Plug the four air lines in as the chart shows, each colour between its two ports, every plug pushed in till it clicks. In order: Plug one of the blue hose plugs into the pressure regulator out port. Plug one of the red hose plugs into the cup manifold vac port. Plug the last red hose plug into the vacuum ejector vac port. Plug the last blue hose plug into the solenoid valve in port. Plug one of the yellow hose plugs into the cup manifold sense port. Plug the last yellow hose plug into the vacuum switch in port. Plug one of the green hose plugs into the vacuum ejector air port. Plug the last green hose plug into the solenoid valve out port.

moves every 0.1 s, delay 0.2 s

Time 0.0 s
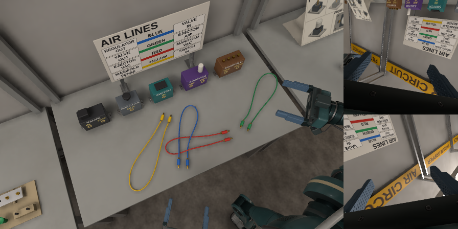C566 R582659339407507537462487408110e690703329 L514706266521507597402496522110e515771186

hold
R500497500 L500497500
R500490500e500490500 L500490500e499490500
R500482500e500482500 L500482500e500482500
R500478500e500478500 L500478500e501478500
R500479500e500479500 L500479500e501479500
R500484500e499485502 L500484500e502483499
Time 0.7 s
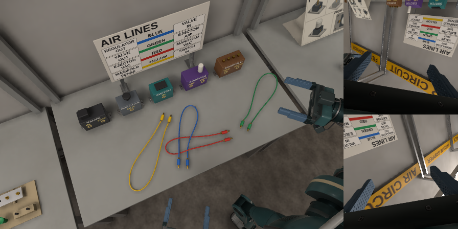C566 R582653339407507537462487408110e690698329 L514700266521507597402495522110e515767187

R500492500e499493502 L500492500e502491499
hold
hold
hold
hold
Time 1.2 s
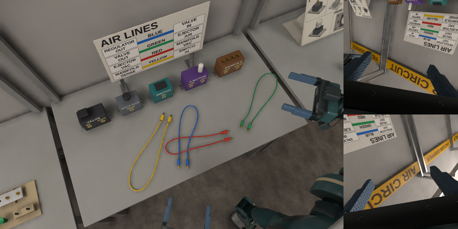C566 R582648339407507537462487408110e689692329 L514695266521507597402496522110e516760186

R493500496497495504460 L513497497501506497460
R485500492494489507460 L526494494502513494460
R480501489492484510460 L537491491502520491460
R480500486490482512460 L543489489503523489460
R482499486487482514460 L545485486503525487460
R486497488485483514460 L544482484503525485460e510505520
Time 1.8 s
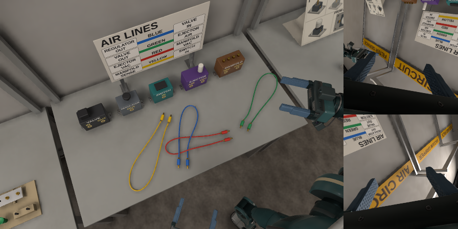C566 R576648335402499521480476405086e688695331 L525692263541502591409504541086e517761190

R490495491483485514460 L538478482504524483460e511505522
R493494495481486513465 L533475480504523482465e512505521
R495493500479488513500 L526472479503522480500e512504519
R497493505478490513500 L520471479502521479500e513503519
R499495511478493513500 L514470480501519479500e513503518
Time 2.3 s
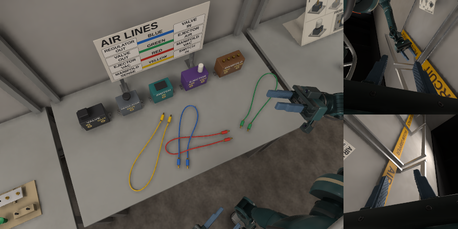C566 R570646331402479498512450414046e687698332 L544682255571482568435522573045e521763198

R501495516477495512500 L508470480501518478500e513503517
R501498520476496511500 L503470482500517478500e513503515
R501500524475498511500 L499471484499517477500e513503514
R502504530475500510500 L494472486498517477500e513502513
R502509535474502508500 L490474488498516477500
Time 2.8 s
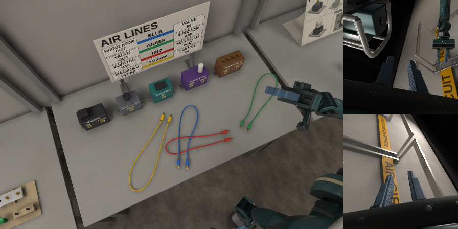C566 R570644338411454502538424448029e687700332 L550665243576448540480540590028e529764208

R503513538474504506500 L486476492497515477500
R502519538474505504500 L483477494496515477500
R503524537474506503500 L480480497495514477500
R503529537474506502500 L478484501494513477500
R503534536473506501500 L476488506493513476500
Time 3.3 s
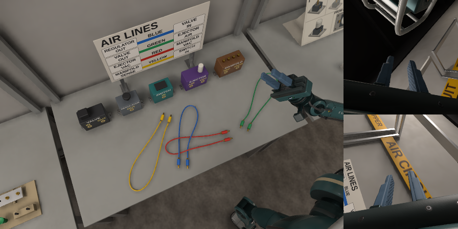C566 R571649355418450527546413481029e687700332 L544653239560424525520545587028e534765212

R503539534473507500500 L474491510492513476500
R503544531473507498500 L471497514491511476500
R502548527473506496500 L469502518490510476500
R502551522473506495500 L468508523488508476500
R502554517473505494500 L468514526486506476500
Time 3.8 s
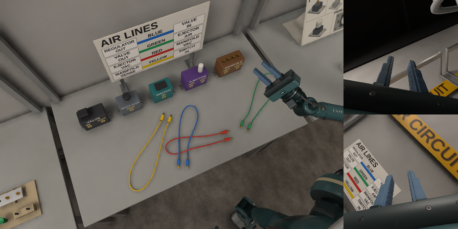C566 R573668374423470557548414518029e687702331 L531647243529408527557539572028e536767209

R501556511474504493500 L467521528483503477500
R501556506474503492500 L466527529482501478500
R502556499475503491500 L466532529480498479500
R503556494475502491500 L467537529479496480500e454464442
R503556488475501490500 L470542527477495482500
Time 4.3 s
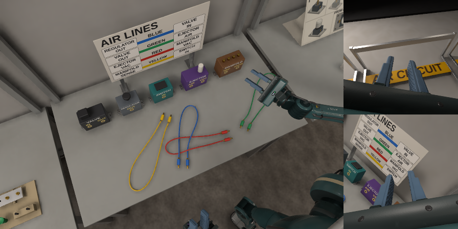C566 R574697381427509568542427554029e687701331 L514656257493414550578527557028e525766188

R504555484475500489500 L474545525476495483500
R505553478475499489500 L480548523475496484500
R505551473475497489500e497488502 L487551522475498484500
R506548468475496488500e494485503 L497552522475501484500
R506544464475496488500e493481504 L506551522476504484500
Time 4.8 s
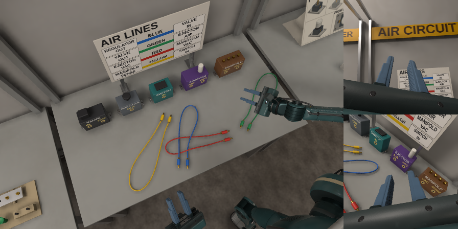C566 R576726374434550555531451582029e687696332 L500678271466448578582524552028e506747166

R507539461476495488500e491478504 L514551520477506484500
R507534460477494489500 L519552517478507483500
R506526464481495491500 L520552511478506481500
R504519471485496493500 L517552504478504481500e494492507
R502510483491497496500 L513554496478501481500e496493502
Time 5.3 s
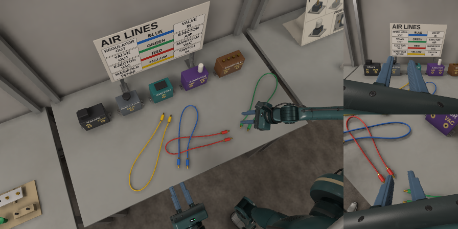C566 R579748355444580521517487598029e682687334 L504706281463496593591518537028e499738165

L509555488477498483500e498495500
L509556481476497484500e499496498
R500500500 L509555476475497485500
L509552472475497487500
L510549468474497488500
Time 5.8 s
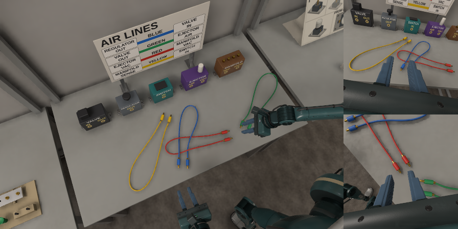C566 R581753347449586507513500599029e679683335 L511735277471545584595502532028e497735166

L511545465474497489500
L510540463475497491500
L509533466478498493500
L507525472483499494500
L504513484490499497500
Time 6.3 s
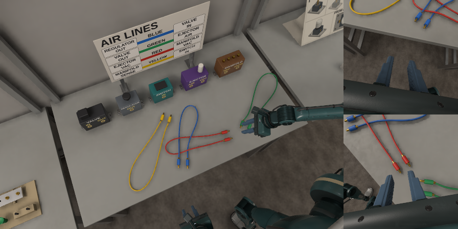C566 R581753347449586507513500599029e679683335 L516759260480582553593499537028e497734164

hold
hold
hold
B500500499
B504502492
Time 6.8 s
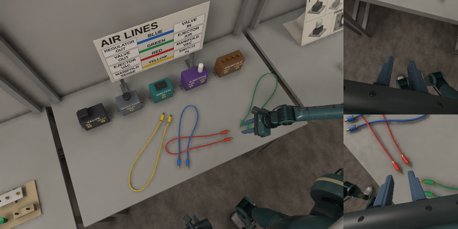C566 R581753347449586507513500599029e679683335 L518766252483591539592500539028e497734164

B512506478
L499501500 B521511461
B528514447
B534516437
L500500501 B537517431
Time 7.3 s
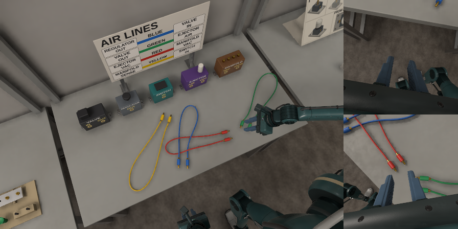C566 R585753352450586512523500597029e683683330 L514766263487591540596500529028e484734178

B538518428
B537517431
B534516436
B528513446
B520510460
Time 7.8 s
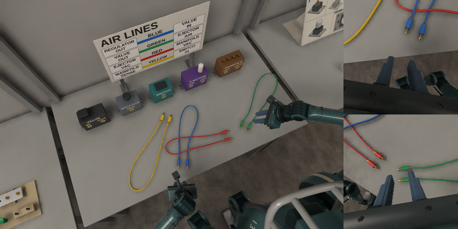C566 R599753361455586524546500589029e688683316 L508766294498591542600500504028e458734219

B512506476
hold
hold
hold
hold
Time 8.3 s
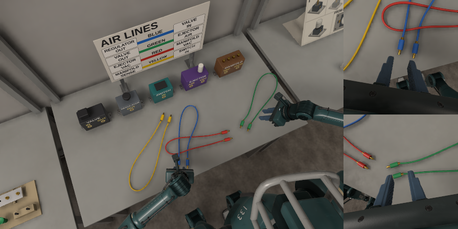C566 R604753364457586528553500585029e689683311 L508766304501591542600500496028e452734233

hold
hold
hold
L500504506
L500508513
L500514518
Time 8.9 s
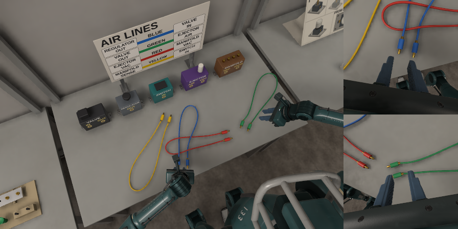C566 R604753363457586528553500585029e689683311 L508766304501591542600500496028e452734233

L499518519
L499523517
L499524514
L500523511
L500520509
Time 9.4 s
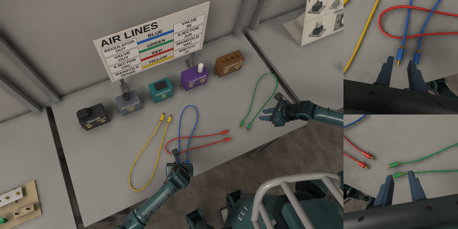C566 R604753363457586528553500585029e689683311 L507774312501591542600500496028e455738236

L500513507
L500508505
L501504502500500499500
L500502501
hold
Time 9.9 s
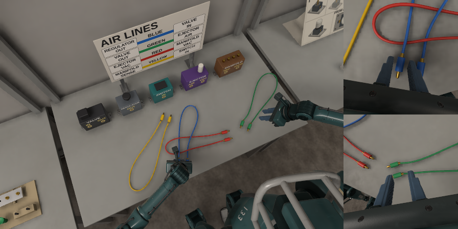C566 R604753363457586528553500585029e689683311 L508783316501591542600501496028e457742237

hold
hold
L500501499
L500503500500501501500
L500504500
L500503500500500500500
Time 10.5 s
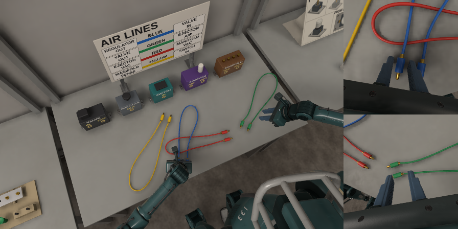C566 R604753363457586528553500585029e689683311 L508784316502591542600500496028e457742237

L500503500
L500503500
L500504500
L500500500
hold
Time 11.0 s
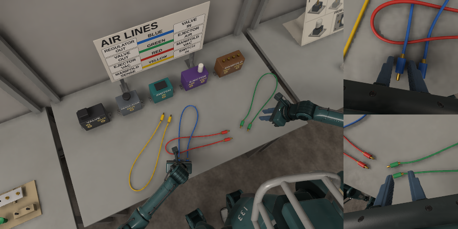C566 R604753363457586528553500585029e689683311 L507785316502591542600500496028e458742237

hold
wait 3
L501499500500500500472
hold
hold
hold
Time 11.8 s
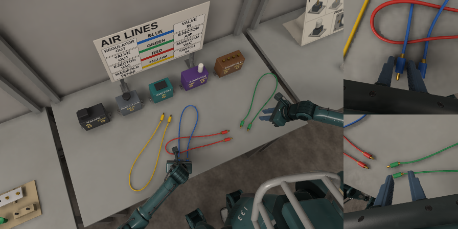C566 R604753363457586528553500585029e689683311 L508785316502591542600500496022e458742237

hold
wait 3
L499494502
L499489505500501500500
L500488511500503500500
L500491517500506500500
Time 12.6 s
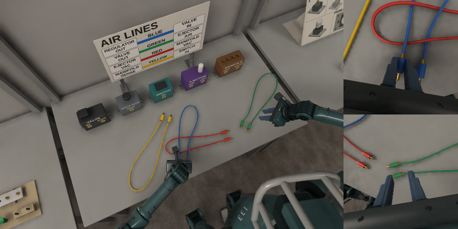C566 R604753363457586528553500585029e689683311 L507784317502591542600500496015e458742237

L499495524500509500500
L498498527500510500500
L499500528500510500500
L499502527501510500500
L500505521501508500500
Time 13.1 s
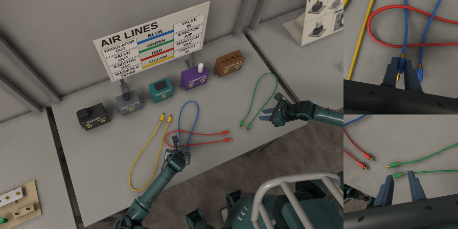C566 R604753363457586528553500585029e689683311 L507781328507591541598500482015e458740245

L500508514500505500500
L500509507
L500509503
hold
L500502500
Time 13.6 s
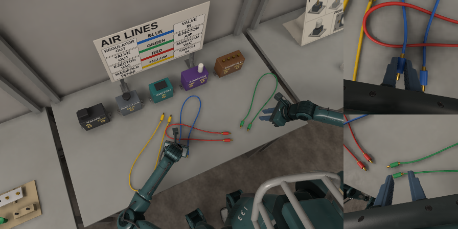C566 R604753363457586528553500585029e689683311 L507784336512591540596500472015e461741251

hold
hold
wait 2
R501500500
R504502501500501500500
R509504502500503500500
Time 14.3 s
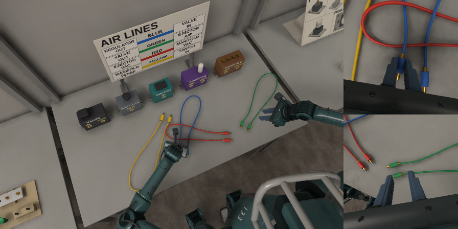C566 R604753363457586528553500585029e689683311 L507785336512591540596500472015e461741250

R512506503499504500500
R514508503499504501500e509521490
R514512502499504501500e509528489
R511515499498504501500e509535489
R505519497497503502500e505541490
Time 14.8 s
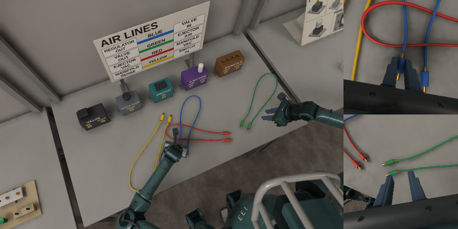C566 R609756364458586529557501582029e692689308 L507785336512591540596500472015e461741250

R497521495496501503500e500546494
R486523492496499503500e495549498
R475522490496496503500e487550504
R464520488496493503500e480551509 L500500500500501500500
R455516486497490503500e473549514
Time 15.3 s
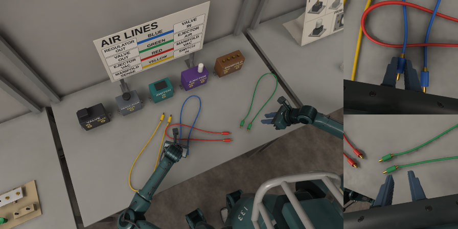C566 R609766362455585525559508580029e694711304 L507785336512591540596500472015e461741250

R448512484498488502500e466544519
R443506483500486501500e461537523
R441500482501485500500e458529525
R443496480503484500500e456523525 L500500500
R447492480504484499500e457516524
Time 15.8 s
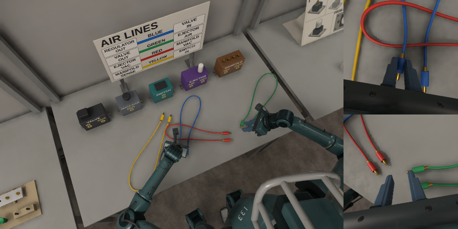C566 R584773355447584512542514589029e679736312 L507785336512591540596500472015e461741250

R453491481505485498500e460510522
R460490484506487498500e464505519
R468491486505489498500e470502515
R476492488504491499500e477500512
R484494492503494499500
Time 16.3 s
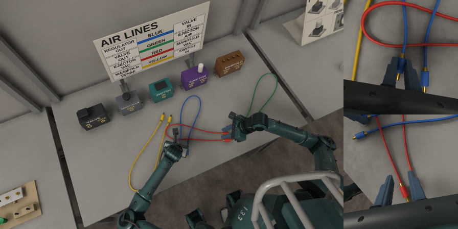C566 R558769345448585504516505599029e657743324 L507785336512591540596500472015e461741250

R492497496502497499500
R497499499501499500500
hold
hold
R495506500
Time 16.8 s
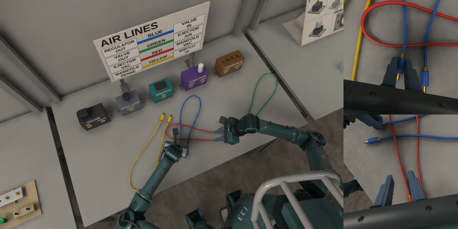C566 R550766341449586504507500600029e649743328 L507785336512591540596500472015e461741250

R489514500500499500500
R484522500500498500500
R484526500500497500500
R486527499
R489525500500499500500
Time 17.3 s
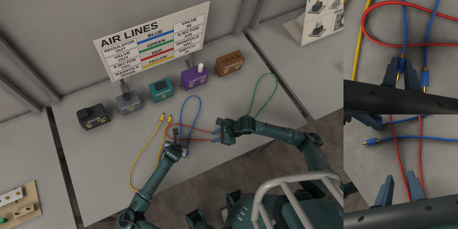C566 R546772342449586503505500600029e646746328 L507785336512591540596500472015e461741250

R491519500
R493511501
R496505500
hold
hold
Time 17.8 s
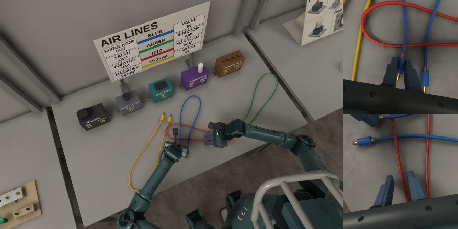C566 R540783341449586501503500600029e641750326 L507785336512591540596500472015e461741250

hold
R500501500500499501500
R500502500
R500503501
R500503501
R500504500
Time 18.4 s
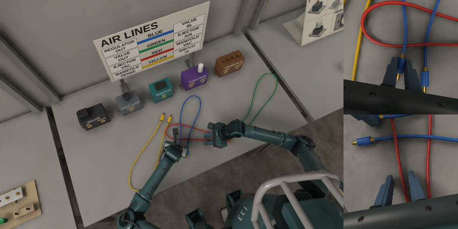C566 R540784341448585501502500600029e641750325 L507785336512591540596500472015e461741250

R500504499
R500500500
hold
hold
hold
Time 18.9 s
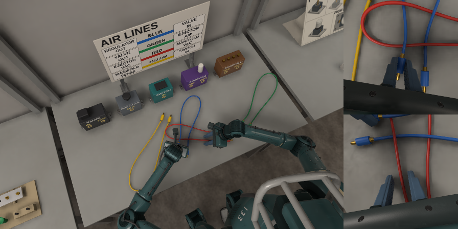C566 R540784342448585501502500600029e641750325 L507785336512591540596500472015e461741250

hold
hold
R500500500500500500472
R500499500
hold
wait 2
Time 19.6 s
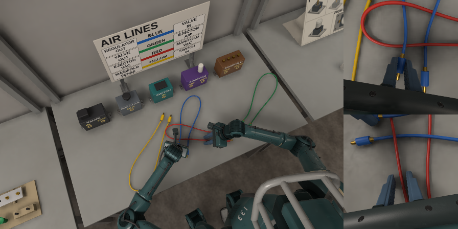C566 R540784342448585501502500600014e641750325 L507785336512591540596500472015e461741250

hold
hold
hold
R500499500500500499500 L500497500
L500493500
R499499499 L500490500
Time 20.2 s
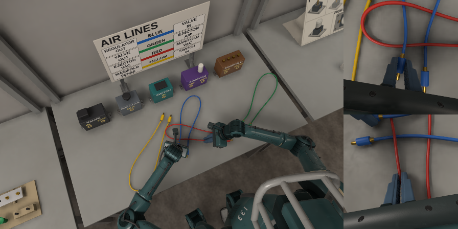C566 R540784342448585501502500600005e641750325 L507785336512591540596500472015e461741250

R500499497500499500500 L500490501
R500498493500496500500 L500493502
R501499490500494500500 L501496502
R501500488500493500500 L500498503
R501500487500493500500 L500499503
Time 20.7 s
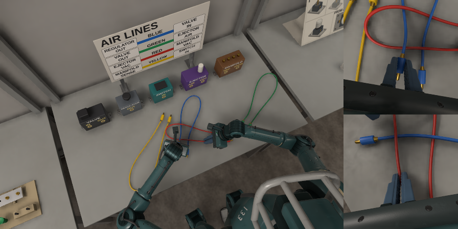C566 R540783339449586499497500600005e641750326 L507781337512591540596500471015e461740252

R501500486500492500500 L500500503
R501500486500492500500 L501500503
R501501488500493500500 L501500503
R501501491500495500500
R501500495 L500500501
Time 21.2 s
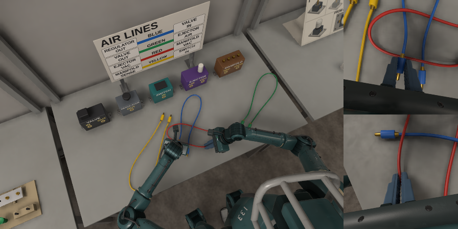C566 R540783333449586493485500599005e642750326 L507781338512591540596500472015e461740253

hold
hold
hold
hold
R499496500500499501500 L500498500
R499492500499499502500 L500495500
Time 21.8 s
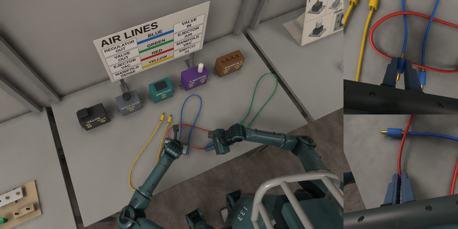C566 R541783331449586491482500598005e642750325 L507781338512591540596500472015e461740253

R499487500499500504500 L500493500
R499486499499500505500 L500492500
R500488497499497504500 L500493500
R501491493499495503500 L500494500
R502495489499492502500
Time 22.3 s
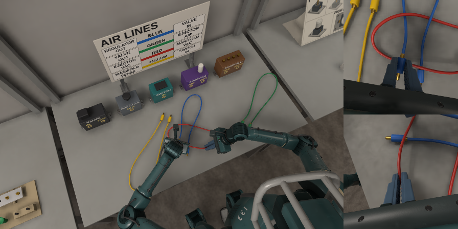C566 R540779331445583490481500598005e643749326 L507778339512591540596500471015e461739254

R504498485499489501500
R505499484500487500500
R505500483500488500500
R505501484500488500500 L500501500
R505502485500489499500 L500503499
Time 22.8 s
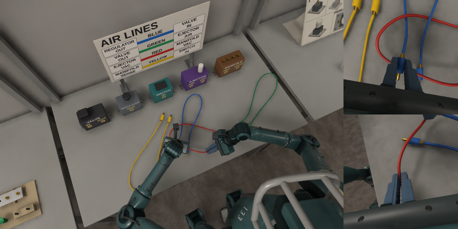C566 R542776324445581479464500593005e645748326 L507777339512591540596500472015e461739254

R504505490501492498500 L500507499
R502509494501495497500 L499511499
R501512498502498496500 L499514498
R501513500502499496500 L500514498
R501512501502500497500 L500512498
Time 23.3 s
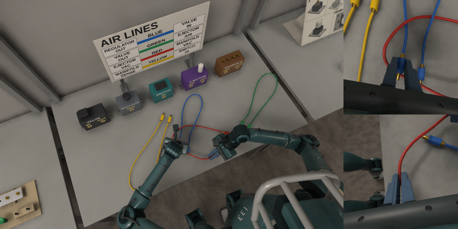C566 R544778319451582472451500587005e644748326 L507779338512591540596500471015e461740253

R501509502502500498500 L500509498
R501505501501500498500 L499505499
hold
hold
L500500500
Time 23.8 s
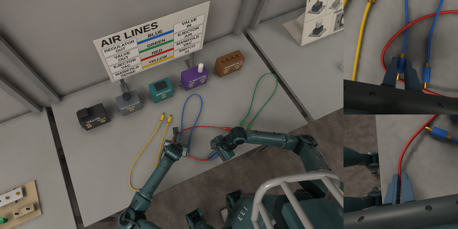C566 R544783319456586475450500587005e643748326 L507785337512591540596500472015e462741251

hold
R500500500500500500523 L500500500500500500515
L500500500500500500514
hold
hold
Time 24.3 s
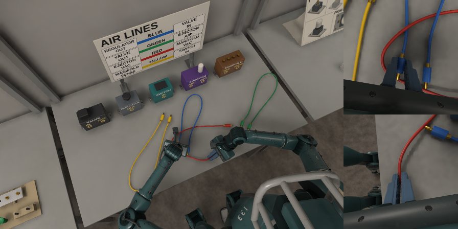C566 R544783319456586475450500587012e643748326 L507785337512591540596500472023e462741251

hold
hold
hold
R501497500 L500497499
R503493502 L499493497
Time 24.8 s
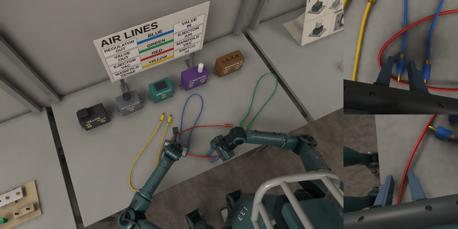C566 R544783319456586475450500587028e643748326 L507785337512591540596500472029e462741251

R505486505500498500500 L497486493500501500500
R507480507500495500500 L494480488501502500500
R503473512501489500500 L489473482501504500500
R497470515501483499500 L483470476501506500500
R487473519501478499500 L476469471501509499500
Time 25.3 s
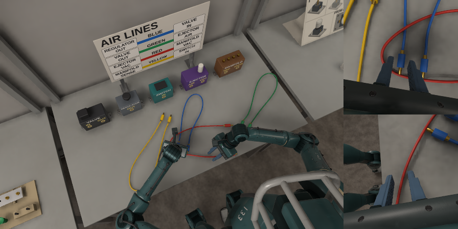C566 R546778321457586473448500585028e644746328 L506779334512591541595500470029e459739249

R478478521501475498500 L470473467501510499500
R469485522502474498500 L465477466502511499500
R464491522502473499500 L462480465502511499500
R463500520502474499500 L461483465502511499500
R466506518502475499500 L461485465502511499500
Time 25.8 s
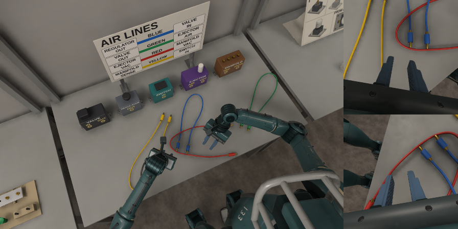C566 R538766331472588461419500558028e625736337 L492765319520589541590500456029e448727230

R471511515502479500500 L460486465501511499500
R479512511502484500500 L459488465501511499500
R489509506502491500500 L460490466501511499500
L462491468502510499500
L468492473501509499500
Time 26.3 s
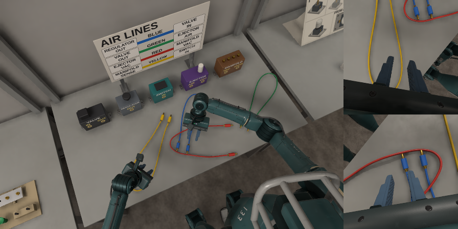C566 R522768339491589455402500520028e597726336 L471756301530587539579500439029e445708205

L475494478501507499500
R500501501500500500500 L485497487500504499500
hold
hold
hold
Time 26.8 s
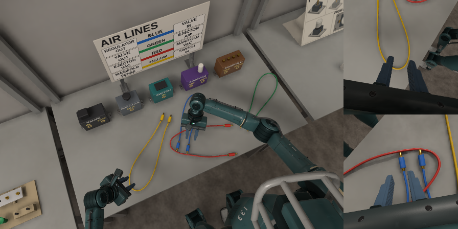C566 R521769340492589455402500517028e595725336 L455753288536586537571500429029e448695195

R498505494 L500500500
R497512489
R496520485500501500500
R496523485
R497523488501501500500
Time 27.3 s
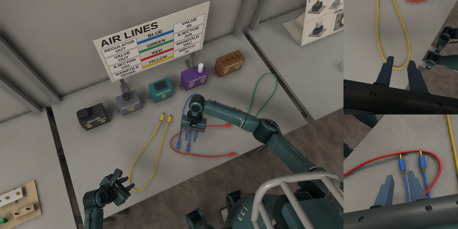C566 R520771338492589455402500518028e595727335 L455753288537586536570500429029e448695195

R498521491
R498516494
R499511495
hold
R500501499
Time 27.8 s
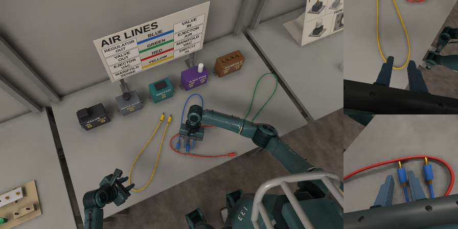C566 R519782332491589456402500519028e595733332 L455753288536586536570500429029e448695195

hold
R500500500500500499472
hold
R500500500500500500500
hold
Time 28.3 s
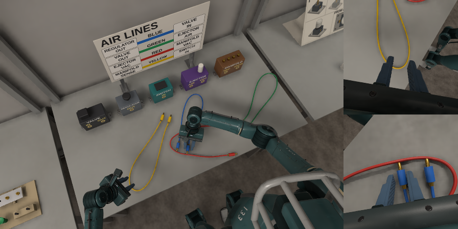C566 R519784331492590456402500519019e595733332 L455753288536586536570500429029e448695195

hold
hold
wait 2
R500493500500501500500
R499485501500503500500
R499480501500509500500
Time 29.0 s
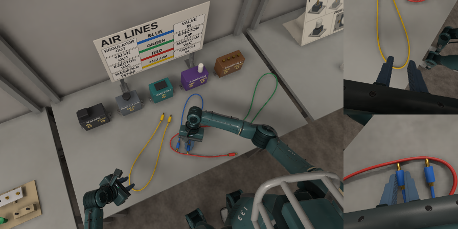C566 R519784331492590456402500519015e595733332 L455753288536586536570500429029e448695195

R498479501499514500500
R498480503499521500500e516498508
R497482504500525500500
R497483506500528500500
R497484507500529500500
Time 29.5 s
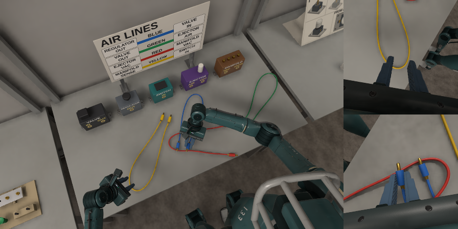C566 R518774332483589458408500538015e600732334 L455753288537586536570500429029e448695195

R497485510500529501500
R497485511500529501500
R498486513499529500500
R498487513499529500500
R498488514500529500500
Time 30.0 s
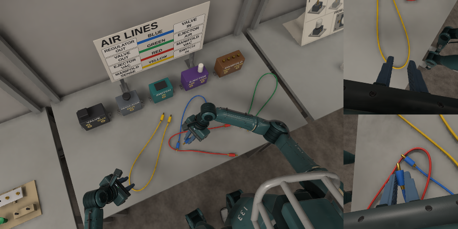C566 R517766337464589473439499579015e609733337 L455753288537586536570500429029e448695195

R498489514500527500500
R499491513500523500500
R499493511500519500500
R499496507500511500500
hold
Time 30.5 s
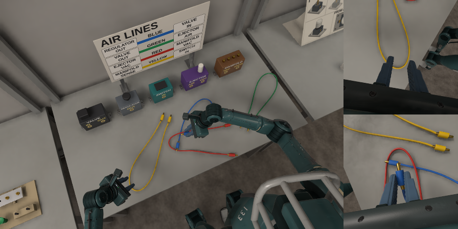C566 R516760344455589493484500599015e612733337 L455753288537586536570500429029e448695195

hold
hold
B501501500
B503505500
B506511500
B509517500
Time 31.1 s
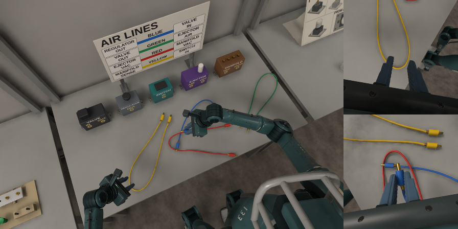C566 R515759345455589497494500600015e611733338 L455753288536586536570500429029e448695195

B512521500
R500501500 B515526499
B517530499
B518533500
B520535500
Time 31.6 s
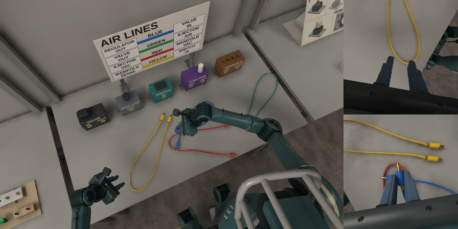C566 R503759347455589497494500600015e601733339 L443753290536586536570500429029e438695196

B521537500
B521538499
B521537499
B520535499
B519533500
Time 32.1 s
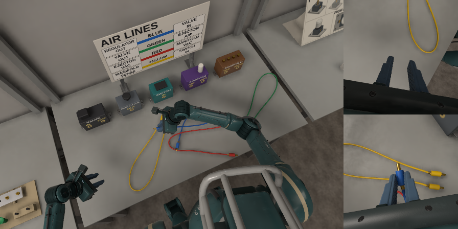C566 R481759349455589497494500600015e580733341 L421753292537586536570500429029e416695199

B517530500
B515526500
B512522500
B509517500
B506512500
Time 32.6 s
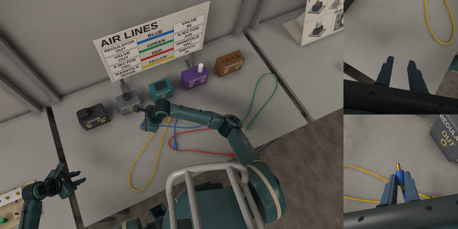C566 R463759351455589497494500600015e561733343 L403753294537586536570500429029e397695201

B504506500
hold
hold
hold
hold
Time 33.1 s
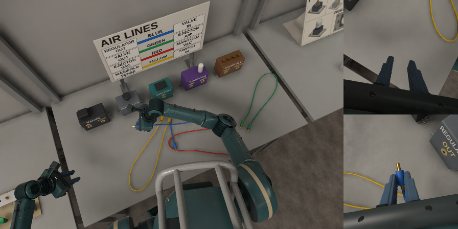C566 R458759352455589497494500600015e554733344 L398753295537586536570500429029e391695202

hold
hold
R498503503500507500500
R496506506500514500500
R495510508500520500500
R494511510501524500500
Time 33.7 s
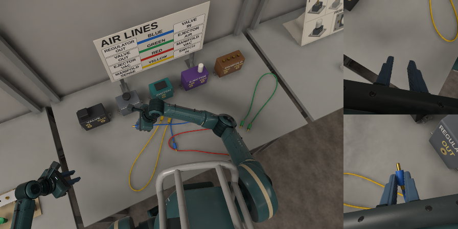C566 R458759352455589499497500600015e554733343 L398753295537586536570500429029e391695202

R494513510501526500500
R494513511500527500500
R495514511500527500500
R496514511500527500500
R496514510500527500500
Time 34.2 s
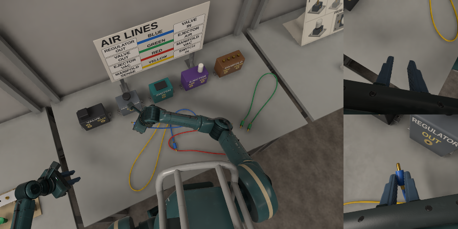C566 R455766358460589520544500590015e549738340 L398753295537586536570500429029e391695202

R497514510500527500500
R497514509500527500500
R498513509500526500500
R498511507500522500500
R499509505500517500500
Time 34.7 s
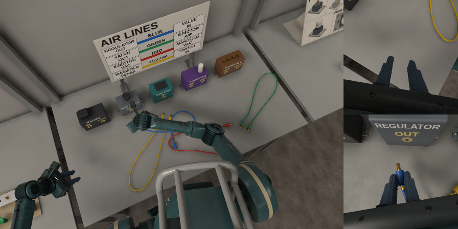C566 R453773363472590535578500562015e542740336 L398753295537586536570500429029e391695202

R500505503501510500500
hold
R500500500500500500500
hold
hold
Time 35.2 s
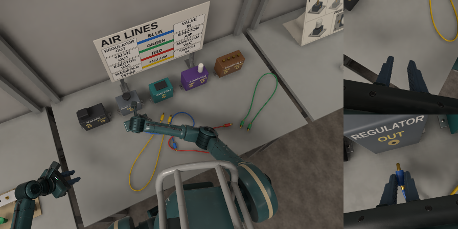C566 R453777366482589542592500540015e536741332 L398753295537586536570500429029e391695202

hold
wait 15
R499499504
R497498509499501500500
R495497512
R495497513499501500500
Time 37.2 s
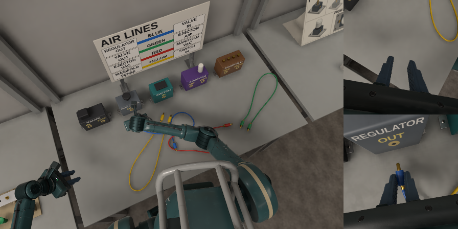C566 R453777367482589541592500540015e536740333 L398753295537586536570500429029e391695202

R496498513
R496498512500501500500
R496499509
R496499509
R496500509
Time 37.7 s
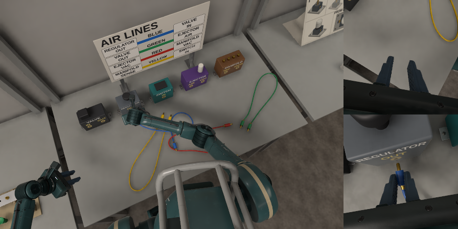C566 R450775373483590540592500539015e532737333 L398753295537586536570500429029e391695202

R496500508
R497500509
R496500510
R496500510
R497500510
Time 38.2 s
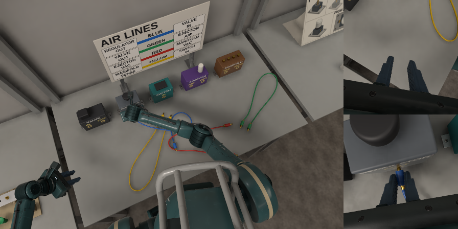C566 R448775377483590540592500539015e529734333 L398753295537586536570500429029e391695202

hold
hold
R498500506
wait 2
R500500503
R501500500
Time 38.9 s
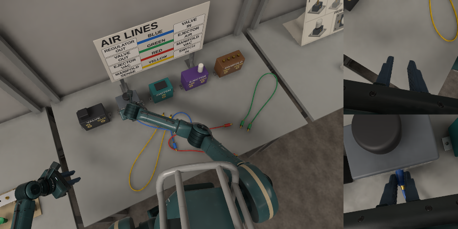C566 R448775378484591539592500539015e527732332 L398753295537586536570500429029e391695202

R501500499
Re502499502
hold
hold
R501500499499500499514
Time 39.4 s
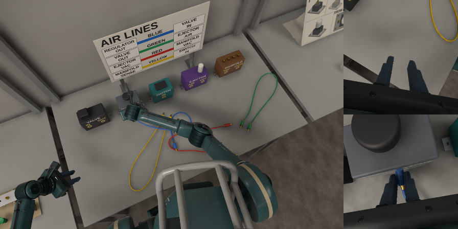C566 R448776378483590540592500539015e529733333 L398753295537586536570500429029e391695202

hold
hold
hold
L502500501500501500500
R501497499 L515501504500504501500
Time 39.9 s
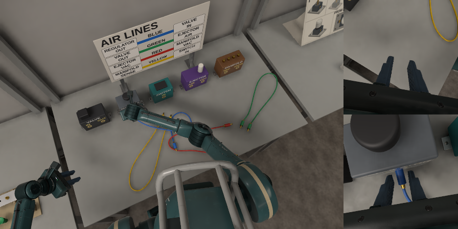C566 R448776378483590540592500539029e529732333 L398753295537586536570500429029e391695202

R502493497 L530503507499508501500
R506486494501499500500 L545504511499512501500
R510480491501497501500 L554505513499515502500
R520475489500493501500 L559506514499517502500
R530474489500489500500 L560507515499517502500
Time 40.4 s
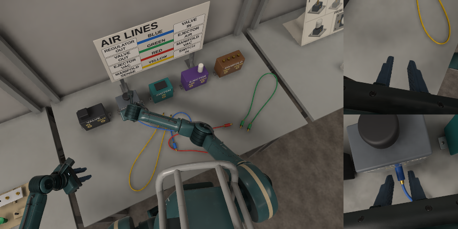C566 R450771376483590540592500540029e530733334 L413754298540587530560500420029e389700206

R540476490501486500500 L560507515498517502500
R547480491501484500500e554506515 L560508515499517502500
R553486493500483500500e560504513 L560509515499518503500
R555489495500482500500 L559510514499517503500
R556492496500482500500 L557513514500517502500e518524556
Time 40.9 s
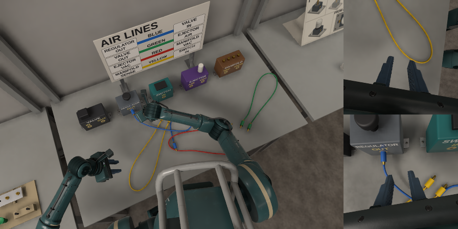C566 R469759370473589537580500560029e551737341 L444758306543589515532500405029e389722228

R556492497501483501500 L553515513500516502500
R557494497501483501500 L544516511500514502500
R557495497500482500500 L533515508500511501500
R557496497500482500500 L518510504500506501500
R557496498500482501500
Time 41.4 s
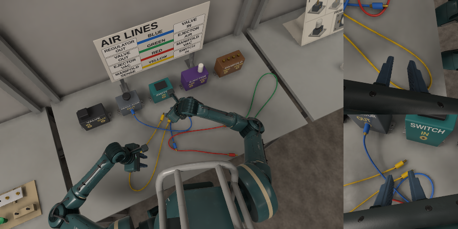C566 R498755368461588528558500582029e584737341 L471765312542591501503500400029e399735256

R557497498500482501500 L500500500
R558497498500482501500
R557498498500483501500
R557498499500483500500 L500500500
R556498499500483500500
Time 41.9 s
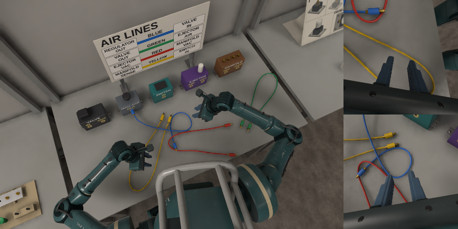C566 R528753367453587514528500596029e617728329 L474767313541591500500500400029e402737260

R553498499500483501500
R546499499500486501500
R535499499500489501500
R520500499500493500500
R507500500
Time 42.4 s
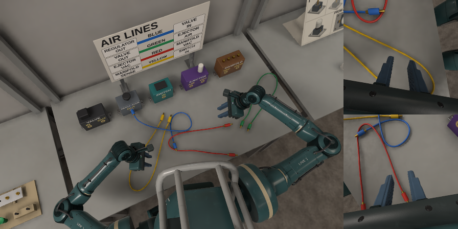C566 R555753366449586500501500600029e636705313 L474767313541591500500500400029e402737260

hold
hold
B500499500
B499496500
B498492500
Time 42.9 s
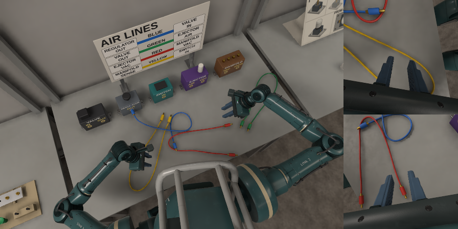C566 R559752366449586498497500600029e637700311 L474767313541591500500500400029e402737260

B496489500
B495485501
B494481501
B494477501
B493474501
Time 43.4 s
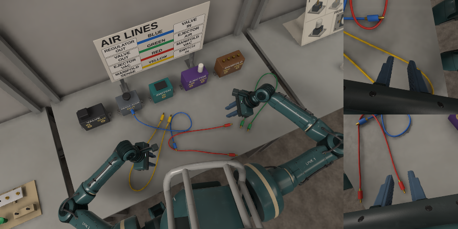C566 R564752366449586498497500600029e642701312 L480767313541591500500500400029e406737260

B491472501
B490469501
B490466501
B490464501
B489463501
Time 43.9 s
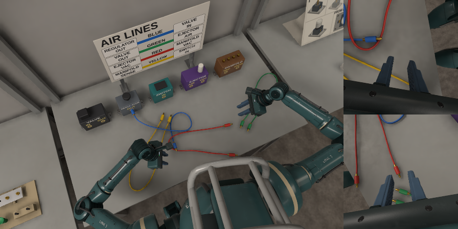C566 R579752368449586498496500600029e656701314 L495767315541591500500500400029e421737262

B488462501
B488461501
B489461502
B489460502
B488461501
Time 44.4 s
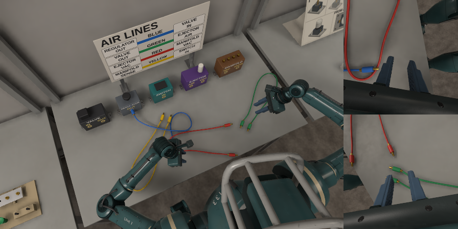C566 R599752371449586498496500600029e676701317 L516767317541591500501500400029e441737264

B488461501
B489463501
B490464501
B490467501
B491469501
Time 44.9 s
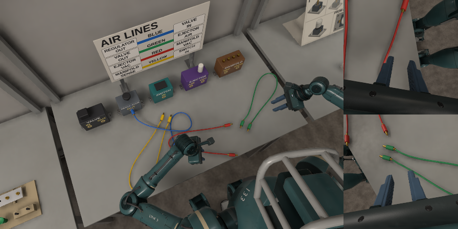C566 R622753374449586498495500600029e701701321 L538767320541591501501500400029e466737266

B491471501
B492474501
B493477501
B495481501
B496484501
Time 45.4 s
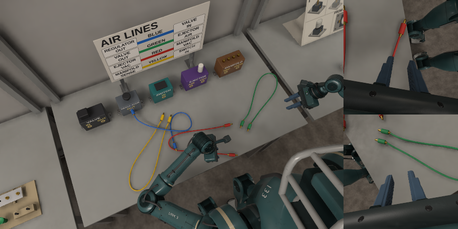C566 R636753376449586497495500600029e714701323 L552767322541591501502500400029e479737268

B496488500
B497492500
B499496500
hold
hold
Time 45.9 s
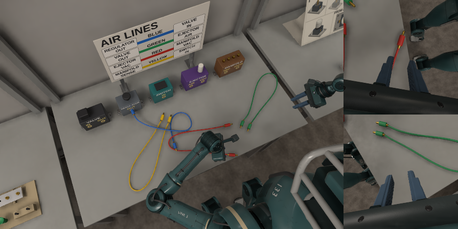C566 R642753377449586497495500600029e722701324 L559767322541591501502500400029e487737268

hold
hold
hold
L501501500
L507503501500501500500
L514507502500503500500
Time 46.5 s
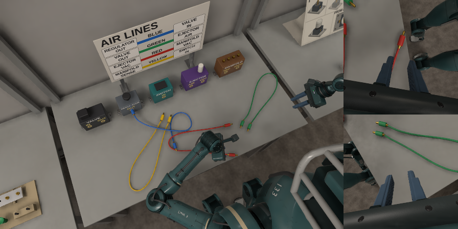C566 R642753377449586497495500600029e722701324 L559767323541591501502500400029e487737269

L520513503500504500500
L522519503500504500500
L520523503500504500500
L516525502500504500500
L511523501500504500500
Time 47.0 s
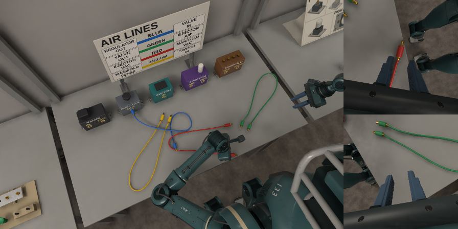C566 R642753377449586497495500600029e722701324 L568774324541591498496500400029e492740273

L508520500
L506515500
L504510500
L502505500
L501502500
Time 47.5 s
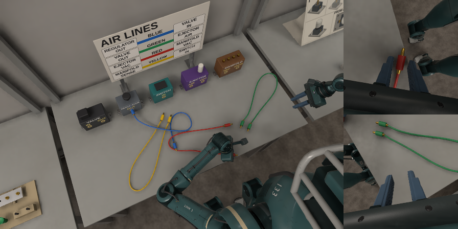C566 R642753377449586497495500600029e722701324 L573784324541591496492500400029e497745274

hold
hold
L500500500500500500471
hold
hold
hold
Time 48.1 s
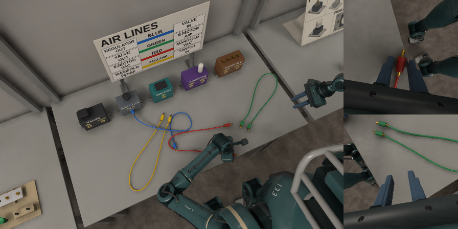C566 R642753377449586497495500600029e722701324 L573785324541591496492500400024e497746274

hold
hold
L496494500
L491488500
L484482500500498499500
L478479499500496499500
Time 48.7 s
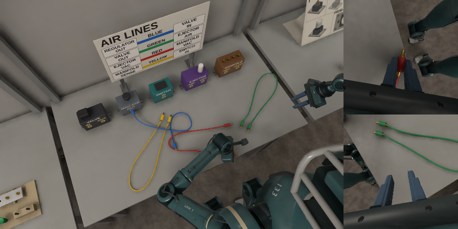C566 R642753377449586497495500600029e722701324 L573784324541591496492500400014e497745274

L472477498500493499500
L469475498500492500500
L467475498500491500500
L466474498500491499500
L466474499500491499500
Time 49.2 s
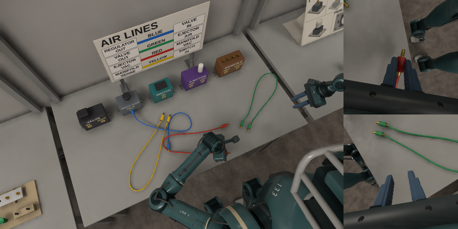C566 R642753377449586497495500600029e722701324 L560773323542591501501500400014e489739268

L467474500500491499500
L468473500500491499500
L468473500500491499500
L470472502500492499500
L472472503500492499500
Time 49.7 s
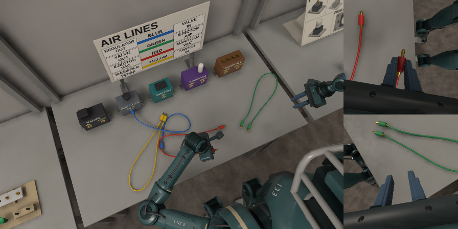C566 R642753377449586497495500600029e722701324 L543759323543590508518500402014e480730258

L477476503500493500500
L483481503500494500500
L490489502
hold
L500500500
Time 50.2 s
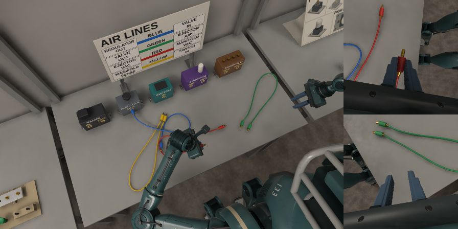C566 R642753377449586497495500600029e722701324 L530746325542589514531500405014e477723253

hold
hold
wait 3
L496493507501495498500
L492485515502490496500
L488476523504486494500
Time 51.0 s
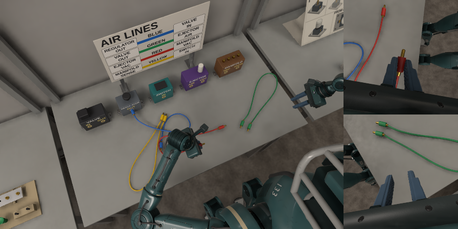C566 R642753377449586497495500600029e722701324 L529744325543589515532500405014e476723253

L486471528505483494500
L485469530505481493500
L484470529504482493500
L486475525504485494500
L489480520504488495500
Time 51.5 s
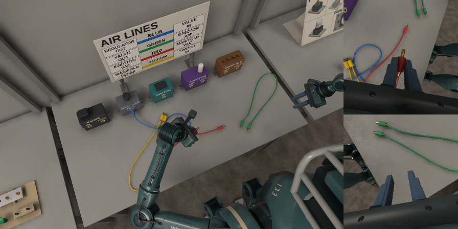C566 R642753377449586497495500600029e722701324 L522731339545583533558501419014e476720256

L494489510502493497500
L498495503
hold
hold
hold
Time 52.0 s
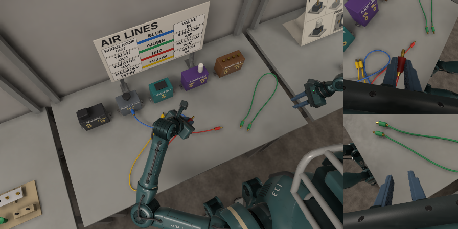C566 R642753377449586497495500600029e722701324 L518724345545579543569500428014e476719259

hold
hold
hold
B501498500
B505493500
B510486500
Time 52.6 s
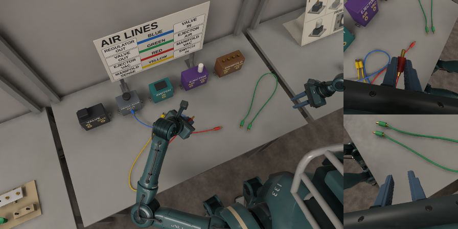C566 R642753377449586497495500600029e722701324 L518724345545579543569500428014e476719259

B514480500
B518474500
B521470500
B523467500
B524465501
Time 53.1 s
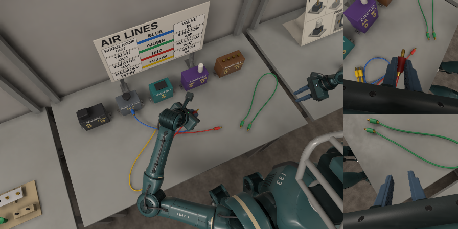C566 R648752387449586497495500600029e727701332 L524724355545579543569500428014e481719268

B524465501
L500500500 B523467500
B521470500
B517474500
B513480500
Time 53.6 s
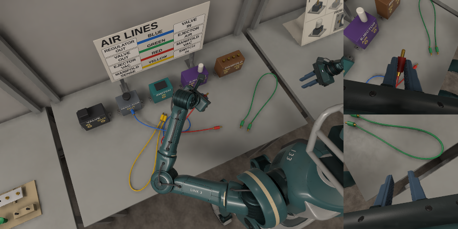C566 R659753406449586497495500600029e738701351 L535724374545579543569500428014e493719286

B509487500
B505493500
hold
hold
hold
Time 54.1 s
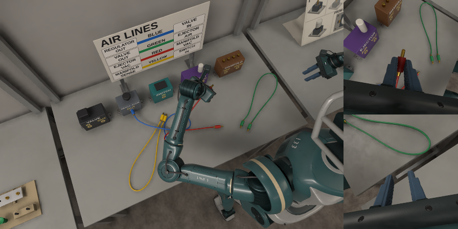C566 R664753415449586497495500600029e744701361 L540724382545579542569500428014e499719296

hold
hold
hold
hold
hold
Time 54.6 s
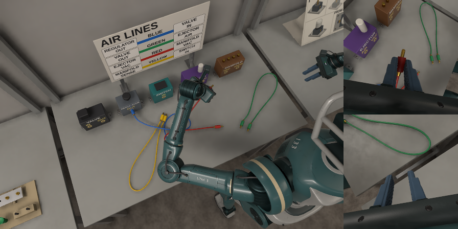C566 R664753414449586497495500600029e744701361 L540724382545579543569500428014e499719296

L510497505
L521494510
L532492516
L538491519500499500500
L541493520500498500500
L542498520500496500500
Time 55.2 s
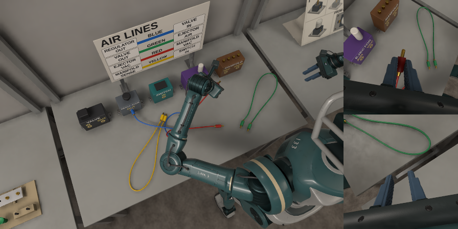C566 R664753414449586497495500600029e744701361 L550722387544579542569500428014e501718303

L541504520499494501500
L539508519499492501500
L532508516499493501500
L525507512499494501500
L514503506
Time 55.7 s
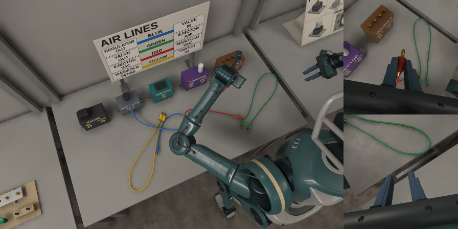C566 R664753414449586497495500600029e744701361 L571723397539580545576500435014e510717320

L505501502
hold
hold
hold
hold
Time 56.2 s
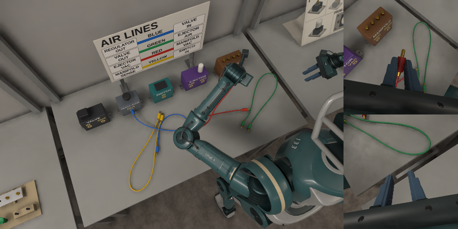C566 R664752414449586497495500600029e744701361 L576724399536581546579500438014e514717325

hold
hold
hold
hold
hold
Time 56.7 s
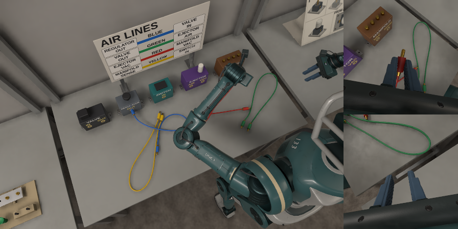C566 R664753414449586497495500600029e744701361 L576724399536581546578500438014e514717325

hold
hold
hold
hold
hold
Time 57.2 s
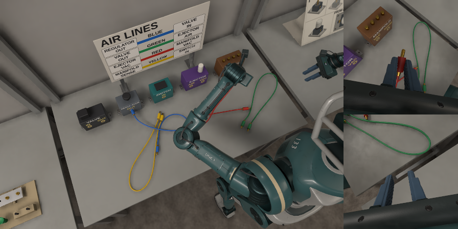C566 R664753414449586497495500600029e744701361 L576724399536581546578500438014e514717325

hold
hold
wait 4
L502510505499494500500
L505521510498488501500
L508531514497482502500
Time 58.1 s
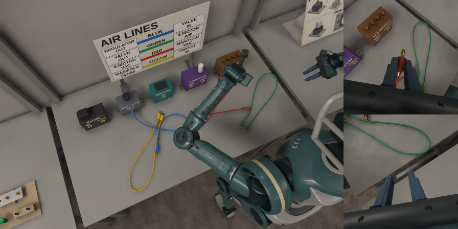C566 R664753414449586497495500600029e744701361 L576724399536581546578500438014e514717325

L510536516497479502500
L510540518496477501500
L509542518496476501500
L508542518496475501500
L507543518496475501500
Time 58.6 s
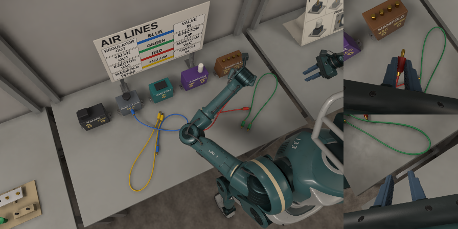C566 R664753414449586497495500600029e744701361 L580740406519584550594500466014e521723330

L506542519496476500500e528512515
L505543518496476499500e530511514
L503541517496476499500e530511512
L502540516496477499500
L500534515496481499500
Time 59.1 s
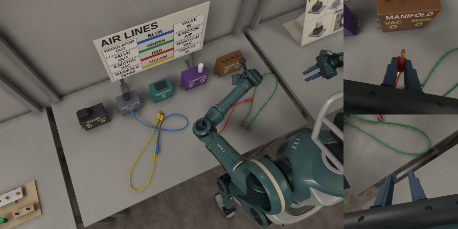C566 R664752414449586497495500600029e744700361 L584765417493589545599500515014e538731339

L499527512497485499500
L499514506499491499500
hold
L500500500
hold
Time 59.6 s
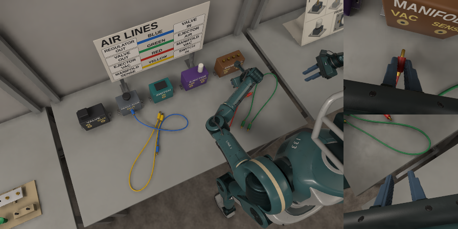C566 R664753414449586497495500600029e744701361 L584779423483591538591500541014e548734342

hold
L499500500
L496499503499500500500
L493498507498500499500
L491496511498500499500
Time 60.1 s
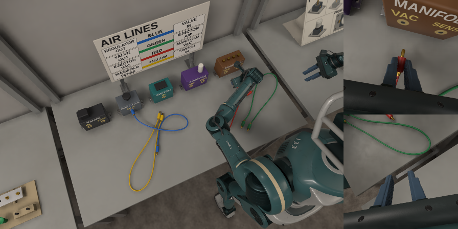C566 R664753414449586497495500600029e744701361 L584779423483591538591500541014e548734342

L489496513498499499500
L489497513498499499500
L490498511
L493498510
L495499510
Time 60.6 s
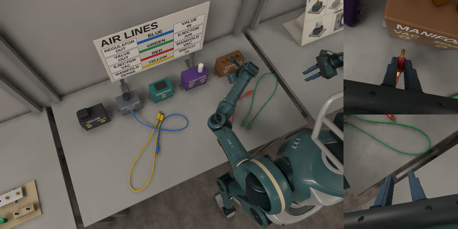C566 R664753414449586497495500600029e744701361 L579778428484593534591500542014e550730345

L496500510
L495500509
L496500509
L496500510500500500500
L496500510
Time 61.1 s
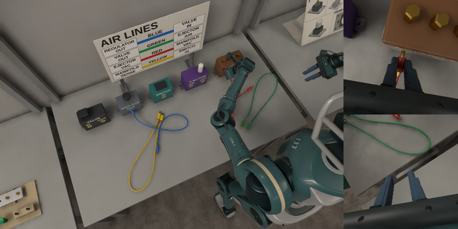C566 R664753414449586497495500600029e744701361 L576777433484593533591500542014e553728347

L496500510
hold
hold
hold
L499500502
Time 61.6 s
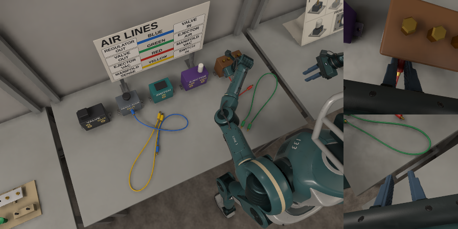C566 R664752414449586497495500600029e744701361 L575777435485594532591501542014e556725348

L501500500
L501500499
hold
hold
R501500503500506500500 L501500499500500500514
R501500507500513500500 L501499499
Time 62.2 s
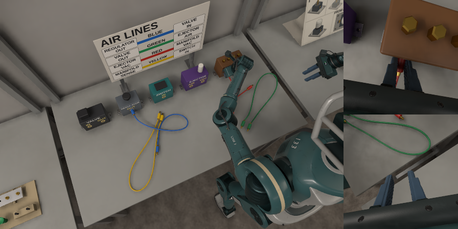C566 R664753414449586497495500600029e744701361 L575777435484593533591500542014e555726348

R502501511500519500500 L501496498
R503501513500523500500 L500492497
R504501514500526499500 L499484492500501500500
R504501514500526499500 L497477486e479497494
R503501514501526500500 L491473477501503500500e467499489
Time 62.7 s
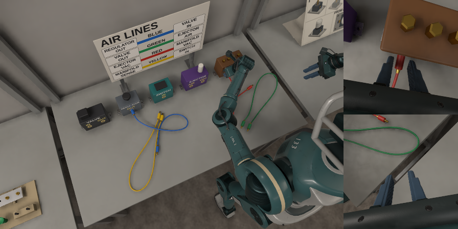C566 R665753418450586510520500598029e745696359 L576776434485593534591500542028e554726347

R504501514500527500500 L483473469501504500500e458501482
R504501514500527500500 L474476461502505501500
R505501514500527500500 L468481457502506501500
R506503513500526500500 L464487456501507501500
R505502513499526500500 L462490456501507501500
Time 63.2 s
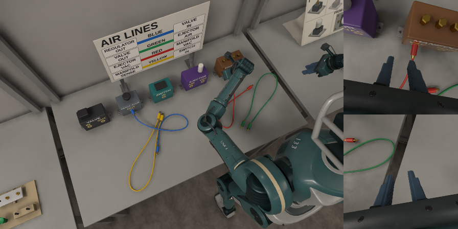C566 R667754426462587531564500577029e745696359 L569762421486592537593500536028e536727340

R505502513499527500500 L461492456501506501500
R506503513500527500500 L460493456501506500500
R506503512500527500500 L460494456501507500500e463495447
R506503511499527500500 L460495455502507501500e466491442
R506504511499526500500 L460496456502506501500
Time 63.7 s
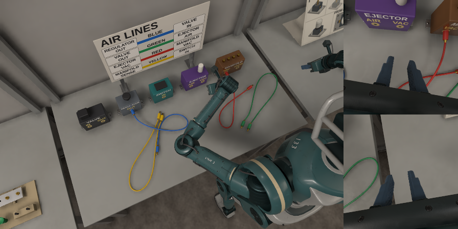C566 R670755433481587545592500539029e742709364 L549757398490590541597500525028e513729318

R506504510499526500500 L460496456501506500500
R506504510500526500500 L460496457501507500500
R506505510500527500500 L459497457501507501500
R506505509499527500500 L460498457502506501500
R505506508499526500500 L460498457502506500500
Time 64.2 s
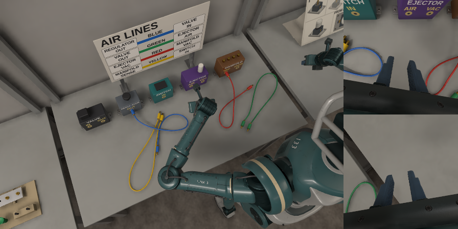C566 R673757439504588547600501492029e733723371 L528754375495589546599500513028e498722285

R505507508500526500500 L460498457502507500500
R505508507500526500500 L460498458501507500500
R505508505499526500500 L460498459501506500500
R504508504499524500500 L461499460502506500500
R502508502500520500500 L467499465502505500500e517469473
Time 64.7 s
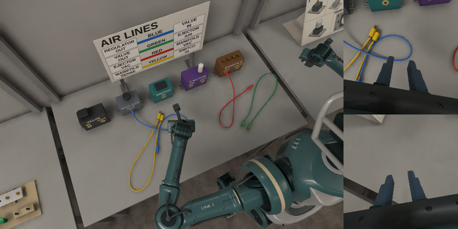C566 R676760443525589539584500446029e721732378 L507753353500587549600500500028e498701251

R502506501500516500500 L474499473501504500500e513482482
R501504500500510500500 L486499485
L495501495
L500500500
hold
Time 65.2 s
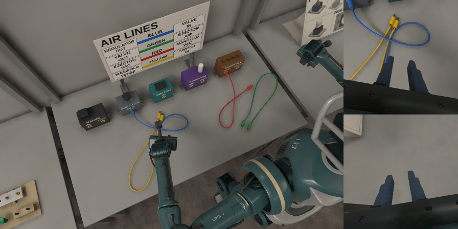C566 R678764444536589528561500421029e713736382 L491752337504586552600500493028e506685238

hold
B500502500
B500506500
B500510500
B500513500
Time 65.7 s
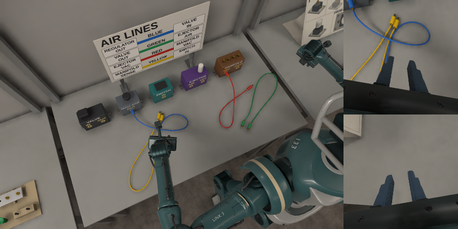C566 R677764444536589528561500421029e712736382 L491752337504586551600500493028e505685238

B500516500
B500520500
B501524500
B501527500
B501529500
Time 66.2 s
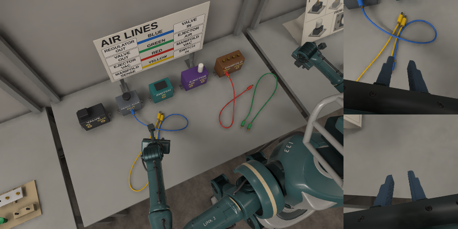C566 R670764440536589528561500421029e706736379 L483752333504586551600500493028e499685235

B500531500
B501534500
B501536500
B501537500
B501538500
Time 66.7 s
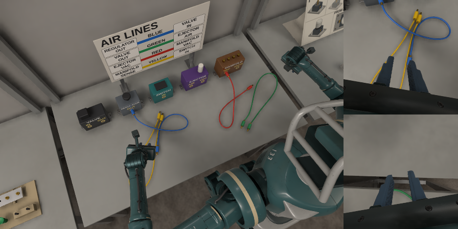C566 R654764434536589528561500421029e691736372 L468752327504586551600500493028e484685229

B501539500
B501540500
B500540500
B500540500
B501539500
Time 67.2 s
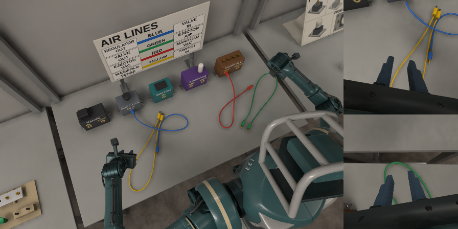C566 R633764425536589528561500421029e668736363 L447752318504586551600500493028e461685219

B501538500
B501536500
B501534500
B501532500
B501530500
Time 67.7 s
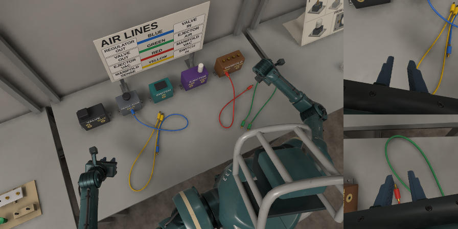C566 R617764418536589528561500421029e654736356 L430752311504586551600500493028e446685213

L500500500 B500528500
B500525500
B500521500
B501518500
B501514500
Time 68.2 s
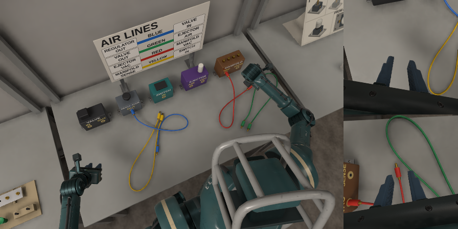C566 R603763412536589528561500421029e639736350 L417752305504586551600500493028e432685207

B500511500
B500507500
hold
hold
hold
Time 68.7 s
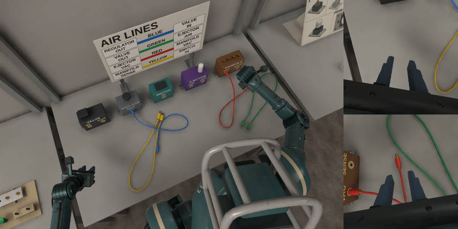C566 R598763410536589528561500421029e633736348 L411752303504586551600500493028e426685204

hold
hold
hold
hold
R504506504
R507513509
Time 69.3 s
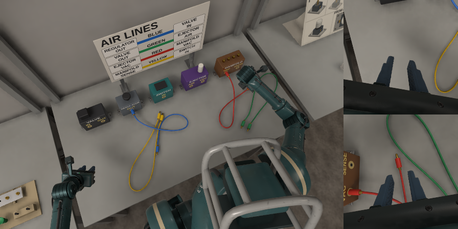C566 R598764410536589528561500421029e633736348 L411752303504586551600500493028e426685204

R510520511500499500500
R510525511
R509527510500499500500
R507527508
R505524505501499500500
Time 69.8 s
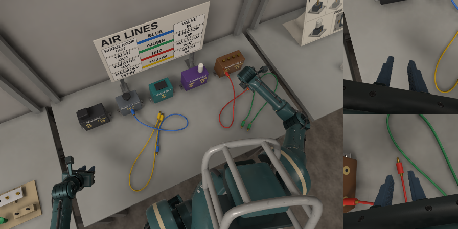C566 R601771414536589528562500421029e634737346 L411752303504586551600500493028e426685204

R505520504501499500500
R504515504
R503509503
R501505501
hold
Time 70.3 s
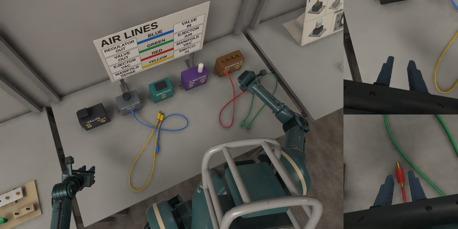C566 R604783417536589529563500422029e634740344 L411752303504586551600500493028e426685204

R500500500
R500500500500500500471
hold
hold
hold
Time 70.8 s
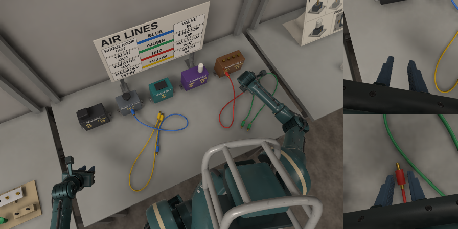C566 R605784417535589529563500422023e634740344 L411752303504586551600500493028e426685204

R500500500
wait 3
R499491500500498500500
R496482499500496500500
R490475498500491500500
R483472496499485500500
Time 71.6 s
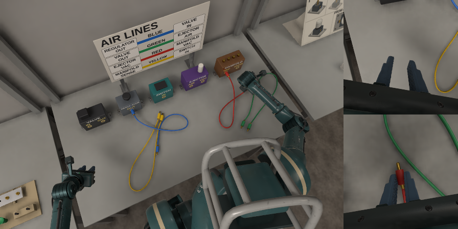C566 R605783417535589529563500423015e634740344 L411752303504586551600500493028e426685204

R472473493499479500500e504490504
R462477489500475500500
R455484487500472500500
R451490487499471500500
R449496487499471500500
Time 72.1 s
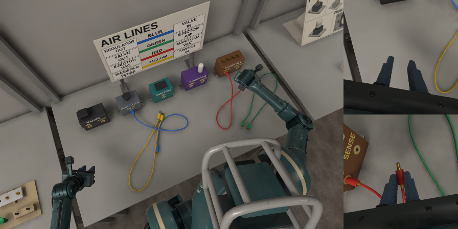C566 R593770415525589538584500445015e636736346 L411752303504586551600500493028e426685204

R448499487500471500500
R448504488500472500500
R449508489500472500500
R452514492499472500500
R456518496499473500500e486504504
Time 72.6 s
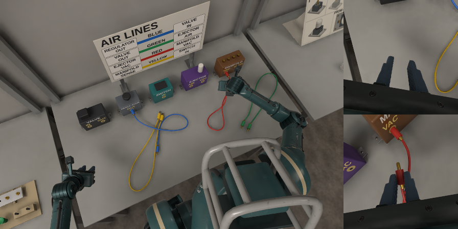C566 R566767408503589546600499495015e629738348 L411752303504586551600500493028e426685204

R464519499500477501500
R474517501500482501500
R487511501500490500500
hold
R500500500
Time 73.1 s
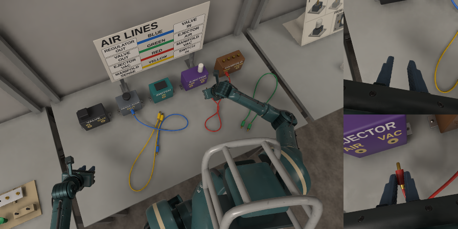C566 R546776406483589542592500539015e622741350 L411752303504586551600500493028e426685204

hold
hold
R500500504
R500499509
R499498514
R499498516499501500500
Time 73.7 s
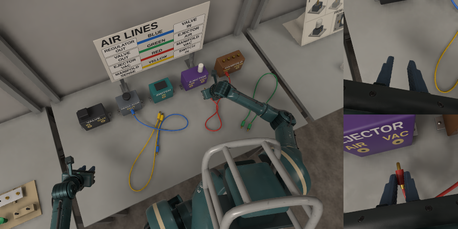C566 R545777408482589541591499541015e621741351 L411752303504586551600500493028e426685204

R498498515
R497499512
R496499511
R496500509
R496500509
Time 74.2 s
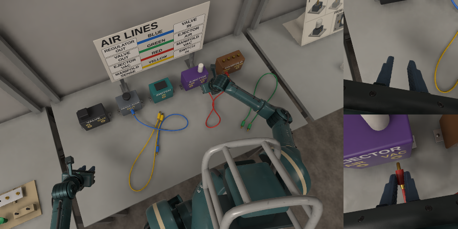C566 R543776415482590541591500540015e616739353 L411752303504586551600500493028e426685204

R496500509
R496499510
R496501511
R496501509
R496501509
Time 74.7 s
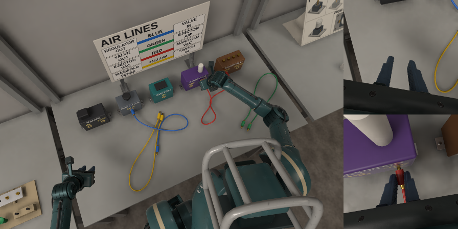C566 R542776419483590540591500541015e613739354 L411752303504586551600500493028e426685204

R497501508
R498501506
hold
hold
R499501502
R501501499
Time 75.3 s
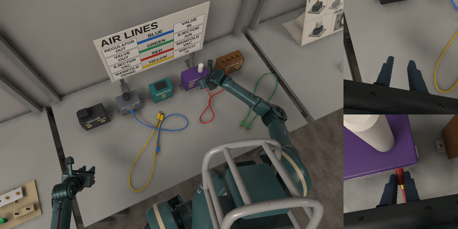C566 R541776420483590540591499541015e611738355 L411752303504586551600500493028e426685204

hold
hold
hold
R501500499500500500514
hold
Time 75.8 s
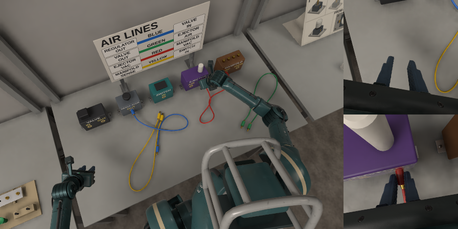C566 R541776420482589541591500541015e612739355 L411752303504586551600500493028e426685204

hold
R500500500
R500499499
R500495498
R501489495500499500500
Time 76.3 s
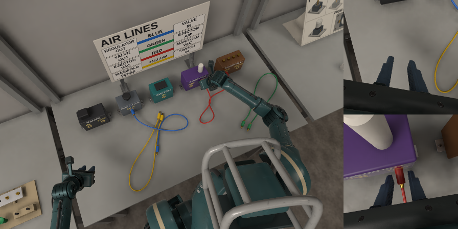C566 R542776419482589541591500541029e613739354 L411752303504586551600500493028e426685204

R502483491500496500500
R499479486500491500500
R495478482500485501500
R490480477500480501500
R486484474499476500500
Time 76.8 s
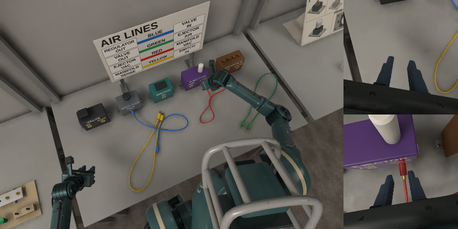C566 R541768415478589539587500549029e615737355 L411752303504586551600500493028e426685204

R481488473499473500500
R478491472500472500500
R477494472500473500500
R477496472500473500500
R476497472500473500500
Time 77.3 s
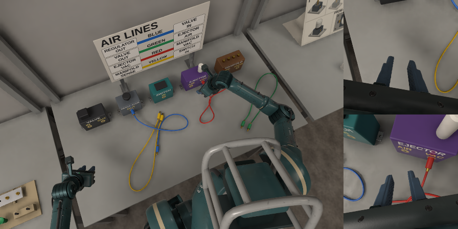C566 R533761401463589526556500583029e618735355 L411752303504586551600500493028e426685204

R476498471500473500500e488497505
R476499472499473500500
R477500472499473500500
R477500472500473500500
R477501472500473500500
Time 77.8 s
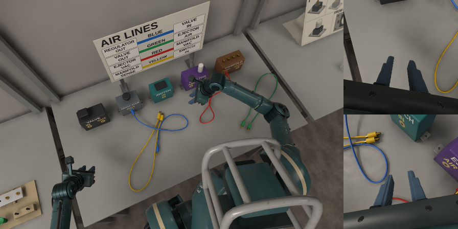C566 R519760384455589502505500600029e611734357 L411752303504586551600500493028e426685204

R477501473500473500500
R477503473500473500500
R477503473500473500500
R477503473500473500500
R478503473500473500500
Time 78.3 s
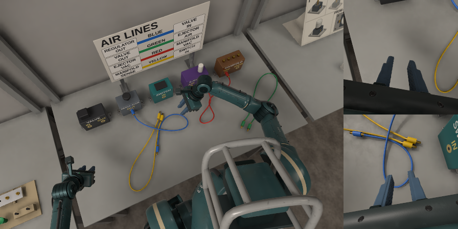C566 R507761370459589480457500590029e598734359 L411752303504586551600500493028e426685204

R479504474500473500500
R478504474500473500500
R478505475500473500500
R479506475500473500500
R479507475500473500500
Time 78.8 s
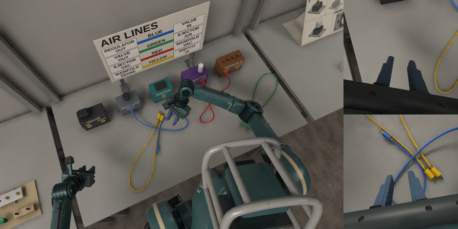C566 R496763357472589465422500562029e584733359 L411752303504586551600500493028e426685204

R480509476500473500500
R481511478500474500500
R484512482500476500500
R488511486500480500500
R492508491501487500500
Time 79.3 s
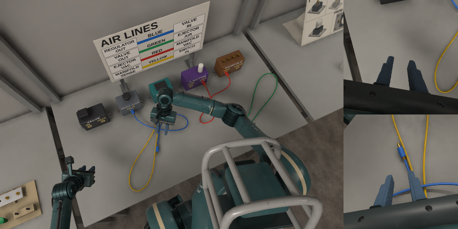C566 R486767345492589455402500518029e565729354 L411752303504586551600500493028e426685204

R497504496501494500500
R499501499
hold
hold
R498502492500501500503
R497505483500502501500
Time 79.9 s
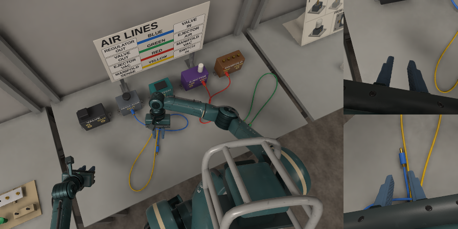C566 R483770342500589455400500501029e556728350 L411752303504586551600500493028e426685204

R496510478500503501494
R496515479500503500500
R497519484
R498519489500501500500
R499516495
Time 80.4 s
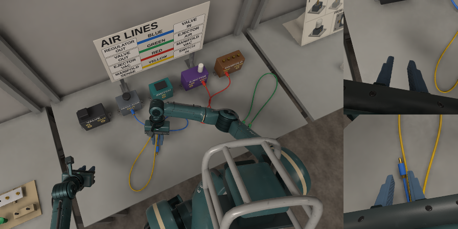C566 R481774334498589455400500505026e557732349 L411752303504586551600500493028e426685204

R501512498
R505506500500498500500
R509502500500495500500
R511500500500494500500e507498506
R512500501500494500500
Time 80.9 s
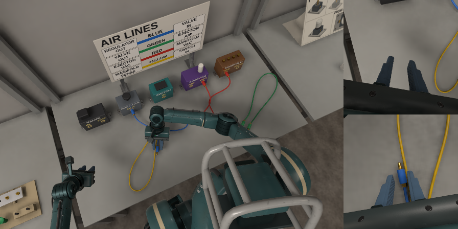C566 R482781331498589455400500505026e558736347 L411752303504586551600500493028e426685204

R509501501500496500500
R505503500500497500500
R502505500
R501506500
hold
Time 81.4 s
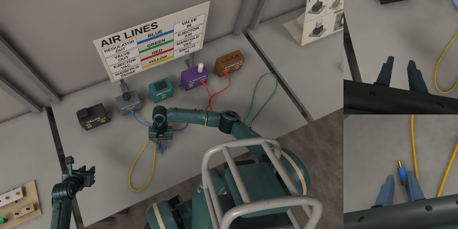C566 R486782331501589455400499496026e561736349 L411752303504586551600500493028e426686204

hold
hold
R500500500500500500474
hold
hold
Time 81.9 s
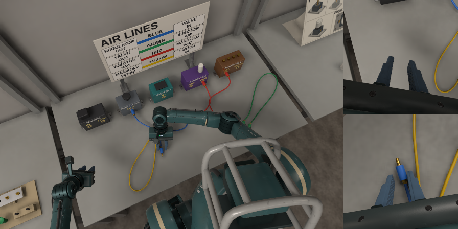C566 R487783331502589455400500495026e561736348 L411752303504586551600500493028e426686204

hold
hold
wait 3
R499493500500501500500
R499486500500503500500
R499481500500508500500
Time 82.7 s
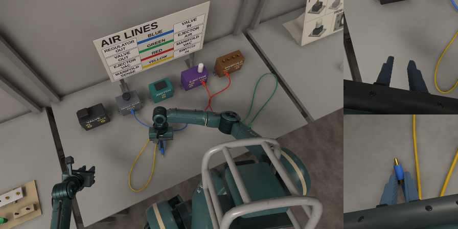C566 R487783331502589455400500496015e561736348 L411752303504586551600500493028e426686204

R499480500500514500500
R498481500499520500500
R497484501499525500500
R497486501500527499500
R497486501500528500500
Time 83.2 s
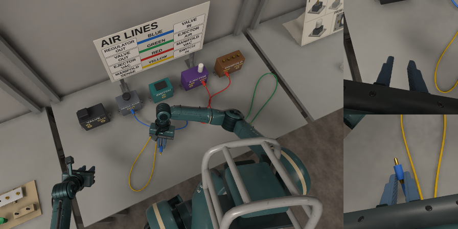C566 R486774331491589456402500520015e565736351 L411752303504586551600500493028e426686204

R497486501500528500500
R498486502499528500500
R498486502499528500500
R498486502500528500500
R498486502500528500500
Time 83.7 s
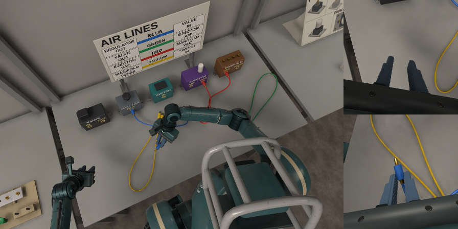C566 R484765332469589467428500569015e574739353 L411752303504586551600500493028e426686204

R498487503500527500500
R499489503500523500500
R499491502500517500500
R500495501500510500500
hold
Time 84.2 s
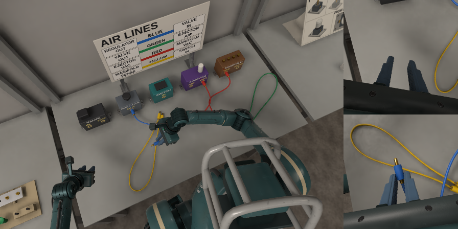C566 R484759333458589483462500592015e575740353 L411752303504586551600500493028e426686204

hold
hold
B500502500
B500505500
B500510500
B500514500
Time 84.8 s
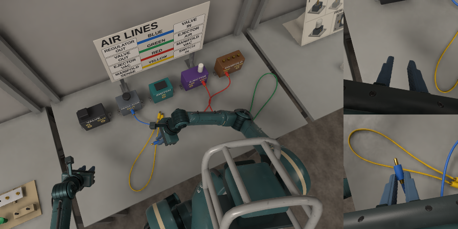C566 R483759333457589485467500594015e575740353 L411752303504586551600500493028e425686204

B500518500
B500521500
B500524500
B500528500
B499530500
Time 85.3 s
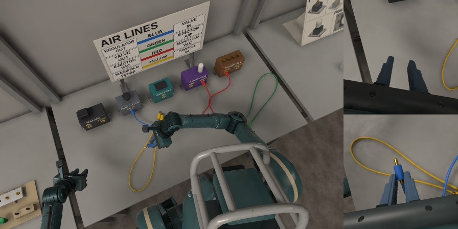C566 R475759329457589485467500594015e568740350 L403752299504586551600500493028e418686201

B499533500
B500535500
B500537500
R499500500 B500538500
B500539500
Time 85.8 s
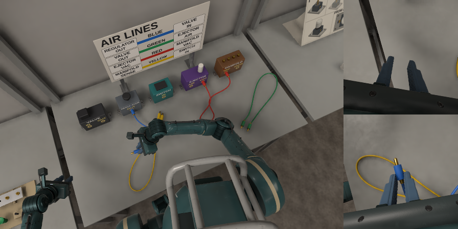C566 R460759322457589485467500594015e553740343 L387752292504586551600500493028e404686194

B500540500
B499540500
B499539500
B500538500
B500537500
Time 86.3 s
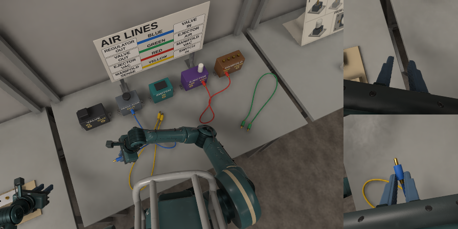C566 R440759313457589485467500594015e534740334 L368752283504586551600500493028e385686185

B500536500
B500534500
B500531500
B499528500
B499526500
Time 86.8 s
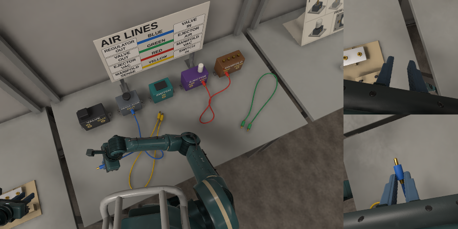C566 R423759305457589485467500594015e517740326 L351752275504586551600500493028e367686177

B500523500
B500519500
B500515500
B500511499
B500507500
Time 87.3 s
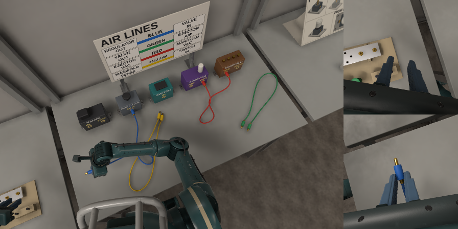C566 R412759300457589485467500594015e505740320 L340752270504586551600500493028e355686171

hold
hold
hold
R499501506500506500500
R497503513500513500500
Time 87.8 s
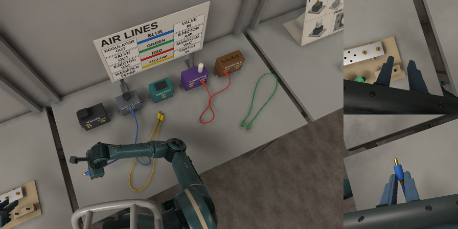C566 R410759299457589485467500594015e502740319 L338752269504586551600500493028e352686170

R495505519500518500500
R494506522500521500500
R494506524500524500500
R495507525500525500500
R495508526500525500500
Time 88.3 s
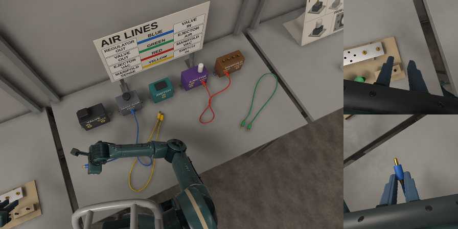C566 R408761309455589499499500600015e502741318 L338752269504586551600500493028e352686170

R495508526500525500500
R495509525501525500500
R495509524501525500500
R496510524500525500500
R496511524500525500500
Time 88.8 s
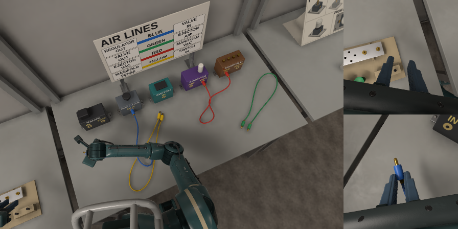C566 R405765321459589518540500592015e499742316 L338752269504586551600500493028e352686170

R496512524501526500500
R496512522501525500500
R497513520500524500500
R498514518500523501500
R498512514500520501500
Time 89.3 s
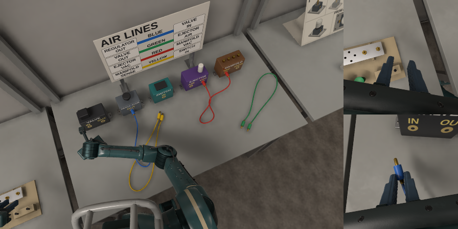C566 R403771334471589534577500564015e492743313 L338752269504586551600500493028e352686170

R498510511501515500500
R499505506501508500500
R500502502500503500500
hold
hold
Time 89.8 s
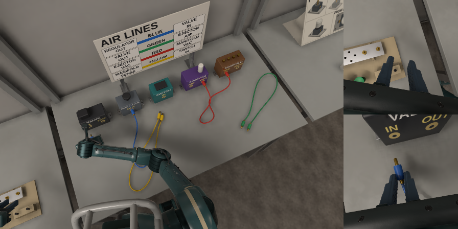C566 R402776339481589541591500541015e486743309 L338752269504586551600500493028e352686170

hold
hold
R499499500
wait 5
R499499504499502500500
R498498508499504499500
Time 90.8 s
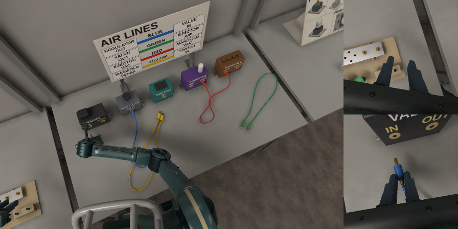C566 R402776339481589541591500541015e486742309 L338752269504586551600500493028e352686170

R497497512498506499500
R496497514498506499500
R496497513498504499500
R496499511499502499500
R496499510
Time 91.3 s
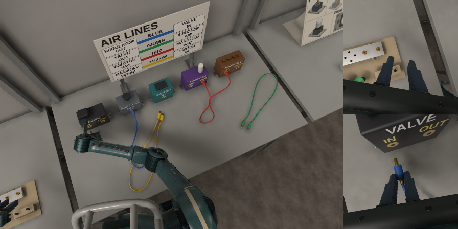C566 R401775344485591540594500535015e482739309 L338752269504586551600500493028e352686170

R496500509500501500500
R496500509
R496499509
R496500508
R496500509
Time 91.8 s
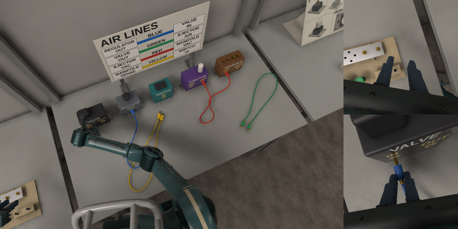C566 R399775349487591539595499532015e478735309 L338752269504586551600500493028e352686170

R496500509
R497499508
R497499508
hold
hold
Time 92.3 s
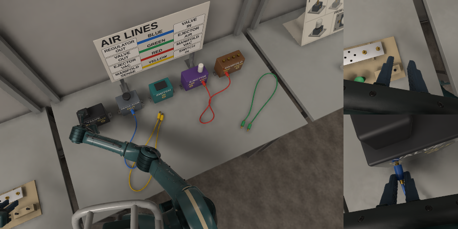C566 R397775352488592538595499532015e475732308 L338752269504586551600500493028e352686170

R497500508
R497500509
R497499509
R497499508502500502500
R498499507
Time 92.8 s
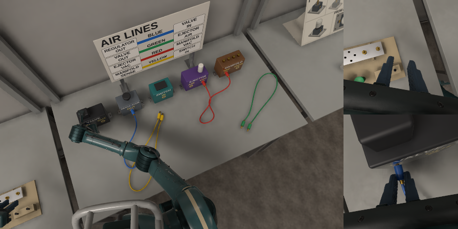C566 R397775352488592537595499532015e475731308 L338752269504586551600500493028e352686170

hold
hold
R500499503
R501499499
hold
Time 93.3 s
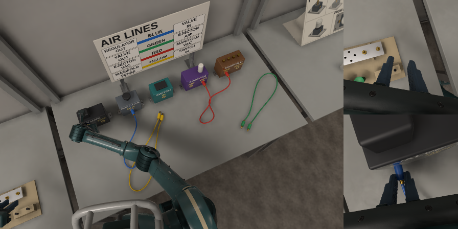C566 R397775353488592537595500533015e475731308 L338752269504586551600500493028e352686170

R501499499
hold
hold
R501499499500500500514
hold
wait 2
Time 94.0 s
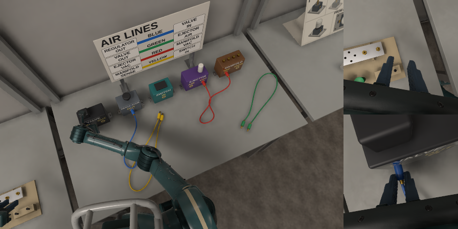C566 R397775353486591539594500533015e476733309 L338752269504586551600500493028e352686170

hold
hold
R501500499
hold
hold
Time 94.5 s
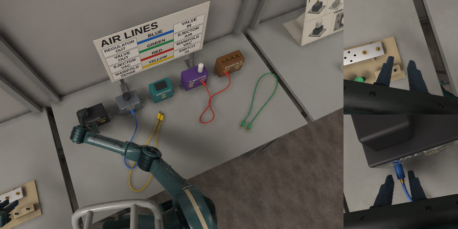C566 R397775352486591539594500533029e476733309 L338752269504586551600500493028e352686170

R500497499
R501493497
R505486495500501500500e505498506
R510480493500502500500e509500508
R519475492500504500500e515503510
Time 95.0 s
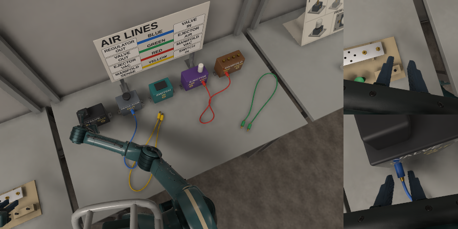C566 R398773351486591539595500533029e477733309 L338752269504586551600500493028e352686170

R530475492500506500500
R541478496501508500500
R550484501501509499500
R556491504500510499500
R558495506500510500500
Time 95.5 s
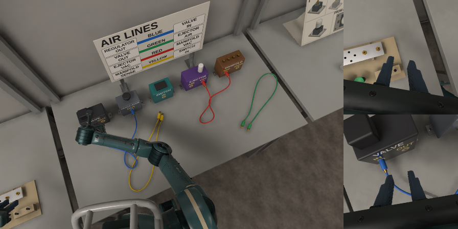C566 R413761348490590541597500523029e487736314 L338752269504586551600500493028e352685170

R558499508500510500500e543513508
R559502509500510499500e544511506
R559504509500510499500e545510502
R558506510501510499500e545510499
R557508510501511499500e545509497
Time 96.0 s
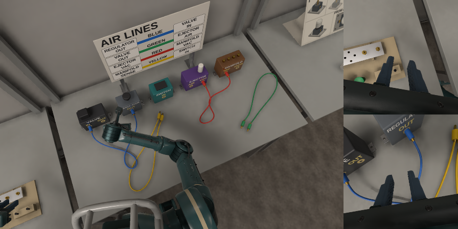C566 R443759352497590543600500506029e509743318 L338752269504586551600500493028e352686170

R556510510500510500500
R554512510500510500500
R551515510501509499500
R541516508501508499500
R531515506500506499500
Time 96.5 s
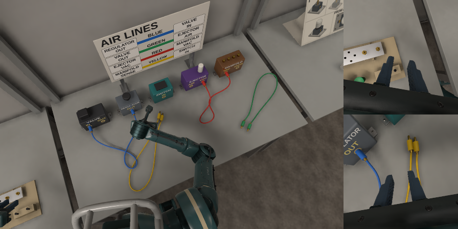C566 R472765357505590544599500488029e533748316 L338752269504586551600500493028e352686170

R517509503500503500500
hold
hold
hold
R498509497500500500503
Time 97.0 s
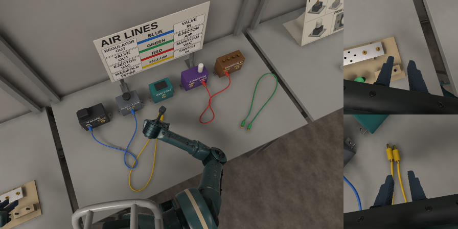C566 R483770359509590544598500481029e544749311 L338752269504586551600500493028e352686170

R498517494
R498523493
R498524495501499499495
R499521497
R500517499e504501496
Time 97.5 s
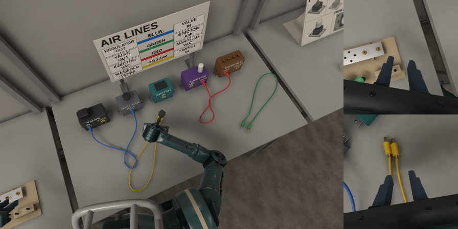C566 R482777356509590544598500481031e545752309 L338752269504586551600500493028e352686170

R500511501
R500507503
R499503506
R498501509
R497499512
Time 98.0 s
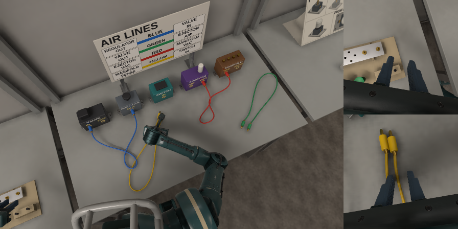C566 R482784357509589544598499482027e546753307 L338752269504586551600500493028e352685170

R497499513
R498500513
R498500512
R499500509
R500500506
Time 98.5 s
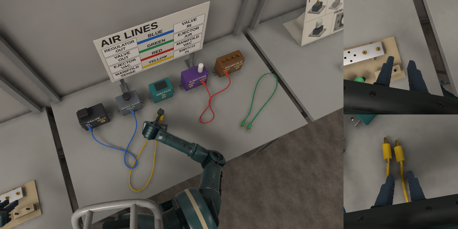C566 R481784363509589544598499482027e544752309 L338752269504586551600500493028e352685170

R503500503
R506499503
R507500505
R506500508
R505500510
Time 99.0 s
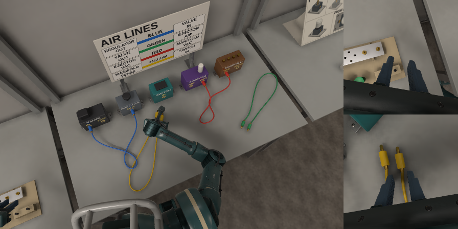C566 R482783366509589544598499482027e544751310 L338752269504586551600500493028e352685170

R503500512
R502500511
R502500510
R501500506
hold
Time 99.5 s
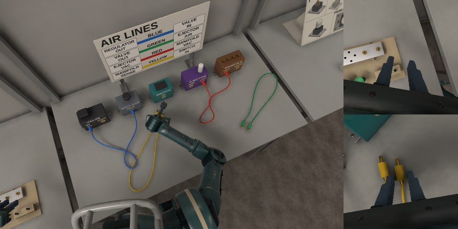C566 R484784371509589544598499482027e544750311 L338752269504586551600500493028e352685170

hold
R500500500500500500474
hold
hold
hold
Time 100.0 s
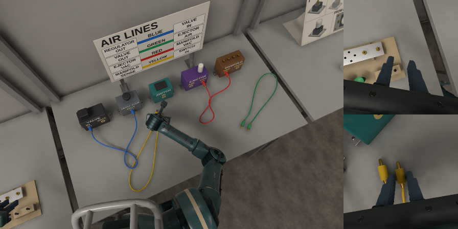C566 R485784372509589544598499482019e544750311 L338752269504586551600500493028e352685170

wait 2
R501493500
R502485499
R506477499500500501500
R512473497
R521470496
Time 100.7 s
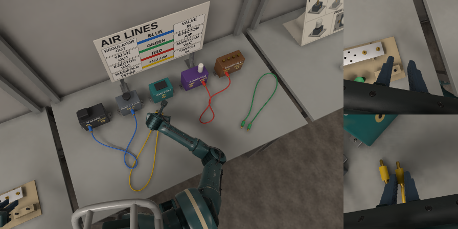C566 R485781372509589544598499482015e544749312 L338752269504586551600500493028e352685170

R528470495
R534474494499500500500e530485497
R537479493e533484494
R534484494
R527488495
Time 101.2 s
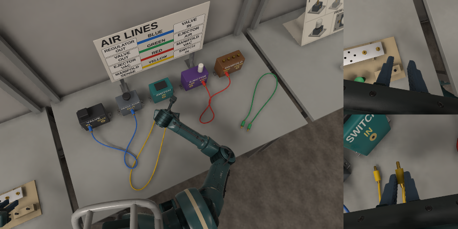C566 R497766370508589544598500482015e554743311 L338752269504586551600500493028e352685170

R515493497
R505498499
hold
hold
hold
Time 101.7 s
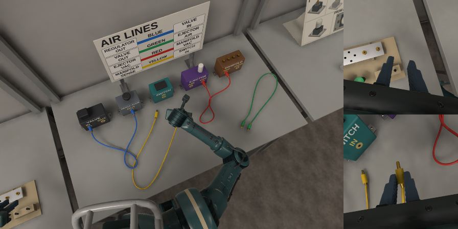C566 R508761368508590544598500482015e564739308 L338752269504586551600500493028e352686170

hold
R501500501
hold
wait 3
B500498500
B500495500
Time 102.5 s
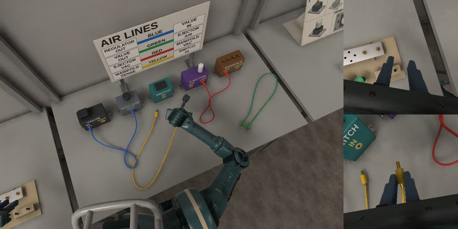C566 R508761368508590544598500482015e565739308 L338752269504586551600500493028e352686170

B500492500
B500490500
B500487500
B500485500
B500482500
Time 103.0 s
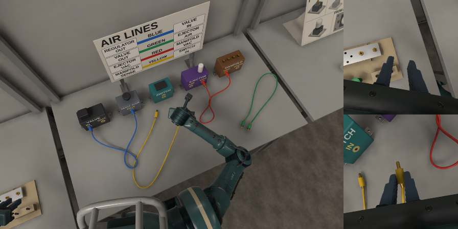C566 R512761369508590544598500482015e567739309 L341752270504586551600500493028e355686171

B500480500
B500477500
B500475500
B500473500
B500472500
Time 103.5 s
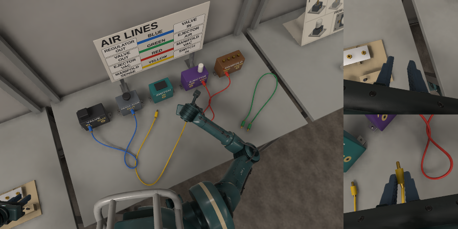C566 R521761374508590544598500482015e576739313 L351752275504586551600500493028e364686175

B500470501
B500468501
B500466500
B500464500
B500463500
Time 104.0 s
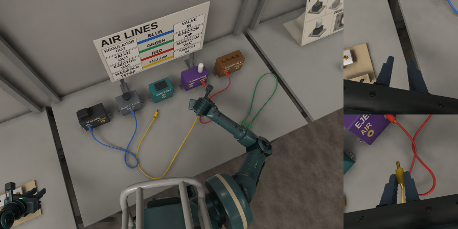C566 R535761380508590544598500482015e590739320 L365752281504586551600500493028e378686181

B500462500
B500461500
B500461500
B500460500
B500459500
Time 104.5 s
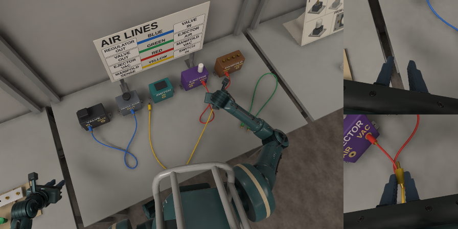C566 R554761389508590544598500482015e608739328 L383752289504586551600500493028e396686189

B500459501
B500459501
B500459500
B500458500
B500459500
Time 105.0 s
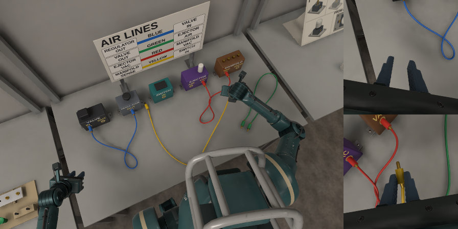C566 R573761398508590544598500482015e627739337 L403752298504586551600500493028e416686198

B500460500
B500461500
B500461500
B500462500
B500464500
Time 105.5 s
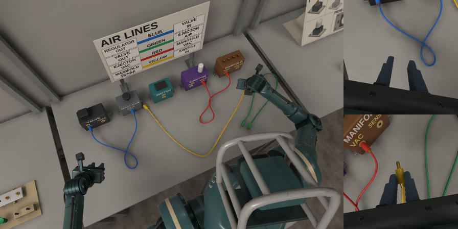C566 R593761406508590544598500482015e647739346 L422752307504586551600500493028e435686207

B500465500
B500466500
B500468501
B500470501
B500472500
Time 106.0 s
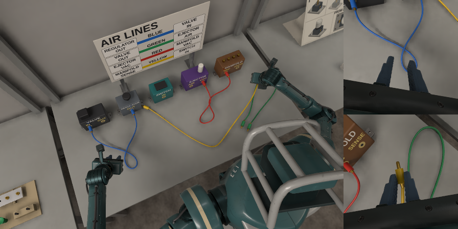C566 R610761414508590544598500482015e664739354 L439752315504586551600500493028e453686215

B499473500
B499475500
R500500500 B500478500
B501480500
B500483500
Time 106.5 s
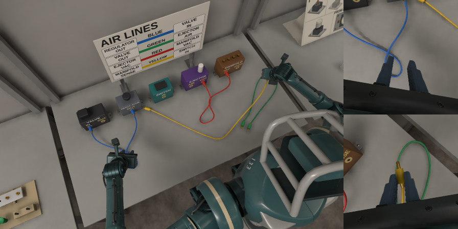C566 R623761420508590544598500482015e678739360 L453752320504586551600500493028e466686221

B500485500
B500488500
B500490500
B500493500
B500495500
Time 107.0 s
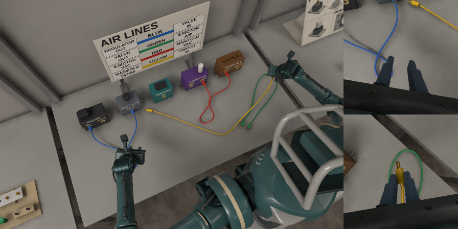C566 R630761424508590544598500482015e686739364 L460752324504586551600500493028e474686225

hold
hold
hold
R484503500500493500500
R468507500500486500500
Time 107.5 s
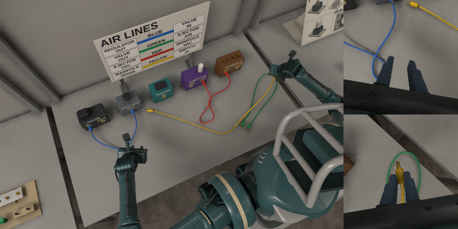C566 R631761424508590544598500482015e688739365 L461752324504586551600500493028e476686226

R453511501500481500500
R446515502500477500500
R443522504500475500500
R447526506500475500500
R457525507500478500500
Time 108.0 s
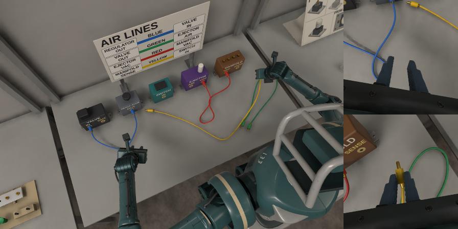C566 R611766425495590544599500513015e678742368 L461752324504586551600500493028e476686225

R469522506501483501500
R483514504501490501500
hold
hold
hold
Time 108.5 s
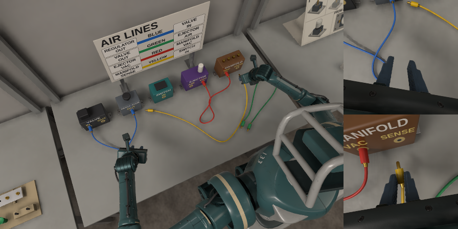C566 R594777428482589541591500541015e668746370 L461752325504586551600500493028e476686225

hold
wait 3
R501499505499500500500
R501498509
R500497513499500499500
R500497515499501499500
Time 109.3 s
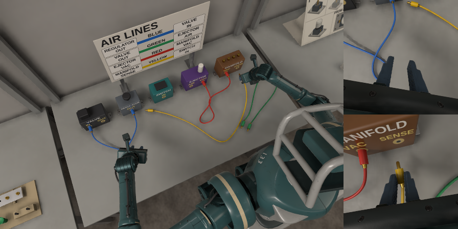C566 R594776430481590540591500541015e668745371 L461752324504586551600500493028e476686225

R499497515
R498499512
R497499510
R497500509
R496500509
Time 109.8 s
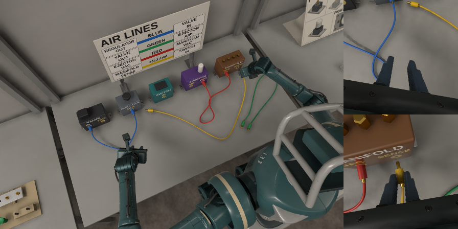C566 R593776436483590539591500541015e664744373 L461752325504586551600500493028e476686225

R496500509
R496500509
R496500510500500500500
R497500509
R497500510
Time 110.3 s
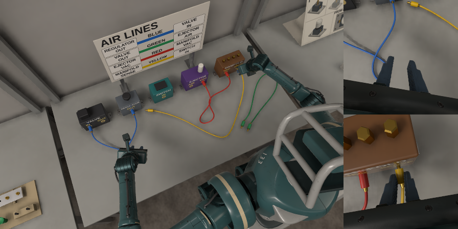C566 R592776440483591539591500541015e661743375 L461752324504586551600500493028e476686225

hold
hold
hold
R500499502
R501499499
hold
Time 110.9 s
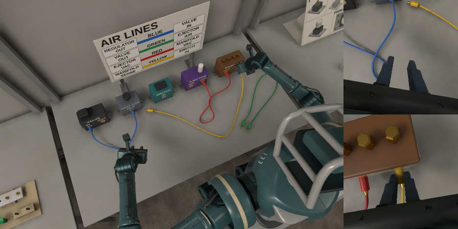C566 R591776441483591538591500541015e659742376 L461752324504586551600500493028e476686225

R501499499
hold
hold
R501499499500500500514 L506502509500494500500
L512504519499488500500
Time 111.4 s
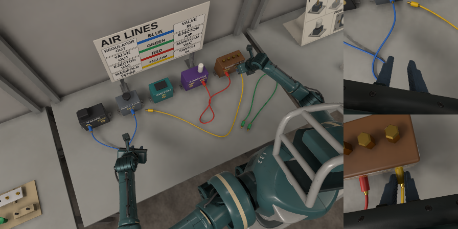C566 R591776441483590539591500541015e659742375 L461752325504586551600500493028e476686226

R501497498 L518506528499483500500
R501494497 L519507534499479500500
R503488494500498500500 L521508537499477500500
R505481490500495500500 L521508538499475500500
R508476485501490500500 L522507538500475500500
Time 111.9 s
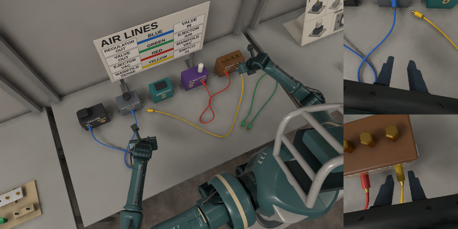C566 R592774440482590539591500541029e660742375 L469755337490587549598500520028e471695234

R510473481501485501500 L522508538500475499500
R514475477501480501500e532489496 L522510536499475499500e505542566
R517478474501476501500 L524511536499475499500
R520482472501474501500 L524511536500475499500
R521485470501474502500 L524513535500476499500
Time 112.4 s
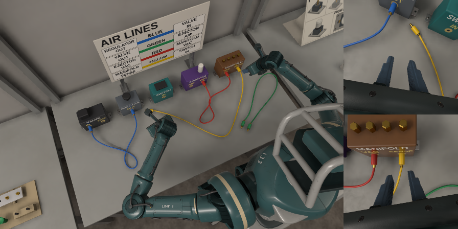C566 R598760429470589534575500567029e675737374 L482760359469588536577500564028e470727271

R522487469501474502500 L523516534499477499500
R524490468500474502500 L521518531499478499500
R525493468500474502500 L517517524500481499500
R526494468500474502500 L513515517500485499500
R526495468500474501500 L508508509500492500500
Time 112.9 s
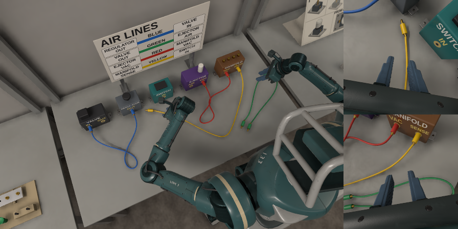C566 R609754414456588520541500591029e691732367 L493768374459589521547500588028e481736295

R525497470500475501500 L503503504
R521498474500479502500
R517498479500484502500
R510499488499491501500
hold
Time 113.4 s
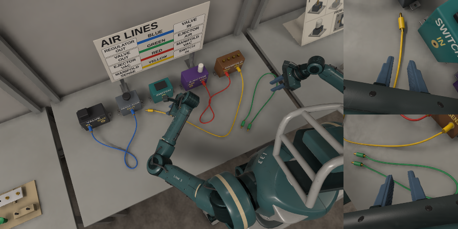C566 R621752399449586500500500600029e708719355 L496771378457589517538500593028e487738303

R500500500500499500500
hold
hold
L495505503500499500494
L489512505
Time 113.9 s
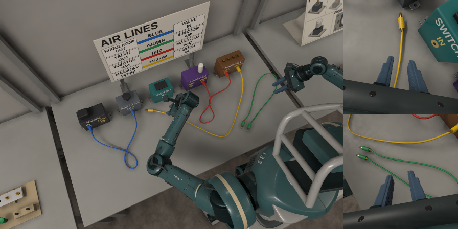C566 R623752397448586497494500600029e710716353 L496771378457589517538500592028e487738303

L487519507500499499500
L487523506500499499504
L489522505500499500500
L491519504
L494514503e500500499
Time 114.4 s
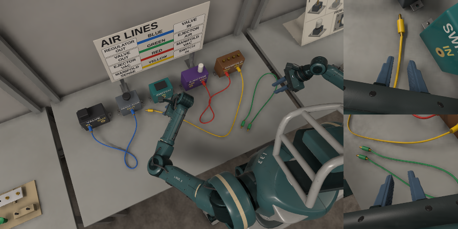C566 R623752397448586497494500600029e710716353 L490779380458589516536500593027e487740302

L496510502
hold
hold
L500500500
L500500500500499500478
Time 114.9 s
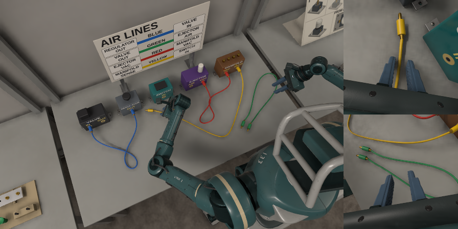C566 R623752397448586497494500600029e710715353 L488785382458589516536500593022e488740302

hold
hold
hold
hold
hold
hold
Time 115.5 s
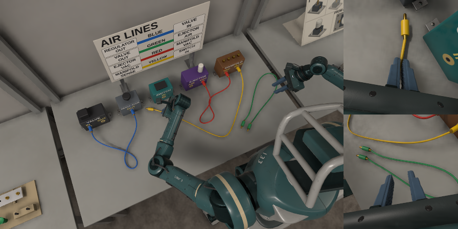C566 R623752397448586497494500600029e710715353 L488785382457589516535500594005e488740302

hold
L503499496501503500500
L508497491501506500500
R500500500 L512498485500510500500
L515499482500513500500
L518500479500516500500
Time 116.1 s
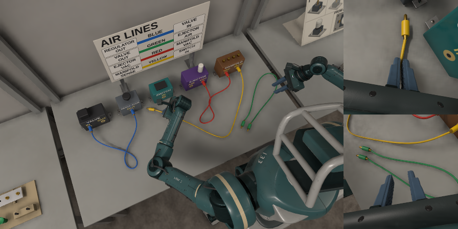C566 R623752397448586497494500600029e710715353 L489784380458589518539499592005e487741299

L519501478500517500500
L519502478499518500500
L518502479499517500500
L516501481499515500500
L512500486500511500500e492495486
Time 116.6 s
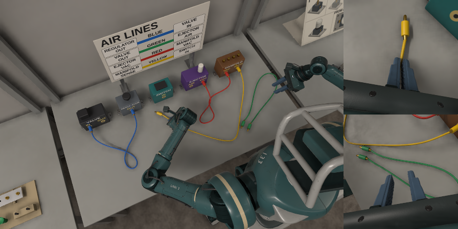C566 R623752397448586497494500600029e710715353 L498784369465589530563499577005e481741288

L507501492500506500500
L503500498500502500523
L500500500
hold
hold
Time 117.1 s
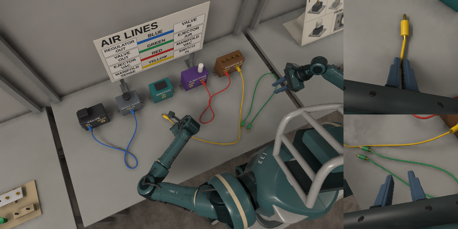C566 R623752397448586497494500600029e710716353 L504784363470589535576500565010e478740281

L500499500
L500493500
L499487501500499500500
L496483504500495500500
L493482507500491499500
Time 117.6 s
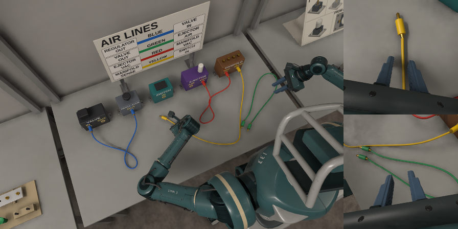C566 R623752397448586497494500600029e710716353 L504783363470589535576500566028e478740282

L490484511500487499500
L489488514499484500500
L489492513499485500500
L491494510500488500500
L495496505500493500500
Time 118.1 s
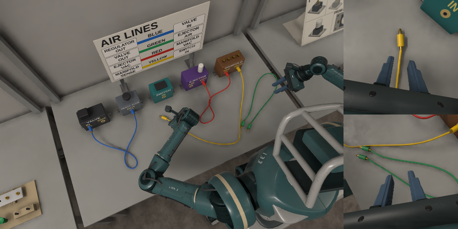C566 R623752397449586497494500600029e710716353 L499775368464589527560500580028e481739291

hold
hold
hold
L494505503500498500500
L489510505500496500500
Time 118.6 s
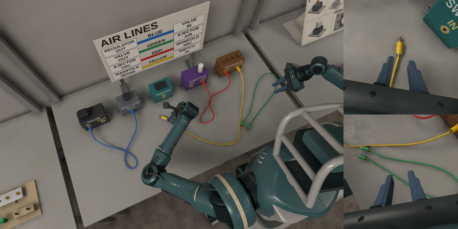C566 R623752397448586497494500600029e710716353 L498773370462590524553500585028e481739293

L486515507500494500500
L486518507501493500500
L489519506501495500500
L492517504500497500500
L494512502e500500501
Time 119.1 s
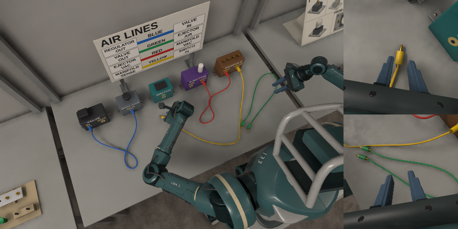C566 R623752397448586497494500600029e710716353 L492780373460589521545499589028e483740294

L496508502
L497504501
hold
hold
L500500500500500500472
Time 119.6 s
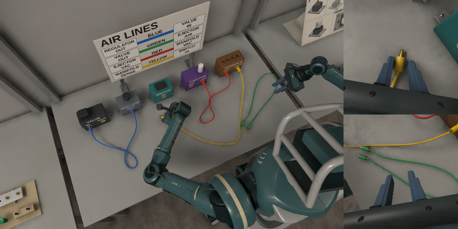C566 R623752397448586497494500600029e710716353 L489785374460589520544500590028e483741294

hold
hold
hold
hold
hold
hold
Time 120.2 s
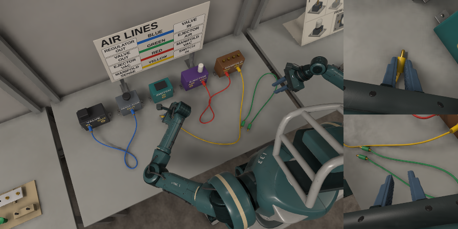C566 R623752397448586497494500600029e710716353 L489785374460589520544500590015e483741294

hold
L501493500500501500500
L501486501500503500500
L502481502500506500500
L504481503500510500500
L507483507500516501500
L510485510500520501500
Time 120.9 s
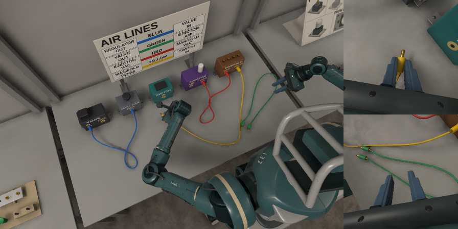C566 R623752397448586497494500600029e710716353 L490779375461589522549500587015e482739294

L512491513500522500500
L514496515500523500500
L512503516500523500500
L510507515500521500500
L507509512500518500500e498496500
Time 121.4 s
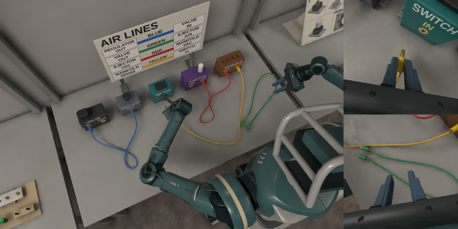C566 R623752397448586497494500600029e710716353 L496774381472589535578500563015e480736294

L505509509500514500500
L502505505500509500500
L501502502
hold
L500500500
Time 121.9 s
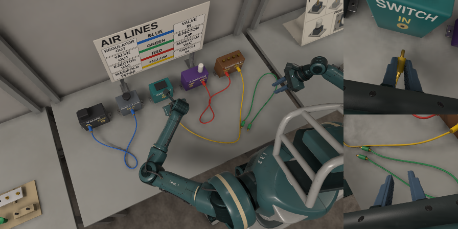C566 R623752397448586497494500600029e710716353 L499778386482589541591500541015e480735294

L499500501
L496500503
L493499507
L490498510500499500500
L489498512499499500500
L489499511
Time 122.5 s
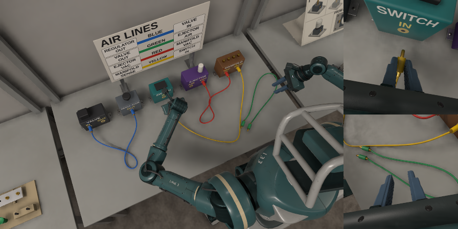C566 R623752397448586497494500600029e710716353 L497778388482589541591500541015e480735295

L491499510
L494499510
L495500509
L496500509
L496499509
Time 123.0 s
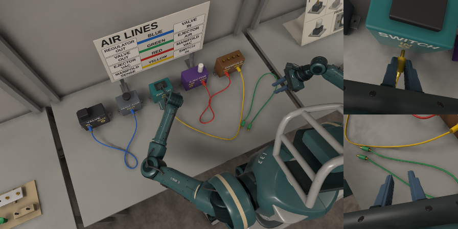C566 R623752397448586497494500600029e710716353 L492778394481590540591500542015e482734300

L496499509
L495500511501500500500
L496500510
L496500509
L496500508
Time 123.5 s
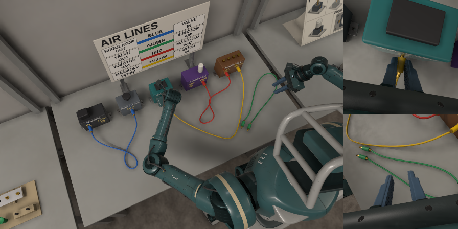C566 R623752397448586497494500600029e710716353 L490777397482590539591500542015e483733302

hold
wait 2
L499500503
L500500500
L501500499
hold
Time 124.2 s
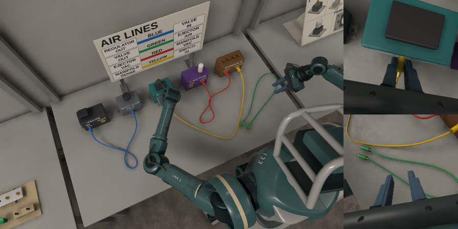C566 R623752397448586497494500600029e710716353 L490777398482590539591500542015e484733303

hold
R493503494500494499500 L501500499500500500514
R485506487500486498500
R478509480500479497500 L501497498
R475510477501476497500 L501492496
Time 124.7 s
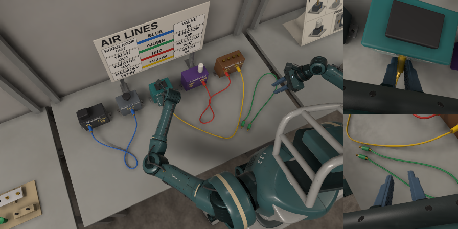C566 R622752396449586496491500600029e709717354 L490777398482590540591500542016e483733303

R473512475501474497500 L503484491500503500500
R472514474501473497500 L504476484501507500500
R472515475502472497500 L504470473501512500500
R474516476502472497500 L503468463501518501500
R476518478502473497500 L501471454502523501500e474482450
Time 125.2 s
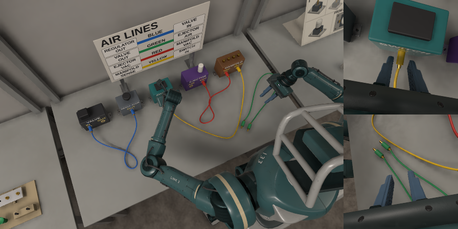C566 R609758384460588476450500586029e694732364 L492771394483589542593500537029e480731299

R479520481502475498500 L499475447502526500500
R484519485502478498500 L497481442502527500500
R489517489502483499500e483504506 L495485439502527500500
R494510494501491499500e492499504 L494490439502527500500
R498504498501497500500 L493492442502526500500
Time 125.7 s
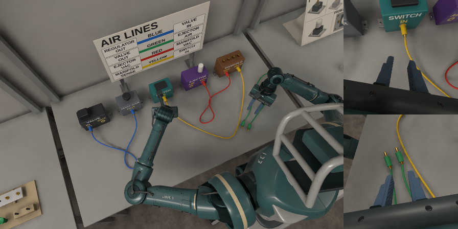C566 R597767374478591465415500553029e677740370 L491757369501588548600500498029e468722272

L494495451501522499500
R500500500 L495496461501518499500
L497498477
L499499492500504500500
L500501499
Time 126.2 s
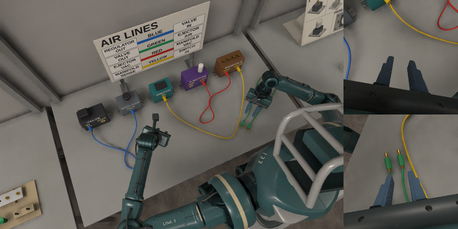C566 R595770372481592465411500546029e675740371 L488753342522586547591500458029e468704241

hold
R500502500500500500494
R499510500499498500500
R498519499499497500500
R498524499500497500500
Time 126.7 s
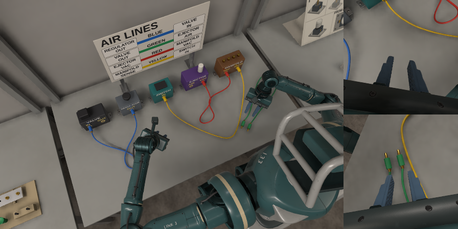C566 R595770372481592465411500546026e675740371 L488752340523586546589500454029e468702240

R499523500500498500500
R500520500
R500515500500499500500
R499509498
R498505496
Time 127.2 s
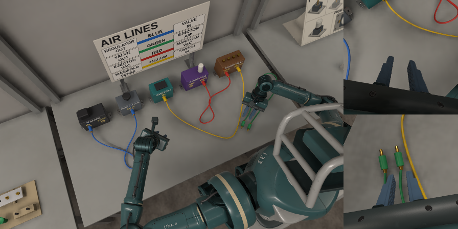C566 R595781372483591463409501543023e675743369 L488752340523586546589500455029e468702240

R496502493
R494500491
R493500489
R494500489
R495500490
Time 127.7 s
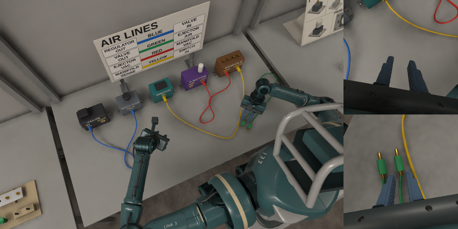C566 R593784369483591463409500542023e674745368 L488752340523586546589500454029e469702240

R496500491
hold
R499500498
hold
R500500500500500500477
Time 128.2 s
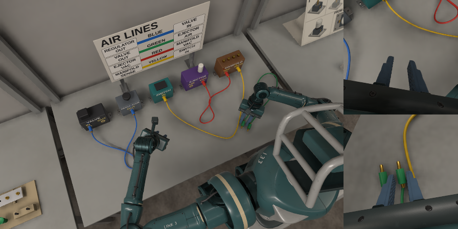C566 R591784364483591463409500542023e672746368 L488752340523586546589500454029e469702240

hold
hold
hold
hold
hold
hold
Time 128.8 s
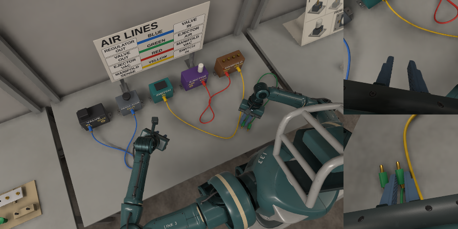C566 R591784364483591463409500542014e672746368 L488752340523586546589500454029e468702240

hold
R499493500500502500500
R498485501500504500500
R496478502500508500500
R492476503500512500500
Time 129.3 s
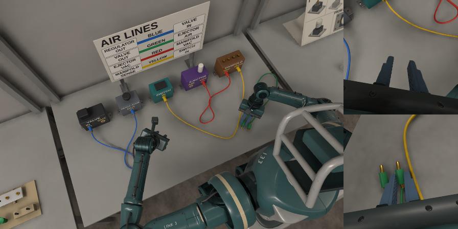C566 R590783364483591463410500543014e672746368 L488752340523586546589500454029e468702240

R487476505500518500500
R482478507500522501500
R477482509500525501500
R474486510500526500500
R472489511500525500500
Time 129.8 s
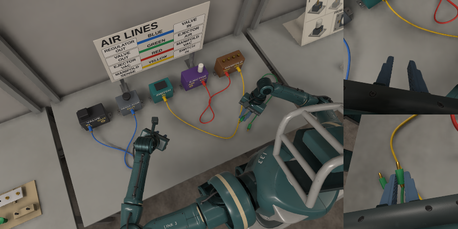C566 R584770367472591470427500568014e669745371 L488752340523586546589500455029e468702240

R472491512500525500500
R472493513500526500500
R471495514500526501500
R471497513501526501500
R472498513501526500500
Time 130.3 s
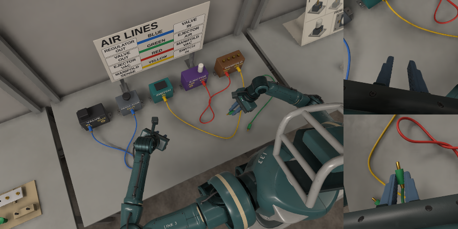C566 R571765373463592484461501592014e660746373 L488752340523586546589500455029e468702240

R472499514500525500500
R473500514500525500500
R473501514500526500500
R473502514500526500500
R473503515500525500500
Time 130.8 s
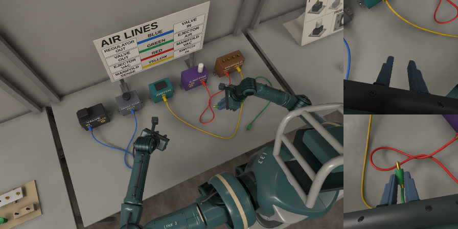C566 R556764380460592503507500600014e646747373 L488752340523586546589500455029e468702240

R474505515501525500500
R475506515501526501500
R476507515501525501500
R478509515500525500500
R479512515500525500500
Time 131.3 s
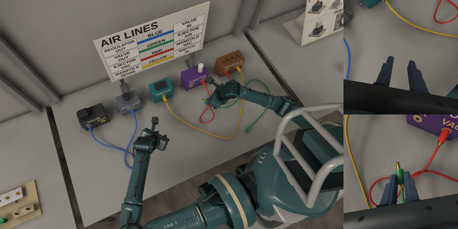C566 R542766388466592521552500585014e629747371 L488752340523586546589500455029e469702240

R481514515500525500500
R484515514501524500500
R488515512501520500500
R492513510500516501500
R496507506500509501500
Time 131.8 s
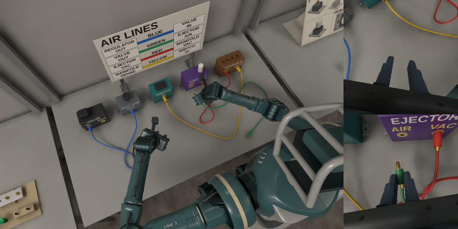C566 R531773396479592534584500554014e614745366 L488752340523586546589500455029e469702240

R499502502
hold
hold
hold
hold
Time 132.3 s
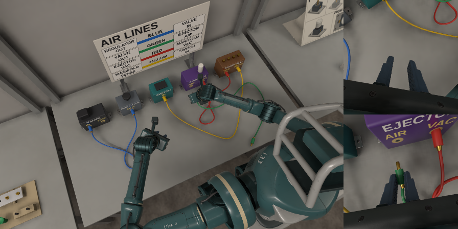C566 R529776399483591537591500541014e610745364 L488752340523586546589500454029e469702240

hold
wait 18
R500499504499501499500
R499499509
R498498513498501499500
R499499514498502499500
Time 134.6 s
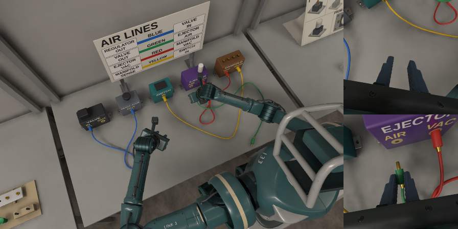C566 R529776400484592536591500541014e610744364 L488752340523586546589500454029e468702240

R498499514498501500500
R497499512
R497499510
R496499509
R496500509
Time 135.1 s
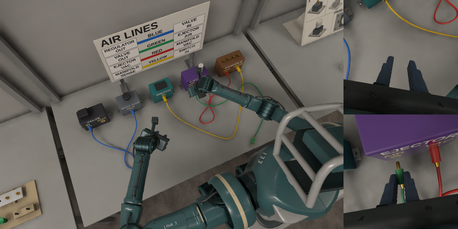C566 R528776407485593534592500540014e607740365 L488752340523586546589500455029e468702240

R496500509
R496499509
R496500510
R496500509
R496500509
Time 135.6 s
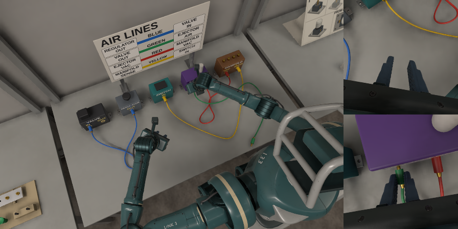C566 R526776411486593533592500540014e604736366 L488752340523586546589500455029e468702240

R497500508
hold
hold
R499500502
R501500499
hold
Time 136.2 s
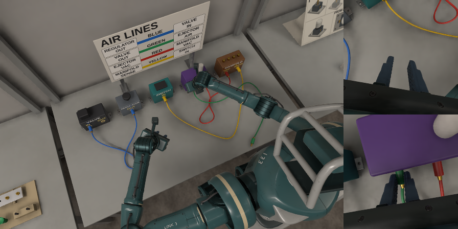C566 R526776412486594533592500540014e602734366 L488752339523586546589500454029e469702240

hold
hold
R501499499500501499515
R501499499500501499514
hold
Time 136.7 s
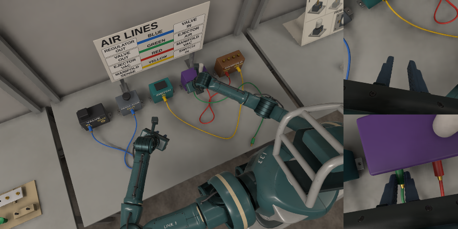C566 R526776412485593534592500540014e603736366 L488752340523586546589500455029e468702240

R500500500
R500499499
R500495498
R503489496500498500500
R505482492500496500500
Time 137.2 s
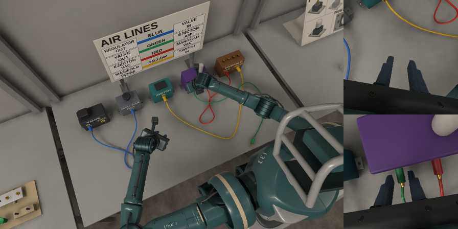C566 R526775411486593534592500539028e603735366 L488752340523586546589500454029e469702240

R509478488500491500500
R513476483500485500500
R518479480500479500500
R523483477500475500500e532511512
R527488475500473499500
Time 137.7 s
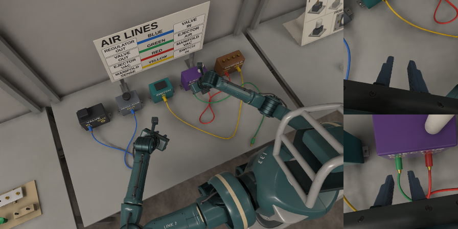C566 R530765405480593532584500554028e609738368 L488752340523586546589500454029e468702240

R529492475500473499500
R530495474499472500500
R531497474499472500500
R532499474499472500500
R532500474500472499500
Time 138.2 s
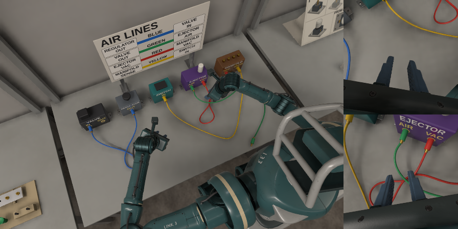C566 R545759392467593519549499587028e627744373 L488752340523586546589500454029e468702240

R532501474500472499500
R533501475499473500500
R533502475499473500500e537498502
R533503475499472500500e540491505
R533504475499472500500e538491502
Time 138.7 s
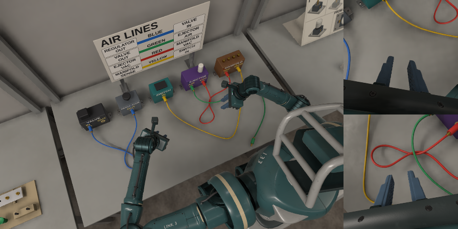C566 R562759379462592502502499600028e645748373 L488752340523586546589500454029e468702240

R534504475499472500500
R534505474499472500500
R534506475500472500500
R534507476500473499500
R535508476499473499500
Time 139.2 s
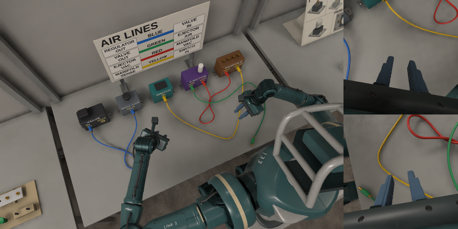C566 R580761365466592483453499588028e665744373 L488752340523586546589500454029e468702240

R534510477499473500500
R532512479499473500500
R528513481500476500500
R523513485500480499500
R515510490499486499500
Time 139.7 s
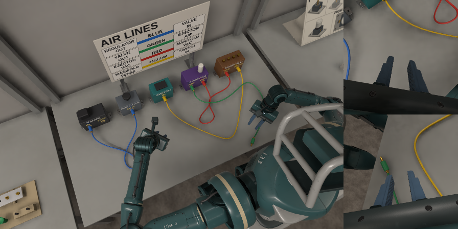C566 R597766353478592468417499555028e679742368 L488752340523586546589500454029e468702240

R507505496
hold
R500500500500500500500
hold
R499503497
R497508491
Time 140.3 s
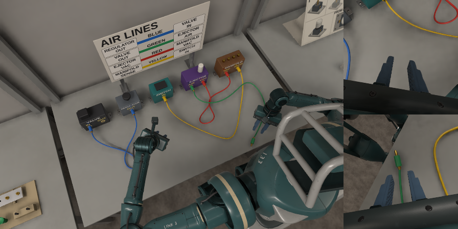C566 R603770350484592464409500541028e684741366 L488752340523586546589500455029e468702240

R496514486500499500500
R495520484
R495523486501498500500
R496522489
R498518493
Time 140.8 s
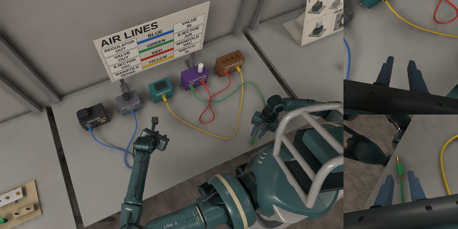C566 R601777344484592464408500540028e683744364 L488752340523586546589500454029e468702240

R499513495
R499508497
hold
hold
R500500500500500500472
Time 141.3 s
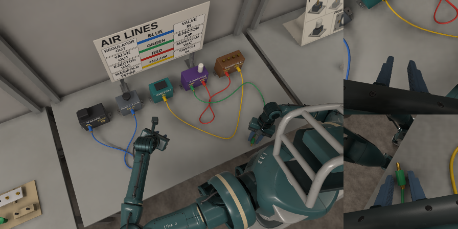C566 R600784341484592465408499539028e682748361 L488752340523586546589500454029e469702240

hold
hold
hold
hold
hold
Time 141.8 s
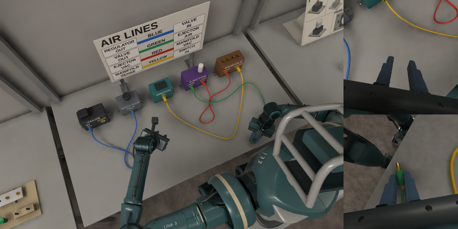C566 R600784341484592465408499539015e682748361 L488752340523586546589500454029e468702240

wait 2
R499492500500501500500
R498484501499503500500
R496478503499507499500
R493476505500512499500
R487476509500518500500
R482477512500522500500e487503506
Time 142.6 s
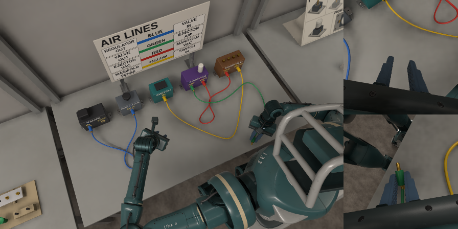C566 R598777342483592465411500546015e680747363 L488752340523586546589500455029e468702240

R478479515499525500500e482505506
R476482518500526500500e480505506
R474485520500526501500
R473487520500526501500
R473489520500526500500
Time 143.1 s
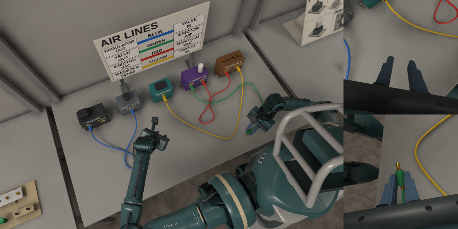C566 R588766349470592475438501578015e671748367 L488752340523586546589500455029e468702240

R473490520500526500500
R473490520500526500500e478494512
R474491521500526501500e478491513
R475491521501526501500e476494510
R476493519500524501500
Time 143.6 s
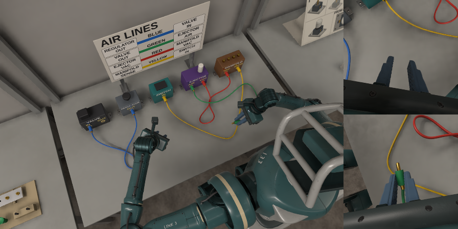C566 R575761359463592490476501597015e661748371 L488752340523586546589500455029e468702240

R479494517500521500500
R484496514500516500500e483494505
R491497508501509500500e492493505
hold
hold
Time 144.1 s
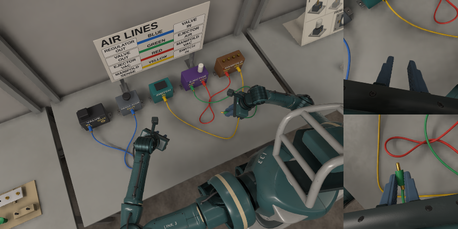C566 R564757368461592505516501599015e649746374 L488752340523586546589500455029e468702240

hold
hold
B500501500
B500503500
B500507500
B500510500
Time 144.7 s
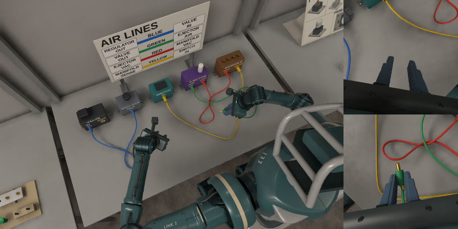C566 R563757369461592507518500598015e648745375 L487752340523586546589500455029e468702240

B500512500
B500514500
B500517500
B500520500
B500523500
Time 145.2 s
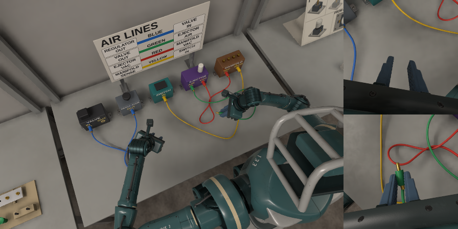C566 R557757366461592507518500598015e642745372 L481752337523586546589500455029e462702237

B500525500
B501527499
B501528499
B500530500
B500532500
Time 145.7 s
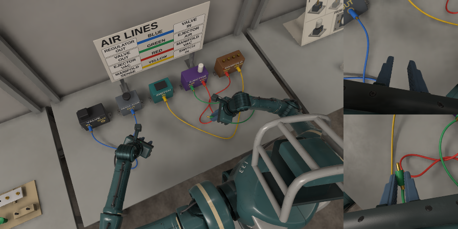C566 R546757361461592507518500598015e633745368 L470752332523586546589500454029e452702232

B500535500
R499500500 B500536500
B500537500
B500538500
B500539499
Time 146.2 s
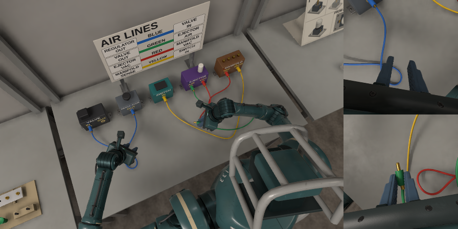C566 R529757354461592507518500598015e617745360 L454752325523586546589500454029e436702225

B501540499
B501541500
B500541500
B500541500
B500541500
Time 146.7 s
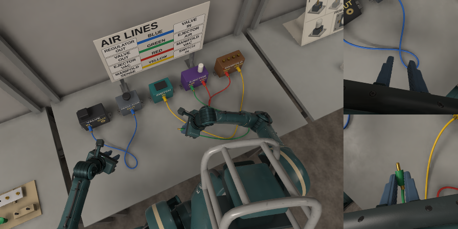C566 R510757346461592507518500598015e598745352 L435752316523586546589500454029e417702217

B500541500
B500540499
B501540499
B501539500
B500538500
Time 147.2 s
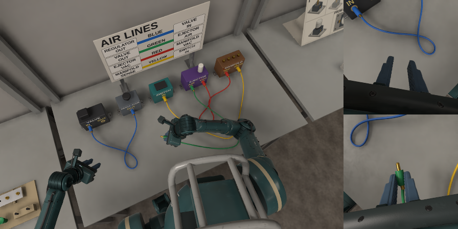C566 R490757337462592507519500598015e578745343 L415752308524586546589500454029e398702208

B500537500
B500536500
B500535500
B500533499
B500531499
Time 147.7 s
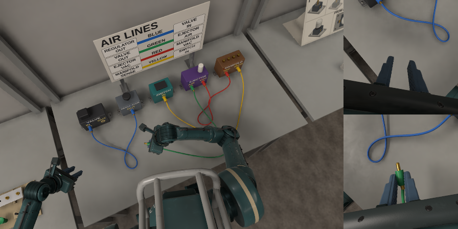C566 R472757329461592507519500598015e560745335 L397752300524586546589500454029e379702200

B500529500
B500527500
B501525500
B501523500
B500521500
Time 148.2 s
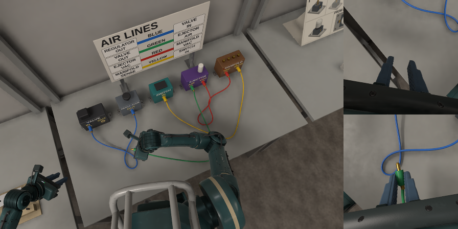C566 R458757322462592507519500598015e545745328 L383752293524586546589500454029e364702194

B500518500
B500515500
B500513500
B500510500
B500507500
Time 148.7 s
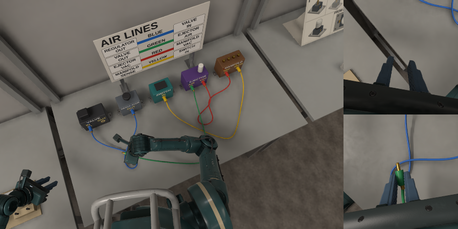C566 R449757318462592507519500598015e535745324 L374752289524586546589500454029e355702190

B500504500
hold
hold
hold
R492503507500506500500
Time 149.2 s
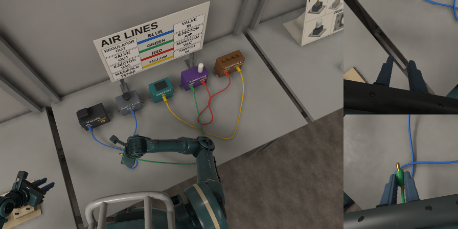C566 R447757317461592507519500598015e532745323 L371752288524586546589500454029e352702188

R483506515500513500500
R475508522500519500500
R471510526500523500500
R469512528500525500500
R468514529501526500500
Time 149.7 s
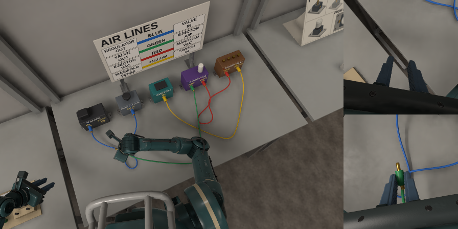C566 R437760326465592516542501591015e523745322 L371752288524586546589500454029e352702188

R469515528501526500500
R471517528501526501500
R474519528501525501500
R477521526501524500500
R482520522500521500500
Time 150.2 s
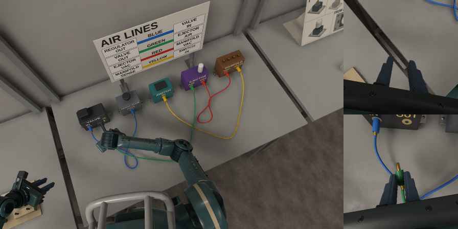C566 R423768339475592529576500565015e509744320 L371752288524586546589500454029e352702188

R487517516500516501500
R493510510501509501500
hold
hold
hold
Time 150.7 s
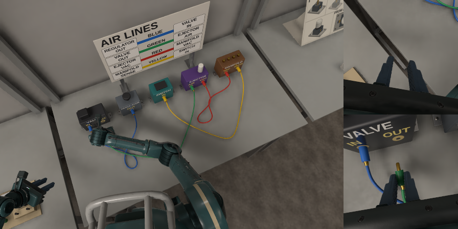C566 R416776348484592536591500541015e497743315 L371752288524586546589500454029e352702188

hold
hold
R499500500
R499500500500501500500
R499500500
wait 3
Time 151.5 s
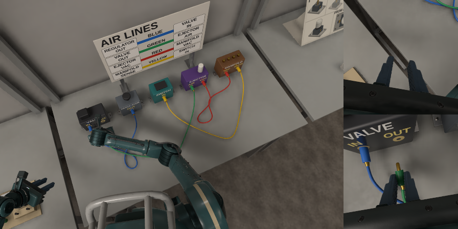C566 R416776348484592536591500541015e497743315 L371752288524586546589500454029e352702188

hold
R500500505
R500500510
R499500515
R499500517501501501500
R498500516
R498500514
R496500511
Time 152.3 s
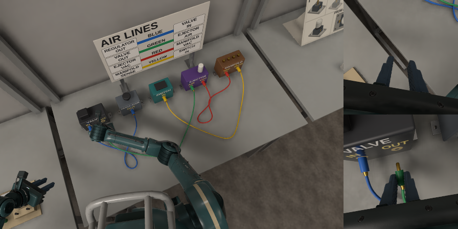C566 R415776354484592537592500540015e496740316 L371752288524586546589500454029e352702188

R496500509
R496499509
R496499509
R496500509
R496501510
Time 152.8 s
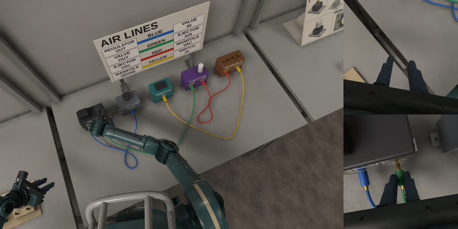C566 R414776359484592537592500540015e494738317 L371752288524586546589500454029e352702188

R496501510
R496501510
R497501508
hold
hold
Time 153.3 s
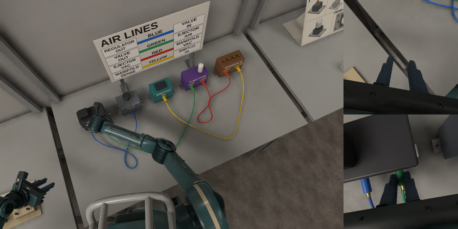C566 R412776362485592536592500540015e491735317 L372752288524586546589500454029e352702188

R499501503
R501501499
hold
hold
hold
R501500499500500499514
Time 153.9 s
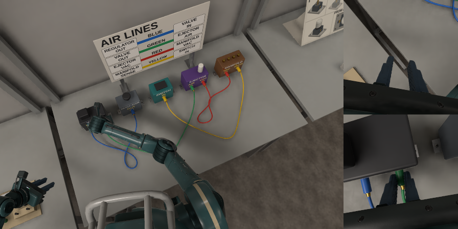C566 R412776362483591537592500540015e492736317 L371752288524586546589500454029e352702188

hold
R500500499
hold
R500498499
R501495498
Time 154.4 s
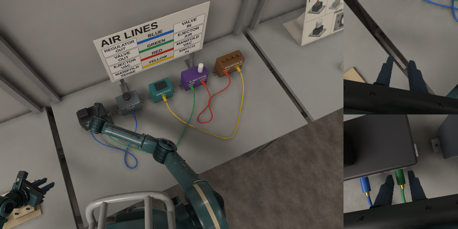C566 R413776362484592537592500540029e492736317 L371752288524586546589500454029e352702188

R503488495
R505480490500500501500
R508473482502500501521e511501506
R512469473503500501500e514504506
R515469465504500501500e514507504
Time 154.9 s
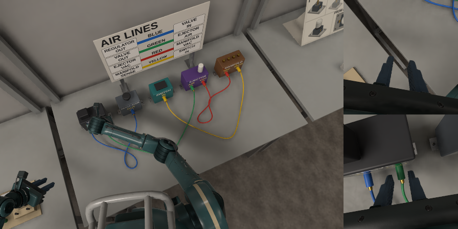C566 R414771359484591537592500540029e493736318 L371752288524586546589500454029e352702188

R518472459504500501500
R518477460504500501500
R516483465503501502500
R511491475502501501500
R505496488
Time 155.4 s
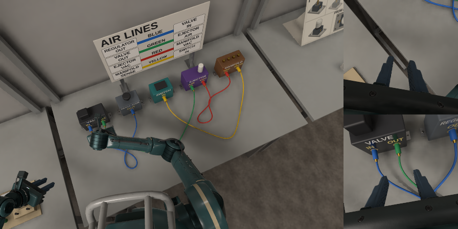C566 R422756342481588544591500541050e500740319 L371752288524586546589500454029e352702188

hold
hold
hold
hold
hold
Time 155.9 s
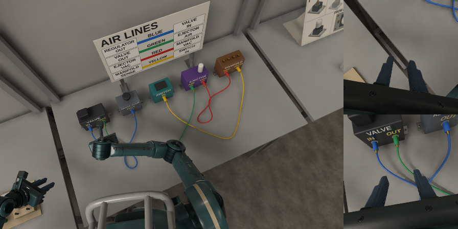C566 R424753335480587546592500540050e501742318 L371752288524586546589500454029e352702188

hold
hold
hold
hold
hold
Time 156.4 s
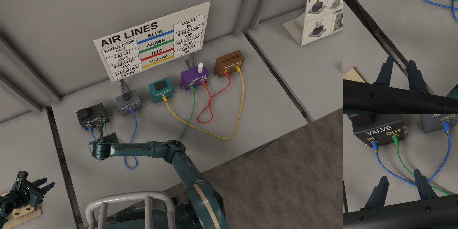C566 R424753335480587545592500540050e501742318 L371752288524586546589500454029e352702188

hold
hold
hold
hold
hold
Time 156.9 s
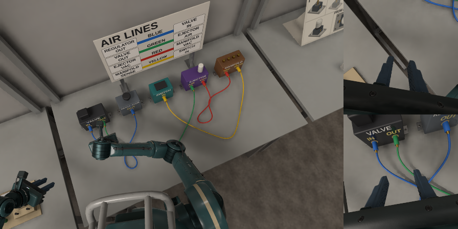C566 R424753335480587545592500540050e501742318 L371752288524586546589500454029e352702188

done
